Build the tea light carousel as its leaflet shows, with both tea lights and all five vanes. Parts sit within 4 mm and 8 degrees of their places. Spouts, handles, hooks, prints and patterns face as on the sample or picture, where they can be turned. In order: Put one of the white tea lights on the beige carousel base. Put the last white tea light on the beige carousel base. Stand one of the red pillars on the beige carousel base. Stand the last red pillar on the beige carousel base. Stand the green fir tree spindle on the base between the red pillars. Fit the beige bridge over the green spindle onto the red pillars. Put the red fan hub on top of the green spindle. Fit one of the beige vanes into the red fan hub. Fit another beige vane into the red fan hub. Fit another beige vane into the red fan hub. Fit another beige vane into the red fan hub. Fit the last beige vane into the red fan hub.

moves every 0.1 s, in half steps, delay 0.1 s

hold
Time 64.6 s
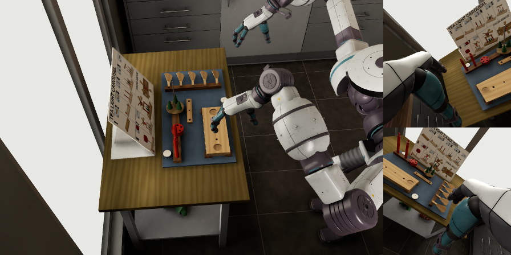C553 R554793593500600500401500489119t521486652i530630654m506630655e657778672 L527776460500600500599500511119t521514652i530370654m506370654e605765369

hold
Li501500500m501500500
Li503500500m502500500
Lm503500500
Li503499500
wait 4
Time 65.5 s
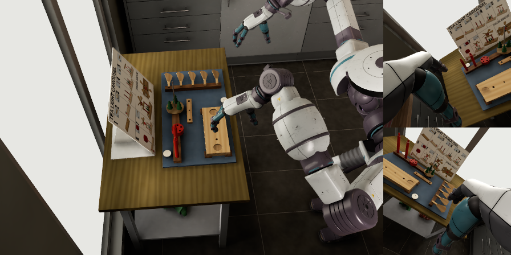C553 R554793593500600500401500489119t521486652i530630654m506630655e657778672 L527776460500600500599500511119t521514652i534370654m509370654e605765369

hold
Ri501500500m501500500
Ri503500500m502500500
Rm503500500
Ri503501500
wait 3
R499502498i500497501 L498500501i500501500
R493510492t500503501i500494501m500496500 L486504503500506500500t500497501i500504501m500504500
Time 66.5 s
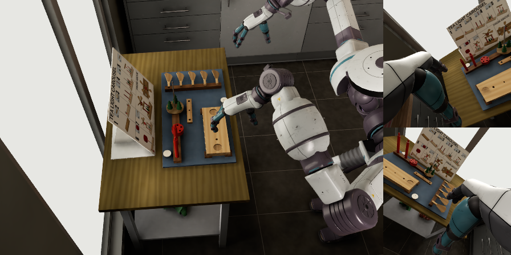C553 R554793593500600500401500489119t521486652i534630654m509630655e657778672 L527776460500600500599500511119t521514652i534370654m509370654e605765369

R485522482500498500500t500507501i500491501m500493500 L469510509500512500500t500493501i500507501m500507500
R475536471500496500500t500510501i500490500m500490500 L442520516500522500500t500490501i500509501m500510500
R465546462500496500500t500511501i500490500m500489500 L417528523500530500500t500489500i500510500m500511500
R462552458500496500500t500510500i500489500m500489500 L403532526500536500500t500489500i500510500m500511500e459532527
R464552458498496501500t500511500i500489500m500489500 L399532526502538499500t500489500i500511500m500511500e458530532
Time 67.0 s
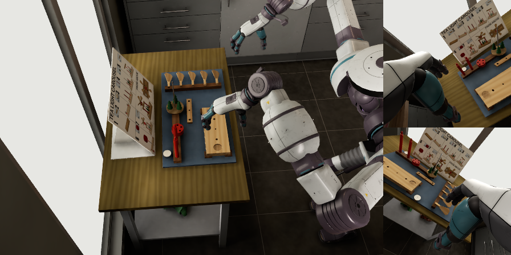C553 R549799588500600500401500487102t522496653i534617655m509620654e655771670 L517779463500600499600500497103t522504653i534381655m509380654e599769372

R466550457498496501500t500511500i500489500m500489500 L401532527503540501500t500489500i500511500m500511500e456530537
R464550460499496503500t500511500i500489500m500489500 L402532529501538502500t500489500i500511500m500511500
R464552458499494503500t500511500i500489500m500489500 L402532529501538502500t500489500i500511500m500512500
R464552458t500510500i500489500m500488500 L399532528501538502500t500489500i500511500m500512500
R464550458498496501500t500509500i500489500m500488500 L399532528501540502500t500490500i500511500m500512500e451530564
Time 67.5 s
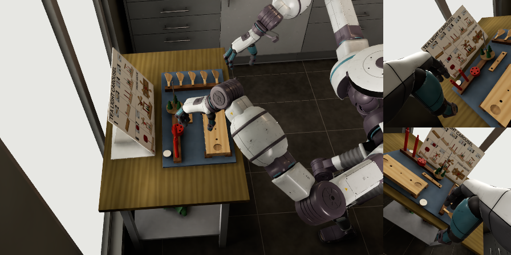C553 R541811577500600501401500484072t521511653i534602655m509605655e647759664 L494786469501600499594499466073t522489653i534396655m509395654e587777383

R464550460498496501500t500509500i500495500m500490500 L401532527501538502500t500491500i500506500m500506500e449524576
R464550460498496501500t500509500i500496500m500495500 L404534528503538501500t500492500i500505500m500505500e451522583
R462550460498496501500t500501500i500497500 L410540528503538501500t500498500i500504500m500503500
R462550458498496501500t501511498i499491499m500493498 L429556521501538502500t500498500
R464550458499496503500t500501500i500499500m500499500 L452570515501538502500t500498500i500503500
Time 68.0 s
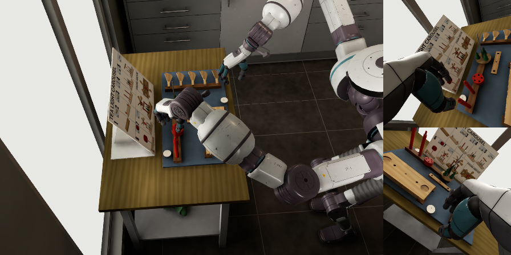C553 R531825565500600500402500479045t521525653i534590655m509590655e633749655 L466795476501600500575499434045t522475653i534409655m509409654e573784403

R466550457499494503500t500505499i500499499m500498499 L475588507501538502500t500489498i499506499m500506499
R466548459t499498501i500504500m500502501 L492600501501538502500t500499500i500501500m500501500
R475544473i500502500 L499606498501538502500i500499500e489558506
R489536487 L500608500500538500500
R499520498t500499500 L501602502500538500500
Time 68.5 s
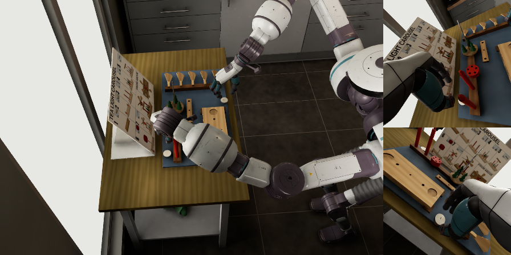C553 R523838555500600500403500476040t521528653i533588654m509588654e618745645 L459818477500600500548500412038t522471653i533413655m509412654e567797412

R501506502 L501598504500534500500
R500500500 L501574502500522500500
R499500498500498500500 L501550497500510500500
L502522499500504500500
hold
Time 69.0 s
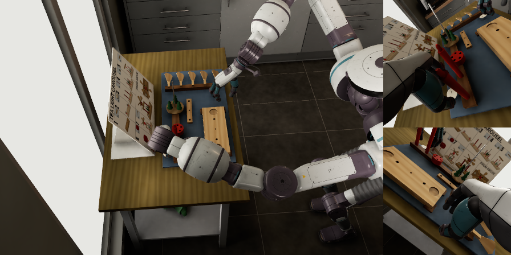C553 R522841555500600500403500476041t521527653i533589654m509589654e617745645 L459839478500600500526500403041t522473653i533411655m509412654e565809416

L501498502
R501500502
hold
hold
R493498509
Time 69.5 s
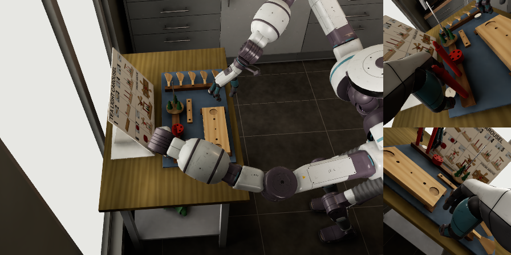C553 R522841555500600500403500475041t521527653i533589654m509589654e617745645 L459841477500600500525500403041t522473653i533411655m509412654e565810416

R481496519
R463492539
R447490555
R439490562
R444494558
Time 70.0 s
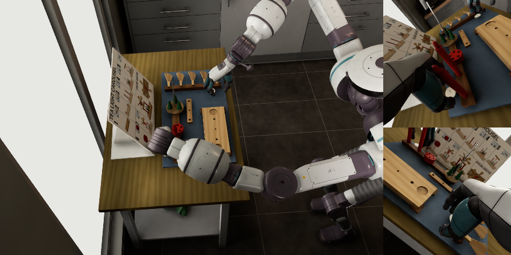C553 R514839563500600500403500475041t521527653i533589654m509589654e617747647 L459841477500600500525500403041t522473653i533411655m509412654e565810416

R465504538
R485516516
R497514503501502502500
hold
hold
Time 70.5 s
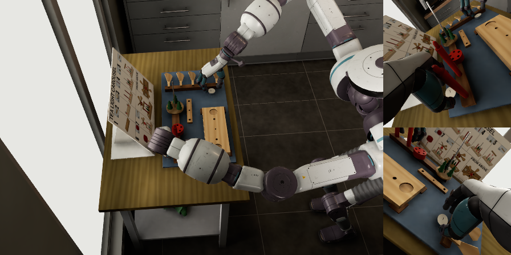C553 R507841570500600500403500476041t521527653i533589654m509589654e616750648 L459841477500600500525500403041t522473653i533411655m509412654e565810416

R500510500
R500522500
R500530500
R499528498
R499518498
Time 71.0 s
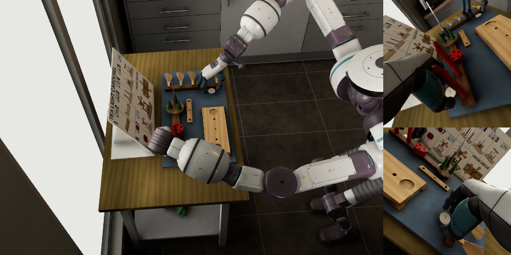C553 R507845570500600500403500476041t521527653i533589654m509589654e615751648 L459841477500600500525500403041t522473653i533411655m509412654e565810416

hold
hold
hold
Rt500504500i500497500m500497500
Rt500506500i500496500m500495500
Ri500496500
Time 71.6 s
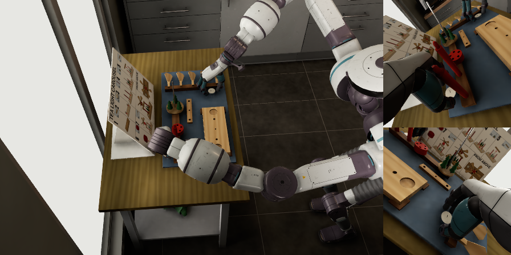C553 R507847570499600500403499476041t521527653i533588654m509588654e614752648 L459841477500600500525500403041t522473653i533411655m509412654e565810416

Rt500505500i500496500m500495500
Rt500504500i500496500m500495500
Rt500499500i500496500m500499500
Rt500501500i500501500m500499500
Rt500505499i500499500m500498499
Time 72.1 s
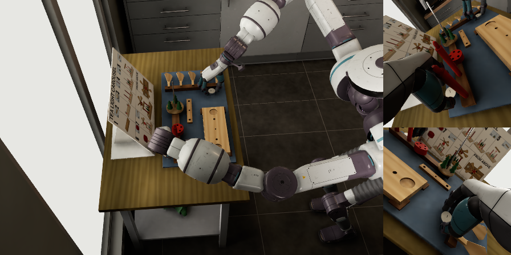C553 R507847570499600500403499476030t521532654i533582655m509582655e614752648 L459841477500600500525500403041t522473653i533411655m509412654e565810416

Rt501510498m500496499
Rt501508498i500497499
Ri500496499
Rm500495499
Rm500495498
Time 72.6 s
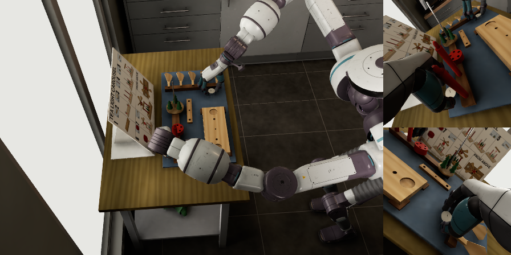C553 R507847570499600500403499476028t522534653i534583654m509582655e614752648 L459841477500600500525500403041t522473653i533411655m509412654e565810416

Rt500507498
hold
R500494500t500508499
R500482500
R500470500t500509499
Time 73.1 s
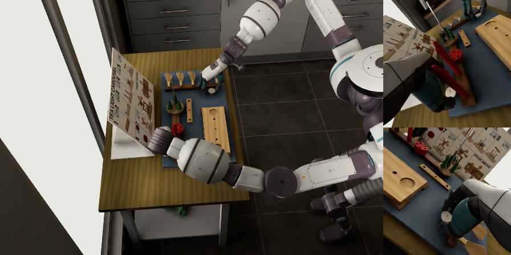C553 R507846570499600500403499476028t522534653i534582654m509582654e614752648 L459841477500600500525500403041t522473653i533411655m509412654e565810416

R501462497t500509498
R500462483
R502468457i499496499
R502478427
R501490402499498498500
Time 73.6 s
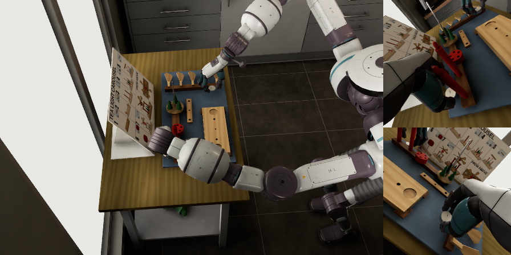C553 R508837564499600500403499476028t522534653i534582654m509582654e615747646 L459840478500600500525500403041t522473653i533411655m509412654e565810416

R503498390t500509498
R504502388e442478438
R504504405e442510463
R501510432e450530486
R499512462e467530497 L499500503
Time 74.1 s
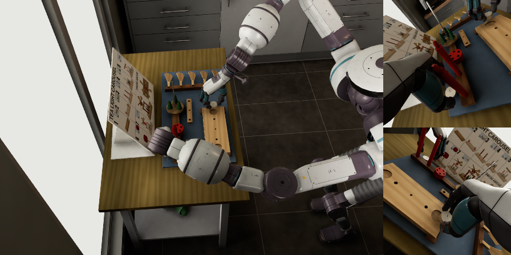C553 R509837538500600500403500475028t522534653i534582654m509582654e602740631 L459841477500600500525500403041t522473653i533411655m509412654e565810416

R501514485e484520502
R501510497e494510502
Re499504503
hold
hold
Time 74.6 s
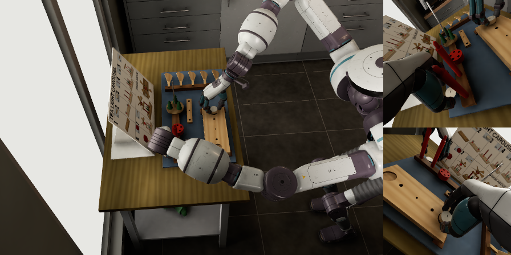C553 R509839535500600500403500475028t521534653i534582654m509582654e597744630 L459841477500600500525500403041t522473653i533411655m509412654e565809417

hold
R498506501499500498500
R497510499
R497512499497500499500
R498510501
hold
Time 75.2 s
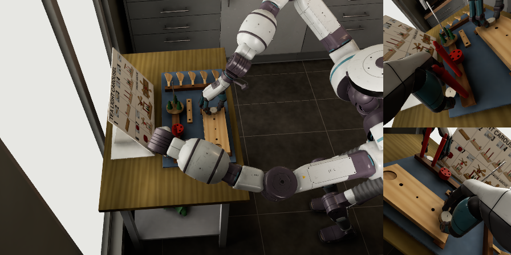C553 R509841534501600498403501475028t521534653i534582654m509582654e596745630 L459841477500600500525500403041t522473653i533411655m509412654e565809417

R500502500
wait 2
Rt501507498i499497499m500496499
Rt500502500i500499500m500499500
Rt500499500i500501500m500501500
hold
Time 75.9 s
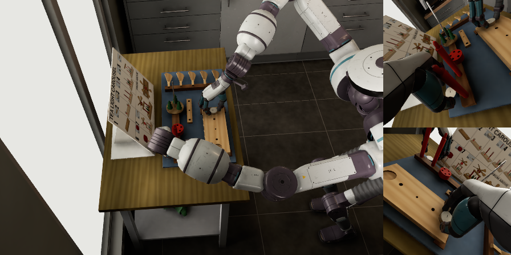C553 R509842534501600498403500475028t522534653i533582654m509582654e596746630 L459841477500600500525500403041t522473653i533411655m509412654e565809417

Ri500501500m500501500
Rt500499500i500501500m500502500
Rt500497500i500504500m500504500
Rt500494500i500506500m500506500
Rt500494500i500507500m500506500
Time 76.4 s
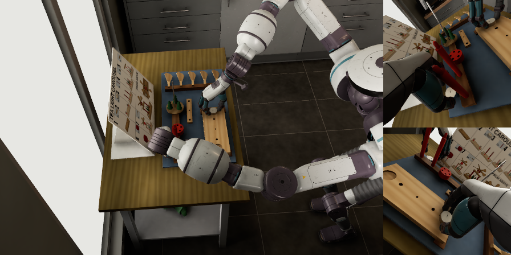C553 R509842534501600498403501475033t521531653i534585654m509585654e596746630 L459841477500600500525500403041t522473653i533411655m509412654e565809417

Rt500495500i500506500m500506501
Rt500497500
Rt500499500m501503501
Rt500501500i500499500
Rt500502500i500497500
Ri500496500
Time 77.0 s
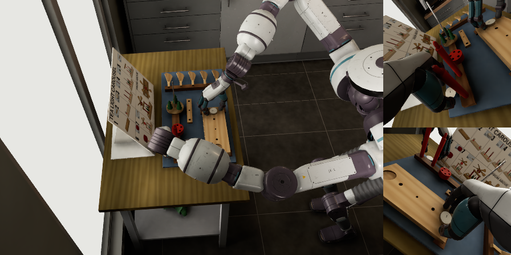C553 R509842535501600498403500475044t521526653i534591654m509589654e596746630 L459841477500600500525500403041t522473653i533411655m509412654e565809417

Rm500502501 L500502500
L497512499
Rm500501501 L496522499498498501500
Rm500499500 L496528499e502508495
L497528499e504508492
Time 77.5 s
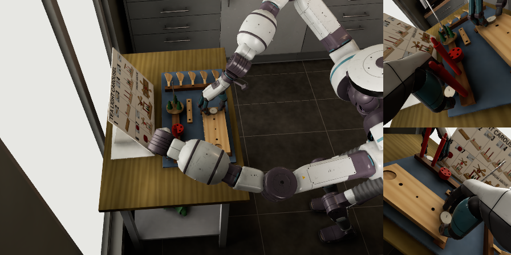C553 R509842534501600498403500475041t521527653i534588654m509589654e596746630 L459843477499600499526500403041t522473653i533411655m509412654e565811417

L499518498
Rm500499501
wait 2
Lt500498500i500502500m500502500
L500502500t500495500i500505500m500505500
Li500505500
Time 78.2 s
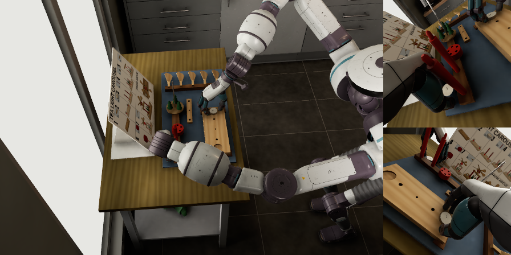C553 R509841534501600498403500475040t521527653i534588654m509588655e596746630 L459846477499600499526499403041t522473653i533412655m509412654e565812416

Lt500496500i500505500m500505500
Lt500496500i500505500m500505500
Li500505500m500505500
Rm500499500 Lt500501500i500501500m500505500
Lt500497499i500502499m500501499
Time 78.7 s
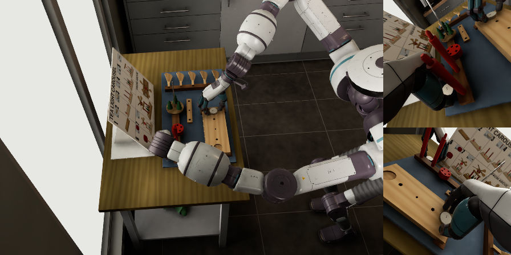C553 R509841534501600498403500475040t521527653i534588654m509588655e596746630 L459846477499600499526499403029t522468653i534418655m509419655e565812416

Lt500493499i500503499m500501499
Lt501490498
Lt500493498
Lt501493499i499504499m500503499
Li499505499m500504499
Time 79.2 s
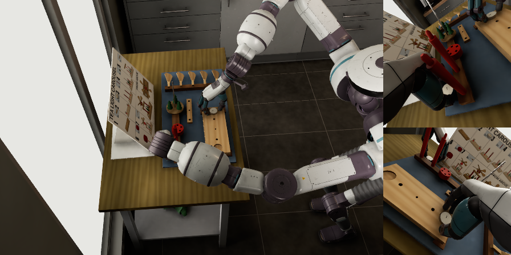C553 R509841534501600498403500475040t521527653i534588654m509588655e596746630 L459846477499600499526499403028t521467653i534419655m509419654e565812416

Rm500499499
hold
L500498500t501492498
R500490500 L500488500
R501476502m500501501 L500474500
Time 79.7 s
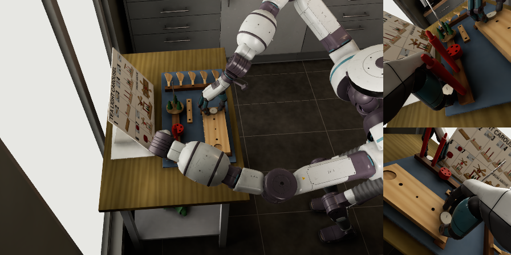C553 R509842534501600498403501475040t521528653i534588654m509587654e596746630 L459846477500600499526499403028t521467653i534419655m509419655e565812416

R506458511 L500462500
R513446525 L503450501500498500500
R522434543 L503430501500492500500t501491499
R530426559502500499500 L501410502500482500500e507450489
R532420567 L500392500500474500500t501491498m500504498
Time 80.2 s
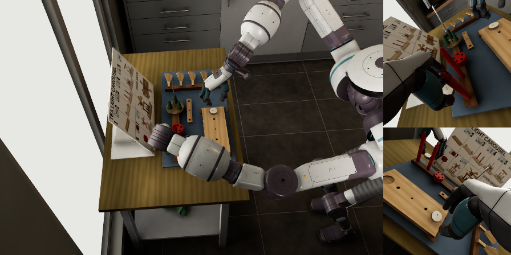C553 R512829541501600498403500475040t521528653i534588654m509588655e604744635 L459833477500600499529500404028t521467653i534419655m509419655e565806416

R535420568e570520558 L502386499502470499500i499505499
R535422568 L502386499502470499500
R532422567 L504394499500468500500t501491498
R531420568 L526412501500468500500e518452462
R532420567502500499500 L552440503500468500500
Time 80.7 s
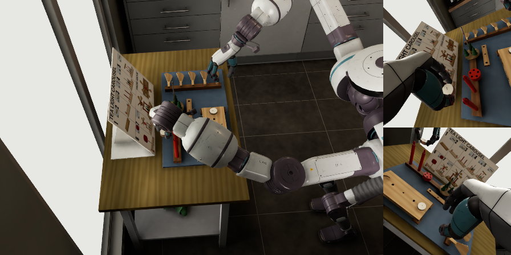C553 R520808559501600498403500475040t521528653i534588654m509588655e622749650 L460805478500600500554500416027t522467653i534419655m509419654e567791414

R534420566 L579476506502468499500
R534418564 L594508509502470499500
R532420567 L594542509502470499500e547520400
R531422568 L588564509502470499500e544520414
R531424568 L584576508503468497500e538524429
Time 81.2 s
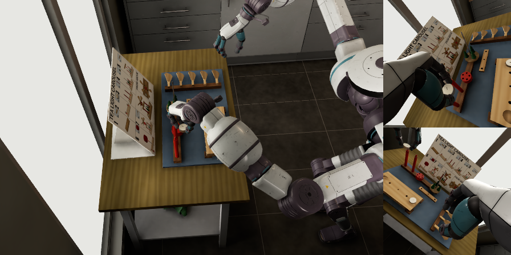C553 R529788576500600498403500475040t521528653i534588654m509588655e635756660 L481805480499600500575501434027t522467653i534419655m509419654e577790392

R527428563 L582580509503468497500e537524438
R521444548 L581580507501468497500
R513462531504500499500 L581580507501470497500
R505484515 L581582507501470497500
R499494504 L575576507501470497500
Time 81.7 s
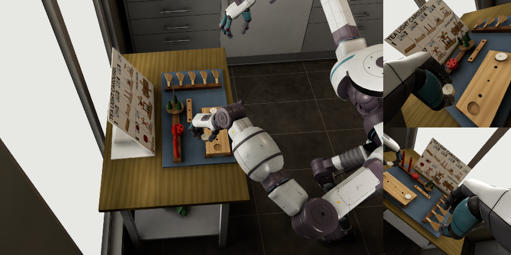C553 R534774589501600499403500475040t521528653i534588654m509588655e642760664 L502826482500600502591501458027t522467653i534419655m509419654e587795376

L560566506501476497500e513514483
L543552506501484497500
L522534503499492498500
L506522500
hold
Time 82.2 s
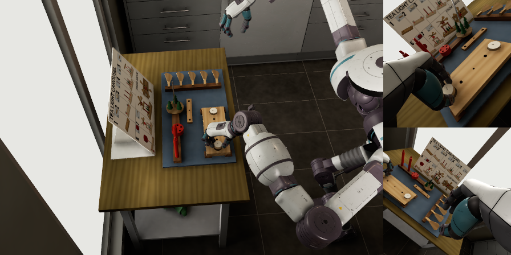C553 R534773589501600500403501475040t521528653i534588654m509588655e642760663 L514839484500600503596501473027t522467653i534419655m509419654e590800372

L498504501
hold
hold
L500504500499500498500
L500508500501500496500
L500510500501500496500
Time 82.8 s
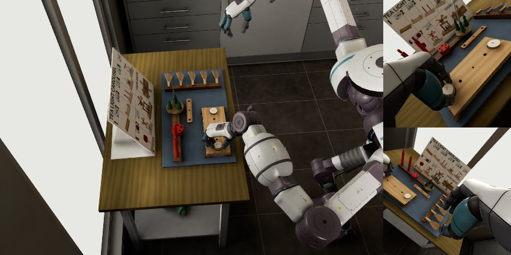C553 R534773589501600500403501475040t521528653i534588654m509588655e642760663 L514840484501600503596500473027t522467653i534419655m509419654e590801372

L500508500
hold
hold
L500504500t501495499i500503499m500502499
Lt500501500i500501500m500501500
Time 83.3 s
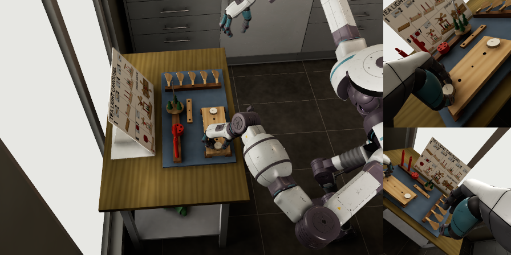C553 R534773589501600500403501475040t521528653i534588654m509588655e642760663 L514842484503600503596498473027t522467653i534419655m509419654e590802372

Li500499500m500499500
hold
Lt500500499i500498500m500498500
Lt500501500i500498500m500498500
Lt500505500i500493500m500493500
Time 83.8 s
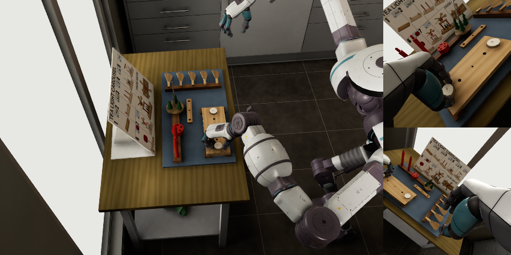C553 R534773589501600500403501475040t521528653i534588654m509588655e642760663 L514842484503600503596498473030t521469653i534419655m509419654e590802372

Li500491500m500492500
Lt500503500i500490500m500492501
Lt501500500m500494501
Lt500499500
hold
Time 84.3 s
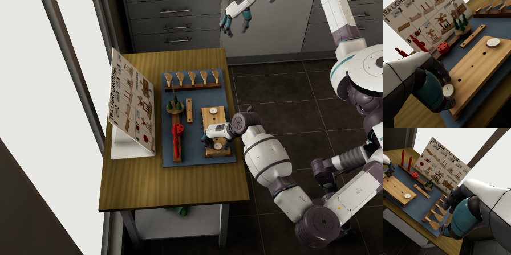C553 R534773589501600500403501475040t521528653i534588654m509588655e642760663 L514842484503600503596498473043t522473653i533409654m509411654e590802372

hold
Rt500499500i500502501m500499499 Li500501501m500497502
Rt500490502i498513503m499489493
Rt500480502i495522502m498476474 Li500502500m501498502
Rt500468500i490533499m499468453 Li500503500
Rt501469497i493526497m500477453
Rt500478497i493515497m501491470 Li500502500m500498501
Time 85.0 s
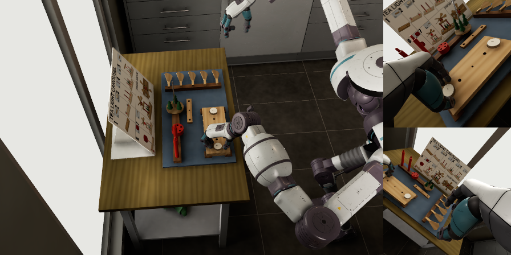C553 R534773589501600500403501475057t521509655i529610657m507563629e642760663 L514841484502600503596499473042t521473653i533410655m509411654e590801372

Rt500488497i496508497m501500484
Rt500495499i497505498m501500492
Lm500499501
hold
Rm500500499
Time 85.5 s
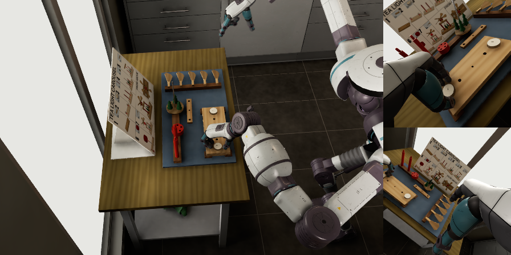C553 R534773589501600500403501475085t522486652i522629653m509554594e642760663 L514841484502600503596499473041t521473653i533412655m509411655e590801372

hold
hold
Rt500506501i500492502 L500494500t500499500i500502500m500501501
Rt500509501i500488502 L500480500t500495500i500506500m500505500
Rt500512501i500486501 L491460499500498500500m500506499
Rt500511500i500488500 L481444494499496503500i500506500m500507499e496470508
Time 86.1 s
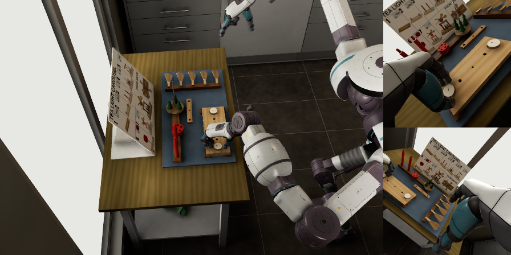C553 R534773589501600500403501475077t522491653i521622654m509554593e642760663 L514840484503600503596498473038t521471653i533414655m509412655e590801372

Rt500511500i500490500 L462428490498494507500t500496500i500504500m500505500e494462513
Rt500511500i500490500 L449416488499492509500t500496500e493460515
Rt500511500i500489500 L440412487500492511500t500499500m500501500e489456523
Rt500511500i500489500 L438416486498490511500t500496499i500503499m500502499e488458526
Rt500511500i500489500 L433422486498490511500t500499500i500500499m500501500e487462528
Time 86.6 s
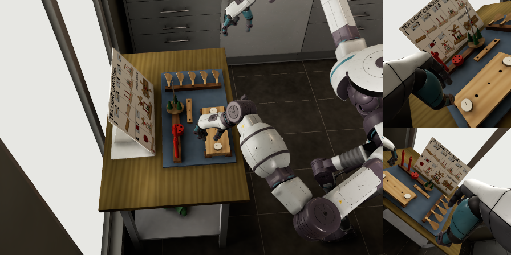C553 R534773589501600500403501475051t522508653i522604654m509554593e642760663 L504821481497600502597503478025t522465653i533420655m509420655e588792376

Rt499511500i500489500 L429428485498490511500t500499500e487466528
Rt500510500i501489500 L421446481497490514500i500498500m500499500e485476529
Rt500510500i501489500 L412466480497490514500e483486529
Rt500509500i501489500 L406482481498492511500e480494533
Rt500509500i501490500 L410490481498492511500
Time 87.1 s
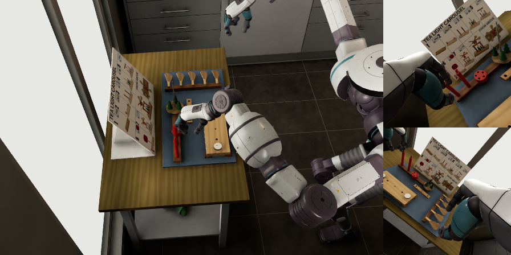C553 R534773589501600500403501475029t521523653i522589655m509554593e642759663 L486806477488599499598512486024t522464653i533420654m509420654e584784384

Rt500510500i501496500 L440506486
Rt500510500i500496500 L473518495
Rt500501499i500497499m500500499 L495516498
Rt500499500i500500501m499500500
Rt500501500i500499500 L500502500501498502500
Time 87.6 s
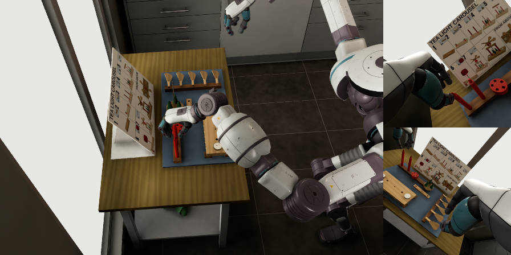C553 R534773589501600500403501475010t521537653i523579655m509554593e642760663 L471806473483598497598517490024t522464653i533420654m509420654e580785388

Rt500501500i500501500
Rt501506499i501495498m500500498
Rt500502500i500499500m501500500 L500502500
Rt500501500 L501510497
Rt500503500i500498500m500500499 L501520497
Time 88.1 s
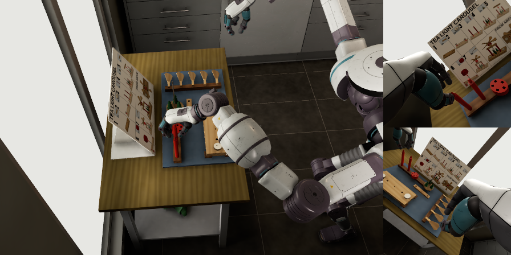C553 R534773589501600500403501475006t522539652i524575654m508554592e642760663 L471806473482598497598518491024t522464653i533420654m509420654e580786388

Rt500499500i500501500m500500501 L500540500
Rt500501500i500499500 L499560503e501522491
Rt499499501i499502501m500500501 L498576501
L500582500
Ri500501500 L500580500
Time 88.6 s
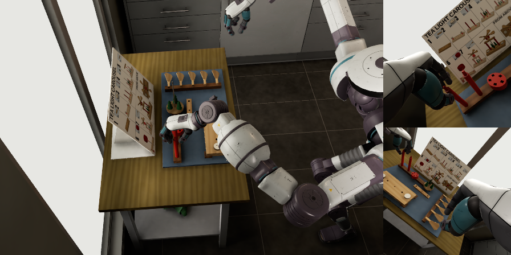C553 R534774589501600500403501475006t522539653i524576655m509554593e642760663 L471818473482598497598518491024t522464653i533420654m509420654e581791386

L499570498e500532494
L500550500
L503530501
L502516499
hold
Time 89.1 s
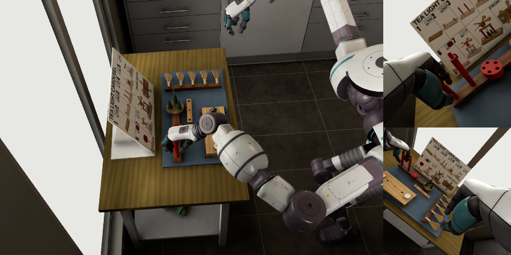C553 R534773589501600500403501475007t521539654i524577655m509554593e642760663 L471833473482598497598518491024t522464653i533420654m509420654e581799384

hold
hold
Lt500497500i500502500m500503500
Lt500495500i500503500m500504500
Lm500504500
Lt500496500i500503500m500505500
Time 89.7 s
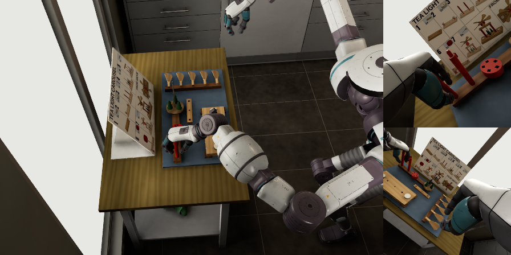C553 R534773589501600500403501475007t521539654i524577655m509554593e642760663 L471834473482598497598518491020t522462653i533421654m509422654e581799384

Lt500496500i500503500m500504500
Li500503500m500505500
Lt499496500i500504500m500505500
Lt499501500m500505500
Li500504500m500499500
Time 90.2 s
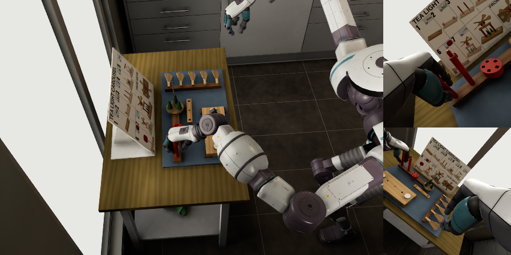C553 R534773589501600500403501475007t521539654i524577655m509554593e642760663 L471834473482598497598518491011t522457653i533425654m509428654e581799384

Lt500497499i500499500m500501499
Lt501491498i500500499m500502499
Lt501489497i500501499m500504498
Lt501493498
hold
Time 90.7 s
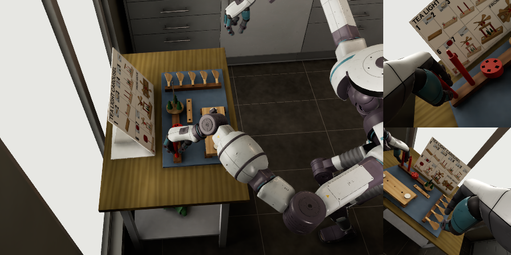C553 R534773589501600500403501475007t521539654i524577655m509554593e642760663 L471834473482598497598518491008t522456653i534426654m509429655e581799384

Li499503499
Lt500495499
hold
L500494500
L500482500
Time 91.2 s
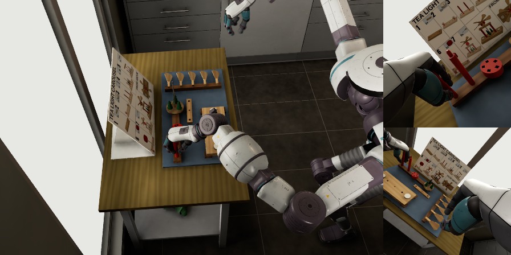C553 R534773589501600500403501475007t521539654i524577655m509554593e642760663 L471834473482598497598518491007t522456653i534426654m509430654e581799384

L501468502
L501460502
L516456509e504476499
L541456519501500502500e508474493
L568462531e514478485
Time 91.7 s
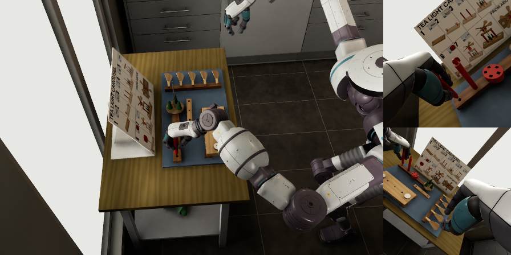C553 R534773589501600500403501475007t521539654i524577655m509554593e642760663 L472826474482598498598518491007t522456653i534426654m509430654e581795385

L591474540501502502500e514480485
L603490546503502501500t500494498m500503499e515488482
Re499504503 L604496548t500493498i499504499e510490488
L604504548502500499500t500492497e506490494
L604518548502500499500e501502497
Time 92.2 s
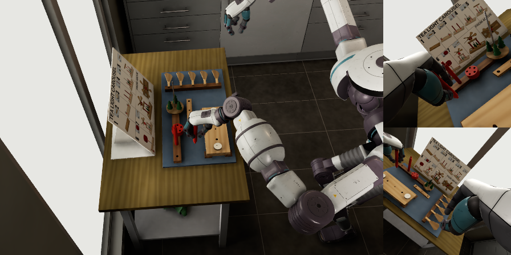C553 R534773589501600500403501475007t521539654i524577655m509554593e642760663 L494820484479598499597521490007t522455653i534426654m509430654e585791381

L590522542e499500503
L566526531
L541524519
L518526508t500494499
L503516501t500495499i499503499m499502499
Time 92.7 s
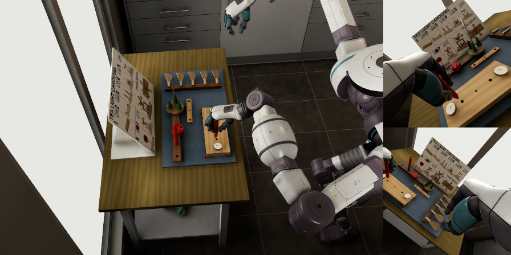C553 R534773589501600500403501475007t521539654i524577655m509554593e642760664 L513825494479598500597521490007t522455653i534427654m509430654e584792381

hold
hold
hold
hold
L499504503502500495500
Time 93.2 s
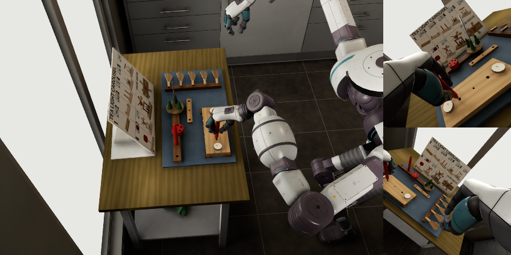C553 R534773589501600500403501475007t521539654i524577655m509554593e642760664 L514828494479598500597521490007t521456653i533427654m508430654e584793380

L497508503505500490500
L497512503
L498516501
L501518502494498502500
L503518501491498505500
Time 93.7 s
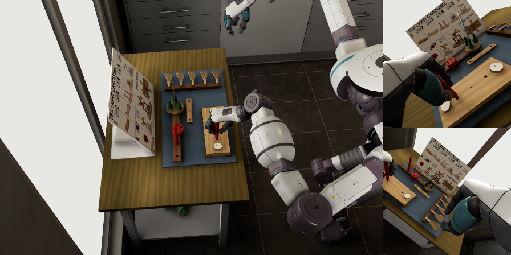C553 R534773589501600500403501475007t521539654i524577655m509554593e642760664 L514830495484599502598516491007t521456653i533427654m508430654e584795381

L501522502t501494498
L500530500t501493498i500504499m500502500e499504503
L497532499t501492498e499510498
L497530499t501493498e498512501
Li499504499m500503499
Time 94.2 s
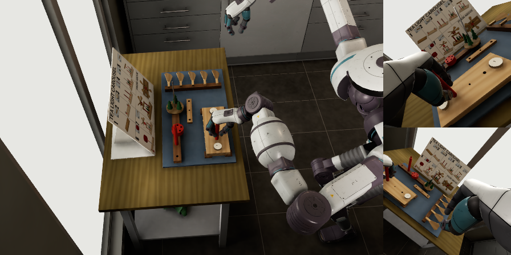C553 R534773589501600500403501475007t521539654i524577655m509554593e641760663 L514834495481598498598518491006t521455653i534427654m508430654e583795382

Lt501492498i499503499
hold
hold
L497508499
L497502499
L497502499498500501500
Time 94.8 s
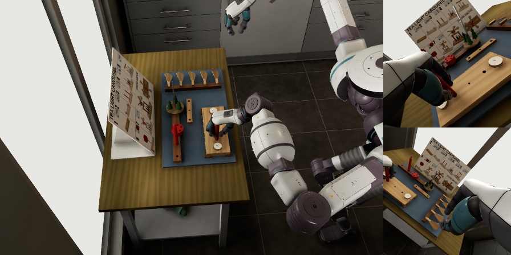C553 R534773589501600500403501475007t521539654i524577655m509554593e641761663 L514835495482598498598518491006t521454653i534426654m508431654e583796382

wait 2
Lt501494498i499503499
Lt500498500i500501500m500501500
Lt500501500i500499500m500499500
hold
L500502500t500501500i500499500m500499500
Lt500501500i500499500m500498500
Lt500503500i500497500m500496500
Lt500508500i500492500m500490500
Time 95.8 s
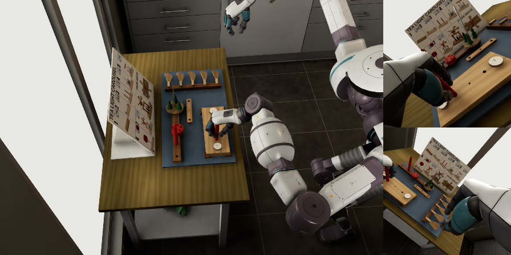C553 R534773589501600500403501475007t521539654i524577655m509554593e641761663 L514834495481598498598518491009t521456653i534424655m508429655e583795382

Lm500490500
Li500496500m500494500
Li500501500
Li500503500
hold
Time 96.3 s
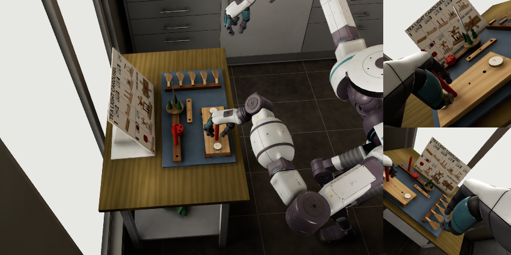C553 R534773589501600500403501475007t521539654i524577655m509554593e641761663 L514834495481598498598518491026t521464653i534417655m508419654e583795382

Lm501501500
hold
hold
L500490500
L500476500
L500462500
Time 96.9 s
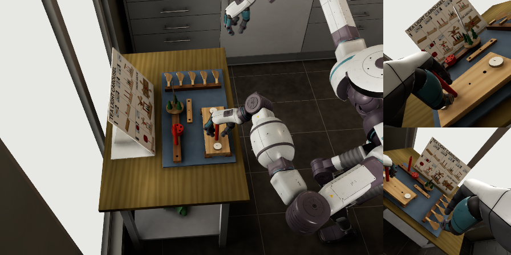C553 R534773589501600500403501475007t521539654i524577655m509554593e641761663 L514834495481598498598518491024t521464653i534420654m509420654e583795382

L500458500e503472503
L500456500
L500456500
L500460500
L498456501
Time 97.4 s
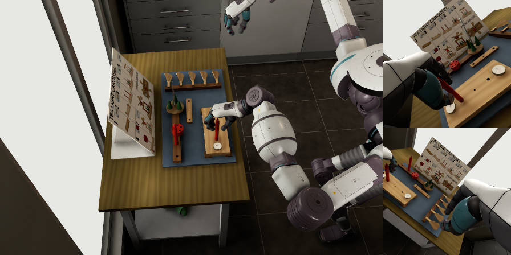C553 R534773589501600500403501475007t521539654i524577655m509554593e642760664 L514823495481598498598518491024t521464653i534420654m509420654e583789383

L500456500
L500456500e503476503
L500456500e504472505
L500456500e504472505
L500452500
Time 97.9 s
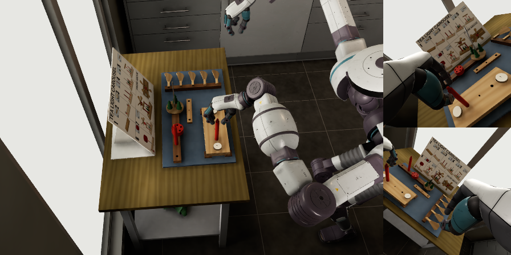C553 R534774589501600500403501475007t521539654i524577655m509554593e641760663 L514811495481598498598518491024t521464653i534420654m509420654e584784384

L500446500
L496434499
L487420500e504462511
L464436496e500468517
L439468494e492492518
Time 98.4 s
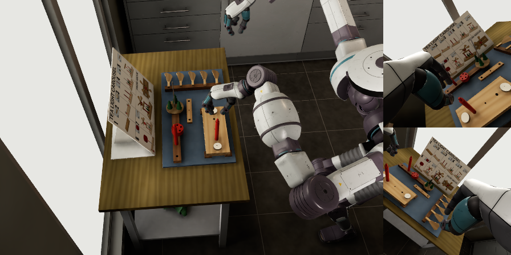C553 R534773589501600500403501475007t521539654i524577655m509554593e641760663 L512795495481598498598518491024t521464653i534420654m509420654e584776386

L410504492e482514521
L392526490e478524523
L388536489e477526525
L388540489e475528530
L390536490e475528532
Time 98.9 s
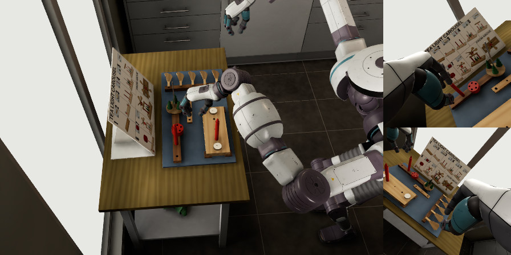C553 R534774589501600500403501475007t521539654i524577655m509554593e641760663 L488797492482598497598517491024t521464653i534420654m509420654e580778392

L399536490e477526531
L430536493
L464534496
L489522500
hold
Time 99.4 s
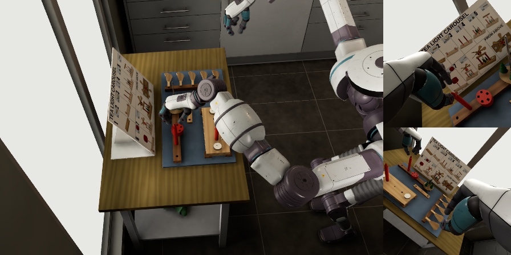C553 R534774589501600500403501475007t521539654i524577655m509554593e641760663 L470806490482598497598518491024t521464653i534420654m509420654e574784399

hold
hold
L500510500
L500522500
L500542500499502498500
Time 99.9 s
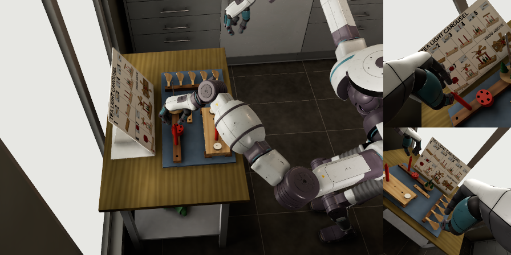C553 R534773589501600500403501475007t521539654i524577655m509554593e641760663 L470807490481598497598519491024t521464653i534420654m509420654e574785399

L498560501
L497576499e499534490
L499584498e499534490
L501580497e502534487
L501568502
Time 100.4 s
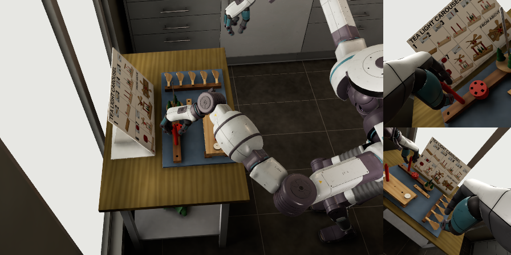C553 R534774589501600500403501475007t521539654i524577655m509554593e641760663 L469822489482598497598518490024t521464653i534420654m509420654e574792397

L500550500
L501530502
L500514500
hold
hold
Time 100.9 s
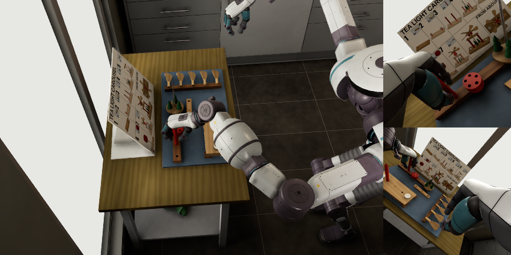C553 R534773589501600500403501475007t521539654i524577655m509554593e641760663 L469834490482598497598518490024t521464653i534420654m509420654e574798396

hold
Lt500497500i500503500m500503500
Lt500496500i500505500m500505500
Lt500496500
Lt500496500i500505500m500505500
Lt500496500i500505500m500505500
Li500505500m500505500
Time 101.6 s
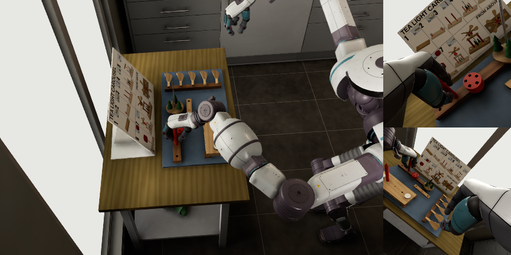C553 R534773589501600500403501475007t521539654i524577655m509554593e641760663 L469834489482598497598518490015t521460653i534425655m509425654e574799396

Lt500496500i500505500m500505500
Lt500501500m500501500
Lt500497499i499501499m499501499
Lt501493498i499502499m499503498
Lt501489497i499503498m499504498
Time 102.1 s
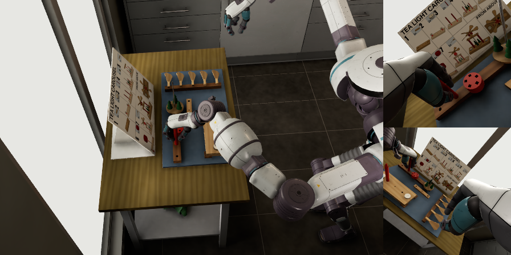C553 R534773589501600500403501475007t521539654i524577655m509554593e641760663 L469834489482598497598518490009t521459653i534430655m509429655e574798396

hold
Li499505498
hold
hold
L500488500
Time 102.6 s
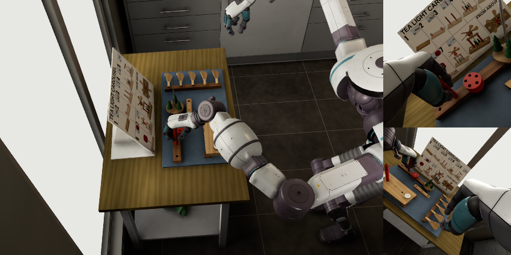C553 R534773589501600500403501475007t521539654i524577655m509554593e641760663 L469834489482598497598518490006t521456653i534429654m509430654e574799396

L500476500
L501466502
L506464504e503476501
L518464515
L535468528
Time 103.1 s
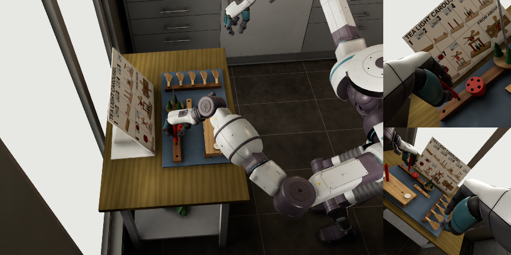C553 R534773589501600500403501475007t521539654i524577655m509554593e641760663 L470827490482598498598518490006t521456653i534429654m508430654e574795396

L559480545
L576494558e497488510
L583502566e493488517
L586502567e493484522
L586502567e490486527
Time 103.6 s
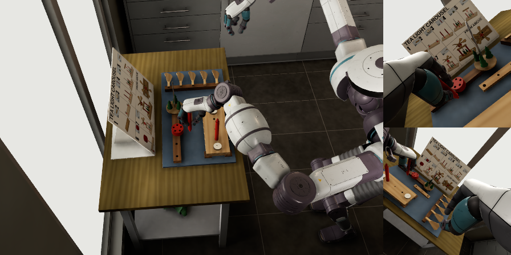C553 R534773589501600500403501475007t521539654i524577655m509554593e641760663 L487824504481598498598518490006t521456653i534429654m508430654e573792398

L586500567500500500500e488488532
L585506565e486492537
L577502562e488486536
L560504549
L539512531
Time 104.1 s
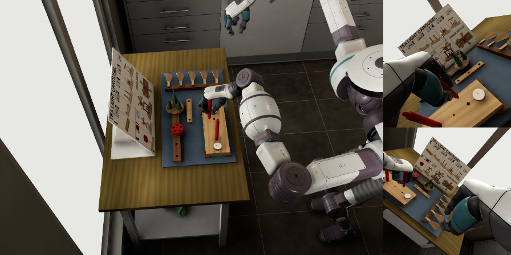C553 R534773589501600500403501475007t521539654i524577655m509554593e641760663 L508825521481598498598519490006t521456653i534429654m508430654e571788406

L517514513
L505514502
L500510500
L500504500
hold
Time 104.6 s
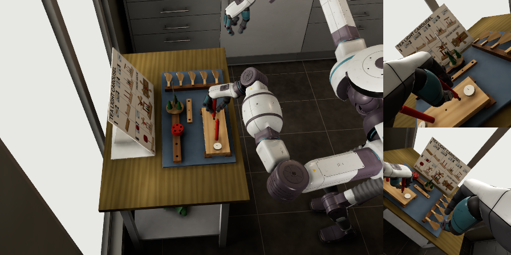C553 R534773589501600500403501475007t521539654i524577655m509554593e641760663 L511827523481598497598518490006t521456653i534429654m508430654e569789408

hold
L498504501499500496500
L497508499500498494500
L498512501t500492498
L500514500
L500518500499500503500
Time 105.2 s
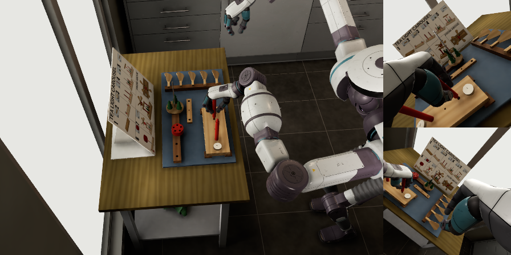C553 R534773589501600500403501475007t521539654i524577655m509554593e641760663 L511828523484599497598515491006t521456653i534429654m508430654e569790409

L502520499500500506500
L502526499
L500532500e501508496
L497532499e499512498
L497530499e499510498
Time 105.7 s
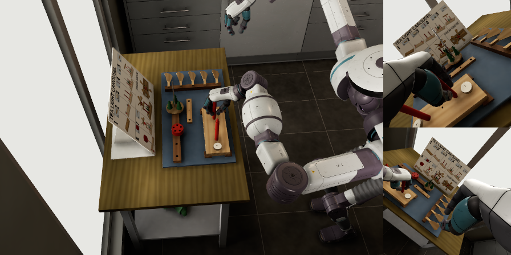C553 R534773589501600500403501475007t521539654i524577655m509554593e641760663 L511833523481598497598518491005t520455653i534430654m508430654e569792408

L497526499e498514501
hold
hold
hold
L498508501
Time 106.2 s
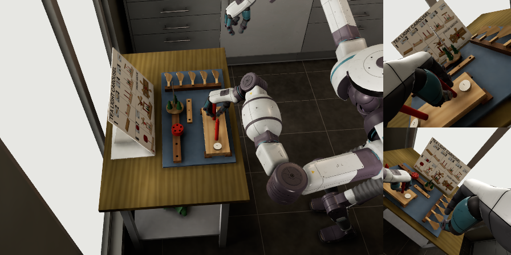C553 R535773589501600500403501475007t521539654i524577655m509554593e641760663 L511835523481598497598518491005t520455653i534430654m508430654e569793408

L498500501
hold
hold
hold
Lt501494498i499504499m500502499
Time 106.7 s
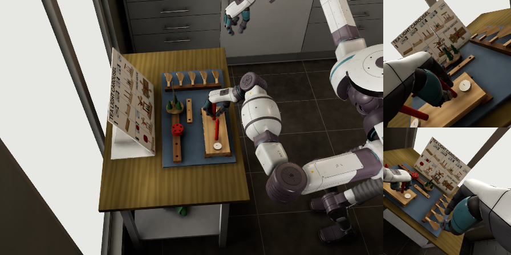C553 R534773589501600500403501475007t521539654i524577655m509554593e641760663 L511835523482598497598518491005t520456653i534430654m508430654e569793408

Lt500498500i500501500m500501500
Lt500501500i500499500m500499500
hold
Lt500501500i500499500m500499500
Lt500501500i500499500m500498500
Lt500503500i500497500m500496500
Lt501508500i500492500m500491500
Li499492500m500490500
Lt501504500i499495500m501494500
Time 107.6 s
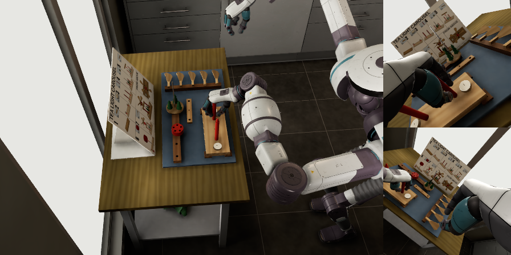C553 R534773589501600500403501475007t521539654i524577655m509554593e641760663 L511835524482598497598518491015t520460653i534425655m508425654e569793408

hold
hold
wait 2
L500488500
L500474500
L500462500
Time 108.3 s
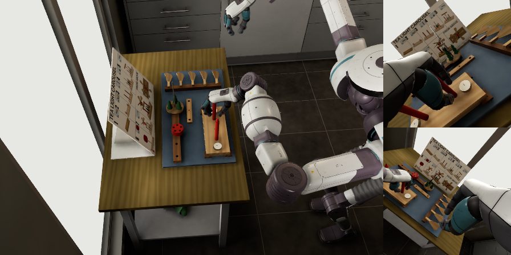C553 R534773589501600500403501475007t521539654i524577655m509554593e641760663 L511834523482598497598518491025t521464653i533420655m509419654e569793408

L500458500e503474503
L500456500e504470501
L500456500
L500458500
R497498499 L500454500
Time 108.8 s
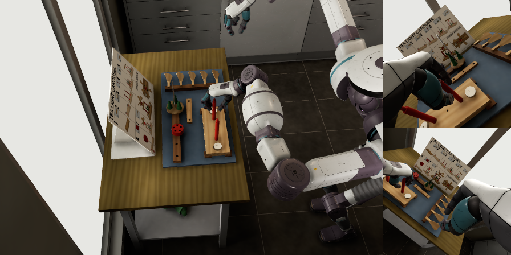C553 R534774589501600500403501475007t521539654i524577655m509554593e641761663 L511824523482598497598518491025t521464653i533420655m509419654e569787409

R487504492501504502500 L500456500
R472508480501510502500 L500458500e504476505
R445516465501516502500 L500458500e505474502
R422520449501522504500 L500456500e505472507
R411524441502526506500 L497454499e506472504
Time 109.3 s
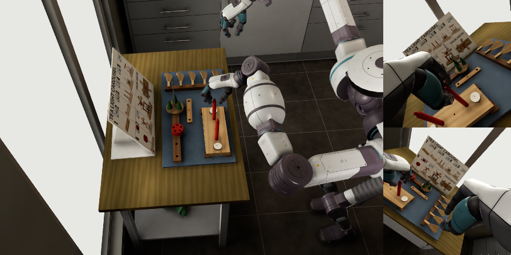C553 R528775585500600500402500482007t521539654i524577655m509554593e638755660 L511812524482598497598518491025t521464653i533420655m509419654e570781410

R408524438500526506500 L499448498
R406526438500526506500 L501430496
R404524441500526506500 L504414488
R406526438502528506500 L511418464499500498500e520460480
R408524438503528508500e419456410 L518436436501500496500e527474452
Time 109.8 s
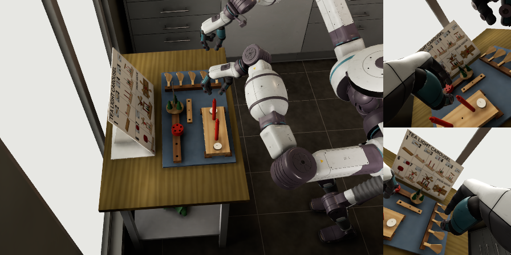C553 R507780571498600501400498502007t521539654i524577655m509554593e623735640 L511798523482598497598518491025t521464653i533420655m509419654e572773411

R407524436503526508500e407488423 L523456409502500495500e535490426
R405524436501526508500e394520436 L525474393502500493500e540504411
R403526437501526508500e386540437 L526480389502500493500e545508407
R404526439502528506500e385550435 L529480390501500491500e551510412
R407526442502526506500e388558430 L530478387499500492500e552512413
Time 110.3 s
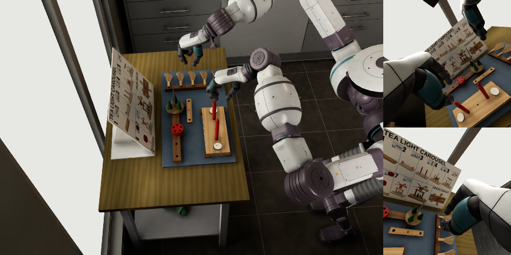C553 R481787553493600504404493528007t521539654i524577655m509554593e598734620 L518785500486599498599514491025t521464653i533420655m509419654e582771393

R414524444502524506500e401558431 L530478387499500492500e554512419
R443528461502516506500e431554457 L532480387501500491500e556514420
R472528482501508504500e461544486 L530478389501500491500e560512423
R493518498e484526504 L531476391499500492500e562514429
Re495510504 L532474393499500492500e561512433
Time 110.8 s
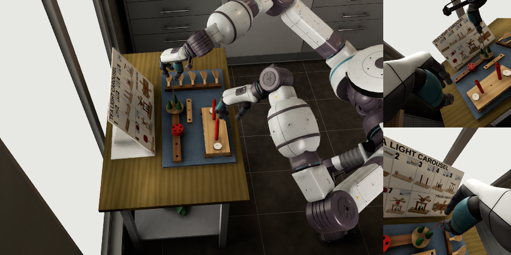C553 R464794541492599506411490544007t521539654i524577655m509554593e577747606 L527780471493600499599507491025t521464653i533420655m509419654e597774371

L531478391499500492500e563514437
L528482394502500493500e561514444
L520486419500500494500
L513490447
L505494477
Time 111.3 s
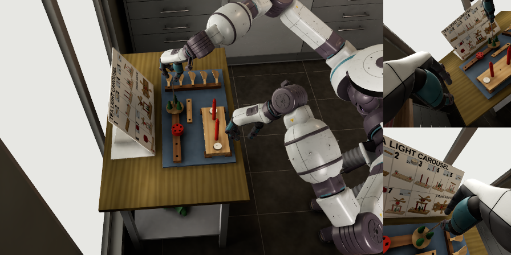C553 R464795541491599506411489544007t521539654i524577655m509554593e576749607 L535774445498600500600502491025t521464653i533420655m509419654e613778357

L502498495499500498500
R501500502
hold
hold
hold
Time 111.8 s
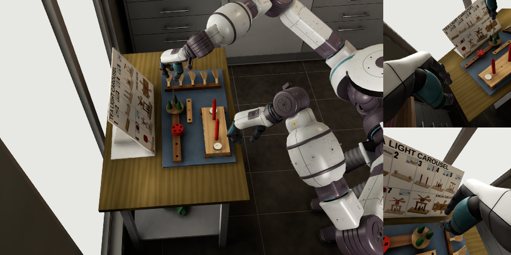C553 R464795542491599506411489544007t521539654i524577655m509554593e576748607 L536773442499600500600501491025t521464653i533420655m509419654e614778356

R500508500
R502518499
R502536499
R503550497
R502562499498502501500e491524510
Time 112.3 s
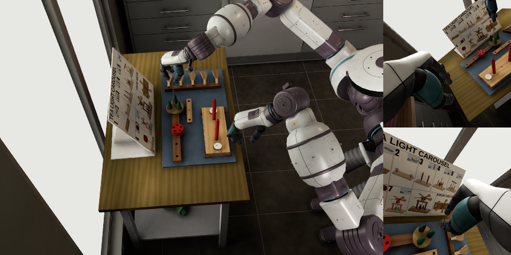C553 R464798541491599506411489544007t521539654i524577655m509554593e576749607 L536773442499600500600501491025t521464653i533420655m509419654e614778356

R502566499e489528510
R499566503e489528510
R500558500e489522504
R500544500
R500528500
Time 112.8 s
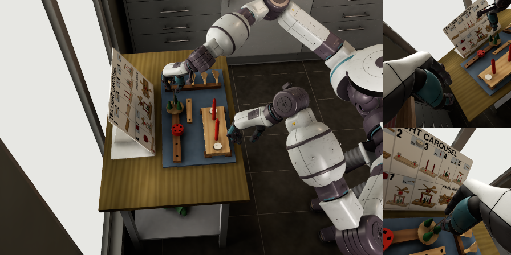C553 R464813541491599506411489545007t521539654i524577655m509554593e574755610 L536773442499600500600501491025t521464653i533420655m509419654e614778356

R500512500
L500500500
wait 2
Rt500505499i500498500
Rt500507499i500496500
hold
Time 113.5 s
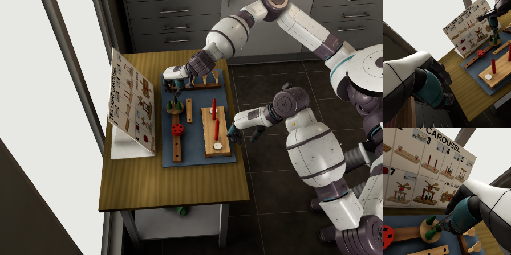C553 R464818541491599506411489545006t521539654i524577655m509554593e573757610 L536774442499600500600501491025t521464653i533420655m509419654e614778356

Rt500504500i500496500
Rt500503500i500496500
Rt500503500i500496500
Rt500504500i501495500
Rt500499500i500498500
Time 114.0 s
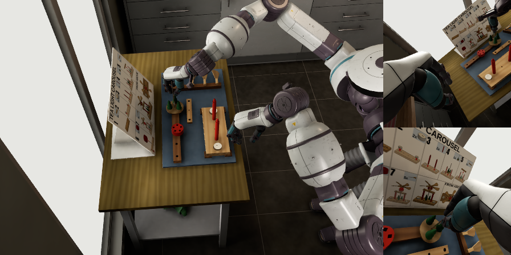C553 R464818541491599506411489545000t521547653i524571655m509554593e573757610 L536774442499600500600501491025t521464653i533420655m509419654e614778356

Rt500502499i500497499m500500499
Rt501505498i501495498m500499496
hold
Rt501506498i501495498m500500496
Rm500500496
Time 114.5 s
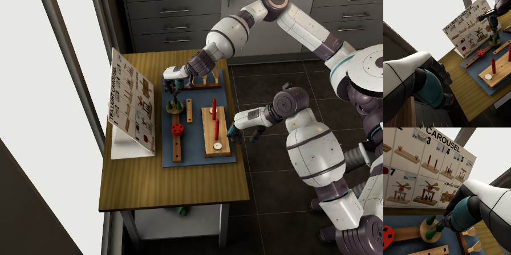C553 R464818541491599506411489545000t521547653i525569655m509554590e573757610 L536774442499600500600501491025t521464653i533420655m509419654e614778356

Rm500500496
Rm500500496
R500494500
R500484500m500500497
R500472500
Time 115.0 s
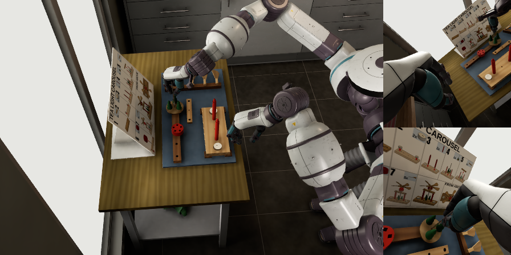C553 R464818541491599506411489545000t522548652i525569655m509554584e573756610 L536774442499600500600501491025t521464653i533420655m509419654e614778356

R502464499m500501497
R504462494502496499500
R510464486502492499500e506488498
R520472472502484499500e505492502
R534486452504474499500e510494509
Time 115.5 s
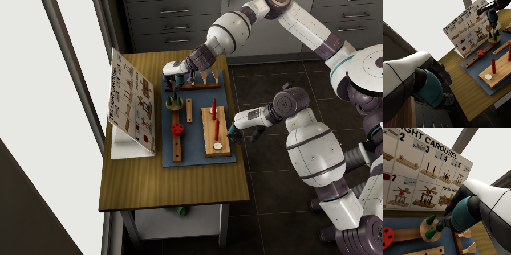C553 R465810540491599506410489542000t522548652i525569655m509555581e575753609 L536773442499600500600501491025t521464653i533420655m509419654e614778356

R545498437506466498500e506496506
R550502431506464498500e506496506
R548502432504464499500e506496504
R548502432504462499500e503498503
R548504432506462498500e500500500
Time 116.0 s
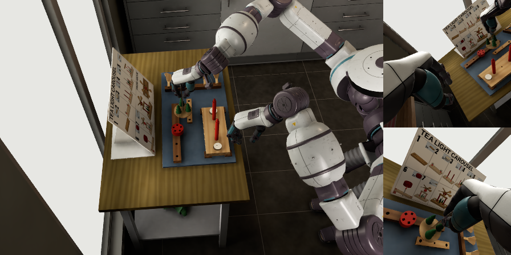C553 R475808527490599508402489518000t522548652i525569654m509555581e577751610 L536773442499600500600501491025t521464653i533420655m509419654e614778356

R548504432505462496500
R552504437503466497500
R559504445502470499500
R565504462502478499500e509498514
R570504481501486497500e514498521
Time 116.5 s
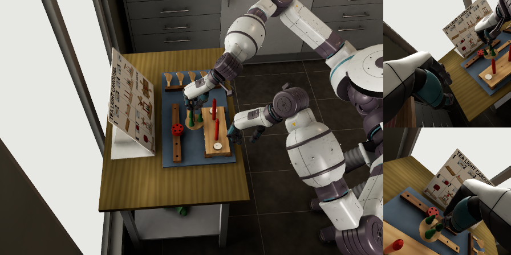C553 R488809510488599509402489486000t522548652i525569654m509555581e577750610 L536774442499600500600501491025t521464653i533420655m509419654e614778356

R568504495e519496523
R564506500e519496523
R554506502
R543502502
R532502501
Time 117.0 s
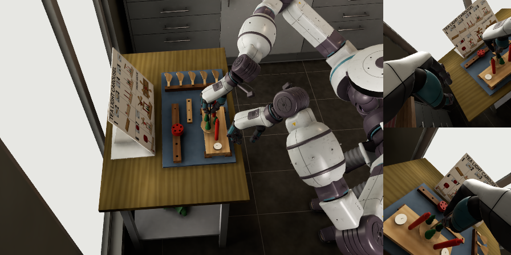C553 R506810507487599509403490477000t522548652i525569654m509555581e581749616 L536773442499600500600501491025t521464653i533420655m509419654e614778356

R522502501
R513502502
hold
hold
hold
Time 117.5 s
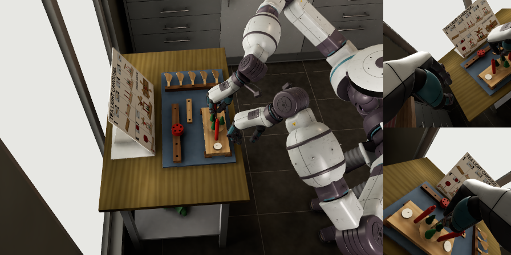C553 R511811507488599509403490477000t522548652i525569654m509555581e583748617 L536774442499600500600501491025t521464653i533420655m509419654e614778356

R497502499
R496506499
R496508499
R496510499
R498510501
R500510500
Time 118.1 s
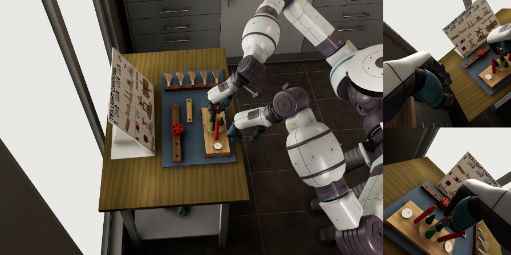C553 R511812507488599509403491477000t522548652i525569654m509555581e583748617 L536774442499600500600501491025t521464653i533420655m509419654e614778356

hold
hold
hold
R499504504496500501500
R501508508494500500500
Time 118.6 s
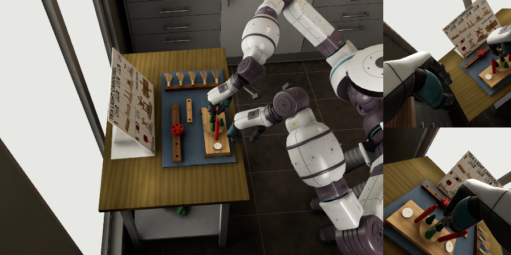C553 R511814507488599509403490477000t522548652i525569654m509555581e582749617 L536774442499600500600501491025t521464653i533420655m509419654e614778356

R500512513492500501500e503524527
R500512513491500499500
R500512511491500499500
R499508509492500501500
hold
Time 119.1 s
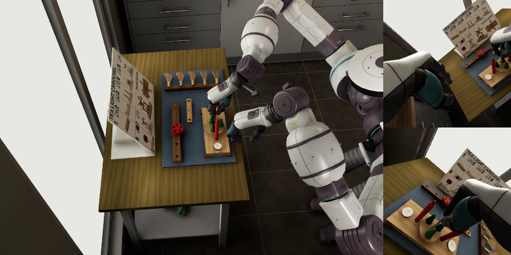C553 R510817509488599502403489478000t522548652i525569654m509555581e583754622 L536774443499600500600501491025t521464653i533420655m509419654e614778356

R501502502
hold
hold
Rt501504499i500496499
Rt500501500i500499500
Rt500499500i500501500
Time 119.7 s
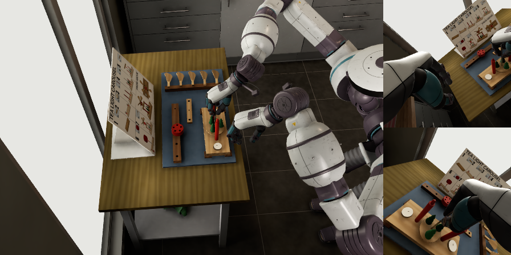C553 R510817510488599501403488478000t522548652i525569655m509555581e584755624 L536774442499600500600501491025t521464653i533420655m509419654e614778356

hold
Rt500499500i500501500
Rt500499500i500501500
Rt500497500i499503500
Rt500493500i499507500m500500503
Rt500492500i499508500m500499506
Rm500500505
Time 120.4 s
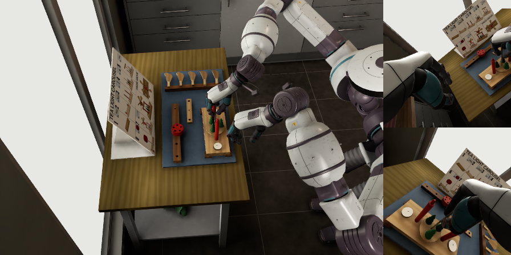C553 R510817510488599501403488478003t521542653i524575655m509555582e584755624 L536774442499600500600501491025t521464653i533420655m509419654e614778356

hold
Rt500498500m500500503
Rm500500503
hold
Rt500499501m500500503
hold
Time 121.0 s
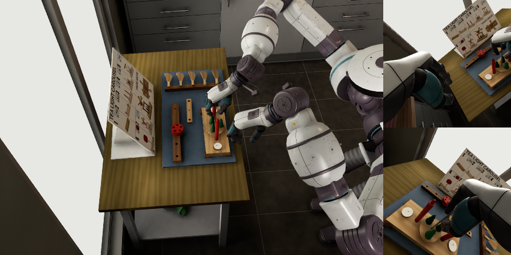C553 R510817510488599501403488478010t521536653i523579655m509554590e584755624 L536774442499600500600501491025t521464653i533420655m509419654e614778356

Rm500500503
R500498500m500500503
R500488500m500500502
R500474500
R500464500
R500460500
R500458500e506490500
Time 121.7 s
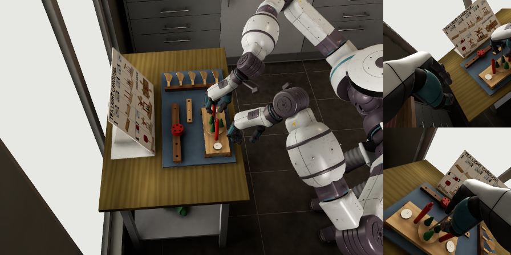C553 R510814510488599500403488478011t521536654i523579655m509554593e585753624 L536774442499600500600501491025t521464653i533420655m509419654e614778356

R498458501
R498460501
R500458500
R500456500
R500456500
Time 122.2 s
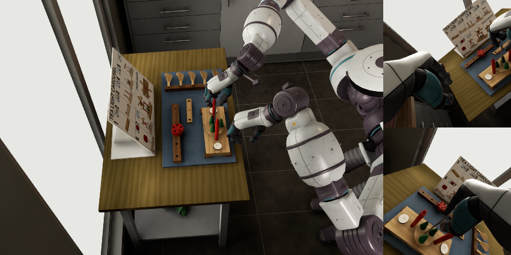C553 R510802510488599500403488478011t521536654i523579655m509554593e587749623 L536774442499600500600501491025t521464653i533420655m509419654e614778356

R500456500e505490496
R498450501e505490496
R496440501e508484493
R493438505e510480492
R483476517499502498500e502498499
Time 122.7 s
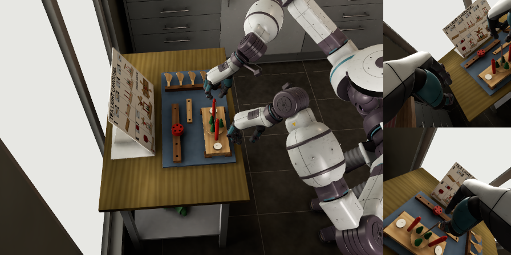C553 R510789510488599500403488478011t521536654i523579655m509554593e589745622 L536774442499600500600501491025t521464653i533420655m509419654e614778356

R472522527499504496500e494516508
R472546527501506496500e491522510
R477542519
R488522508500502500500
hold
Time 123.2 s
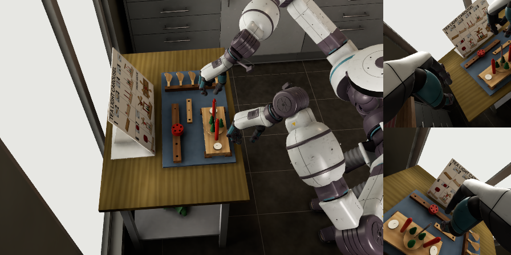C553 R504792515490600501402491481011t521536654i523579655m509554593e588748623 L536774443499600500600501491025t521464653i533420655m509419654e614779356

hold
hold
R500502500i500501500
Rt500495501i500508502m499500505
Rt500480503i501521503m498507527
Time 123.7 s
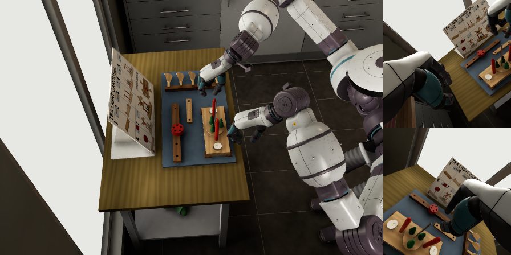C553 R504792515490600501402490481011t521536654i523579655m509554593e588748623 L536773442499600500600501491025t521464653i533420655m509419654e614778356

Rt500465501i504533502m498535552
Rt501459498i508538498m501562553
Rt501467496i505527497m503562534
Ri506518496m501545511
Rt500492498m501523501
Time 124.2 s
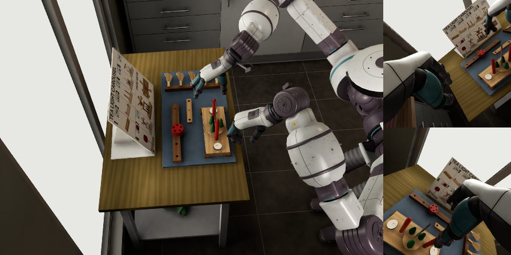C553 R504793515490600501402490481101t522494654i530622656m508608653e588748623 L536773442499600500600501491025t521464653i533420655m509419654e614778356

hold
hold
hold
R490510508t500502501i501500500m500498500
R481520518499502498500t500505501i500496500m500494500
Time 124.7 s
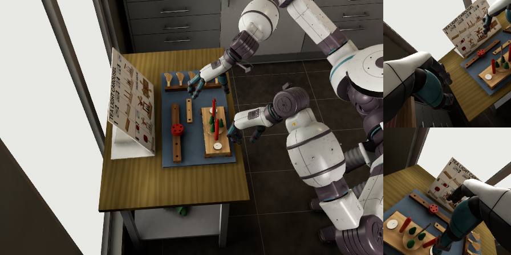C553 R504793515490599501402490481119t522486652i533627655m509630654e588748623 L536774442499600500600501491025t521464653i533420655m509419654e614778356

R472532527499504496500t500508501i500493500m500491500
R465538532499504496500t500511501i500492499m500489500
R463542534499504498500t500512501m500489500
R463542534499504498500i500495498m500489500e491528512
R463542534499504498500i500493500m500489500e489530510
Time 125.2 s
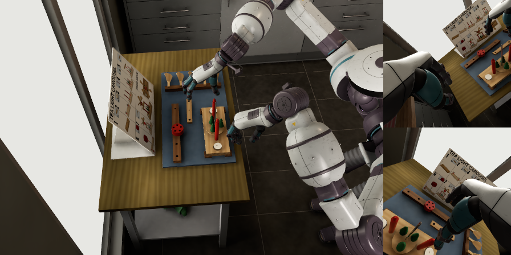C553 R497800522493600500402493484100t522497654i533616655m509618654e587752625 L536774442499600500600501491025t521464653i533420655m509419654e614779356

R463542534499506498500t500502498i500491500m500489500
R467542531499506498500t500505499i500490500m500489500
R470546528499504498500t500508499i500489500m500489500
R473550525499504498500t500510500i500489500m500489500
R476554521501504497500t500511500i500488500m500488500e489526504
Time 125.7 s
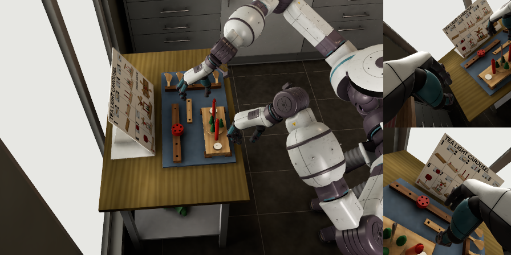C553 R487813530495600500401495488072t522508653i533602654m509599654e585758627 L536774442499600500600501491025t521464653i533420655m509419654e614778356

R481558518501504496500t500511500i500489500m500488500e486528503
R482560515499504496500t500511500i500489500m500494500e489526504
R484562514499506498500t500510500i500495500m500496500e491522503
R488562513499506498500t500510500i500495500m500497500e491524503
R488562513499504498500t500499500i500499500m500499500e487526500
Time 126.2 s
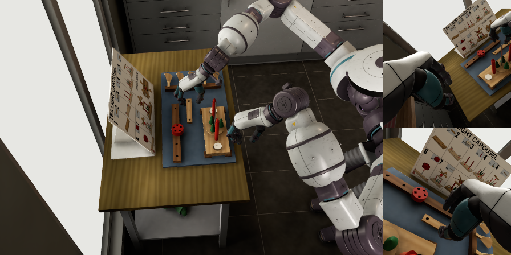C553 R482828535498600500400498493043t522524653i533587655m509587654e581765628 L536774442499600500600501491025t521464653i533420655m509419654e614778356

R487560511499504498500t500502500i500496500m500497500
R490552508i500499500m500499500
R495540504t500505500
R501522502500500500500t500505500
Rt500503500i500499500m500499500
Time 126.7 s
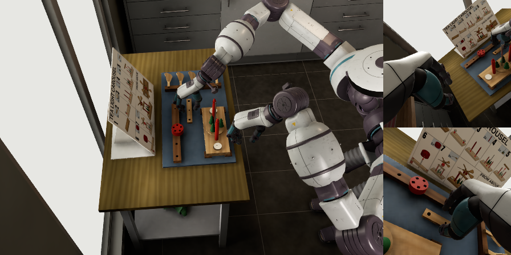C553 R480842537500600500400500495036t522528653i533584655m509584654e579770628 L536774442499600500600501491025t521464653i533420655m509419654e614778356

R500498500t500505499i500497499m500497499
Rt499500500i501500500m500500501
Rt499501500i500501500m500501500
R500506500
R500512500500502500500
R501522502
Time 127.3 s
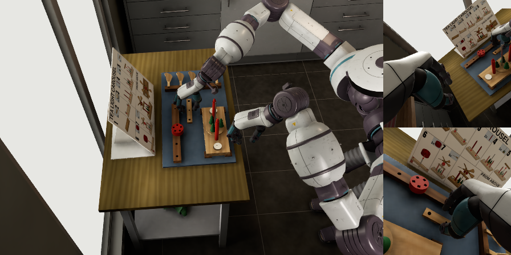C553 R480842537500600500400499495033t521531653i533584654m509584654e579770628 L536774442499600500600501491025t521464653i533420655m509419654e614778356

R501526502e494516500
R500524500
R500518500
hold
Rm500502501
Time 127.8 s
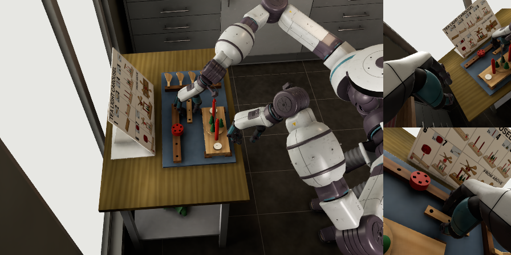C553 R480846537499600500400499496032t521531653i533584654m509583654e578772628 L536773442499600500600501491025t521464653i533420655m509419654e614778356

hold
Rm500504502
Rt500502500i500499500m500501501
Rt500505500i500496500m500497501
hold
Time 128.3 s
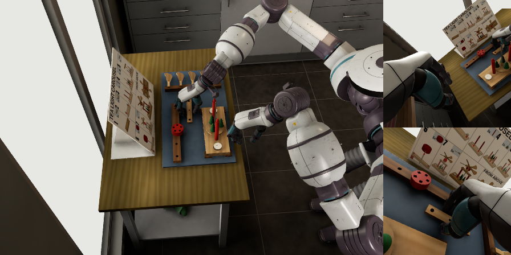C553 R480847537498600500400498496030t521532653i533584654m509582654e578772628 L536773442499600500600501491025t521464653i533420655m509419654e614778356

Rt500505500i500496500m500496500
R498506501t500506500i500496500m500495500
Ri500496500m500495500
Rt500501500i500496500m500501500
Ri500496500m500501499
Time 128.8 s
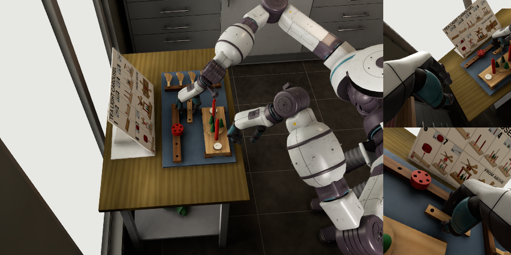C553 R480847537500600500400500496022t521535654i533578655m509576655e578773628 L536773442499600500600501491025t521464653i533420655m509419654e614778356

Rt500506499i500499500m500497499
Rt501514497i500497499m500493498
Rt502521494i499494497m500490497
R498506501500500500500t502522493i499492497m499490496
hold
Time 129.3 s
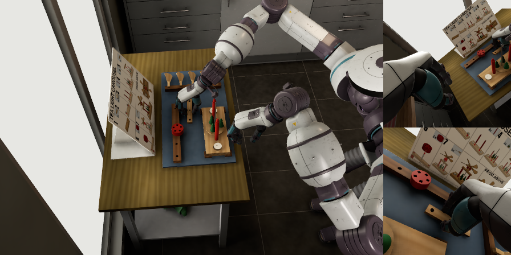C553 R480847537500600500400500496020t521536654i534576654m509576654e578773628 L536773442499600500600501491025t521464653i533420655m509419654e614778356

Rt502520494
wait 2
R500494500
R500480500
R499464498
R503452497
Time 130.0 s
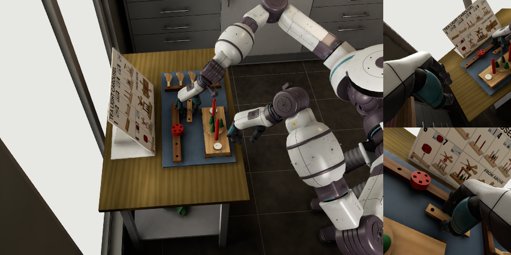C553 R480846537500600500400500496019t522537653i534577654m509576654e578772628 L536774442499600500600501491025t521464653i533420655m509419654e614779356

R512432487e508478497
R523416475500498500500
R530408466500496500500
R532404465
R534404464502496499500e512458485
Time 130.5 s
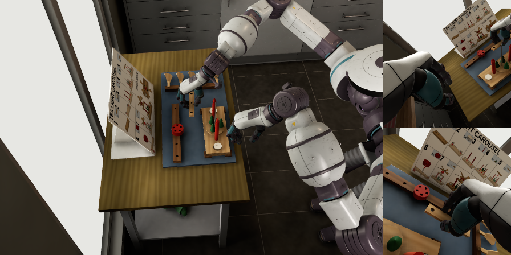C553 R484828533500600499400500495019t522537653i534577654m509576654e581764627 L536774443499600500600501491025t521464653i533420655m509419654e614778356

R534406464e510462486
R535410462499496498500e508462482
R536410459499496498500e510458480
R544426452500496500500
R552438443500496500500
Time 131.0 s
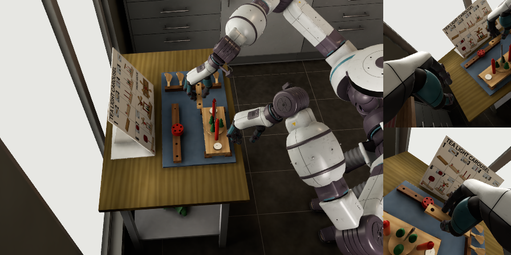C553 R493806524500600499400500492019t522537653i534577654m509576654e584753623 L536774442499600500600501491025t521464653i533420655m509419654e614778356

R559454434
R562468435499496498500e501470472
R549486448e498480477
R533500467e497490486
R514508485500500500500e497498492
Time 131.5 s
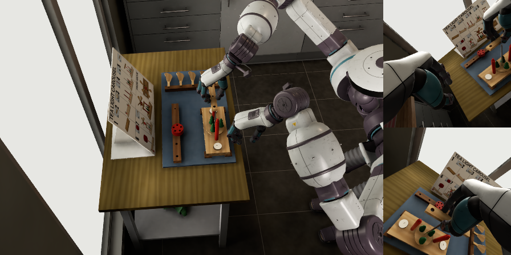C553 R508793508500600499401500488019t522537653i534577654m509576654e585745616 L536773442499600500600501491025t521464653i533420655m509419654e614778356

R502512495
R500510500
hold
hold
hold
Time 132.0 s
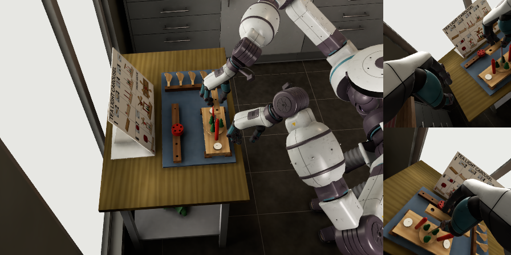C553 R510795506500600499401500488019t522537653i534577654m509576654e585745616 L536774442499600500600501491025t521464653i533420655m509419654e614779356

R500504500502498499500
R500510500
R500514500
R501512502503500501500
hold
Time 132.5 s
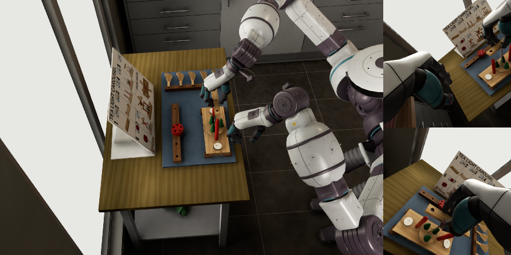C553 R510796506500600500401500487019t522537653i534577654m509576654e585745615 L536774442499600500600501491025t521464653i533420655m509419654e614779356

R500502500t501520495m500489496
hold
hold
R500508500t501523493i498490497m499488495
R500518500t502530490i498486496m498484493
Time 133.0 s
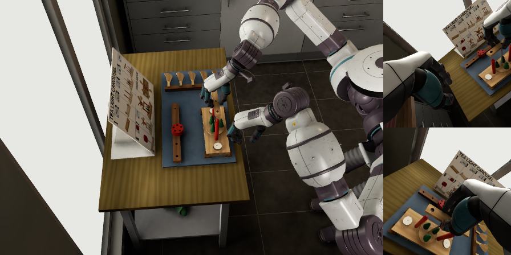C553 R510797506499600501401500487019t521537654i534577654m510576655e584745615 L536774442499600500600501491025t521464653i533420655m509419654e614779356

R501528502t502531489
R503530501i498485495m499483492
R503528501t503532488e492512503
R500522500i498486495e492512503
R500520500e494508500
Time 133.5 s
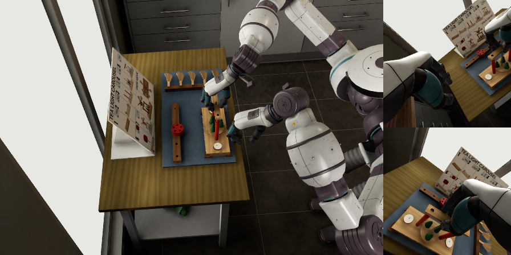C553 R511803507499600501401500487018t521537654i533576654m510575654e584747616 L536774442499600500600501491025t521464653i533420655m509419654e614779356

R500516500e496506499
R500516500500502500500
R500516500
R499518498
R499520498
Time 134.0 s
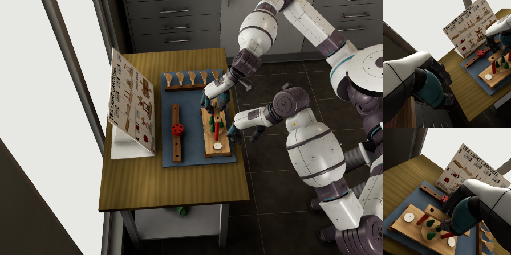C553 R511808507499600501401500488018t521538654i534576654m510575654e582748616 L536774442499600500600501491025t521464653i533420655m509419654e614778356

R497522499500502500500
R498520501
R500518500
hold
hold
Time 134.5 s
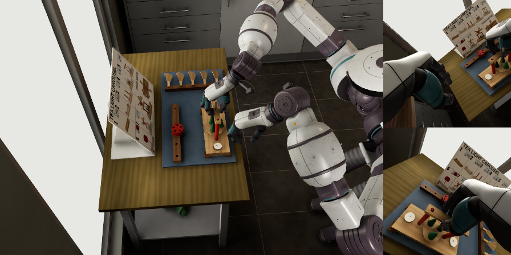C553 R510810506499600501401499489018t521537654i534575654m510575654e582749616 L536773442499600500600501491025t521464653i533420655m509419654e614778356

hold
R496512501t503526492i498490497m498486494
R496508501t502522494i498492498m498488495
R496504501t502519495i499493498m498489496
R496500501t502517495i499494498m499490496
Rt502516496m499491496
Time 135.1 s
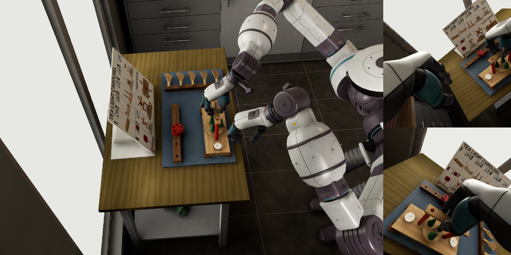C553 R510810506499600501401500489019t521537654i533576654m509575654e582748616 L536774442499600500600501491025t521464653i533420655m509419654e614779356

R498500501t501515496i499495498
R500500500t501514497m499492497
Ri500496499
Rt501510498i500497500m500494498
Rt500504499i500499500m500498499
Rt500500499i499500500m500500499
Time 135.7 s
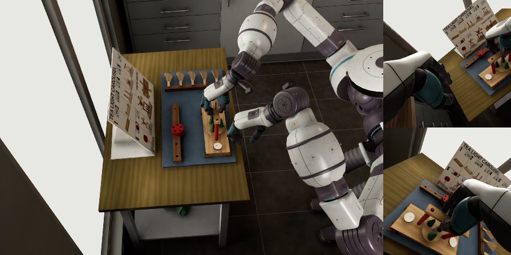C553 R510810506500600501401500489019t522536654i533576654m509575655e582748616 L536773442499600500600501491025t521464653i533420655m509419654e614778356

Rt500499500m500501500
Ri500501500
Rt500499500i500501500m500501500
Rt500498500i500504500m500503500
Rt500495499i500506499m500508499
Rt500497499i500506500m500507500
Rt500499499i501503500m500504500
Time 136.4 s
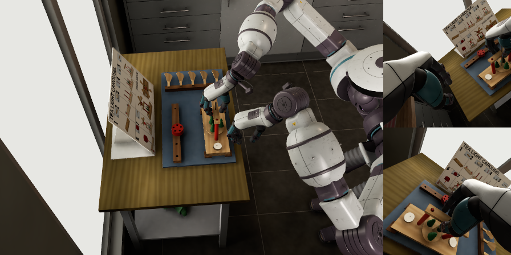C553 R510810506499600501401500489027t521532654i533580654m509580655e582748616 L536773442499600500600501491025t521464653i533420655m509419654e614778356

Rt500501500
Rt500502500
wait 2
R500488500e498504501
R500476500
R498468501
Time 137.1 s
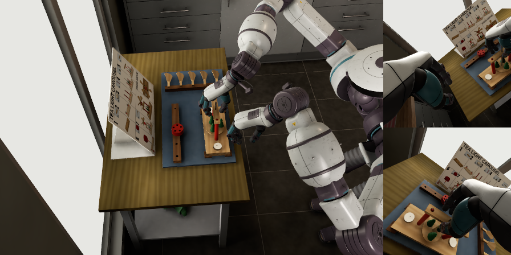C553 R510810506499600501401500489031t522532653i534584654m509584655e582749616 L536774442499600500600501491025t521464653i533420655m509419654e614778356

R500462500
R500460500
R500460500
R498462501
R498462501e505490496
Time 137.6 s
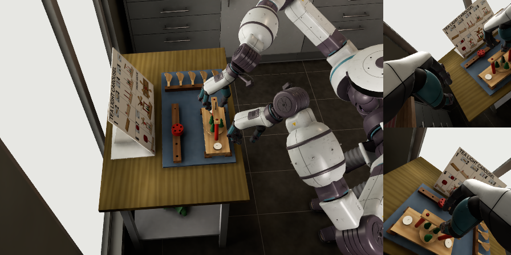C553 R510800506499600501401500489031t522533653i534584654m509584655e584745615 L536773442499600500600501491025t521464653i533420655m509419654e614778356

R498460505e506492500
R497460510499500504500e510496509
R492478520498500511500
R486504533498500518500
R481540547495500523500
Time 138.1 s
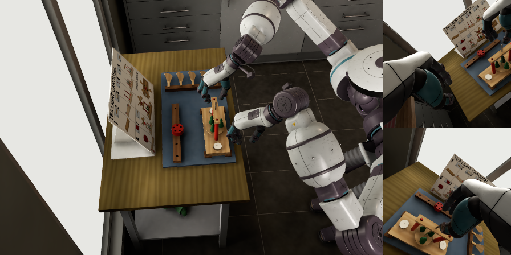C553 R509791508496600500401496489031t522533653i534584654m509584655e586744617 L536774442499600500600501491025t521464653i533420655m509419654e614778356

R478562552494500525500
R483566547495498523500e513550555
R488550532497498516500e508540540
R495530515499500509500e502526523
R497518503e498510507
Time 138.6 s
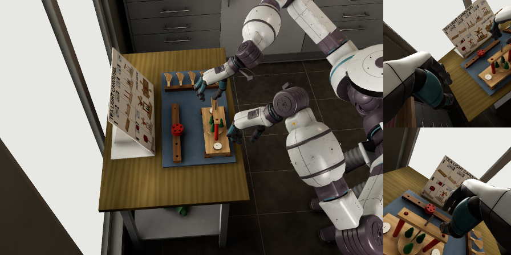C553 R503803519477597497403477489031t522533653i534584654m509584654e590753630 L536774443499600500600501491025t521464653i533420655m509419654e614779356

R500508500
hold
hold
hold
R503504501
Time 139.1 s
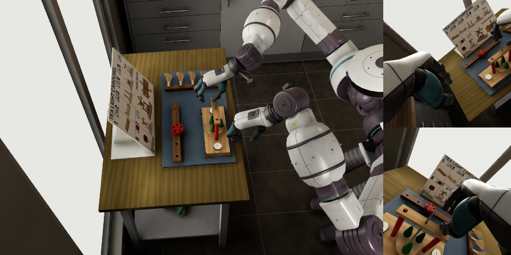C553 R503806520476597497404476489031t522533653i534583654m509584654e590754630 L536774442499600500600501491025t521464653i533420655m509419654e614778356

R504508501
R506512500
R506514500
R504516501t500498500
R502518499t500496501
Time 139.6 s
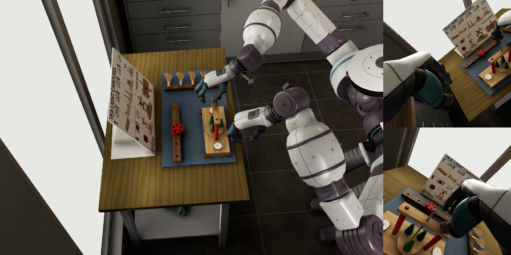C553 R504807520476597497404475489028t521535653i534583654m509584654e590755631 L536773442499600500600501491025t521464653i533420655m509419654e614778356

Rt500494501
R498516501t500492502
R496516501501500502500t500490502
Rt500489503
Rt500488503
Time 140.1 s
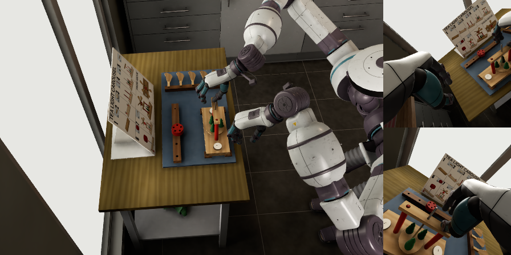C553 R505807520476597497404476489025t521538652i534583654m509584654e590755631 L536773442499600500600501491025t521464653i533420655m509419654e614778356

R497514499500500500500t500487503
R498506501t500486502
R497490499t501486502
R499462492t501487502e504484492
R501432480t500494501e502474482
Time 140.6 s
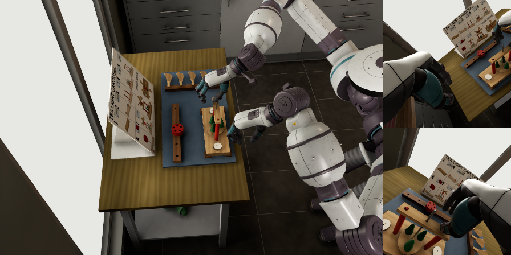C553 R504806520476597496404476489034t521529654i534583654m509584654e591754631 L536774442499600500600501491025t521464653i533420655m509419654e614779356

R504420463t500505499e497462467
R503426444t500509499e489456451
R500456423e475458437
R499492413e466468429
R498534430e465488444
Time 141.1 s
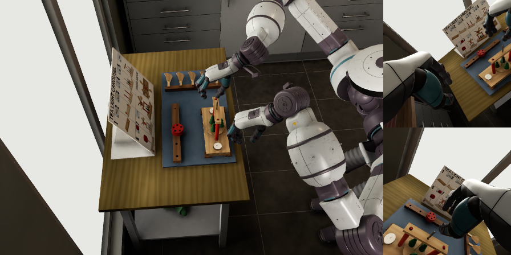C553 R505790509475597496404475489033t522530654i534583654m509584654e589745621 L536773442499600500600501491025t521464653i533420655m509419654e614778356

R498562458e470510468
R499570485e477520489
R501560497e484520497
R502540499e490514501
R500522500
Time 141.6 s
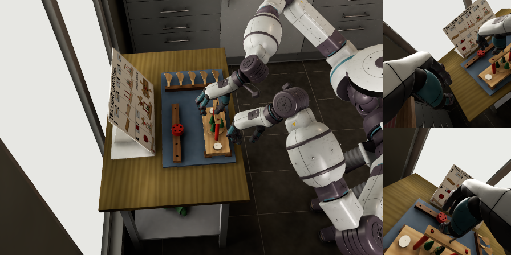C553 R505803499475597497404475490032t522532654i534584654m509584655e582746613 L536774443499600500600501491025t521464653i533420655m509419654e614778356

R500508500
R500504500
hold
hold
R504504501
R509508501
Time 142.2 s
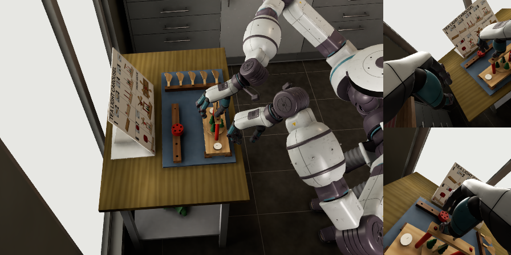C553 R505805498475597496404475489032t522532654i534583654m509584655e581747613 L536774442499600500600501491025t521464653i533420655m509419654e614778356

R509512501
R506516500t499498500
R504522501
R502524499t499494501
R500522500t499491501
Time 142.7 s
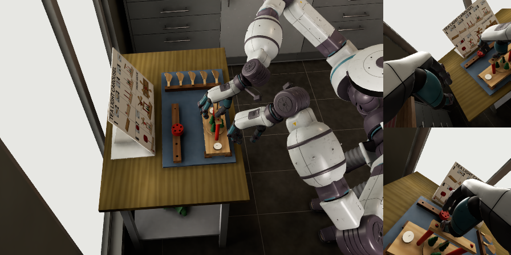C553 R507807498475597496404475489025t522538652i534583654m509584655e581747614 L536773442499600500600501491025t521464653i533420655m509419654e614778356

Rt499489502
R496518501t499487502
Rt499485503
R496518501t499484503
R498524501t499483503
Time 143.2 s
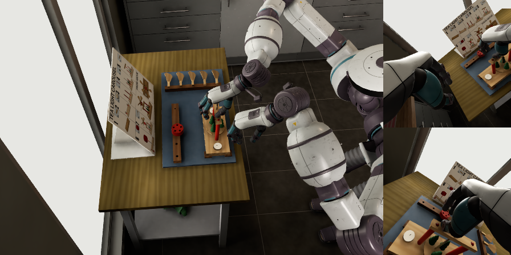C553 R507807498475597496404475489025t522539651i534583654m509584654e581747613 L536773442499600500600501491025t521464653i533420655m509419654e614778356

R501528502t499482503
Rt499481503
R496528501t499480504
Rt499479504
Rt499479504
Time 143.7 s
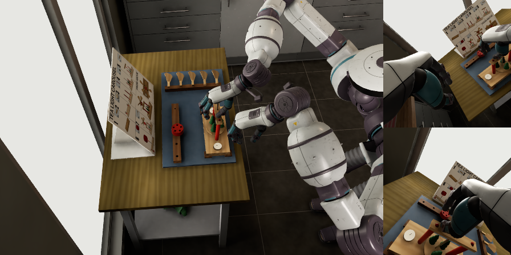C553 R508807498475597496404475490026t522538651i534583654m509584654e581747614 L537773442499600500600501491025t521464653i533420655m509419654e614778356

R496528501t499476503i500502500m500502500
R496518501t499471502i500506500m500506500
R494506502t499465501i500509500m500509500e498504501
R482492504502496499500t498461499i500511500m500511500e500506506
R465486510502490495500t499466497i500509500m500509500e500510511
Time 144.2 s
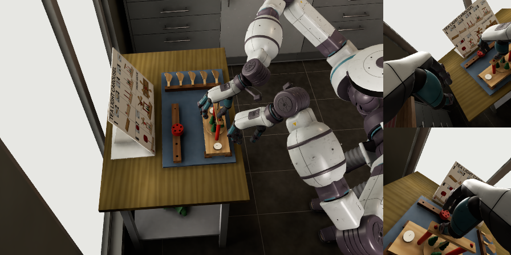C553 R507806498476597496404476490043t522525654i534589654m509589655e582747614 L536773442499600500600501491025t521464653i533420655m509419654e614779356

R437502518504480492500t498477496e490526512
R414520522505474490500t500508500e480538509
R407550525503470486500t500521501e470552504
R410568522503470486500t502524502e466556499
R408594522505470490500t497527501e460566495
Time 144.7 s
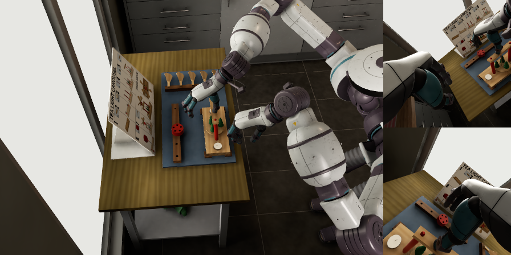C553 R494806502484599496405483475083t522494652i534597654m509598655e578753615 L536773443499600500600501491025t521464653i533420655m509419654e614778356

R402618524506470494500t493528500e454576489
R406596521504470494500t498508500e459570487
R426568518502472493500t499499500e464560481
R459548510501482496500t500495500e473544484
R482536504500492500500e488528496
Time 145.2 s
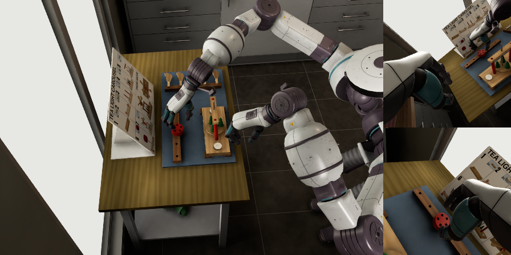C553 R471829507500600499415499448056t521522653i534597654m509598655e567770610 L535774443500600500600500491025t521464653i533420655m509419654e614778356

R494522500
hold
R498500501500500500500
hold
hold
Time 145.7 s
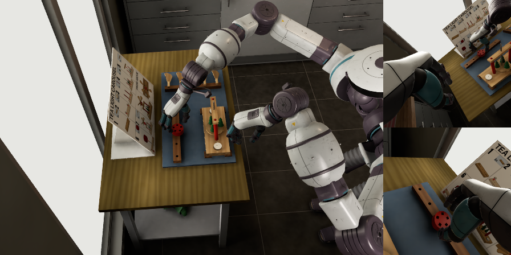C553 R468834508500600500417500445059t521519653i534597654m509598655e565773609 L536774442499600500600501491025t521464653i533420655m509419654e614779356

R501506497
R501516497
R499528498501498502500
R500532500
R500528500
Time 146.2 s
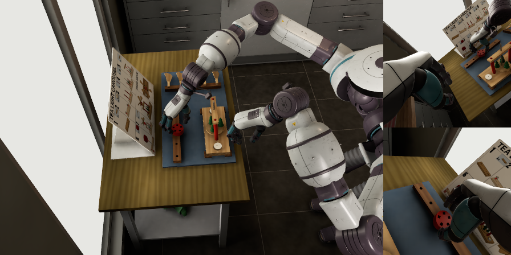C553 R469836507500600500417500444059t521519653i534597654m509598655e565774609 L536773442499600500600501491025t521464653i533420655m509419654e614779356

R500520500
hold
hold
hold
hold
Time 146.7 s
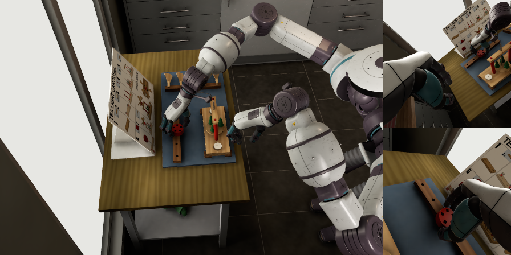C553 R469841507499600500417499444059t521519653i534597654m509598655e565775609 L536773442499600500600501491025t521464653i533420655m509419654e614779356

R500500500t500502500i500498500m500498500
Rt500505500i500495500m500495500
hold
Rt500505500i500495500m500495500
Rt500504500i500495500m500495500
Rt500499500i500495500m499500500
Rt500503500i499499500m500498500
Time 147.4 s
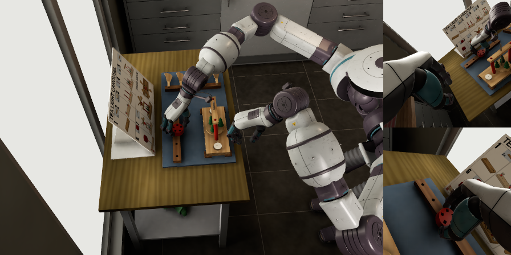C553 R469841507499600500417499444049t521523653i534592655m509592655e565775609 L536773442499600500600501491025t521464653i533420655m509419654e614779356

Rt501512498i499496499m500494498
Rt502522496i499492498m500490497
Rt502524495i499490498m499489497
Rt502524495i499488498m499488497
hold
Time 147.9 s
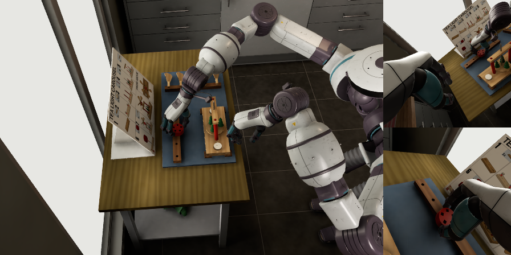C553 R469841507499600500417499444046t522525653i534590654m509591654e565775609 L536774442499600500600501491025t521464653i533420655m509419654e614779356

Rt501523495
hold
hold
R500488500
R502474499500502500500
R508452499500506500500e508484504
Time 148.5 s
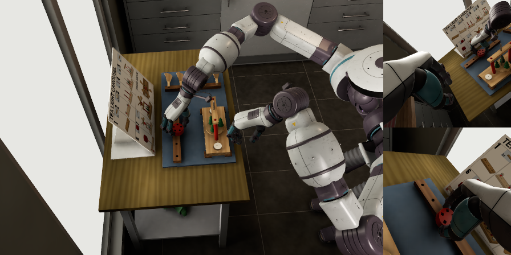C553 R468840507499600500417499444045t521525653i534590655m509591654e565775609 L536774442499600500600501491025t521464653i533420655m509419654e614779356

R517438500500510500500
R529418503500514500500
R537406504500518500500
R541400502500522500500e530440506
R540400500500522500500e529444503
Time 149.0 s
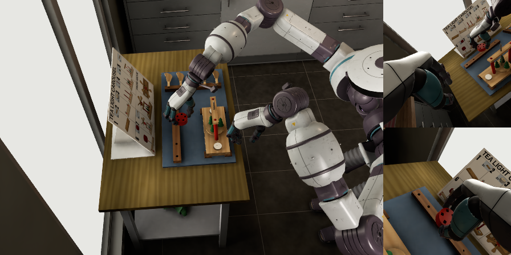C553 R474823508499600500412499452045t521525653i534590655m509591654e569765610 L536774442499600500600501491025t521464653i533420655m509419654e614779356

R539402501502522499500e529444498
R541404502501520497500e530442496
R543406502499522498500e532442495
R549412501500522500500e533446497
R563434503502522499500e536454504
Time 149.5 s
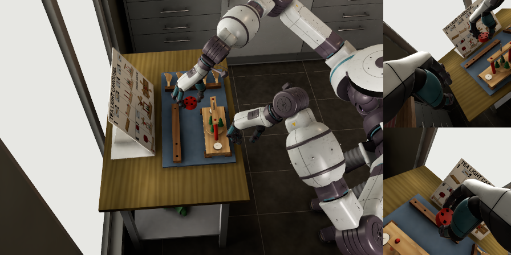C553 R486795508499600499404499473045t521525653i534590655m509591654e577751611 L536774442499600500600501491025t521464653i533420655m509419654e614778356

R575454503502520499500e538460512
R589478504502520499500e541466519
R591494504500520500500
R563516503500516500500
R530532502501510497500
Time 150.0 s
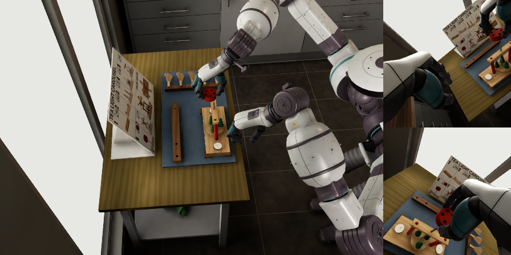C553 R506787510498600499400498491045t521525653i534590655m509591654e587741615 L536774442499600500600501491025t521464653i533420655m509419654e614779356

R504534501
R497524499
hold
hold
hold
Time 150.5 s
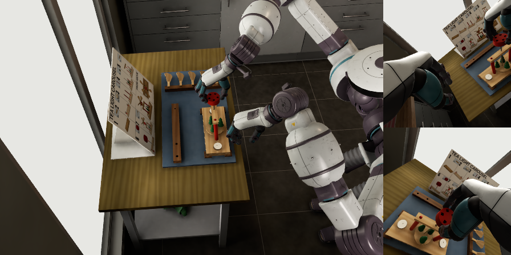C553 R508793510499600500400499494045t521525653i534590655m509591654e588740615 L536774442499600500600501491025t521464653i533420655m509419654e614779356

R500500500
hold
R498502501
hold
R500500500
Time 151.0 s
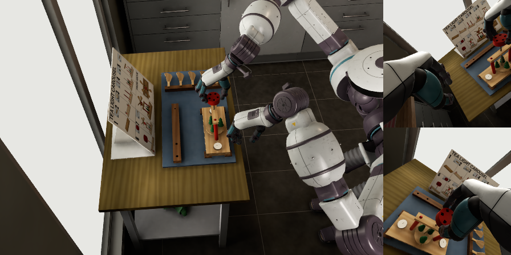C553 R508793510499600500400499494045t521525653i534590655m509591654e588740615 L536774442499600500600501491025t521464653i533420655m509419654e614779356

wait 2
R500504500498500501500
R502510499
R503514501
R502512499
R500508500
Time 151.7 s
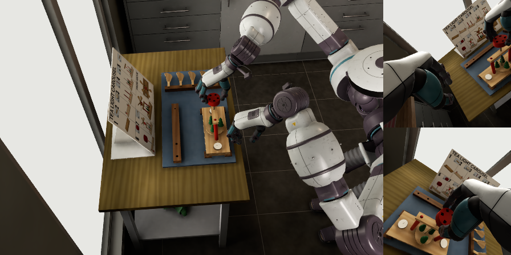C553 R508795510499600499400499493045t521525653i534590655m509591654e588741616 L536774442499600500600501491025t521464653i533420655m509419654e614779356

hold
R500504500500500500500
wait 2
R504504499e497506503
R508504499
R510504499
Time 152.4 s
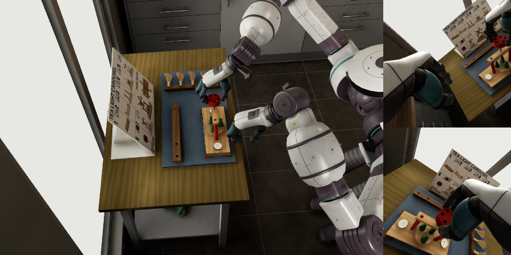C553 R509795510499600499400498493045t521525653i534590655m509591654e588741616 L536773442499600500600501491025t521464653i533420655m509419654e614779356

R510502499
R508502497500500500500t500523495
hold
hold
hold
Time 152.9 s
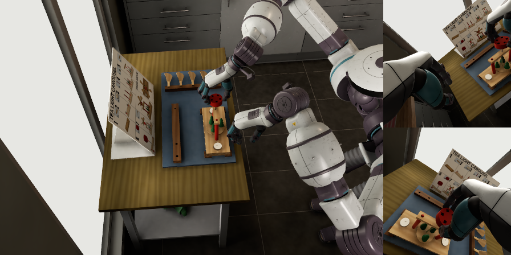C553 R511795509498600499400498494045t521525653i534590655m509591654e588741617 L536774442499600500600501491025t521464653i533420655m509419654e614779356

R500510500t502529493i499486497m500486496
R500518500t502530493m500485496
R500524500500502500500i498485497
R500524500
R500518500
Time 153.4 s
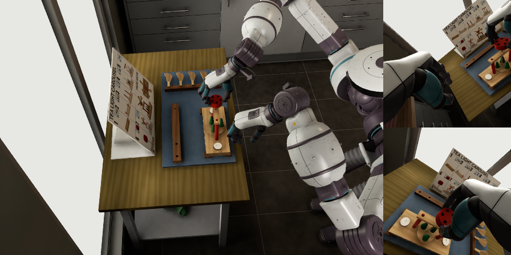C553 R511797509498600499400498494045t520525653i534589654m509591654e588742617 L536773442499600500600501491025t521464653i533420655m509419654e614778356

R498512501
hold
hold
R500512500499502498500t503531492
R500516500t503532491i498485496m499484495
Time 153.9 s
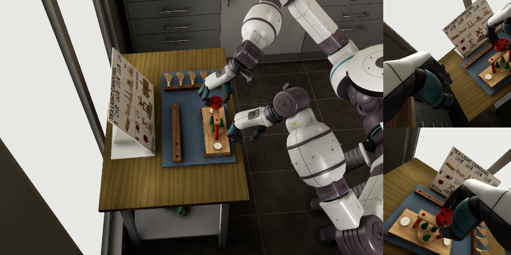C553 R511799509498600499400498495045t520525653i534589655m509591654e588742617 L536773442499600500600501491025t521464653i533420655m509419654e614779356

R500516500499502498500
hold
hold
R498504501502500499500t503529493i499486497m500485496
R498502501t502523495i499489498m500488497
R498500501t502519497i499491499m500490498
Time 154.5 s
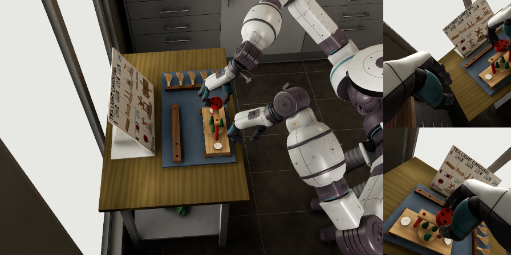C553 R511800509499600498400499496045t520525653i534590654m508591654e588742617 L536773442499600500600501491025t521464653i533420655m509419654e614779356

Rt502516497i499492499m500492498
R500502500t502514498i499493499
Rt501513498m500493498
Rt501509499i499495499m500495499
Rt500504500i500498500m500498500
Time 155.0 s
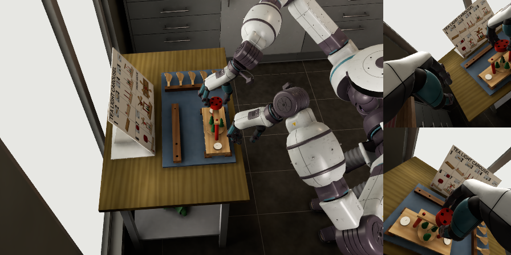C553 R511800509499600499400499496046t521524653i534590655m509591655e588742616 L536773442499600500600501491025t521464653i533420655m509419654e614778356

Rt500501500i500501500m500501500
Rt500500499
Ri500501500m500501500
Rt500499500i500501500m500501500
Rt500497500i500503500m500503500
Rt500494501i500508500m500507500
Ri500506500m500505500
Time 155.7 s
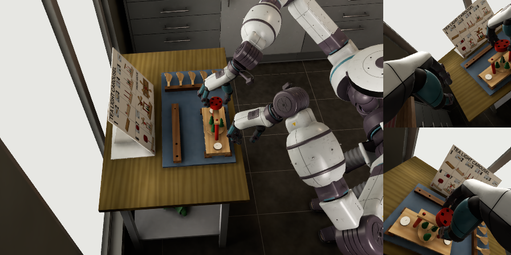C553 R511800509499600499400499496053t521521653i534593655m509594655e588742616 L536774442499600500600501491025t521464653i533420655m509419654e614778356

Rt501498501
Rt501500500
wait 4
R502498499
hold
hold
hold
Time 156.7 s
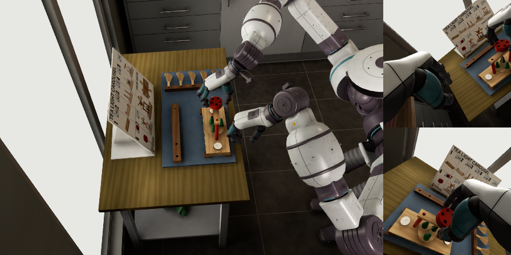C553 R511800509499600499400499496060t521518653i534598655m509598655e588742616 L536774442499600500600501491025t521464653i533420655m509419654e614778356

R498488501t500502500i500498500m500498500e498502501
R498476501t500505500i500494500m500494500
R499466503t500509500i500491500m500491500
R500462506t500511500i500489500m500489500
R502468523498500501500t500511500i500489500m500489500
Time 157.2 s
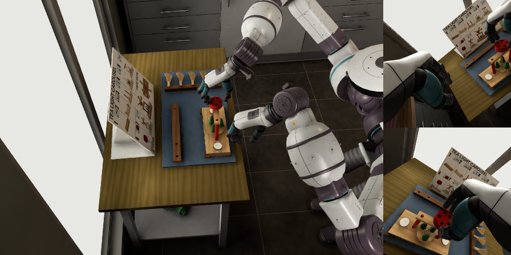C553 R511795510499600499400499496048t522524653i534591655m509592655e588741616 L536774442499600500600501491025t521464653i533420655m509419654e614778356

R502480548496500499500t500510500i500489500m500489500e521516541
R504504577496500499500t500510500i500489500m500489500e531536570
R505524598494500500500t500509500i500494500m500494500e539552586
R505540604493498498500t500504500i500495500m500495500e543560591
R507546602493498498500t500504500e546564588
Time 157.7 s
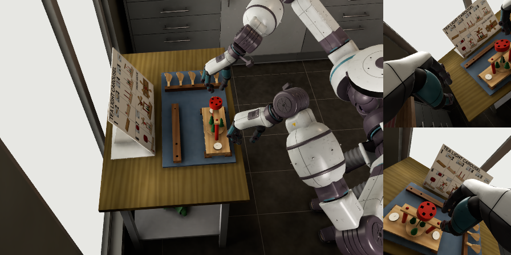C553 R511794526499600495400498496018t522538654i534577655m509577655e595746629 L536774442499600500600501491025t521464653i533420655m509419654e614779356

R505556596493500498500t500503499i499497499m500497499e545566579
R505564592493500498500t500502500i500499500m500500499e546572575
R505566590e546572569
R505566592496498499500i500501500m500501500
R507566591493498498500
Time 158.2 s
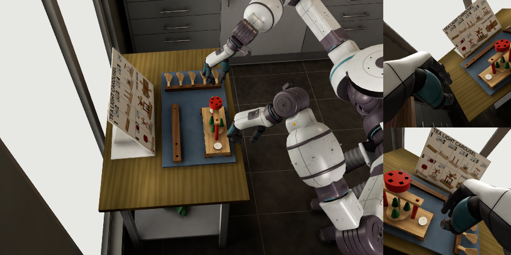C553 R512810551500599489400499495014t522541653i534574655m509575654e606764650 L536774442499600500600501491025t521464653i533420655m509419654e614779356

R505564592493500498500
R505566590493500498500
R504564588494500500500
R506564587494500500500
R506560581496500499500
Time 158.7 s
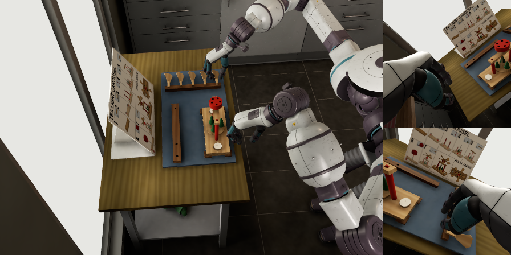C553 R513827574501599483400500494014t522541654i534575654m509575654e620782664 L536774442499600500600501491025t521464653i533420655m509419654e614779356

R502552554497500499500
R501538525
R499520504500500500500
hold
hold
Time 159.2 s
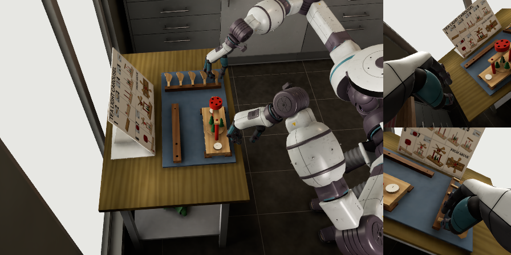C553 R513837584501598481400500494014t522541654i534575654m509575654e628792669 L536774442499600500600501491025t521464653i533420655m509419654e614779356

hold
R501506502
R501512502500498500500
R500522500
R500526500e498512501
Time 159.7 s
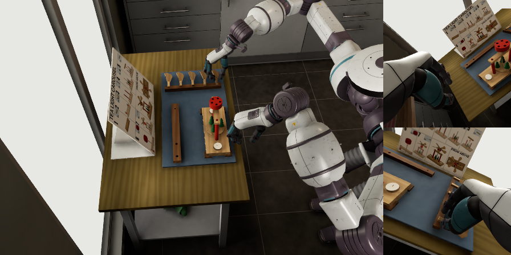C553 R513838584501598481400500493014t522541654i534575654m509575654e628792669 L536774442499600500600501491025t521464653i533420655m509419654e614779356

R500526500e498512501
R501518502e500506500
Re500504500
hold
hold
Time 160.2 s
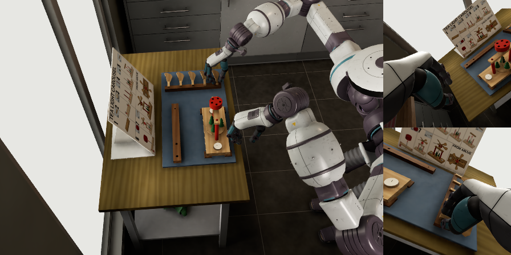C553 R514843584501598481400500493014t522541654i534575654m509575654e629794669 L536773442499600500600501491025t521464653i533420655m509419654e614778356

R500502500
hold
hold
Rt500505499i500497500m500497500
Rt500506499i500496500m500495500
Rt500501500i500495500
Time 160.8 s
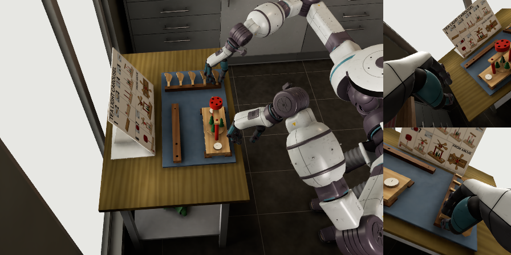C553 R514843584501598481400500493013t522541654i534574654m509575654e629794669 L536774442499600500600501491025t521464653i533420655m509419654e614778356

Ri500495500m500495500
Rt500504499i500499500m500499500
Rt500509498i499498499m500498499
Rt501514496i499497498m500497498
Rt501515496i499496498
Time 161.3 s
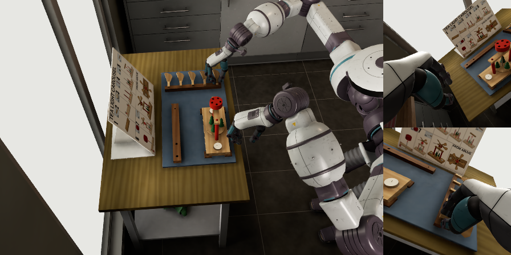C553 R513843584501598481400500493009t522541654i534571655m509571655e628794669 L536774442499600500600501491025t521464653i533420655m509419654e614778356

Ri499494498m499495497
hold
Rt501514496
Rm500495498
hold
R500494500
R500482500
R499468498500500500500
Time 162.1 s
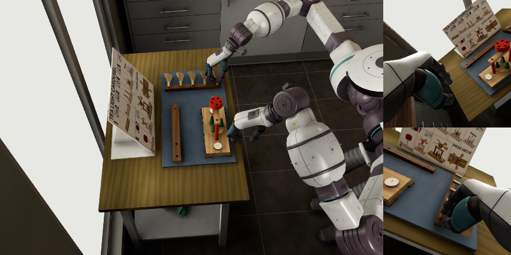C553 R514842584502598481400501493007t522543654i533571655m509571654e628794669 L536774442499600500600501491025t521464653i533420655m509419654e614778356

R501458497
R500452483500504500500
R500446458502510499500
R498438430502514499500
R499438415501518497500
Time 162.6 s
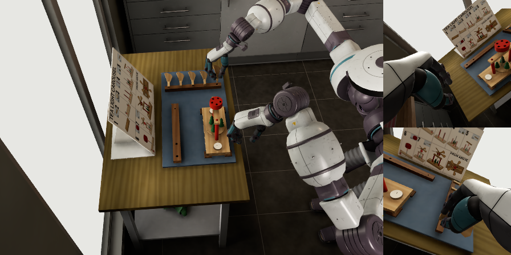C553 R514832580501598481400501496007t522544653i533571655m509571654e626789668 L536773443499600500600501491025t521464653i533420655m509419654e614778356

R499438409501520497500e438432456
R499438409504520499500
R500438411504520499500
R500438411502520499500
R499438409502520499500e443420429
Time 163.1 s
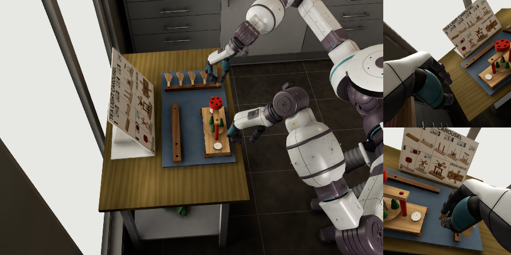C553 R514814555499599483401502515007t522544653i533571655m509571654e611770656 L536774442499600500600501491025t521464653i533420655m509419654e614778356

R499438409502520499500e445422422
R499438409501522497500e449420416
R499438409501522497500e454422412
R498438411504520499500e459424409
R498440411504518499500e463430407
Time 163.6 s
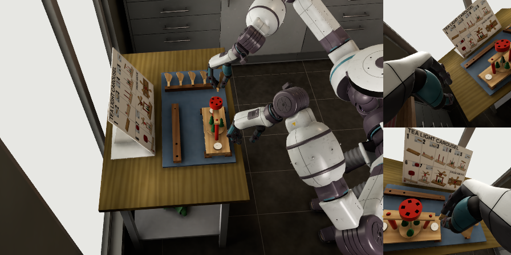C553 R514798532498599484406503534007t522544653i533571655m509571654e598750635 L536774442499600500600501491025t521464653i533420655m509419654e614778356

R500450423502516499500e470444417
R499472445500512500500
R498492471500508500500
R499504490
R500510500
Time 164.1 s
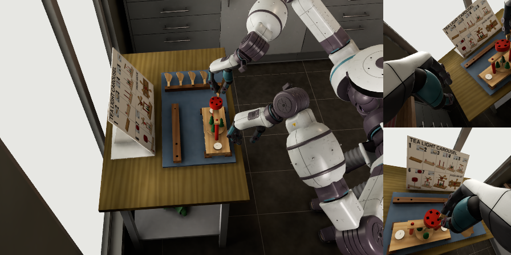C553 R514789517497599486410503544007t522544653i533571655m509571654e592737617 L536774442499600500600501491025t521464653i533420655m509419654e614778356

hold
hold
hold
R499504498501502502500
R499508498501502504500
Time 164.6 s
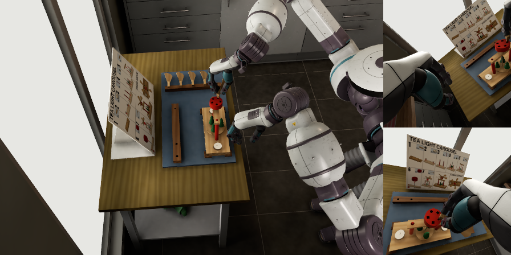C553 R514791517496599486410503544007t522544653i533571655m509571654e592738617 L536774442499600500600501491025t521464653i533420655m509419654e614778356

R499512498
R500512500
hold
hold
hold
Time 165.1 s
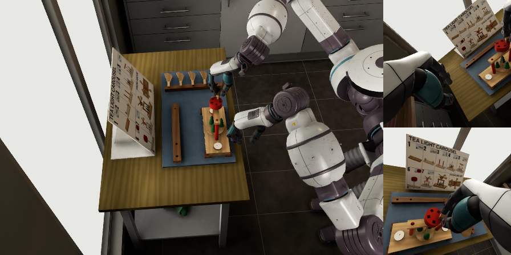C553 R514793517495599486411501545007t522544653i533571655m509571654e591738617 L536774442499600500600501491025t521464653i533420655m509419654e614778356

R499506496508506497500t502516495i499492498m499493498
R496512495514510493500t503525490i498488495m499489495
R498518494511508494500t504530487i497485494m499486493
R499520496502504499500t504530488m499485493
R501520502497502503500i497485494
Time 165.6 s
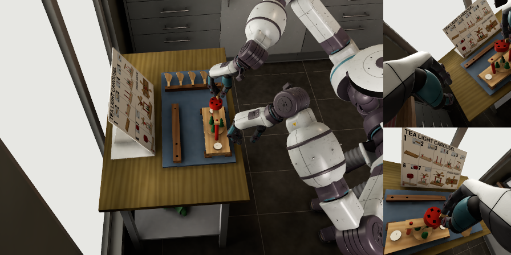C553 R514795516497600492413501549005t521546653i533571654m510571655e590735611 L536774442499600500600501491025t521464653i533420655m509419654e614778356

R501518504497500503500m498485493
hold
R500512500
R497512499499500498500
hold
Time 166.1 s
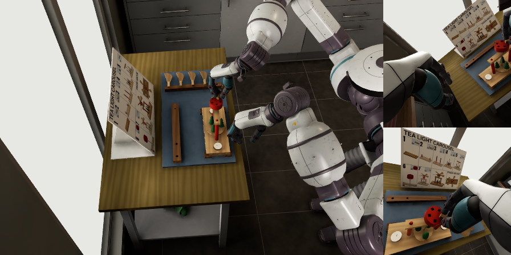C553 R515796516495599490413500550005t521545653i533570654m509571655e590736613 L536773443499600500600501491025t521464653i533420655m509419654e614778356

hold
hold
R500508500503500501500t504526491i498488496m498487494e496506501
R502504499504500505500t504523492i499489496m499489494
R502500499505500507500t503520493i499490497m499490495
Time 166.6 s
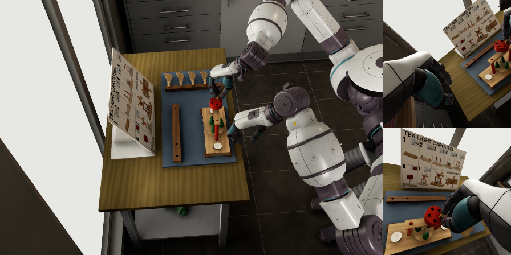C553 R515796516493599491413499550005t521545653i533571654m509571655e590736613 L536773442499600500600501491025t521464653i533420655m509419654e614779356

R502496499505500507500t503519494i499491497
R502496499t502517494m499491496
hold
Rt502516495m499492496
Ri498491497
Rt501512496i499494498m499494497
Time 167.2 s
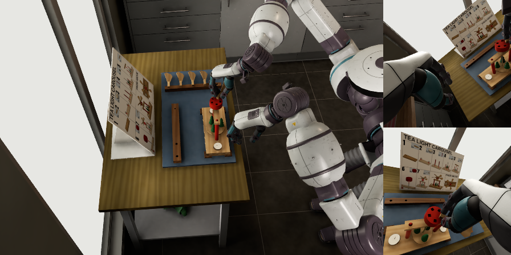C553 R515795516490599493413495550006t522545653i534571655m509571655e591735612 L536774442499600500600501491025t521464653i533420655m509419654e614779356

Rt501504499i500498499m500498499
Rt500500499i500501500m501500500
Rt500499500m500501500
Ri500501500m500501500
Rt500499500i500501500m500501500
Rt500498500i500503500m500503500
hold
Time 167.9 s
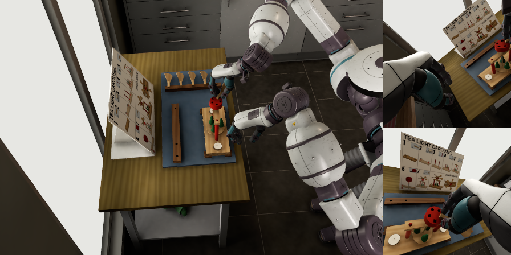C553 R515795516490599493413495550012t522542653i534574655m510573655e591735612 L536774442499600500600501491025t521464653i533420655m509419654e614779356

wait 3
Rt500501500i500499500
hold
hold
R500488500
R499474503
R495466517500498500500
R493468539500494500500
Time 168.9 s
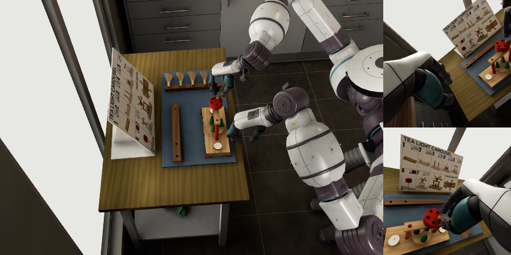C553 R515793517490599493413495550014t522541654i534575655m509575655e591734612 L536774442499600500600501491025t521464653i533420655m509419654e614779356

R484478574497486499500e528534571
R477492602496480499500e535556598
R474502618495478498500e540568605
R475506615496478499500e543570597
R477522602496478499500
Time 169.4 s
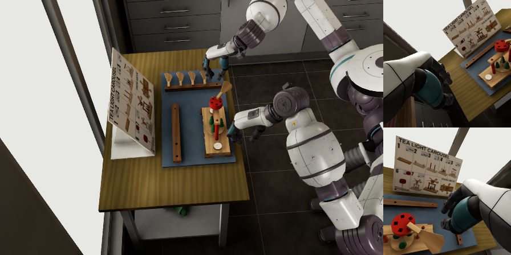C553 R509789539492599489407497537014t522541654i534575655m509575655e599743630 L536773443499600500600501491025t521464653i533420655m509419654e614778356

R479542590497478499500
R482566581497478499500
R482584574496478499500
R483594572495478498500e529582558
R484594569496478499500e529582551
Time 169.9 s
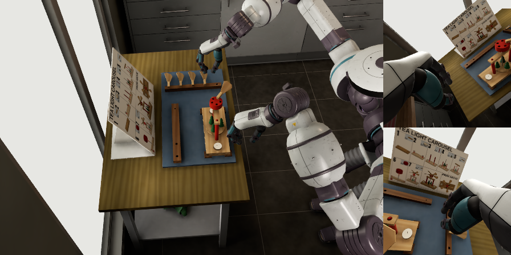C553 R504804561496599485402498517014t522541654i534575655m509575655e608762650 L536774442499600500600501491025t521464653i533420655m509419654e614779355

R484594567496478499500e529578545
R486592567496478499500
R486590567496478499500
R486586562497480499500
R490570542497488499500
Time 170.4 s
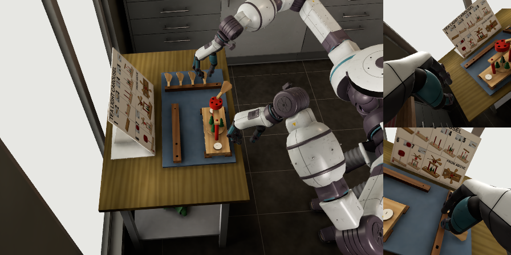C553 R500828578500598482400500497014t522541654i534575655m509575655e615780661 L536773442499600500600501491025t521464653i533420655m509419654e614779356

R495550521498494501500
R499524504
R500508500500500500500
hold
hold
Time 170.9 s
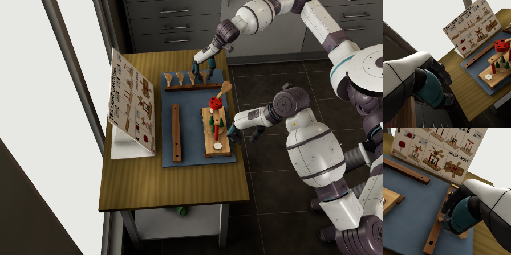C553 R499837582501598481400500493014t522541654i534575655m509575655e617785663 L536774442499600500600501491025t521464653i533420655m509419654e614778356

R501506502
R503512501
R503520501
R500526500502502499500
R498524501
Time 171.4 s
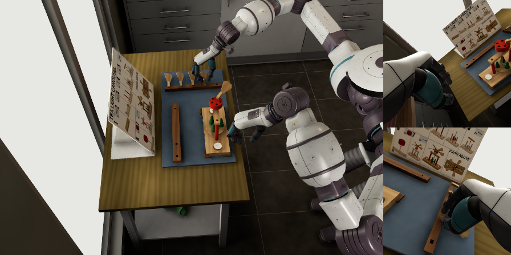C553 R499839583502598481400500493014t522541654i534575655m509575655e617786663 L536774442499600500600501491025t521464653i533420655m509419654e614778356

R500516500500500500500
R500508500
hold
hold
hold
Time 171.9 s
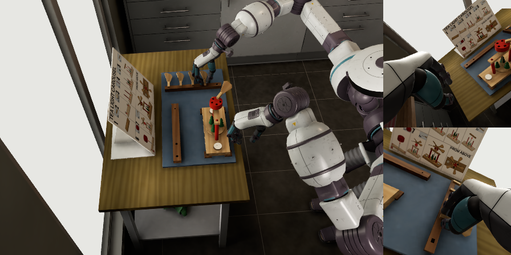C553 R499842583502598482400501493013t522541653i534575655m509575655e617786663 L536773442499600500600501491025t521464653i533420655m509419654e614778356

Rt500502500i499497500m500497500
Rt500506500i499494500m500494500
Ri500494500
Rt500501499m500493499
Rt500505498i500497498m499497498
Rt500510496i499495497m499496497
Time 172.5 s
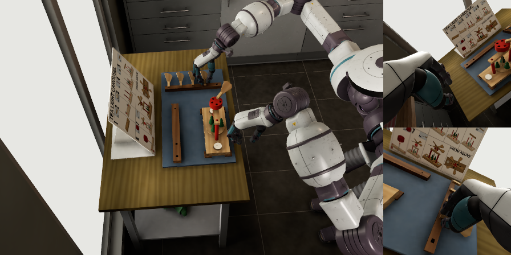C553 R499842583502598482400500493008t522542654i534571656m510570656e617786663 L536774442499600500600501491025t521464653i533420655m509419654e614778356

Rt501515495i498494497m499496497
hold
Rt501513496
Rm500494497
Rt501512497
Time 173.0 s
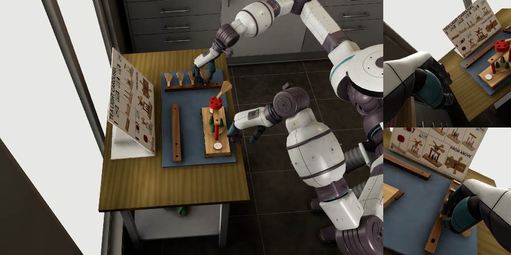C553 R499842583502598482400501493007t522544653i533571654m509571655e617786663 L536774442499600500600501491025t521464653i533420655m509419654e614778356

hold
R500490500e501506502
R500476500
R502464499
R501454491500498500500
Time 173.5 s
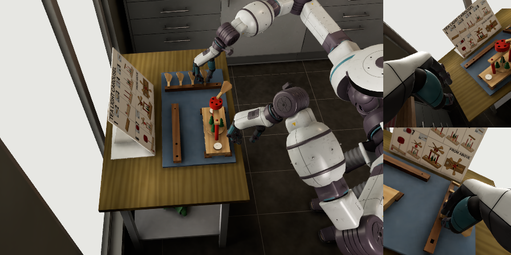C553 R499840583502598482400501494007t521544653i533571654m510571654e617787663 L536773442499600500600501491025t521464653i533420655m509419654e614778356

R504446469502490499500
R504438446502484499500
R505432424503478501500
R506432415503474501500e464460470
R507432413503474501500e461462467
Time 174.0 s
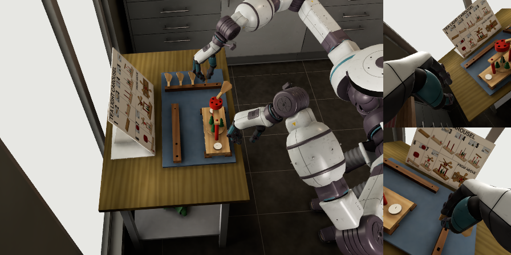C553 R500824571503599483402500481007t521544653i533571654m510571654e613780660 L536774442499600500600501491025t521464653i533420655m509419654e614778356

R505434413500474500500e460462465
R505434413501474502500e461460463
R507436413501474502500e460460459
R508438410503474501500e459460455
R505440407500474500500
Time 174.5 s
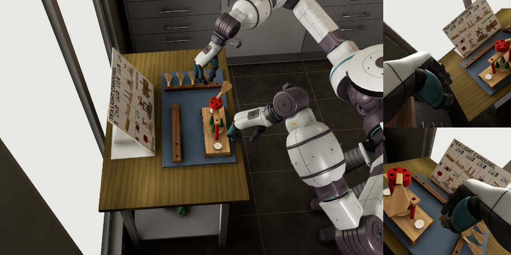C553 R502807548506599486409499459007t521544653i533571654m510571654e603769650 L536774442499600500600501491025t521464653i533420655m509419654e614779356

R507444406500472500500
R507444406501474502500
R507446406501474502500
R506450411501476502500e456474443
R505466432500480500500
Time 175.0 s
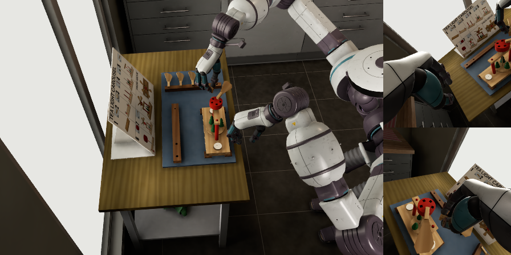C553 R505793524508599489421499438007t521544653i533571654m510571654e592759636 L536773442499600500600501491025t521464653i533420655m509419654e614778356

R503484456500488500500
R500502481500494500500
R501510496
R501510502
hold
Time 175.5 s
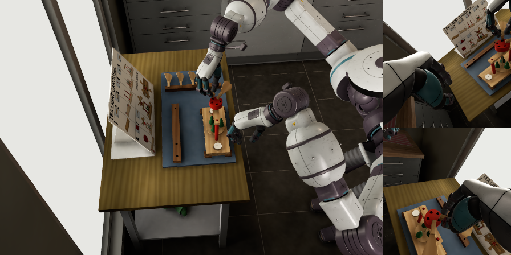C553 R506790516508599491427500432007t521544653i533571654m510571654e587756629 L536774442499600500600501491025t521464653i533420655m509419654e614779356

hold
Rt502513496m499495498
hold
R497504499501500497500
R497508497503500497500
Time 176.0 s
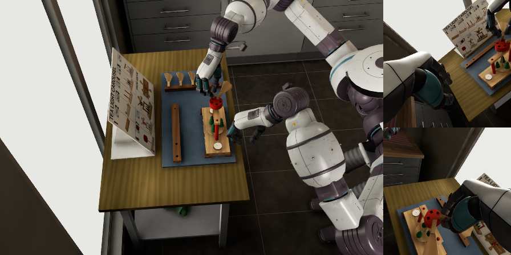C553 R506791516508599491427500432007t522544653i533571655m509571654e587757629 L536774442499600500600501491025t521464653i533420655m509419654e614779356

R497512497
R499510496
R500506500
hold
hold
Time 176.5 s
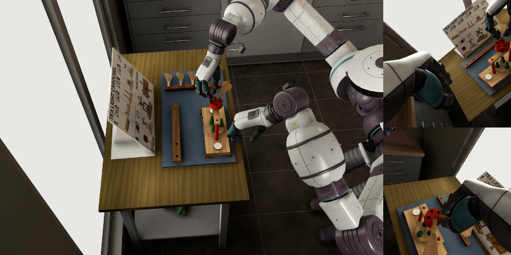C553 R505793515510599492427501432007t522544653i533571655m509571655e586757628 L536773442499600500600501491025t521464653i533420655m509419654e614779356

hold
R501508497505506507500t502516495i499492497m499493497
R503514497508510512500t504525491i498488496m499489495
R503516497t504530487i497485494m499486493
R500518500501502502500
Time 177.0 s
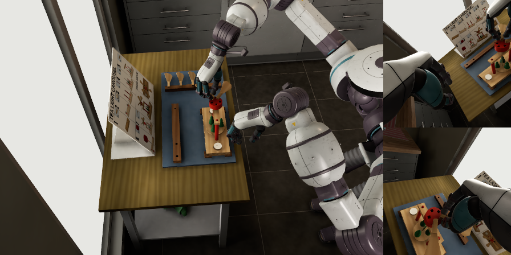C553 R505794515504600495424500435006t522545653i534571655m509571655e587755628 L536773442499600500600501491025t521464653i533420655m509419654e614779356

R496520501497500497500
R496520501496500495500t504529488i497484494
hold
R500512500
hold
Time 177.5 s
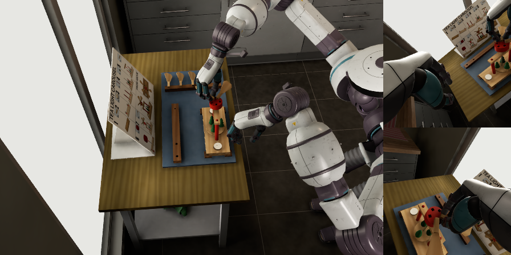C553 R505796515506600492424500436005t522545653i533570654m510571654e587756629 L536773443499600500600501491025t521464653i533420655m509419654e614779356

hold
R496512501499500498500
R496514501496500495500
R497514503495500493500
R497514503495500493500
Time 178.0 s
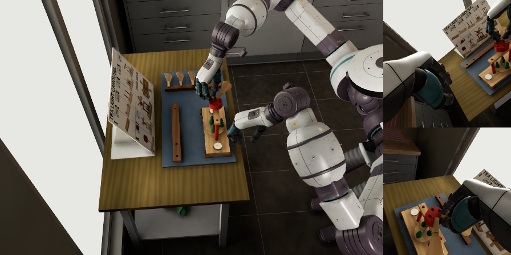C553 R505796515508599490424500436005t522545653i533570654m510571654e587757629 L536773442499600500600501491025t521464653i533420655m509419654e614779356

hold
hold
hold
R503504501496500501500t504525490i498487495m498488494
R504498505492502503500t504522492i498489496m498489495
R505496507492506503500t503520493i498490496m498490495
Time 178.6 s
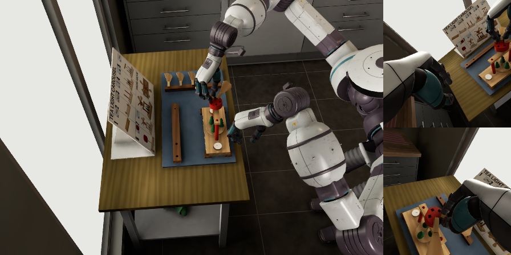C553 R505796515509599488424500436005t522545653i533570655m510571654e587758630 L536773442499600500600501491025t521464653i533420655m509419654e614779356

R504496505496512501500t503516495i499491497m499492496
R505498502500520500500t503514496i499492497m499493497e513490508
R510498503500530500500
R510498505500536500500t502514496
R510498505501538502500t502515495
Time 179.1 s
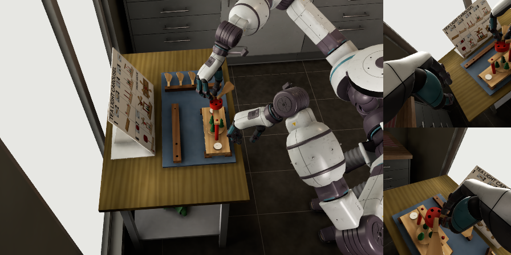C553 R506796516506598483415496447006t522544653i534571655m509571654e591757633 L536773442499600500600501491025t521464653i533420655m509419654e614778356

R510498503503538501500
R511498502503538501500e515466488
R511500502502538499500e510470488
R511500502502538499500
R511498500500538500500
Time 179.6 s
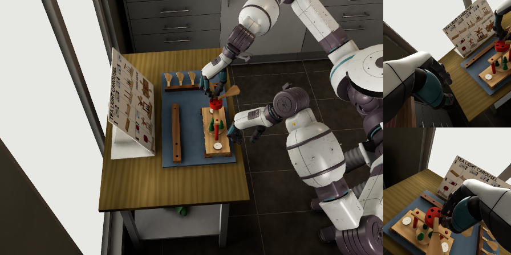C553 R509796517500598482402496479006t522545653i534571655m509571655e595748631 L536774442499600500600501491025t521464653i533420655m509419654e614778356

R512500498501538502500
R512500498502536499500
R512500498502536499500
R510500499502538499500e499466462
R509498497502538499500e496466459
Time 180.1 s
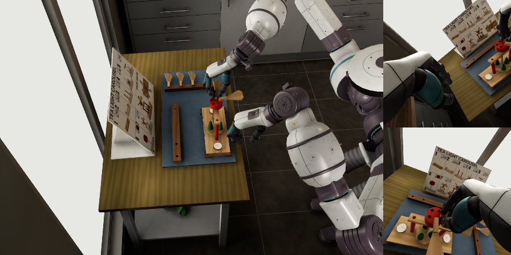C553 R511795517494598483401496512006t522545653i534571655m509571655e597739625 L536773442499600500600501491025t521464653i533420655m509419654e614778356

R511500496502538499500e493468456
R511500494502538499500e485478459
R511500494502536499500e475496465
R509498495502534499500e468506469
R505500496502526499500e470510477
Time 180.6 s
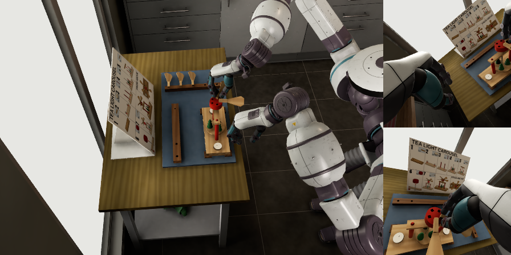C553 R514795517490598486409496542006t522545653i534571655m509571655e595733615 L536774442499600500600501491025t521464653i533420655m509419654e614778356

R503500497502518499500e477510483
hold
hold
hold
Rt501507498i499496499m500497499
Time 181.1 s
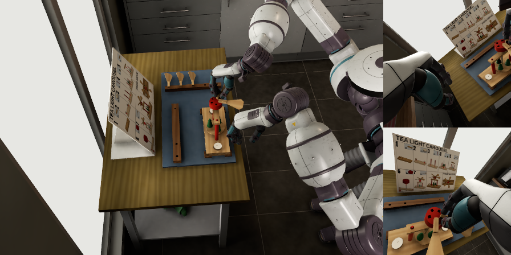C553 R515795516488599489418496557006t522545653i534571655m509571655e590735612 L536774442499600500600501491025t521464653i533420655m509419654e614778356

Rt499500500i500499500m500499500
Rt500499500i500501500m500501500
hold
Rt500500499i500501500m500501500
Rt500499500i500502500m500501500
Rt500498500i500503500m500503500
Ri500502500m500502500
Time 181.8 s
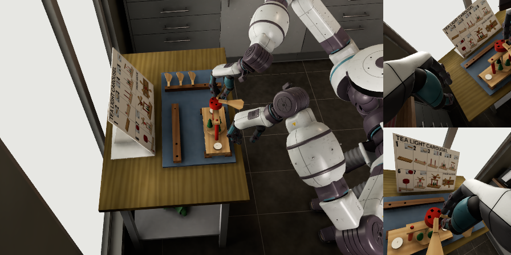C553 R515795516488599489418496557011t522542653i534573655m509573655e591735612 L536774442499600500600501491025t521464653i533420655m509419654e614778356

Rt500499500
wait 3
R500488500
R496476501
R492470513500496500500
R485474529500492500500
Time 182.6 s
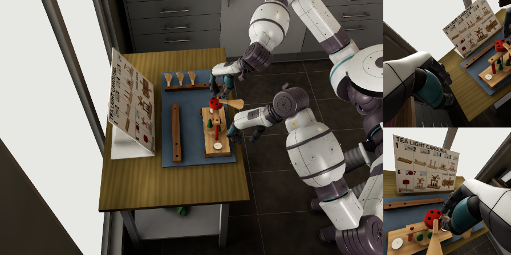C553 R514793516488599489418496557014t522541653i534575655m509575655e591734612 L536774442499600500600501491025t521464653i533420655m509419654e614778356

R471490561497486499500e517532560
R460510589497480499500e519556582
R455532601497476499500e523570594
R457544598497474499500e525572587
R461554588497474499500e524572579
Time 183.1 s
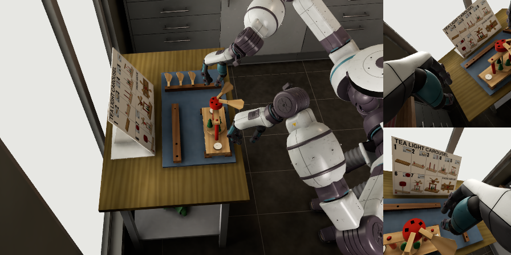C553 R507792532491599487410497544014t522541653i534575655m509575655e595743627 L536774442499600500600501491025t521464653i533420655m509419654e614779356

R463562581498474501500e524574572
R464570579498474501500e523574564
R463574581497476499500e523574560
R463574581497476499500
R463572581497476499500
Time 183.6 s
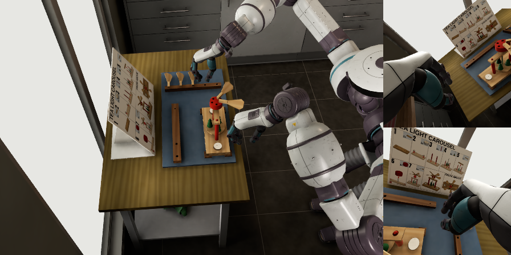C553 R497807552495599484403499525014t522541653i534575655m509575655e601762645 L536774442499600500600501491025t521464653i533420655m509419654e614779356

R465572580498474501500
R463572581496476501500
R464570579496476499500
R466566572497478499500e507550521
R477556549500484500500
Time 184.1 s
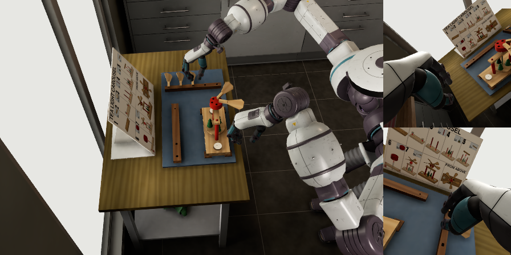C553 R487828574500598481400500500014t522541653i534575655m509575655e605776654 L536773442499600500600501491025t521464653i533420655m509419654e614779356

R489542523
R499520504
hold
hold
hold
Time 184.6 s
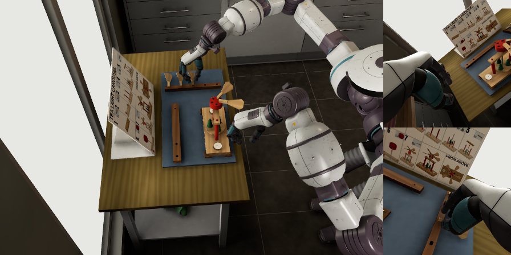C553 R484837581502598481400500493014t522541653i534575655m509575655e606782656 L536774442499600500600501491025t521464653i533420655m509419654e614778356

R499506503
R499512503
R501522502498500501500
R503528501
R501526502
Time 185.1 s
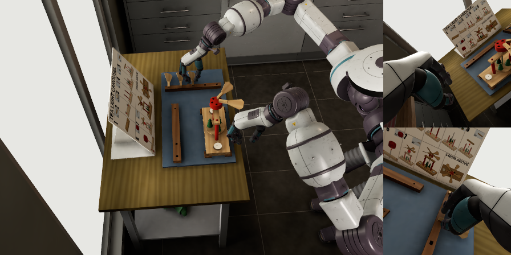C553 R484839581501598481400500493014t522541653i534575655m509575655e606782656 L536774442499600500600501491025t521464653i533420655m509419654e614778356

R500516500
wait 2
R500502500
hold
Rt500502500i500497499m500497499
Rt500505500i500494499m500494499
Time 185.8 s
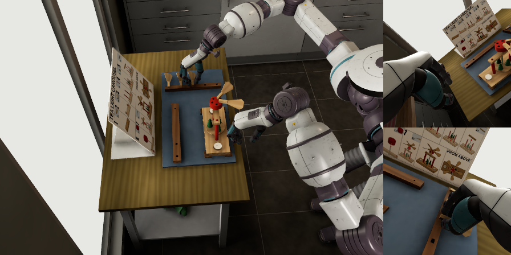C553 R484842582501598481400500493014t521541653i534575655m509575655e606783657 L536773442499600500600501491025t521464653i533420655m509419654e614778356

Ri500494500
Rt500505500m500495500
Rt500504499i499500500m500499500
Rt501508497i499498498m499498498
Rt501512496i498496498m499496497
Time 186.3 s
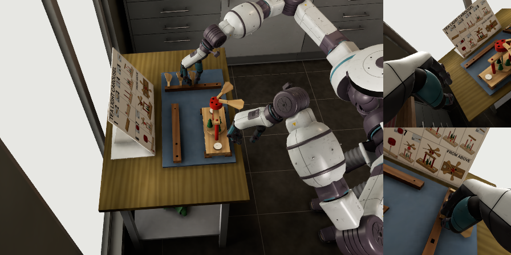C553 R484842582501598481400500493008t521542654i534571655m509571655e606783657 L536773442499600500600501491025t521464653i533420655m509419654e614778356

Rt501512496i499495498
Ri499494498m500494498
Rt501511497
hold
hold
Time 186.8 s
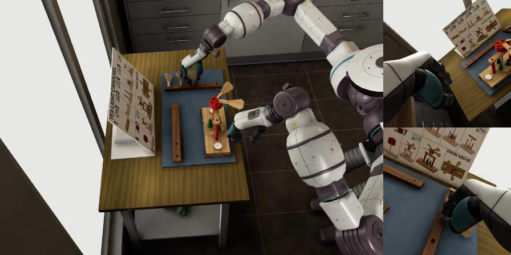C553 R484842581501598481400500493007t522544653i534571654m509571654e606783657 L536773442499600500600501491025t521464653i533420655m509419654e614778356

R500490500
R500478500
R499462498
R503456490500496500500
R509446467500490500500
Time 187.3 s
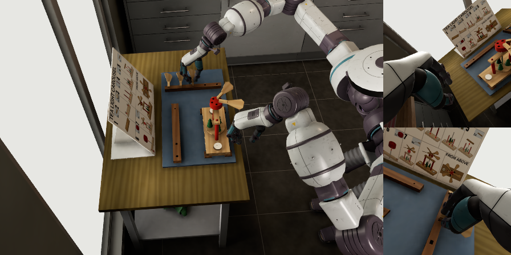C553 R484837581501598481400500493007t522544653i534571654m509571655e606782656 L536774442499600500600501491025t521464653i533420655m509419654e614778356

R516440443501484502500e492482490
R522436424501478502500e486480486
R527438416501476502500e483478483
R528438413501476502500
R528438411501474502500
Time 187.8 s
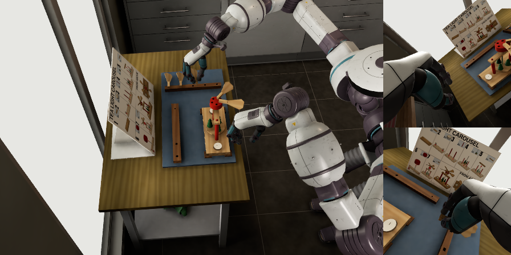C553 R489822565503598482403498477007t522544653i534571654m509571655e604777653 L536774442499600500600501491025t521464653i533420655m509419654e614778356

R526438412499474503500
R526438412499474503500
R528440413501474502500e472476470
R528436411501474502500
R526440412500476500500
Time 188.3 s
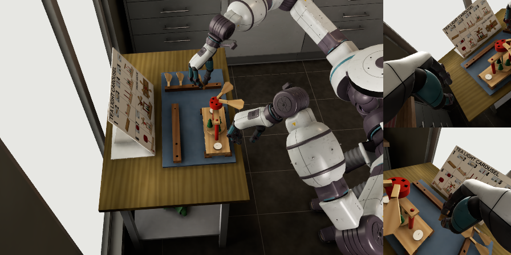C553 R496807544504598483410496457007t522544653i534571654m509571655e598768646 L536774442499600500600501491025t521464653i533420655m509419654e614778356

R526438412499476503500
R528440413499476503500
R526442418501476502500e470474458
R519460436500480500500
R512482457500488500500
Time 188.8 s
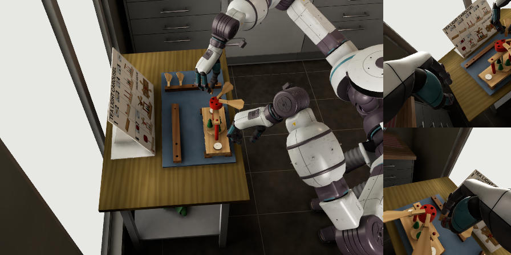C553 R505790520506599485423495437007t522544653i534571654m509571655e591760635 L536773442499600500600501491025t521464653i533420655m509419654e614779356

R506502481498494501500
R502508495
hold
hold
hold
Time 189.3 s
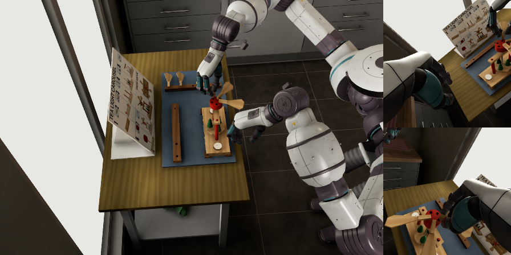C553 R506790516506599485425494434007t522544653i534571654m509571655e589759632 L536773443499600500600501491025t521464653i533420655m509419654e614779356

hold
R499504498502500499500
R499506496
R501508496
R499508498501500502500
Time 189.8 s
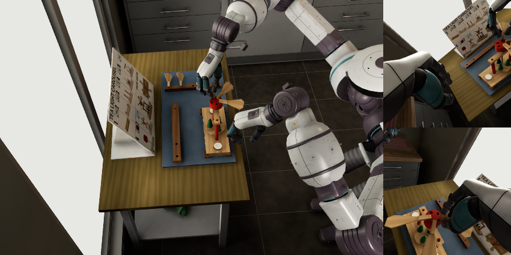C553 R506791516506599486425495434007t522544653i534571654m509571655e588759632 L536774442499600500600501491025t521464653i533420655m509419654e614779356

R500510500
R500508500
R500506500
hold
hold
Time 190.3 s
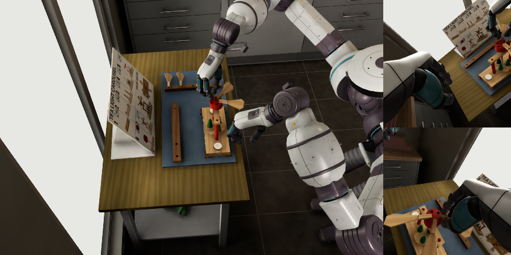C553 R506793516505599486426495433007t522544653i534571654m509571655e588759632 L536773442499600500600501491025t521464653i533420655m509419654e614779356

hold
R501508497508506506500t501518494i498491497m499491495
R502514495514512510500t502528489i497487495m498486493
R502518493512510509500t502529489i497486495
R499520496504504501500m499486493
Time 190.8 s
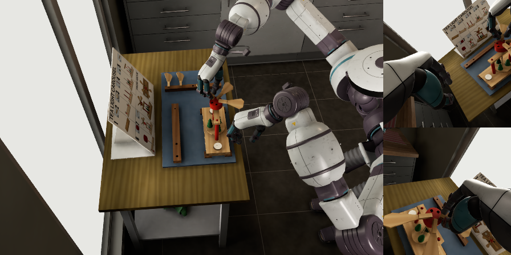C553 R506793516502599490423495436006t521544653i533570654m509570654e589757631 L536774443499600500600501491025t521464653i533420655m509419654e614779356

R496522501499500496500
R495522504497500497500
R496516501497500499500
hold
hold
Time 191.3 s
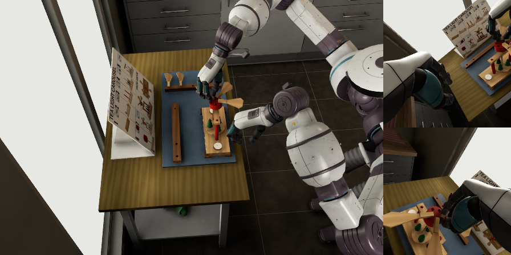C553 R505796516502599490422495438005t520545653i533570654m509570654e589757631 L536773443499600500600501491025t521464653i533420655m509419654e614779356

hold
hold
R501504504499500498500
R502498506499500496500t503524491i498489496m498487494
R501498504499506498500t503521493i499490497m499489495
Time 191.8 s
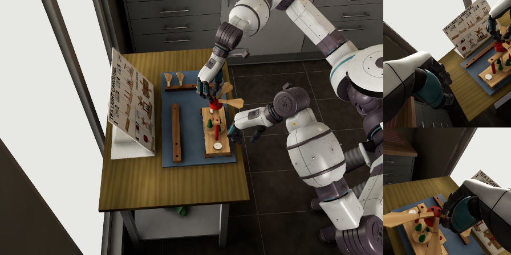C553 R506796515502599489422495438005t520545653i533570654m509570654e589757631 L536773442499600500600501491025t521464653i533420655m509419654e614779356

R503498501500512500500t502518494i499491497m499490495
R507498502500520500500t502517495i499491497e510488503
R508500504500528500500t502516495i499492497m499491496
R508500506501534502500t502515495i499493497
R510500505503536501500m499492496
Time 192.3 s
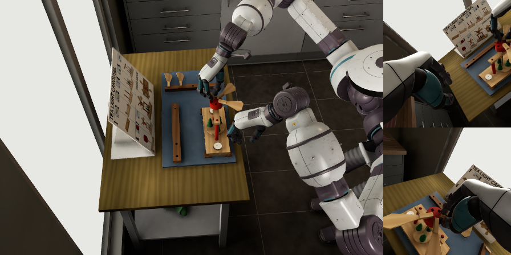C553 R507796517502599488412496452006t521544653i534570655m509570654e591755632 L536773442499600500600501491025t521464653i533420655m509419654e614778356

R511498502503538501500t501514495
R511498500503538501500i498494498e510470486
R511498500500536500500t501514496e507472483
R510500503500536500500e507468478
R511500500503536501500m499493497e508462474
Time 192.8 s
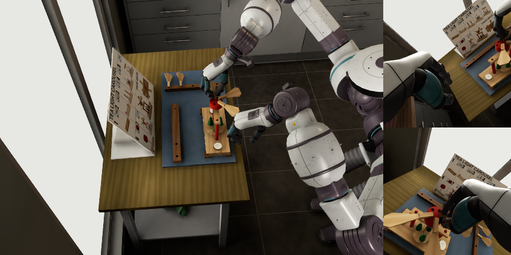C553 R509795517497599488402495483006t521544653i533571654m509570654e595747629 L536774442499600500600501491025t521464653i533420655m509419654e614778356

R513500500503538501500e502466470
R510500499502538499500
R510500499502536499500t501513496
R509500497502536499500
R509500497502536499500
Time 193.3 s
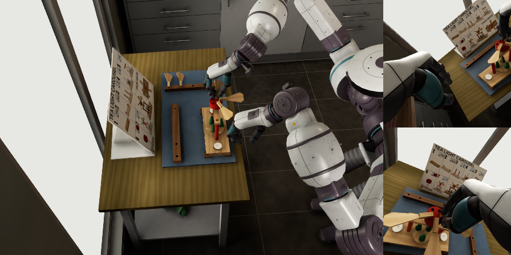C553 R512795517494599490401495516006t521544653i533571654m508570654e596738622 L536774442499600500600501491025t521464653i533420655m509419654e614778356

R511500494502536499500e484482461
R511500494502536499500e473500467
R507500495502536499500e466510470
R507500495502534499500e466510470
R507500495502526499500e476504475
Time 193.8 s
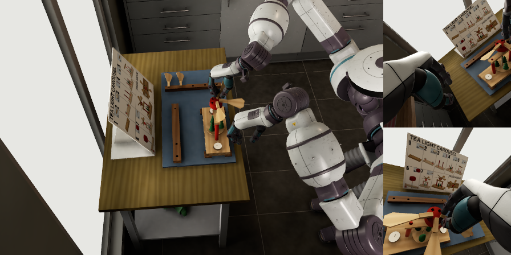C553 R514795516491599493412495547006t521544653i533571655m508570654e592734613 L536774442499600500600501491025t521464653i533420655m509419654e614779356

R505500496502516499500
hold
R500500500
hold
hold
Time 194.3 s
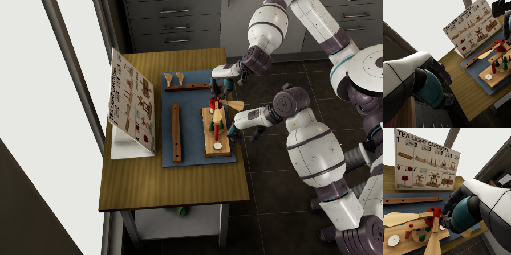C553 R515795516491599495417495555006t521544653i533571655m508570654e589735609 L536773442499600500600501491025t521464653i533420655m509419654e614778356

hold
Rt501512497m500494497
Rt500505499i500497499m500497499
Rt500499500i500501500m499500500
Rm500501500
Ri500501500
R500500500500502500500t500500499i500501500m500501500
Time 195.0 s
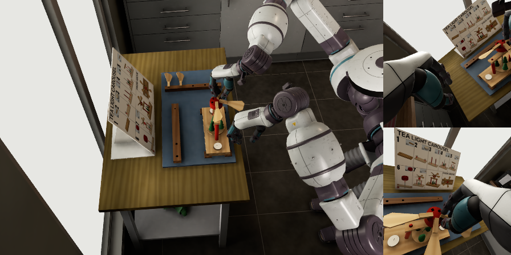C553 R515795516491599495417495555009t521542654i533572655m508571655e589735609 L536773442499600500600501491025t521464653i533420655m509419654e614778356

Rt500498500i500502500m500502500
Rt500498500i500502500m500502500
hold
Ri500501500m500501500
Rt501500500m500501500
Rt501501500
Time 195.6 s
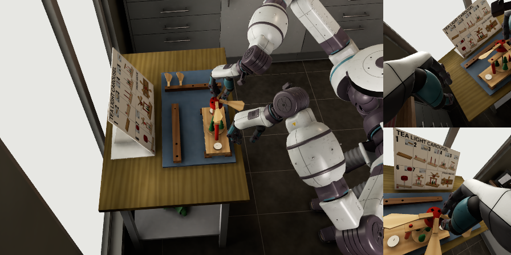C553 R515795516491599495417495556014t521541653i534574655m509575655e589734609 L536774442499600500600501491025t521464653i533420655m509419654e614778356

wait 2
R500492500
R498478501
R491472510500498500500
R481478524500494500500
R465498551497486499500e507532549
R447518576496480499500e510554575
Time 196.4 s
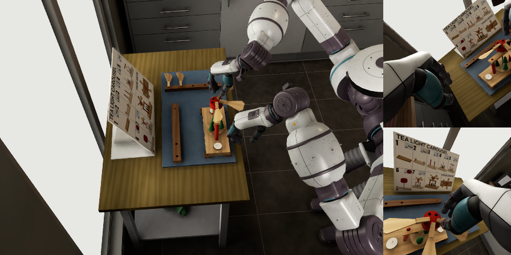C553 R513791518491599495416495555013t521541653i534574655m509575655e590734610 L536773442499600500600501491025t521464653i533420655m509419654e614778356

R438538592495476498500e511568585
R438544594496474499500e514568582
R441552589496474499500e515570577
R443558584494476500500e515572571
R444566582494476500500e514572563
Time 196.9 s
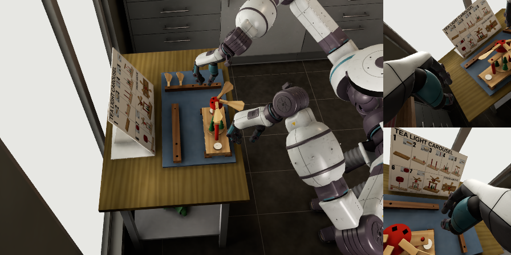C553 R498799539494599490407498536013t521541653i534574655m509575655e593749630 L536773443499600500600501491025t521464653i533420655m509419654e614778356

R444568582496474501500e516570558
R445568583496474501500e513566548
R445568583494476500500e514564544
R444568582494476500500e511560536
R444568582494474500500e504560528
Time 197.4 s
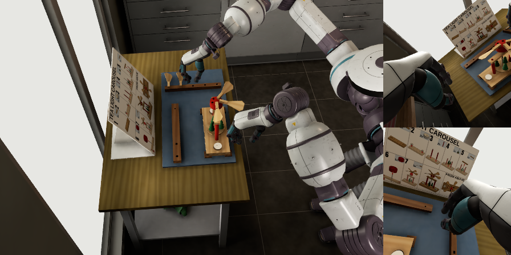C553 R483816560498599486401500515013t521541653i534574655m509575655e596766643 L536773442499600500600501491025t521464653i533420655m509419654e614778356

R445568579496476499500
R447564578496476501500
R460558559496482501500
R477546531
R493526509498498501500
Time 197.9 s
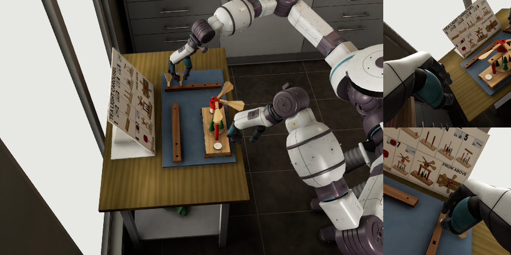C553 R470833579502598482400501494013t521541653i534574655m509575655e595779648 L536774443499600500600501491025t521464653i533420655m509419654e614779356

R500510500
hold
hold
R501506502501500502500
R501512502
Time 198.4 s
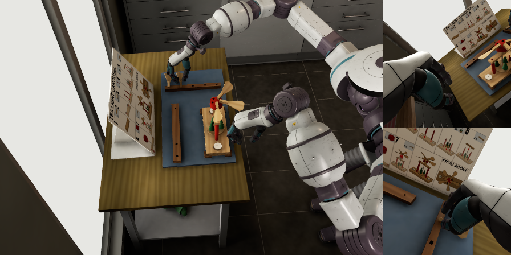C553 R469836580502598481400501493013t521541653i534574655m509575655e595780648 L536773442499600500600501491025t521464653i533420655m509419654e614778356

R501520502
R498526501
R498526501e499514503
R500518500
hold
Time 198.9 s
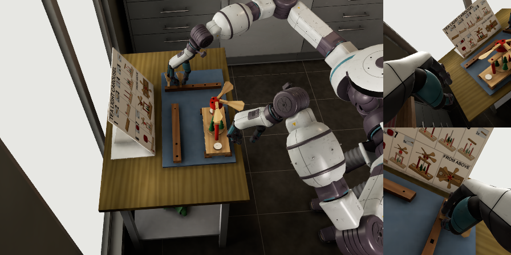C553 R469841580502598482400500493013t521541653i534574655m509575655e595782648 L536774442499600500600501491025t521464653i533420655m509419654e614779356

R500502500
hold
hold
Rt500502500i500498500m500498500
Rt500505500i500495500m500495500
hold
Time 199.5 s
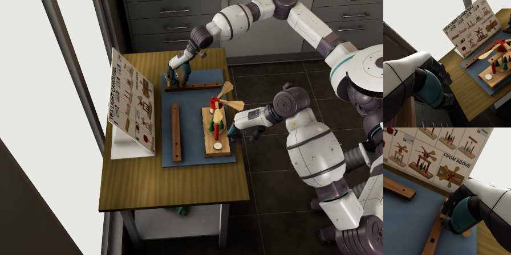C553 R469842580502598482400500493013t522541653i534574655m509574655e595783649 L536773442499600500600501491025t521464653i533420655m509419654e614779356

Rt500506500i500495500m500495500
Rt500504499i500499499m500499499
Rt500509497i499497498m500497498
Rt501513495i499495497m500495496
Rm500495497
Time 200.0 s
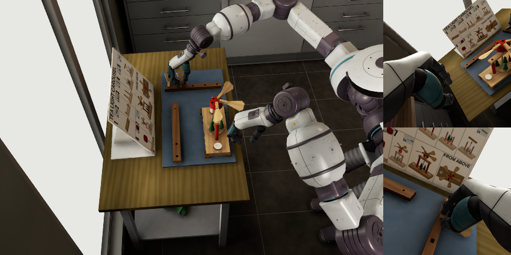C553 R469842580502598482400500493008t522543654i534571655m509572655e595783649 L536773442499600500600501491025t521464653i533420655m509419654e614779356

Rt501513496i499493498m500494497
hold
Rt501512497m499494498
hold
hold
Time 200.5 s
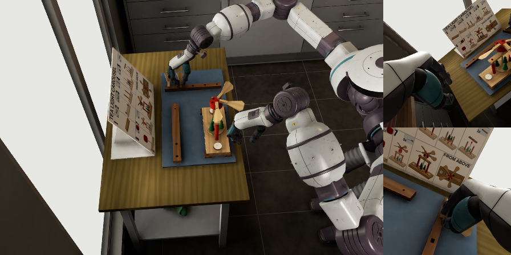C553 R469842580502598482400500493007t522544653i534571654m509571654e595783649 L536773442499600500600501491025t521464653i533420655m509419654e614779356

R500490500
R500476500
R501460497
R507452489500498500500
R519444465503490501500
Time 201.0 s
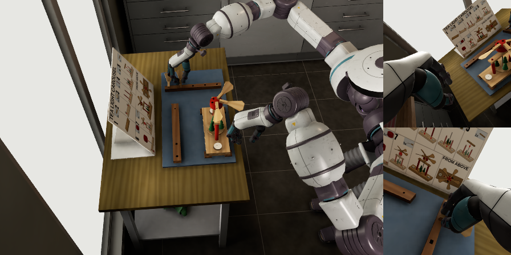C553 R469838580502598482400500493007t522544653i534571654m509571655e595781648 L536774442499600500600501491025t521464653i533420655m509419654e614779356

R532440442503484501500e503482497
R541440424501478502500e501484496
R545440418501476502500e499478492
R548440415500476500500e499476490
R547438413500478500500e493476486
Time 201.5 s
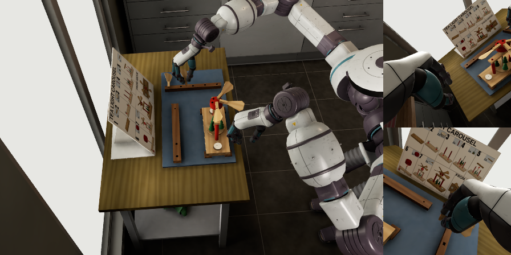C553 R478823566502599483402498478007t522544653i534571654m509571655e596776647 L536774442499600500600501491025t521464653i533420655m509419654e614778356

R546438414500476500500e489476483
R547440413500476500500e488472479
R546442414500476500500e487472477
R547438413501476502500e484470474
R546440415501476502500e484470472
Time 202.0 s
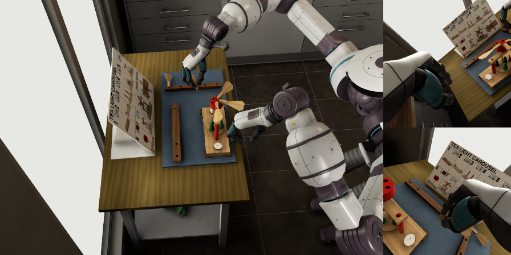C553 R490807544505599485409498459007t522544653i534571654m509571655e593769642 L536774442499600500600501491025t521464653i533420655m509419654e614779356

R546440415500476500500e483470470
R546442415500478500500e482470466
R545442418500478500500e482470466
R536460434500482500500
R524478455500488500500
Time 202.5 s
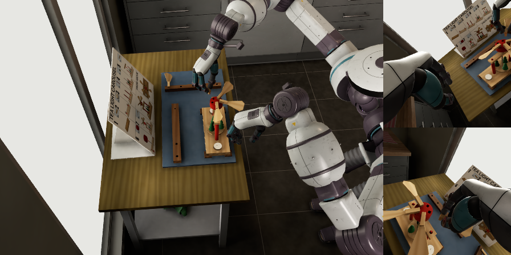C553 R503792522506599487419497441006t522544653i534571654m509571655e589761634 L536774442499600500600501491025t521464653i533420655m509419654e614778356

R512500479
R504510492497498499500
R500512500
hold
hold
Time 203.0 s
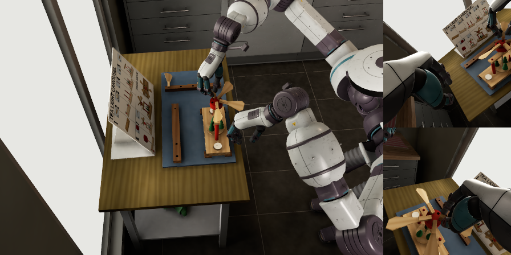C553 R507791516507599487423497436006t522544653i534571654m509571655e588759632 L536774442499600500600501491025t521464653i533420655m509419654e614778356

hold
R497502499501500502500
R494506500
R496510499503500501500
R498510501
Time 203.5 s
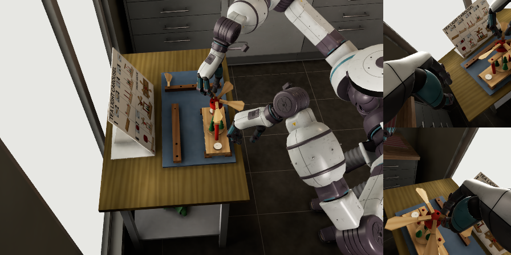C553 R506791516506599487423496436006t522544653i534571654m509571655e587760632 L536773442499600500600501491025t521464653i533420655m509419654e614778356

hold
hold
R500502500
hold
hold
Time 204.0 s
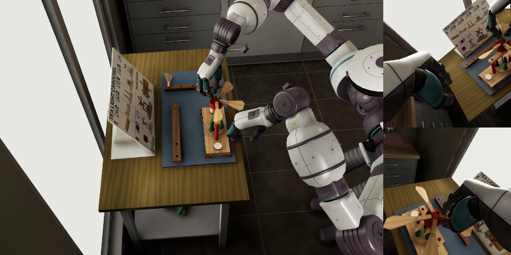C553 R506792516506599488423497436006t522544653i534571654m509571655e587760632 L536773442499600500600501491025t521464653i533420655m509419654e614778356

hold
R501508497506504506500t503520493i498490497m499491496
R501514497510508509500t504530488i497486495m499486494
R501516497506508506500t504530487i497485494m499486493
R497518499t504530488m499485493
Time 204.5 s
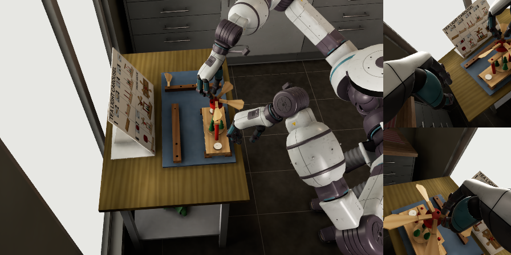C553 R506793516502600491421496438005t522545653i534571655m509571655e588758631 L536773443499600500600501491025t521464653i533420655m509419654e614778356

R496522499497500497500i497484494
R494522500
hold
R500510500
hold
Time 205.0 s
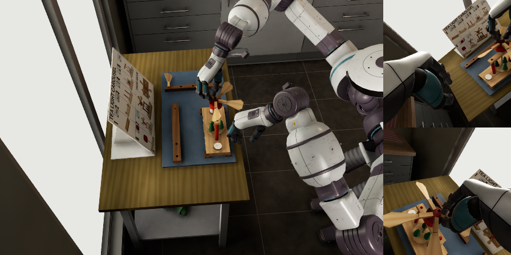C553 R505796516503599489421496439005t521546653i534570655m509571655e588759631 L536773443499600500600501491025t521464653i533420655m509419654e614778356

hold
hold
R501504504496500501500t504527489i497486495m499486493
R503496508492500503500t504524491i498488495m499488494
R505496509494506502500t503521493i498489496m499489495e510510516
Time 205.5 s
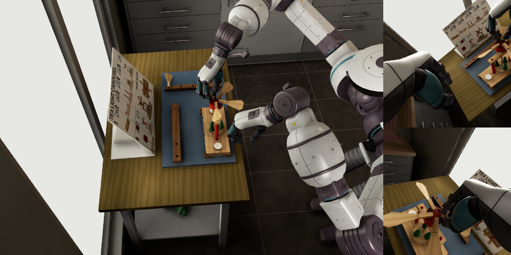C553 R505796516503599488421495439005t522546653i534571655m509571655e588759632 L536773442499600500600501491025t521464653i533420655m509419654e614778356

R506498504498512501500t503519493i498490496m499490495
R507498502501522502500t502518494
R509498501501532502500t502517494i498491497m500491496
R511498502501538502500t502516495
R512500504502540499500m499492496
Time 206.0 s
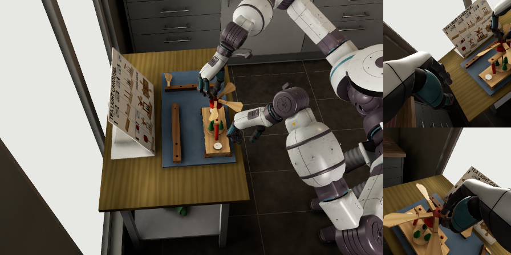C553 R507795517499599485412492452006t522545653i533571655m509571655e591757634 L536774442499600500600501491025t521464653i533420655m509419654e614778356

R512500504502540499500t502515495e510468486
R511500500503540501500i499492497e505472483
R511500500503540501500e503468480
R510500499502538499500
R512500498502538499500m500493497
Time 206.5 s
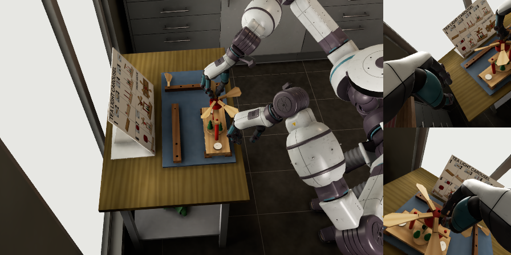C553 R509795518495599487402492482006t522545653i534571655m508571655e594749631 L536774442499600500600501491025t521464653i533420655m509419654e614778356

R512500498502540499500
R512498498503540501500
R511500496503540501500t502515495
R511500496502540499500e493466456
R511500494502538499500e489470453
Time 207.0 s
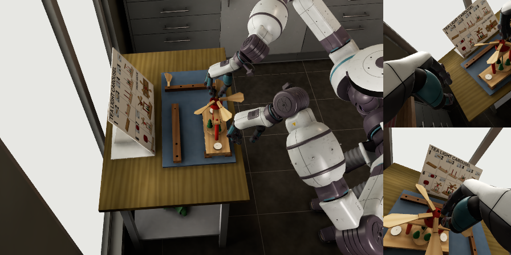C553 R512795517490599490403492521006t522545653i534571655m509571655e594739622 L536774442499600500600501491025t521464653i533420655m509419654e614778356

R511500494502538499500e487472452
R509500495502536499500e480484456
R507500495502528499500e476500468
R505500496502518499500e480506480
R501500497500510500500
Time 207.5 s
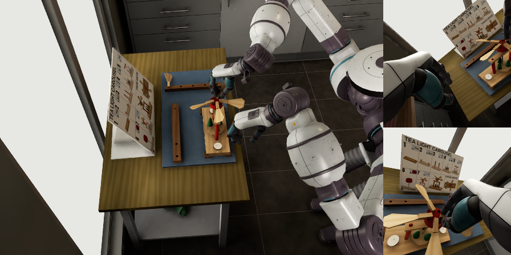C553 R515795516488599494414492550006t522545653i534571655m509571655e591734612 L536774442499600500600501491025t521464653i533420655m509419654e614778356

hold
hold
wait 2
Rt501508498i499496499m500496498
Rt500501500i500499500m500499500
Rt500499500i500501500m500501500
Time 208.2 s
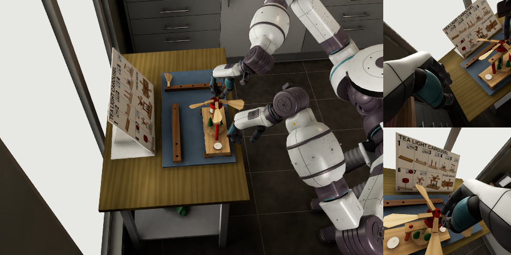C553 R515795516487599495416492554008t522544654i534571655m509572655e590735610 L536774442499600500600501491025t521464653i533420655m509419654e614778356

hold
Rt500500499i500501500m500501500
Rt500499500i500501500m500501500
Rt500497500i500503500m500503500
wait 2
Rt500500499
Rt500501500
hold
Rm500500499
hold
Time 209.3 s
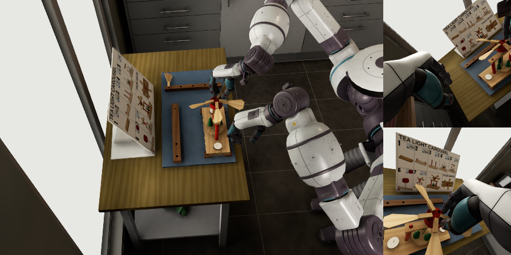C553 R515795516487599495416492554015t522541653i534575655m509575655e590735610 L536774442499600500600501491025t521464653i533420655m509419654e614778356

hold
R498488501
R496476501
R489470510500498500500
R476478523500494500500
R454498550497486499500e504534547
R435520572497482499500e501556568
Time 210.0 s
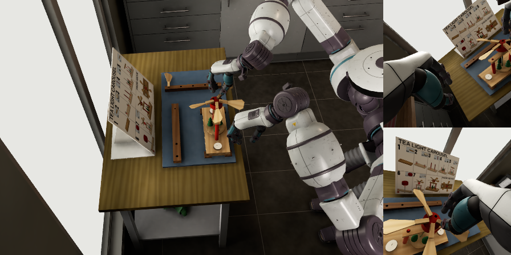C553 R513790518488599495415492553014t522541653i534575655m509575654e591734612 L536773442499600500600501491025t521464653i533420655m509419654e614778356

R425534586496480499500
R426538584496478499500
R428544579496478499500
R431550576496478499500e502566554
R433556573496478499500e501568551
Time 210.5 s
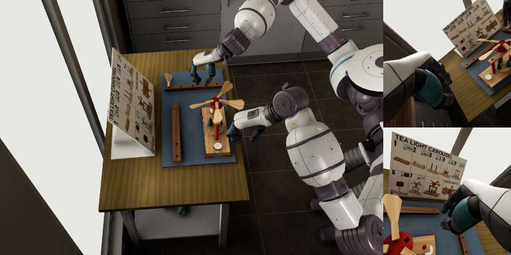C553 R494798537491599490407495537014t522541653i534575655m509575654e592748628 L536774443499600500600501491025t521464653i533420655m509419654e614778356

R431562576496478499500e501564544
R431562576496478499500e500556536
R433562575496478499500e498556530
R435560572496478499500e497556527
R433560573496478499500e492554520
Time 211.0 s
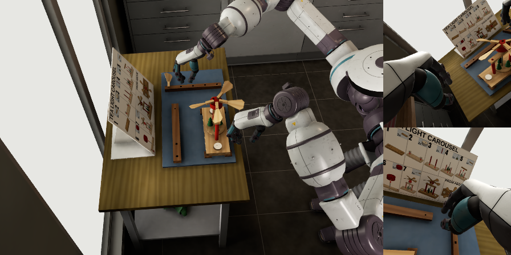C553 R477813556495599486402498518014t522541653i534575655m509575654e591764638 L536773443499600500600501491025t521464653i533420655m509419654e614778356

R431560576496478499500e488550513
R433562573496480499500e483550506
R434560570496480499500e478548499
R439556567497480499500e474544492
R457548545498486501500e481534494
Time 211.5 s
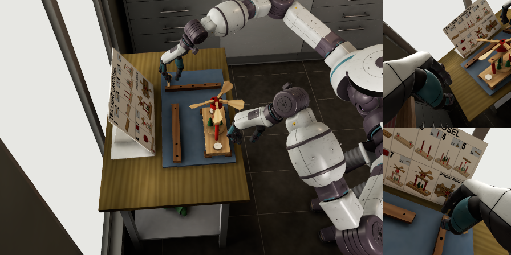C553 R460828574501598482400500498014t522541653i534575655m509575654e587776640 L536774442499600500600501491025t521464653i533420655m509419654e614779356

R480538520e491522499
R496522506e499512503
hold
hold
hold
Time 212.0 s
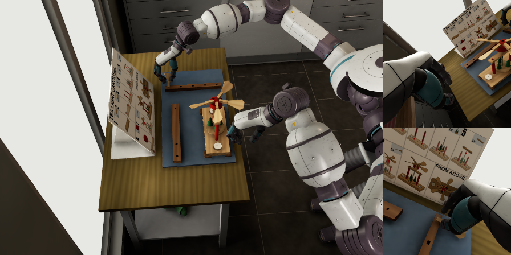C553 R454836581502598481400500492014t522541653i534575655m509575654e584782639 L536774442499600500600501491025t521464653i533420655m509419654e614779356

R502506499
R502512499
R502522499
R500528500
R500526500
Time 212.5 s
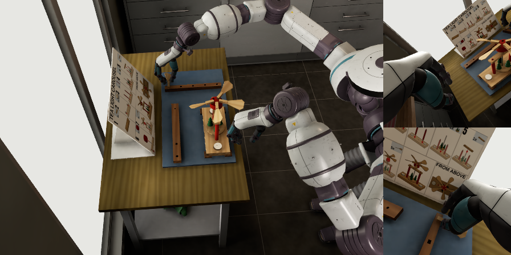C553 R454838580501598482400500492014t522541653i534575655m509575654e584782639 L536773442499600500600501491025t521464653i533420655m509419654e614779356

R500518500
hold
hold
hold
R500502500
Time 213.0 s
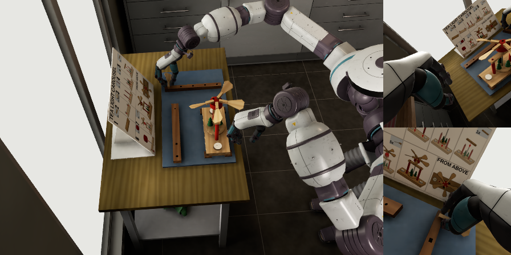C553 R454842580501598482400500492014t522541653i534575655m509575654e584783639 L536774442499600500600501491025t521464653i533420655m509419654e614779356

hold
hold
Rt500504500i499495500m500497501
Rt500505500i499494500m500496501
Rt500506500i500494500m500495500
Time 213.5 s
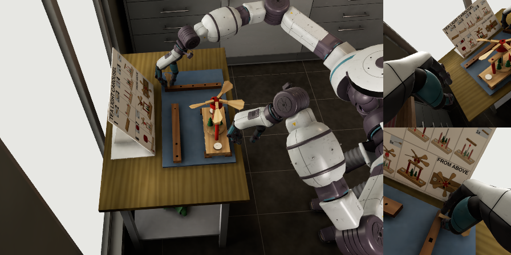C553 R454842580502598482400500492012t522542654i534573655m509574655e584784639 L536773442499600500600501491025t521464653i533420655m509419654e614779356

R500502500500502500500t500501499i500498499
R500502500t500506498i500497498m500497498
Rt500510497i499495498m499496498
Rt501514496i499493498m499495497
hold
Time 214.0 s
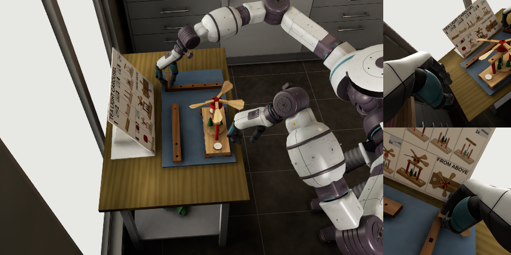C553 R454842580501598481400500493008t522543654i534571655m509572655e584783639 L536774442499600500600501491025t521464653i533420655m509419654e614779356

Rm500495498
hold
hold
R500490500
R500476500
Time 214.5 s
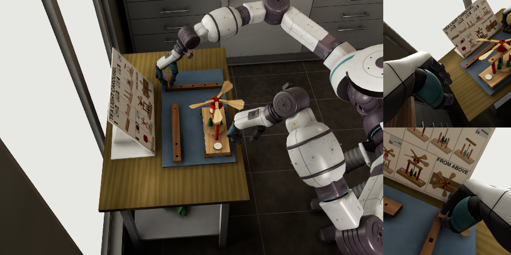C553 R454842580501598481400500493007t522544653i534570655m510572655e584783639 L536774442499600500600501491025t521464653i533420655m509419654e614779356

R501462497
R506454492500498500500
R520448472501492502500e508488504
R537446450503486501500
R550444433503482501500
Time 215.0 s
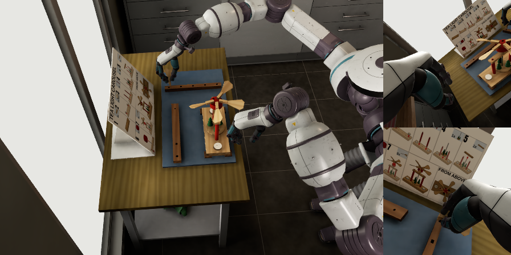C553 R457832577501598482401499490007t522544653i534571655m510572655e585780639 L536774442499600500600501491025t521464653i533420655m509419654e614778356

R557442427502480499500
R558446424500478500500
R558446424500478500500e506484500
R558446424500478500500e506482498
R560446423500478500500e502478493
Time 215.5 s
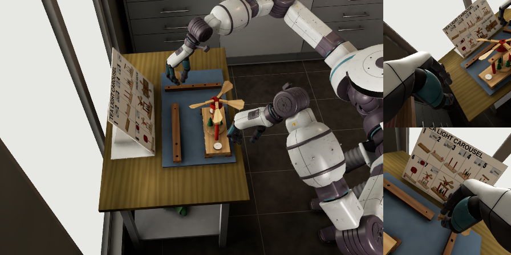C553 R472817558503599484404498472007t522544653i534571655m510572655e589774640 L536773442499600500600501491025t521464653i533420655m509419654e614778356

R560446423502478499500e501478491
R559446422502478499500e498478488
R557446422500478500500e497476486
R557444422500478500500e496472482
R558446424502478499500e493476481
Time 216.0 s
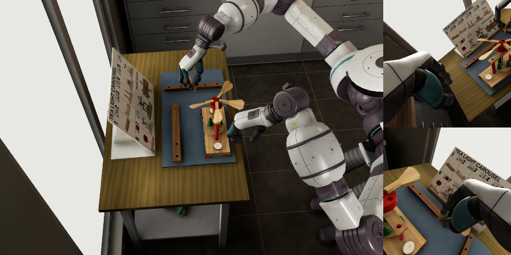C553 R488803538505599486411498454007t522544653i534571655m510572655e589768638 L536774442499600500600501491025t521464653i533420655m509419654e614778356

R558446424502478499500
R558448424500478500500
R555450429500480500500t503512496i498493497
R542466445500484500500
R527484463500490500500
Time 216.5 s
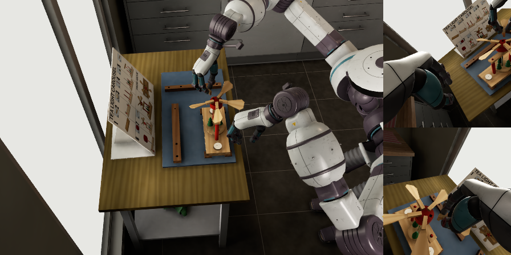C553 R503790520506599489421498438007t522545653i534571655m510572655e587761632 L536774442499600500600501491025t521464653i533420655m509419654e614778356

R513504483
R502510495500498500500
R498510501
hold
Rt499505499i500498500
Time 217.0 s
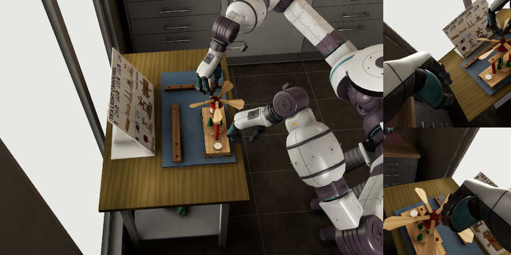C553 R505791517506599490424498435000t524551651i533566653m509570654e587759631 L536774442499600500600501491025t521464653i533420655m509419654e614778356

Rt498501500i500500501m499498499
hold
R500494500t499502500i500499500
R500482500i500498499m500497499e497502499
R498478507499502503500t500503499e504502505
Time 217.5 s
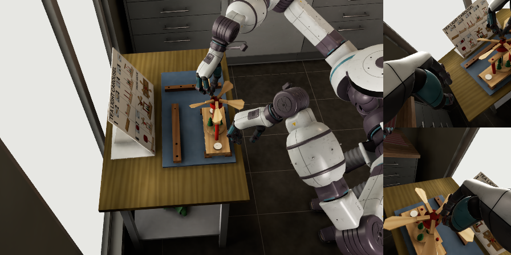C553 R505790516507599489424498435000t522551652i533567654m508570654e587759631 L536774442499600500600501491025t521464653i533420655m509419654e614778356

R495490523496504508500
R494508543493508515500
R489532565487514524500t499500500i500500501m500498499
R488550581485518529500
R488556585484518531500t499501500i500499500e566574585
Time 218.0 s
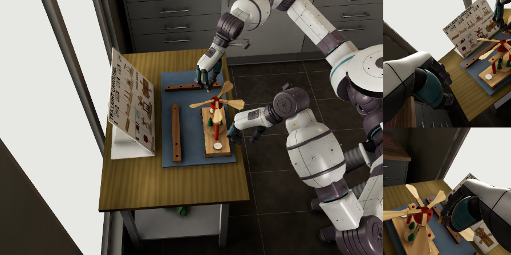C553 R503792526493598483420484442000t522551652i533566654m509570654e592763639 L536774442499600500600501491025t521464653i533420655m509419654e614779356

R487556581484516531500
R484560580485516531500t500503499
R484558580485518531500t500504499m500497499
R486558579485518531500i499499500
R487558581485512529500t501505498i499498499m500496498
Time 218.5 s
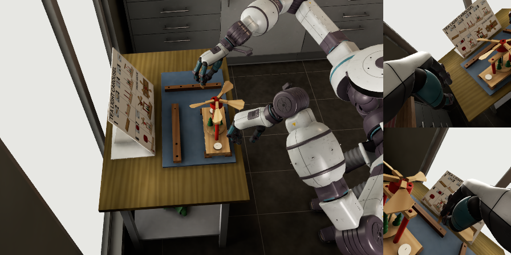C553 R497806547463589473421455459000t522551652i534566654m509570654e610782658 L536774442499600500600501491025t521464653i533420655m509419654e614779356

R484560585485504529500t500506498i499497499
R481564590486498526500t500507498m499495498
R480566592488492526500i500497499
R481558583490488520500
R485542559495490515500
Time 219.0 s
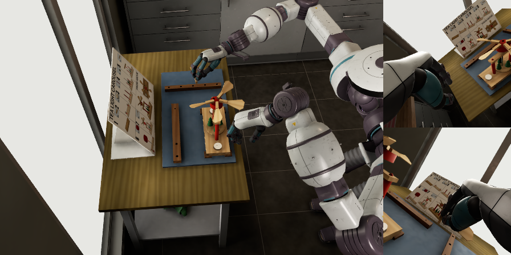C553 R491821569444574463434433466000t522552652i533565654m508570655e626799669 L536773442499600500600501491025t521464653i533420655m509419654e614779356

R490524538495494510500
R491522529496496506500
R491520529496496506500
R492520531496496508500
R494526530498494507500e502482499 Le500500500
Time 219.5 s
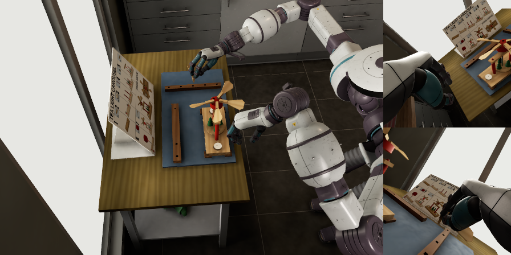C553 R488828578441568456442426466000t522552652i534565654m508570655e631802671 L536773442499600500600501491025t521464653i533420655m509419654e614779356

R495534527498496505500e499486498
R494536519498496505500e498496501
R497538510
R497520503
hold
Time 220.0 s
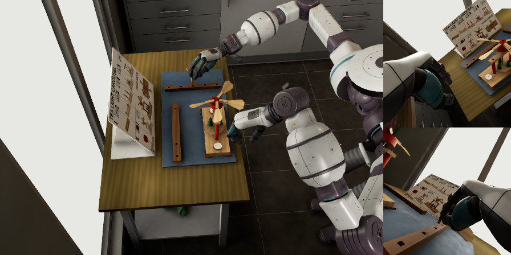C553 R487836583439564453446423465000t522552652i534565654m508570655e631801671 L536773442499600500600501491025t521464653i533420655m509419654e614779356

hold
hold
hold
hold
Re502494499
Re499488498
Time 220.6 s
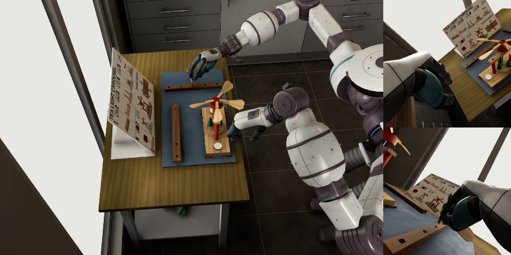C553 R487836583439564453446424465000t522552652i534565654m508570655e631801671 L536774442499600500600501491025t521464653i533420655m509419654e614779356

Re497482497
Re497478497
Re497478497
Re497478497
Re496472495
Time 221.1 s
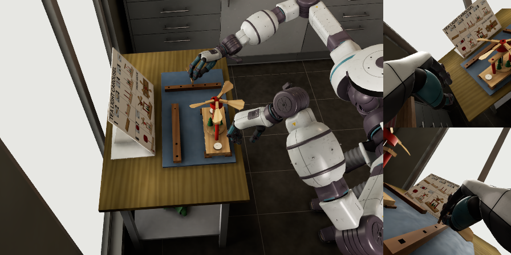C553 R487836583439564453446423465000t522552652i534565654m508570655e630797670 L536773442499600500600501491025t521464653i533420655m509419654e614778356

Re494470494 Le502498499
Re494472494
Re493462492
Re493464492
R500500500e490460489
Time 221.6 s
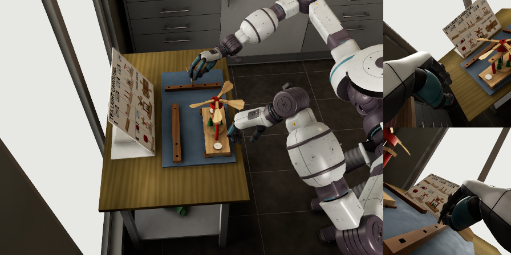C553 R487836583439564453446423465000t522552652i534565654m508570655e628789669 L536774442499600500600501491025t521464653i533420655m509419654e614778356

Re489454487
Re485446482
R500500500e484446480
Re480440475
Re479438471
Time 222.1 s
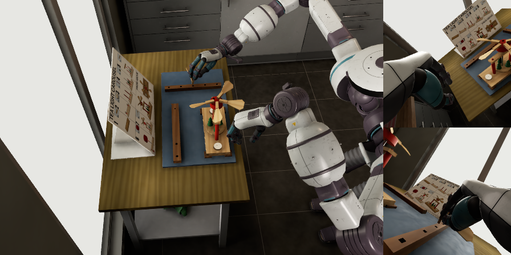C553 R487836583439564453446423465000t522552652i534565654m508570655e625777665 L536774442499600500600501491025t521464653i533420655m509419654e614778356

R498498501e478434468
R501502502501502497500e474436463
Re473434459
R500500500501504497500e476446464
R499502498503506497500e491468480
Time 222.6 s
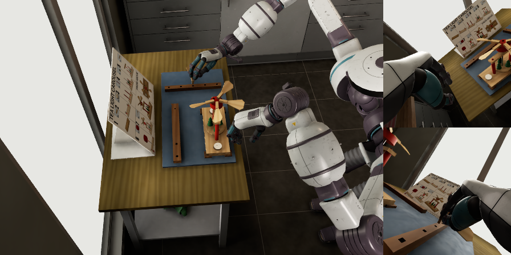C553 R487836583440565453445424465000t522552652i534565654m508570655e619761656 L536774442499600500600501491025t521464653i533420655m509419654e614778356

R501504496502510495500e498480488
R502504495504514492500e498474484
R502504495503514490500e487448462
R502504495503512490500e465416427
R501504496502510493500e458416417
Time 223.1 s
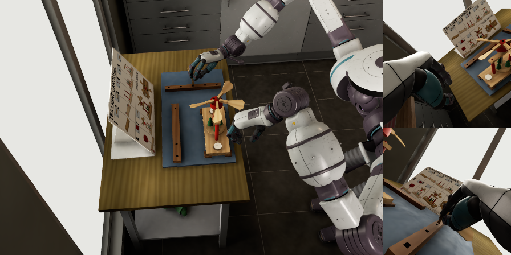C553 R488837583439569461438428469000t522552652i534565654m508570655e617752650 L536773443499600500600501491025t521464653i533420655m509419654e614778356

R499506498503506497500
R498510501
R499512504
R501510504
R500510500
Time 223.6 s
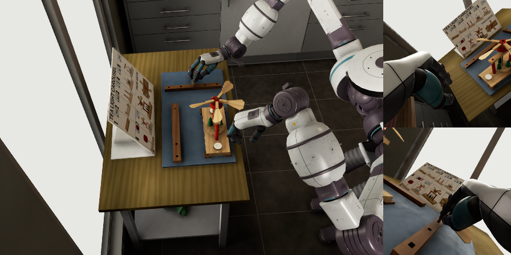C553 R488839582440571464435430471000t522552652i534565654m508569655e612742639 L536774442499600500600501491025t521464653i533420655m509419654e614778355

R499512498t501506498i499496499m500497499
R499512498m500497499e490502495
R500508500t501505498m500498499e492500494
R500504500t500501500i499498499m500499500e495500498
hold
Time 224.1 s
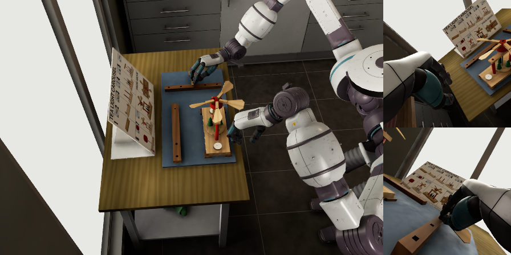C553 R488842582440571464435430471000t522553652i534565654m508566653e610742639 L536774442499600500600501491025t521464653i533420655m509419654e614778355

Rt500501500
hold
R500496500t500501500i500499500m500501500
R500484500t500497500i500503500m501504500
R500472500499502498500t500491501i501507501m501508501
R500466500501504491500t500489501i501509500m501508501
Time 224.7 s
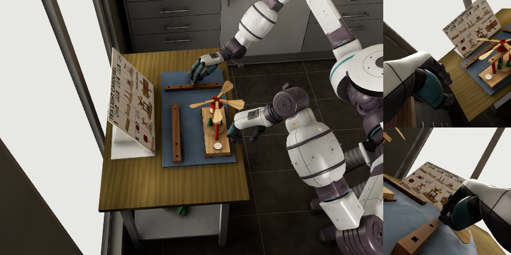C553 R488841582440571464435430471000t521552652i533566654m508567653e610742639 L536774442499600500600501491025t521464653i533420655m509419654e614778355

R497468499502506482500
R495468498503510473500i500504500
R495474498502512465500t500499500
R495476498504514463500
R493484498504514464500
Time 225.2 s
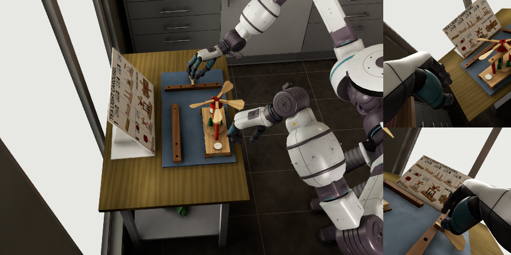C553 R487833582451581469422443474014t521541653i534575654m509575655e615731632 L536774442499600500600501491025t521464653i533420655m509419654e614778356

R490492497504512464500
R489502500504512464500
R486510503504514464500
R484516502504514464500e485566552
R484516502504514464500e475566543
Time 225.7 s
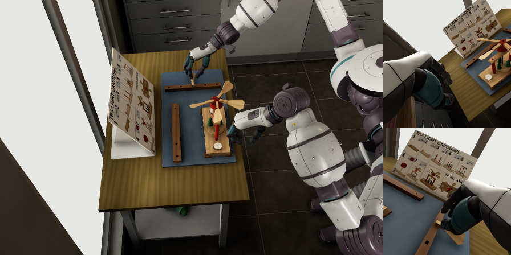C553 R486832582476594476406472483014t521541653i534575655m509575655e616732633 L536773442499600500600501491025t521464653i533420655m509419654e614778355

R486514503504512469500e469542515
R491510499503508473500e469516492
R494508496502506482500e475508490
R495504498502504489500e484510497
hold
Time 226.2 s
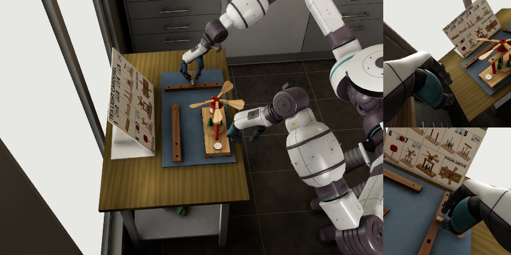C553 R484836582499598481400498492014t521541653i534575655m509575655e609742638 L536774442499600500600501491025t521464653i533420655m509419654e614778356

hold
hold
R500500500
hold
R500504500
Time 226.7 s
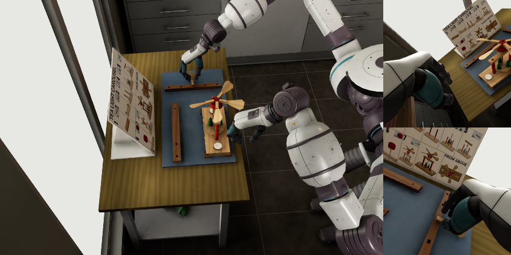C553 R484836582501598481400500493014t521541653i534575655m509575655e608743638 L536773442499600500600501491025t521464653i533420655m509419654e614778356

R499508498
R499516496
R499524496
R499528498
R500524500
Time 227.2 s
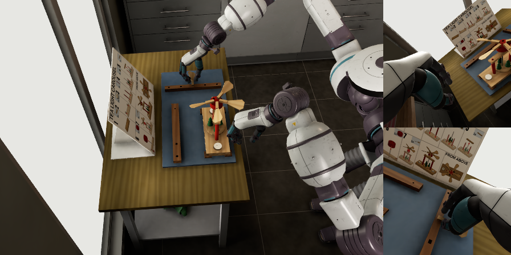C553 R484839582501598481400500493014t521541653i534575655m509575655e606743637 L536773442499600500600501491025t521464653i533420655m509419654e614778356

R500514500
hold
hold
hold
Rt500501500i500499500m500498500
Rt500505500i500495500m500495500
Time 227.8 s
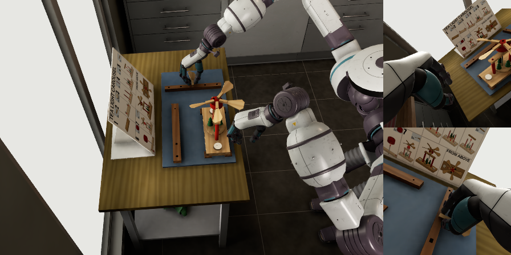C553 R484842582501598481400500493013t521541653i534575655m509575655e605744637 L536773442499600500600501491025t521464653i533420655m509419654e614778356

hold
Rt500505500i500495500m500494500
Rt500502499i500499499m499498499
Rt501507498i499498499m499497498
Rt501512496i499496498m499495497
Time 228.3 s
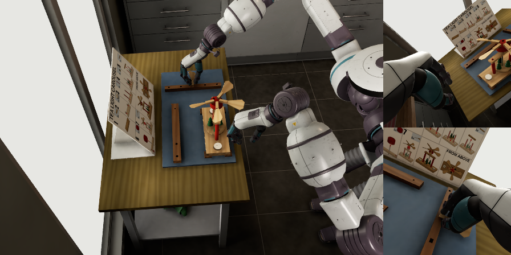C553 R483842582501598481400500493009t521542654i534571655m509571655e605744637 L536773442499600500600501491025t521464653i533420655m509419654e614778356

Rt501514496i499495499
Ri499495498
Rm499494497
Ri499495498
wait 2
R500490500
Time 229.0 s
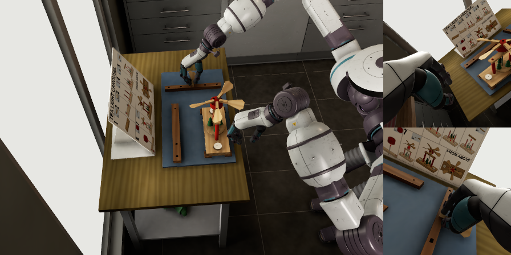C553 R484842582501598481400500493007t521544653i534571654m509571654e605744637 L536773442499600500600501491025t521464653i533420655m509419654e614778356

R500478500
R501462497
R503456490500498500500
R510446469500490500500
R517440445501484502500
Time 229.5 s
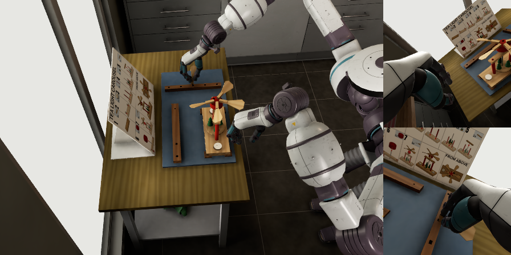C553 R484837581501598481400500493003t522546653i533569654m508571654e607743637 L536774442499600500600501491025t521464653i533420655m509419654e614778356

R524438424501478502500e508498504
R527438414501476502500t498508497m500494497e501510508
R526438412501474502500
R527438414501474502500t500507497m500495498
R528440411500474500500e487502494
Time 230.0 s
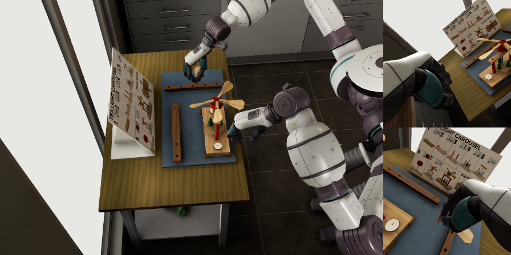C553 R490820563503598483403498474000t522551651i533567653m509569654e609743638 L536774442499600500600501491025t521464653i533420655m509419654e614778356

R528438411500476500500e482512496
R526438412501476502500t500504499m500495498e480508492
R526440412501474502500e473514490
R528438411499474503500e469510485
R526440412498474501500t500503499m500496498e465516485
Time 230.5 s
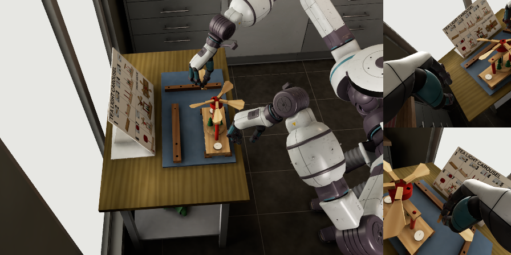C553 R498804540504599485412497453000t522551651i533567653m509569654e605743635 L536773442499600500600501491025t521464653i533420655m509419654e614778356

R526438412501476502500t500502499e464508477
R525446417500476500500t500503499e460514476
R519460436500482500500t500502499e467512480
R513482459498488501500t499502500i500500501e478508487
R506500481498494501500t500503499
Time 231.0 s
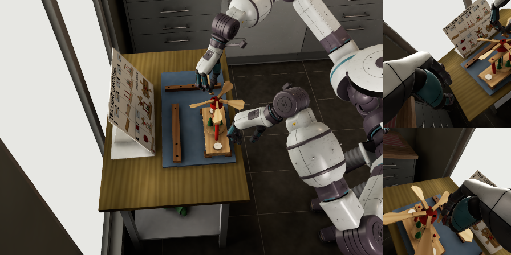C553 R505790520506599487423496437000t523551651i533567653m509569654e596746629 L536773442499600500600501491025t521464653i533420655m509419654e614778356

R502508493t499501500m499497498
R500510500t500502500m499496499
hold
Rt500503499i500499499
Rt500502500i500499500
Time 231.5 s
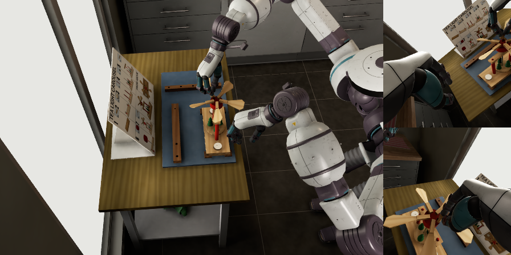C553 R506790517506599487425496434000t522550652i533567654m508569654e594746629 L536774442499600500600501491025t521464653i533420655m509419654e614778356

R500498500t499501500
R500488500m500498499
R501480502m500497499e497508503
R498484513498502505500t500502499e500522519
R492498532496508512500e515528537
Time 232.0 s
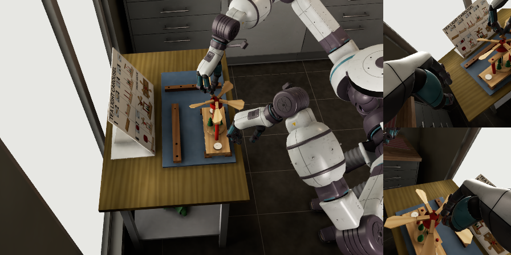C553 R506788517506599487425496434000t522550652i533566654m508568655e594746629 L536774442499600500600501491025t521464653i533420655m509419654e614778356

R489522557492514520500
R487542577490518527500
R486556586489518529500t500503500
R485556584488518532500
R485558582487520530500t500502500
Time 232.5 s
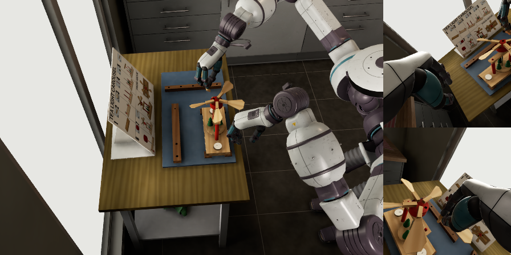C553 R502793529489598481421480443000t522550652i533566654m508568655e604756644 L536774442499600500600501491025t521464653i533420655m509419654e614778355

R484558580487520530500t500503499
R486558579489518529500i500499500m500496498
R485558582489514529500t500505498i500498499
R482560585489508529500t500506498m500495498
R480562588490502527500t500505498
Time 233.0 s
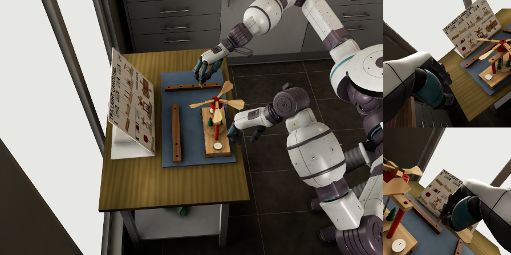C553 R496809552458587474422451461000t522550652i533566654m509568655e618774660 L536773442499600500600501491025t521464653i533420655m509419654e614778355

R479562590492494524500t500506498m500495497
R479562590493488522500t500507498i499498499m500494497
R477562591493486522500t500508497i499497499
R478562587492486520500
R484556563494490513500
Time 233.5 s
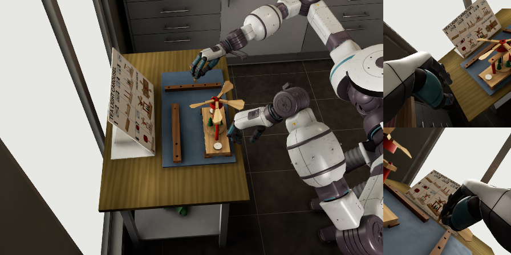C553 R490825575443574465437433462000t523551652i533566653m509569655e629794670 L536773442499600500600501491025t521464653i533420655m509419654e614778355

R491546533496494508500
R497534510
R499522503t500504499i500499500m499495498
hold
R500502500
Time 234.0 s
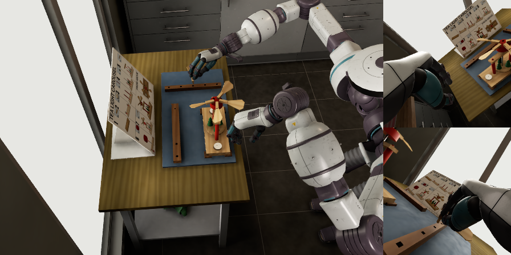C553 R487835583440569459444427461000t523552652i533566653m510569655e631800671 L536774442499600500600501491025t521464653i533420655m509419654e614778355

hold
R500500500
hold
R501504496499500503500
R499506492497500503500
R500510494495502504500
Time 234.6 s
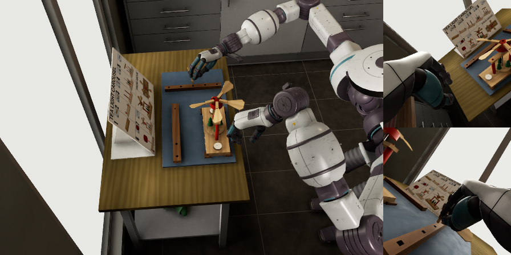C553 R487836583440569459444427461000t523551652i533566654m509568655e631801671 L536774442499600500600501491025t521464653i533420655m509419654e614778356

R500506500495502504500
R502508506496502506500
R503504508498504505500
R502508506
R501510502
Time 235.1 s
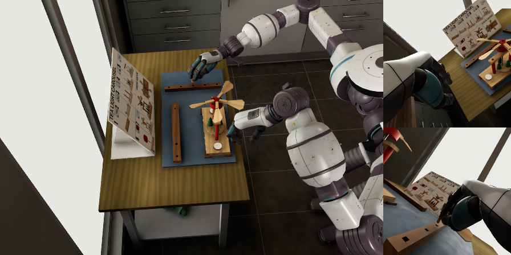C553 R487837583437565458446424464000t523551652i533566654m509568655e632808671 L536774442499600500600501491025t521464653i533420655m509419654e614778355

R500512500
R499512498498500501500
R500512500
R500512500
R500510500
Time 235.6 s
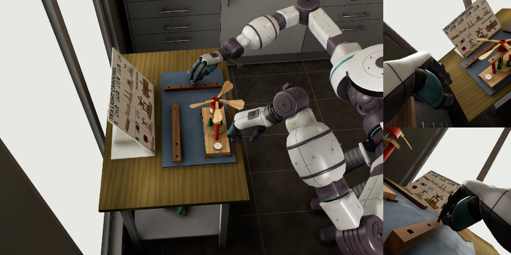C553 R487840583436564458446424465000t523551652i533566654m509568655e632808671 L536774442499600500600501491025t521464653i533420655m509419654e614778355

R500510500
hold
hold
Rt499505498i500498499
hold
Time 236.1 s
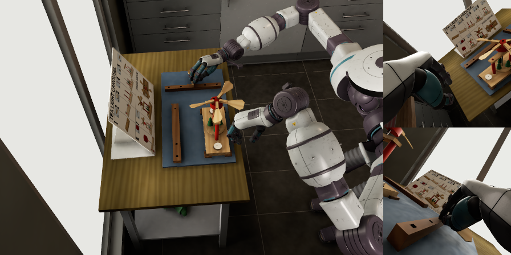C553 R487842583436564458446423465000t523551652i533566654m509568655e632809671 L536774442499600500600501491025t521464653i533420655m509419654e614778355

Rt499504499i500499500m500497499
Rt500501500m500499500
Rt500499500i500501500m500501500
hold
Rt500498500i500502500m500501500
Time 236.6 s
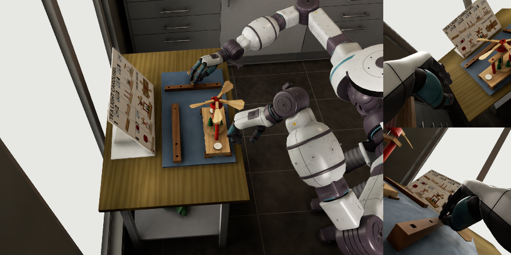C553 R487842583436564458446423465000t522551652i534566654m509569656e632809671 L536774442499600500600501491025t521464653i533420655m509419654e614778355

Ri500502500m500502500
Rt500495500i500504500m500504500
Rt500491500i500506500m500506499
Rt499491501i500506501
Rt499495501
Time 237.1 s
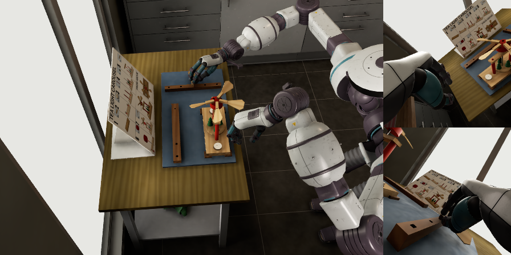C553 R487842583436564458446423465005t522546652i534570654m509573655e632809671 L536774442499600500600501491025t521464653i533420655m509419654e614778355

R500498500
R499488498i500501500
R499476498
R499476498501500497500e503506501 Le499500498
R500482500501502496500
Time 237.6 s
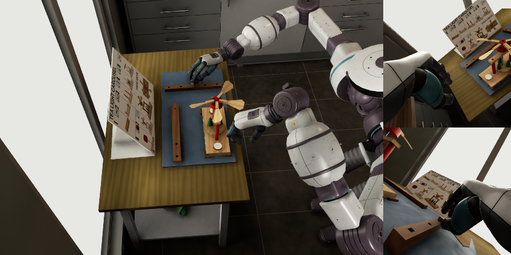C553 R487840583436564458446424465014t521541653i534574654m509575655e632808671 L536774442499600500600501491025t521464653i533420655m509419654e614778355

R500488500502502495500
R499486498501502496500
R499490498500502494500
R499486498502506489500
R497482499505512477500e493512498 Le499500498
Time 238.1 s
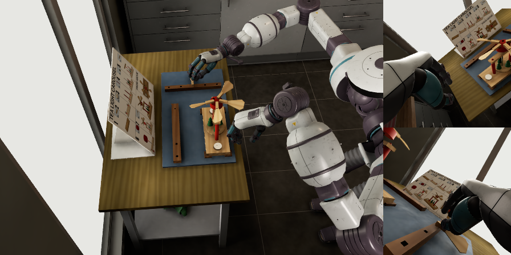C553 R487836583439568459442426465014t521541653i534575654m509575655e632809672 L536773442499600500600501491025t521464653i533420655m509419654e614778356

R495480498506518468500e483504495
R494480500505522462500e474494492
R494480500506520464500e467482491
R493484498507516466500e464474489
R492494496507516466500
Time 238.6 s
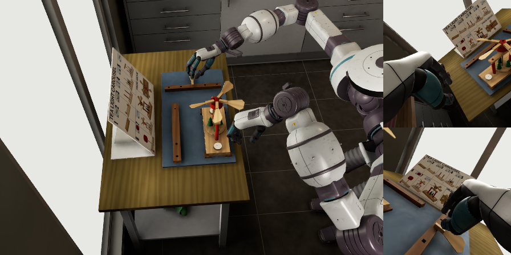C553 R487832583454583470421445472014t521541653i534575654m509576655e628808670 L536774442499600500600501491025t521464653i533420655m509419654e614778355

R490502497507516466500
R490510497507516466500
R489512498507516466500
R488514496507516466500
R486514497507516466500
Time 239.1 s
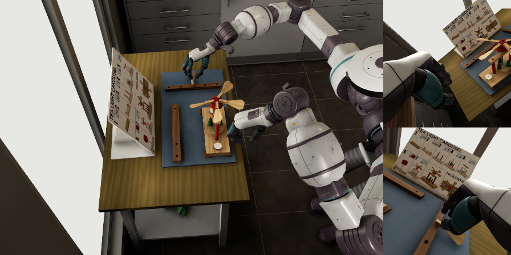C553 R486834583478595479405474482014t521541653i534575654m509576655e616803665 L536774442499600500600501491025t521464653i533420655m509419654e614778356

R489512498506514470500
R491510499506512475500e456490473
R496506499505508483500
R497504499503504490500
R498502501502502495500
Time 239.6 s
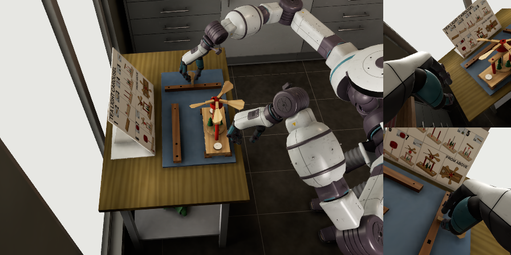C553 R484837582500599485400498492014t521541653i534575654m509576655e604799658 L536773442499600500600501491025t521464653i533420655m509419654e615778356

hold
hold
hold
R497506499499500498500
R497512499499500496500
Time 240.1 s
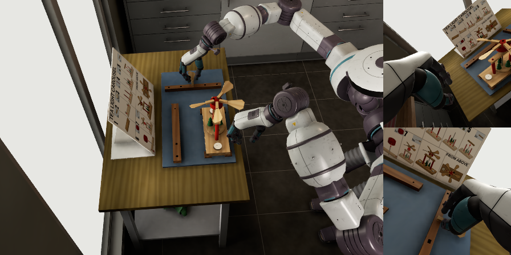C553 R484837582502599486400501493014t521541653i534575654m509576655e603798657 L536774442499600500600501491025t521464653i533420655m509419654e615778355

R497522499
R497528499501500497500
R498526501
R500516500
hold
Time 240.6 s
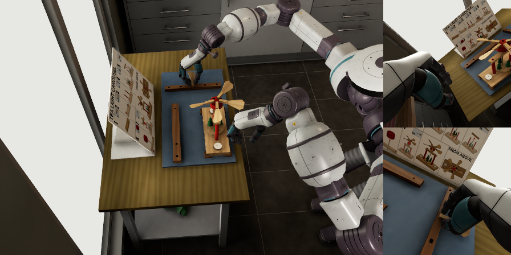C553 R483843582504599486400503493014t521541653i534574654m509576655e602799657 L536774442499600500600501491025t521464653i533420655m509419654e615778355

hold
R500506500499500498500
hold
hold
Rt500501500i500499500m500498500
Rt500505500i500496500m500495500
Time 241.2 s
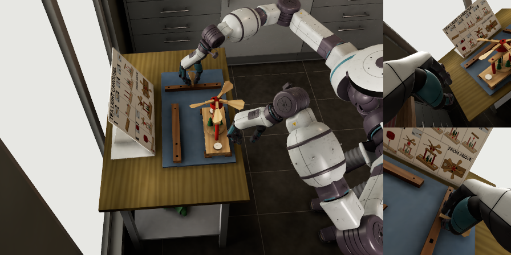C553 R483843582504599486400503493014t521541653i534575654m509576655e602799657 L536773442499600500600501491025t521464653i533420655m509419654e615778355

Rm500495500
Rt500499500i500495500m500494500
Rt500499500i500495500m500499500
Rt500503499i500499500m500498499
Rt501509498i499499499m500498498
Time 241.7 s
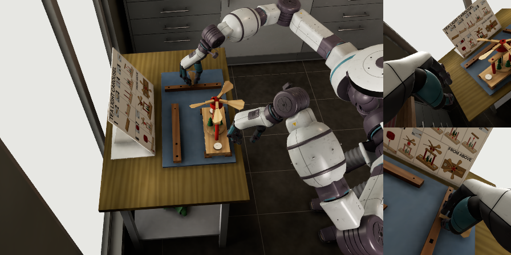C553 R483842582504599486400503493010t521541654i534570655m509571655e602799657 L536773442499600500600501491025t521464653i533420655m509419654e615778355

Rt501513497i499499499m500496498
R501506502t501512497i499497499
Rm499495498
Ri499496498
hold
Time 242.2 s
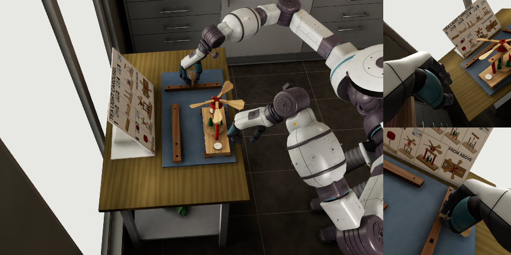C553 R484842582504599486400503493007t521544653i534571655m509571655e602799657 L536773442499600500600501491025t521464653i533420655m509419654e615778355

hold
R500498500
R500490500500500500500
R500484500
R500480500
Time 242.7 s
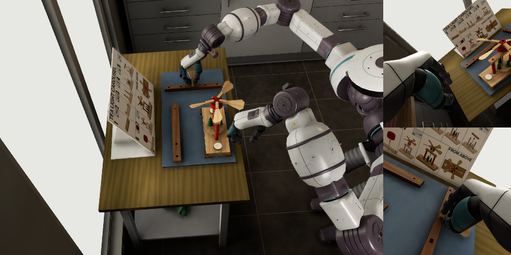C553 R484842582505599486400504493007t521544653i533571654m509571655e602799657 L536774442499600500600501491025t521464653i533420655m509419654e615778355

R499480498
R499482498501500502500e499502498
hold
hold
hold
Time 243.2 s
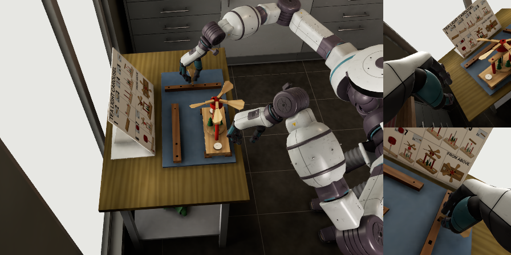C553 R483838582504599486400503493007t521544653i533572654m509571655e602799657 L536774442499600500600501491025t521464653i533420655m509419654e614778356

R500500500
R500498500
R499488498
R502474493500498500500
R510460469501492502500
R520448442501484504500
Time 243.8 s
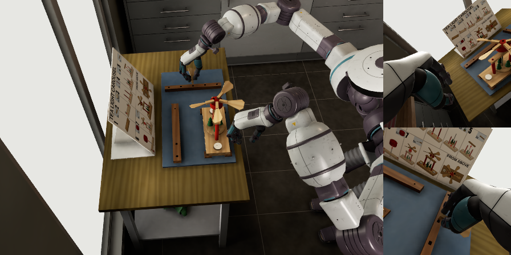C553 R484835581504599486400503492007t521544653i533572654m509571655e601798656 L536774442499600500600501491025t521464653i533420655m509419654e614778356

R527442420501478504500e483484487
R528438413501476504500e477486483
R528438413501474504500
R528438413499474504500
R528438411499474504500
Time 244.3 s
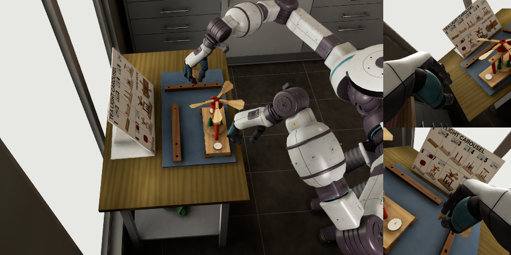C553 R491819560502599488404499472007t521544653i533572654m509571655e597793652 L536774442499600500600501491025t521464653i533420655m509419654e615778355

R528438413501476504500e468476471
R528438411501476504500e465478468
R528438411501476504500e464476464
R528436411499474504500e466472463
R528438413499474504500e468472463
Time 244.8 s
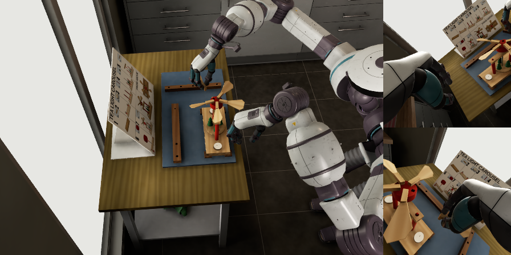C553 R499803538500599489413495452007t521544653i533572654m509571655e589785644 L536774442499600500600501491025t521464653i533420655m509419654e614778356

R529438415499476504500e466468457
R528444418501478504500e467468456
R519460436501482504500e475474465
R512480457501488502500e484488478
R506498481498494501500
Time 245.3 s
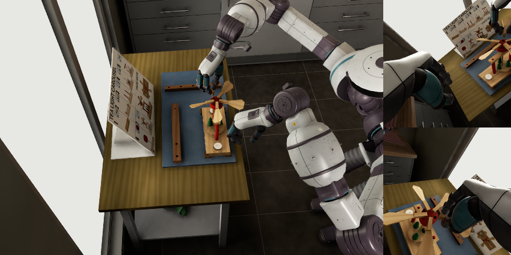C553 R505790518499600490424493436007t521544653i533572654m509571655e581778634 L536773442499600500600501491025t521464653i533420655m509419654e614778356

R502510495
hold
hold
R500500500
Rt500509497i500496499
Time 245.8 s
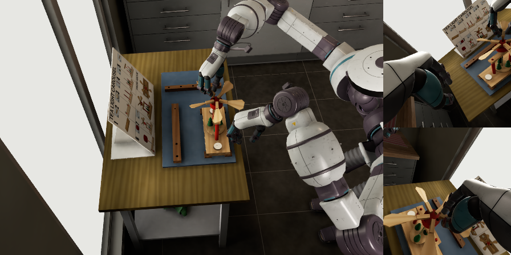C553 R506790517499599489425492434007t521544653i533572654m509571655e580778633 L536773442499600500600501491025t521464653i533420655m509419654e614778356

R500502500
R499504498501498497500
R499506498503498497500
R499508498
R499510498502500499500
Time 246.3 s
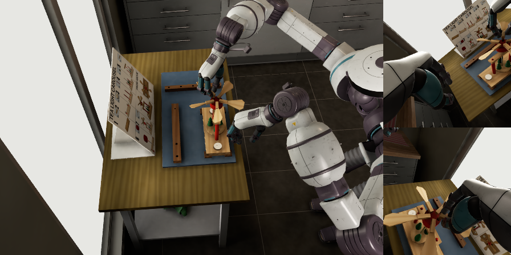C553 R506791516500600491425494434007t521544653i534572654m509571655e579778632 L536774442499600500600501491025t521464653i533420655m509419654e615778356

R500510500
R500510500
hold
hold
hold
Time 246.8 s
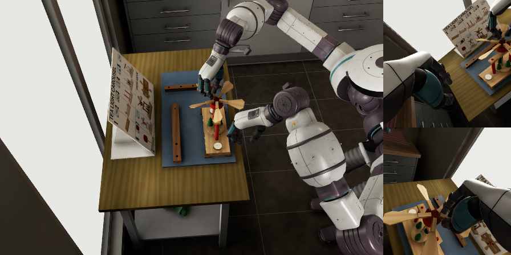C553 R506793516500600491425494434007t521544653i534572654m509571655e579778632 L536773442499600500600501491025t521464653i533420655m509419654e614778355

R503510497510506509500t501516495i498492498m499491496
R504516494516510515500t502526490i498488495m499487493
R502516493513508512500t503529489i497486495m499485493
R497516497503504503500
R494520500t504529488e496512499
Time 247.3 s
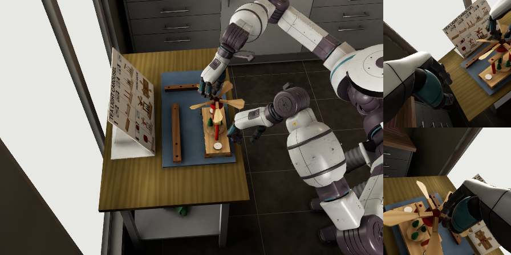C553 R506795516493600498423493437005t520545653i533571654m509571655e579776631 L536773442499600500600501491025t521464653i533420655m509419654e614778356

R494520500497500497500e497516503
R496516499m498485492e496514501
hold
hold
hold
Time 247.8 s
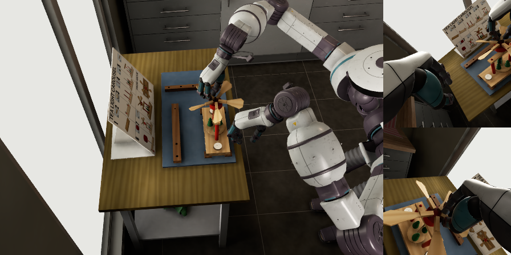C553 R505796515494600496422493438005t520546653i533571654m508571655e579778632 L536773442499600500600501491025t521464653i533420655m509419654e614778356

hold
R499518504503496501500t505531487i498485494m500483492
R502520506501494504500t505533485i498483493m500482490
Rt505534485
Rt505535484m498482491
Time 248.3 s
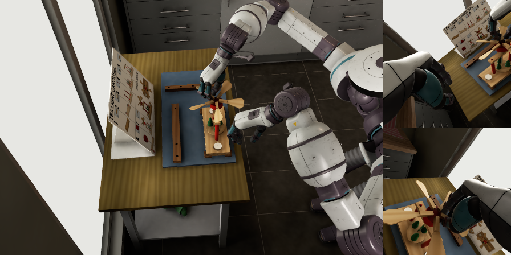C553 R506796516492600495424491436005t520546653i533571654m510571655e580778633 L536773442499600500600501491025t521464653i533420655m509419654e614778356

Rt505535484
hold
hold
R494508502499498496500
R492500501495500493500t504529488i497487495m496485492
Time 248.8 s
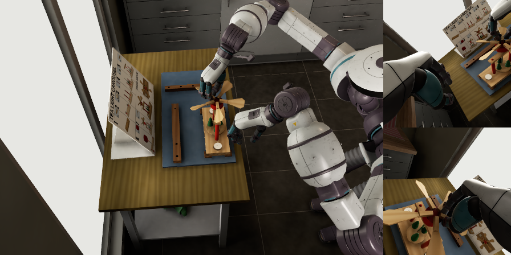C553 R506796516492600494424490436005t521546653i534570654m512571655e580779633 L536773442499600500600501491025t521464653i533420655m509419654e614778356

R494498502496506495500t503523491i497490496m496488494
R503498501499512498500t502518494i498492497m497490495
R507498502501522502500t502511497i499495499m498494497
R510498503503532501500t501509497i499496498e504484499
R510498505503538501500t501509498i499496499m499495498
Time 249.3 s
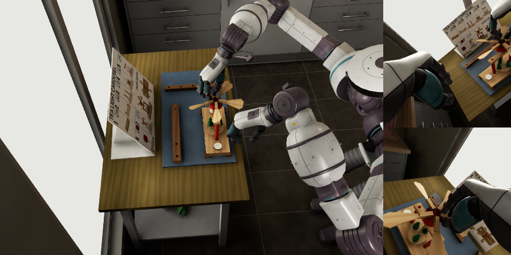C553 R506796516494600493417491445006t521545653i534571655m509572655e580777633 L536773442499600500600501491025t521464653i533420655m509419654e614778356

R510500503503540501500t501510497i499495498
R509498501503540501500
R511498500503538501500m500494497e494478483
R513498500503538501500
R511500500503536501500m500495498
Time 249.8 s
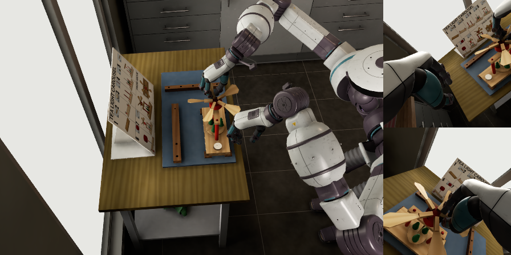C553 R508796517491600496403491477007t521545653i534572654m509571655e581771631 L536774442499600500600501491025t521464653i533420655m509419654e614778356

R508500499503528501500
R506500500503518501500
R503500501500510500500t500510497
hold
Rt500509497
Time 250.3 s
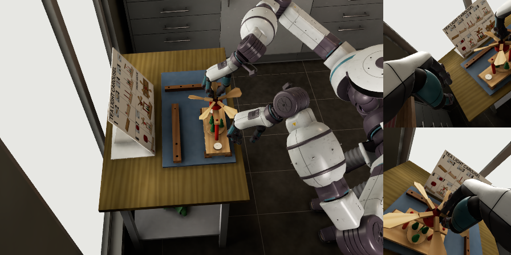C553 R510796517490600499401490495007t521545653i534571654m510572655e580766627 L536773442499600500600501491025t521464653i533420655m509419654e614778356

hold
hold
R503500497503502501500
R505500496503506503500
hold
hold
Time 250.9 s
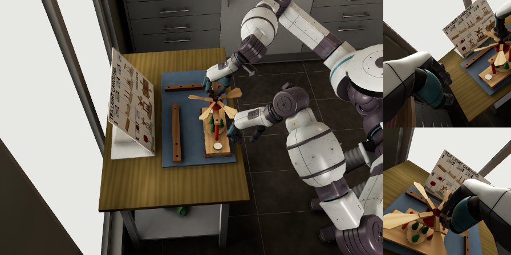C553 R510796517490599500401490497007t520544653i534571654m510572655e579766626 L536774442499600500600501491025t521464653i533420655m509419654e614778356

hold
hold
hold
R499502503
R499502503500502500500
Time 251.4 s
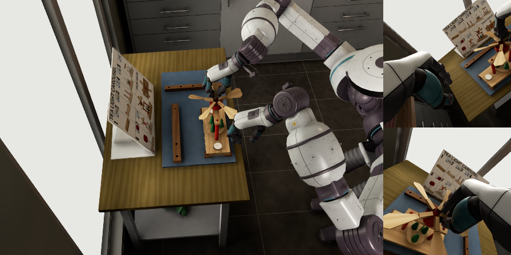C553 R510796517489599500401489498007t520544653i534571654m510572655e579765626 L536774442499600500600501491025t521464653i533420655m509419654e614778356

R499502503e496508499
Re496508499
hold
hold
Rt500507498i499496499m499497498
Rt500502500i500499500m500499500
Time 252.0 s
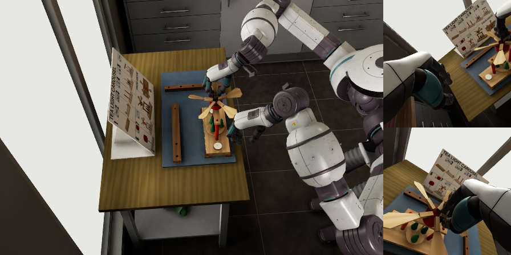C553 R510796518489599500401489499007t520544653i534571654m510572655e579766626 L536774442499600500600501491025t521464653i533420655m509419654e614778356

Rt500499500i500501500m500501500
hold
Rt500499500i500501500m500501500
Ri500501500
Rt500499500i500502500m500501500
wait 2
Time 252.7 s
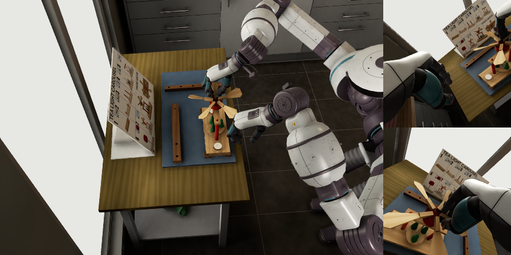C553 R510796518489599500401489499011t520542653i534573654m510574656e579766626 L536774442499600500600501491025t521464653i533420655m509419654e614778356

hold
R500488500
R501476502
R505464507t501500500m500501499
R510460516
R522454537m499500499e526492525
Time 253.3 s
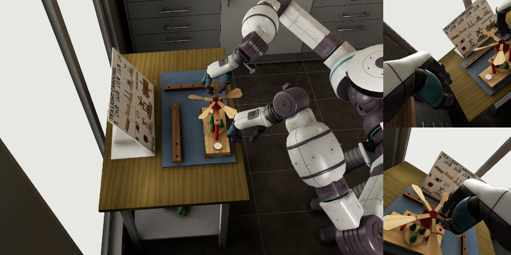C553 R511791518489599500401489499012t520542653i534574654m510575655e580764626 L536774442499600500600501491025t521464653i533420655m509419654e614778356

R536450559e538498542
R545448573e548502551
R546446575e552500551
R545448571e550500546
R540452564t501500500e545504541
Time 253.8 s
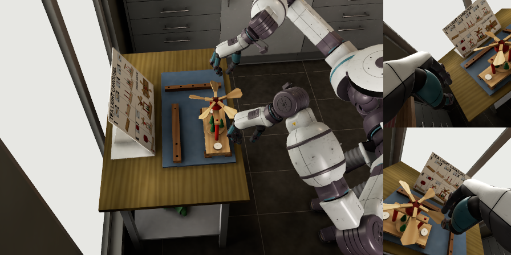C553 R519779533489599500401489499012t521542653i534574654m509575654e590763636 L536774443499600500600501491025t521464653i533420655m509419654e614778356

R530464549
R518478532
R509490514
R501498504
hold
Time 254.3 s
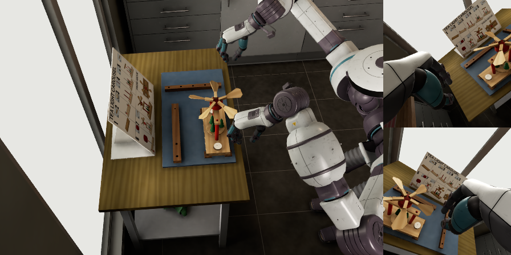C553 R526771544489599500401489499012t521542653i534574654m509575654e598764644 L536774442499600500600501491025t521464653i533420655m509419654e615778355

hold
hold
hold
hold
hold
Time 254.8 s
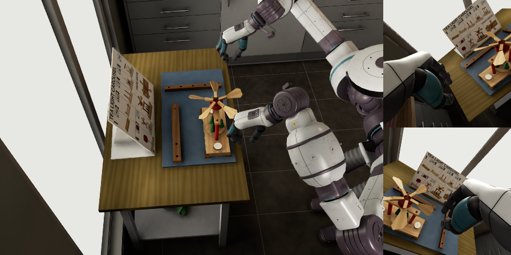C553 R526771544489599500401489499012t521542653i534574654m509575654e598764643 L536773442499600500600501491025t521464653i533420655m509419654e614778355

hold
hold
hold
hold
hold
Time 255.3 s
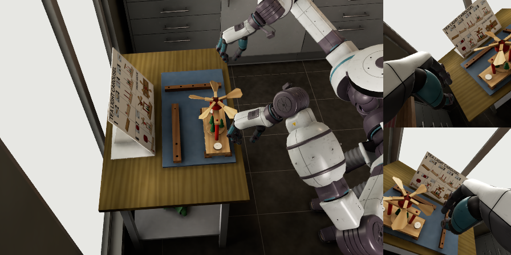C553 R526771544489599500401489499012t521542653i534574654m509575654e598764643 L536774442499600500600501491025t521464653i533420655m509419654e614778355

done
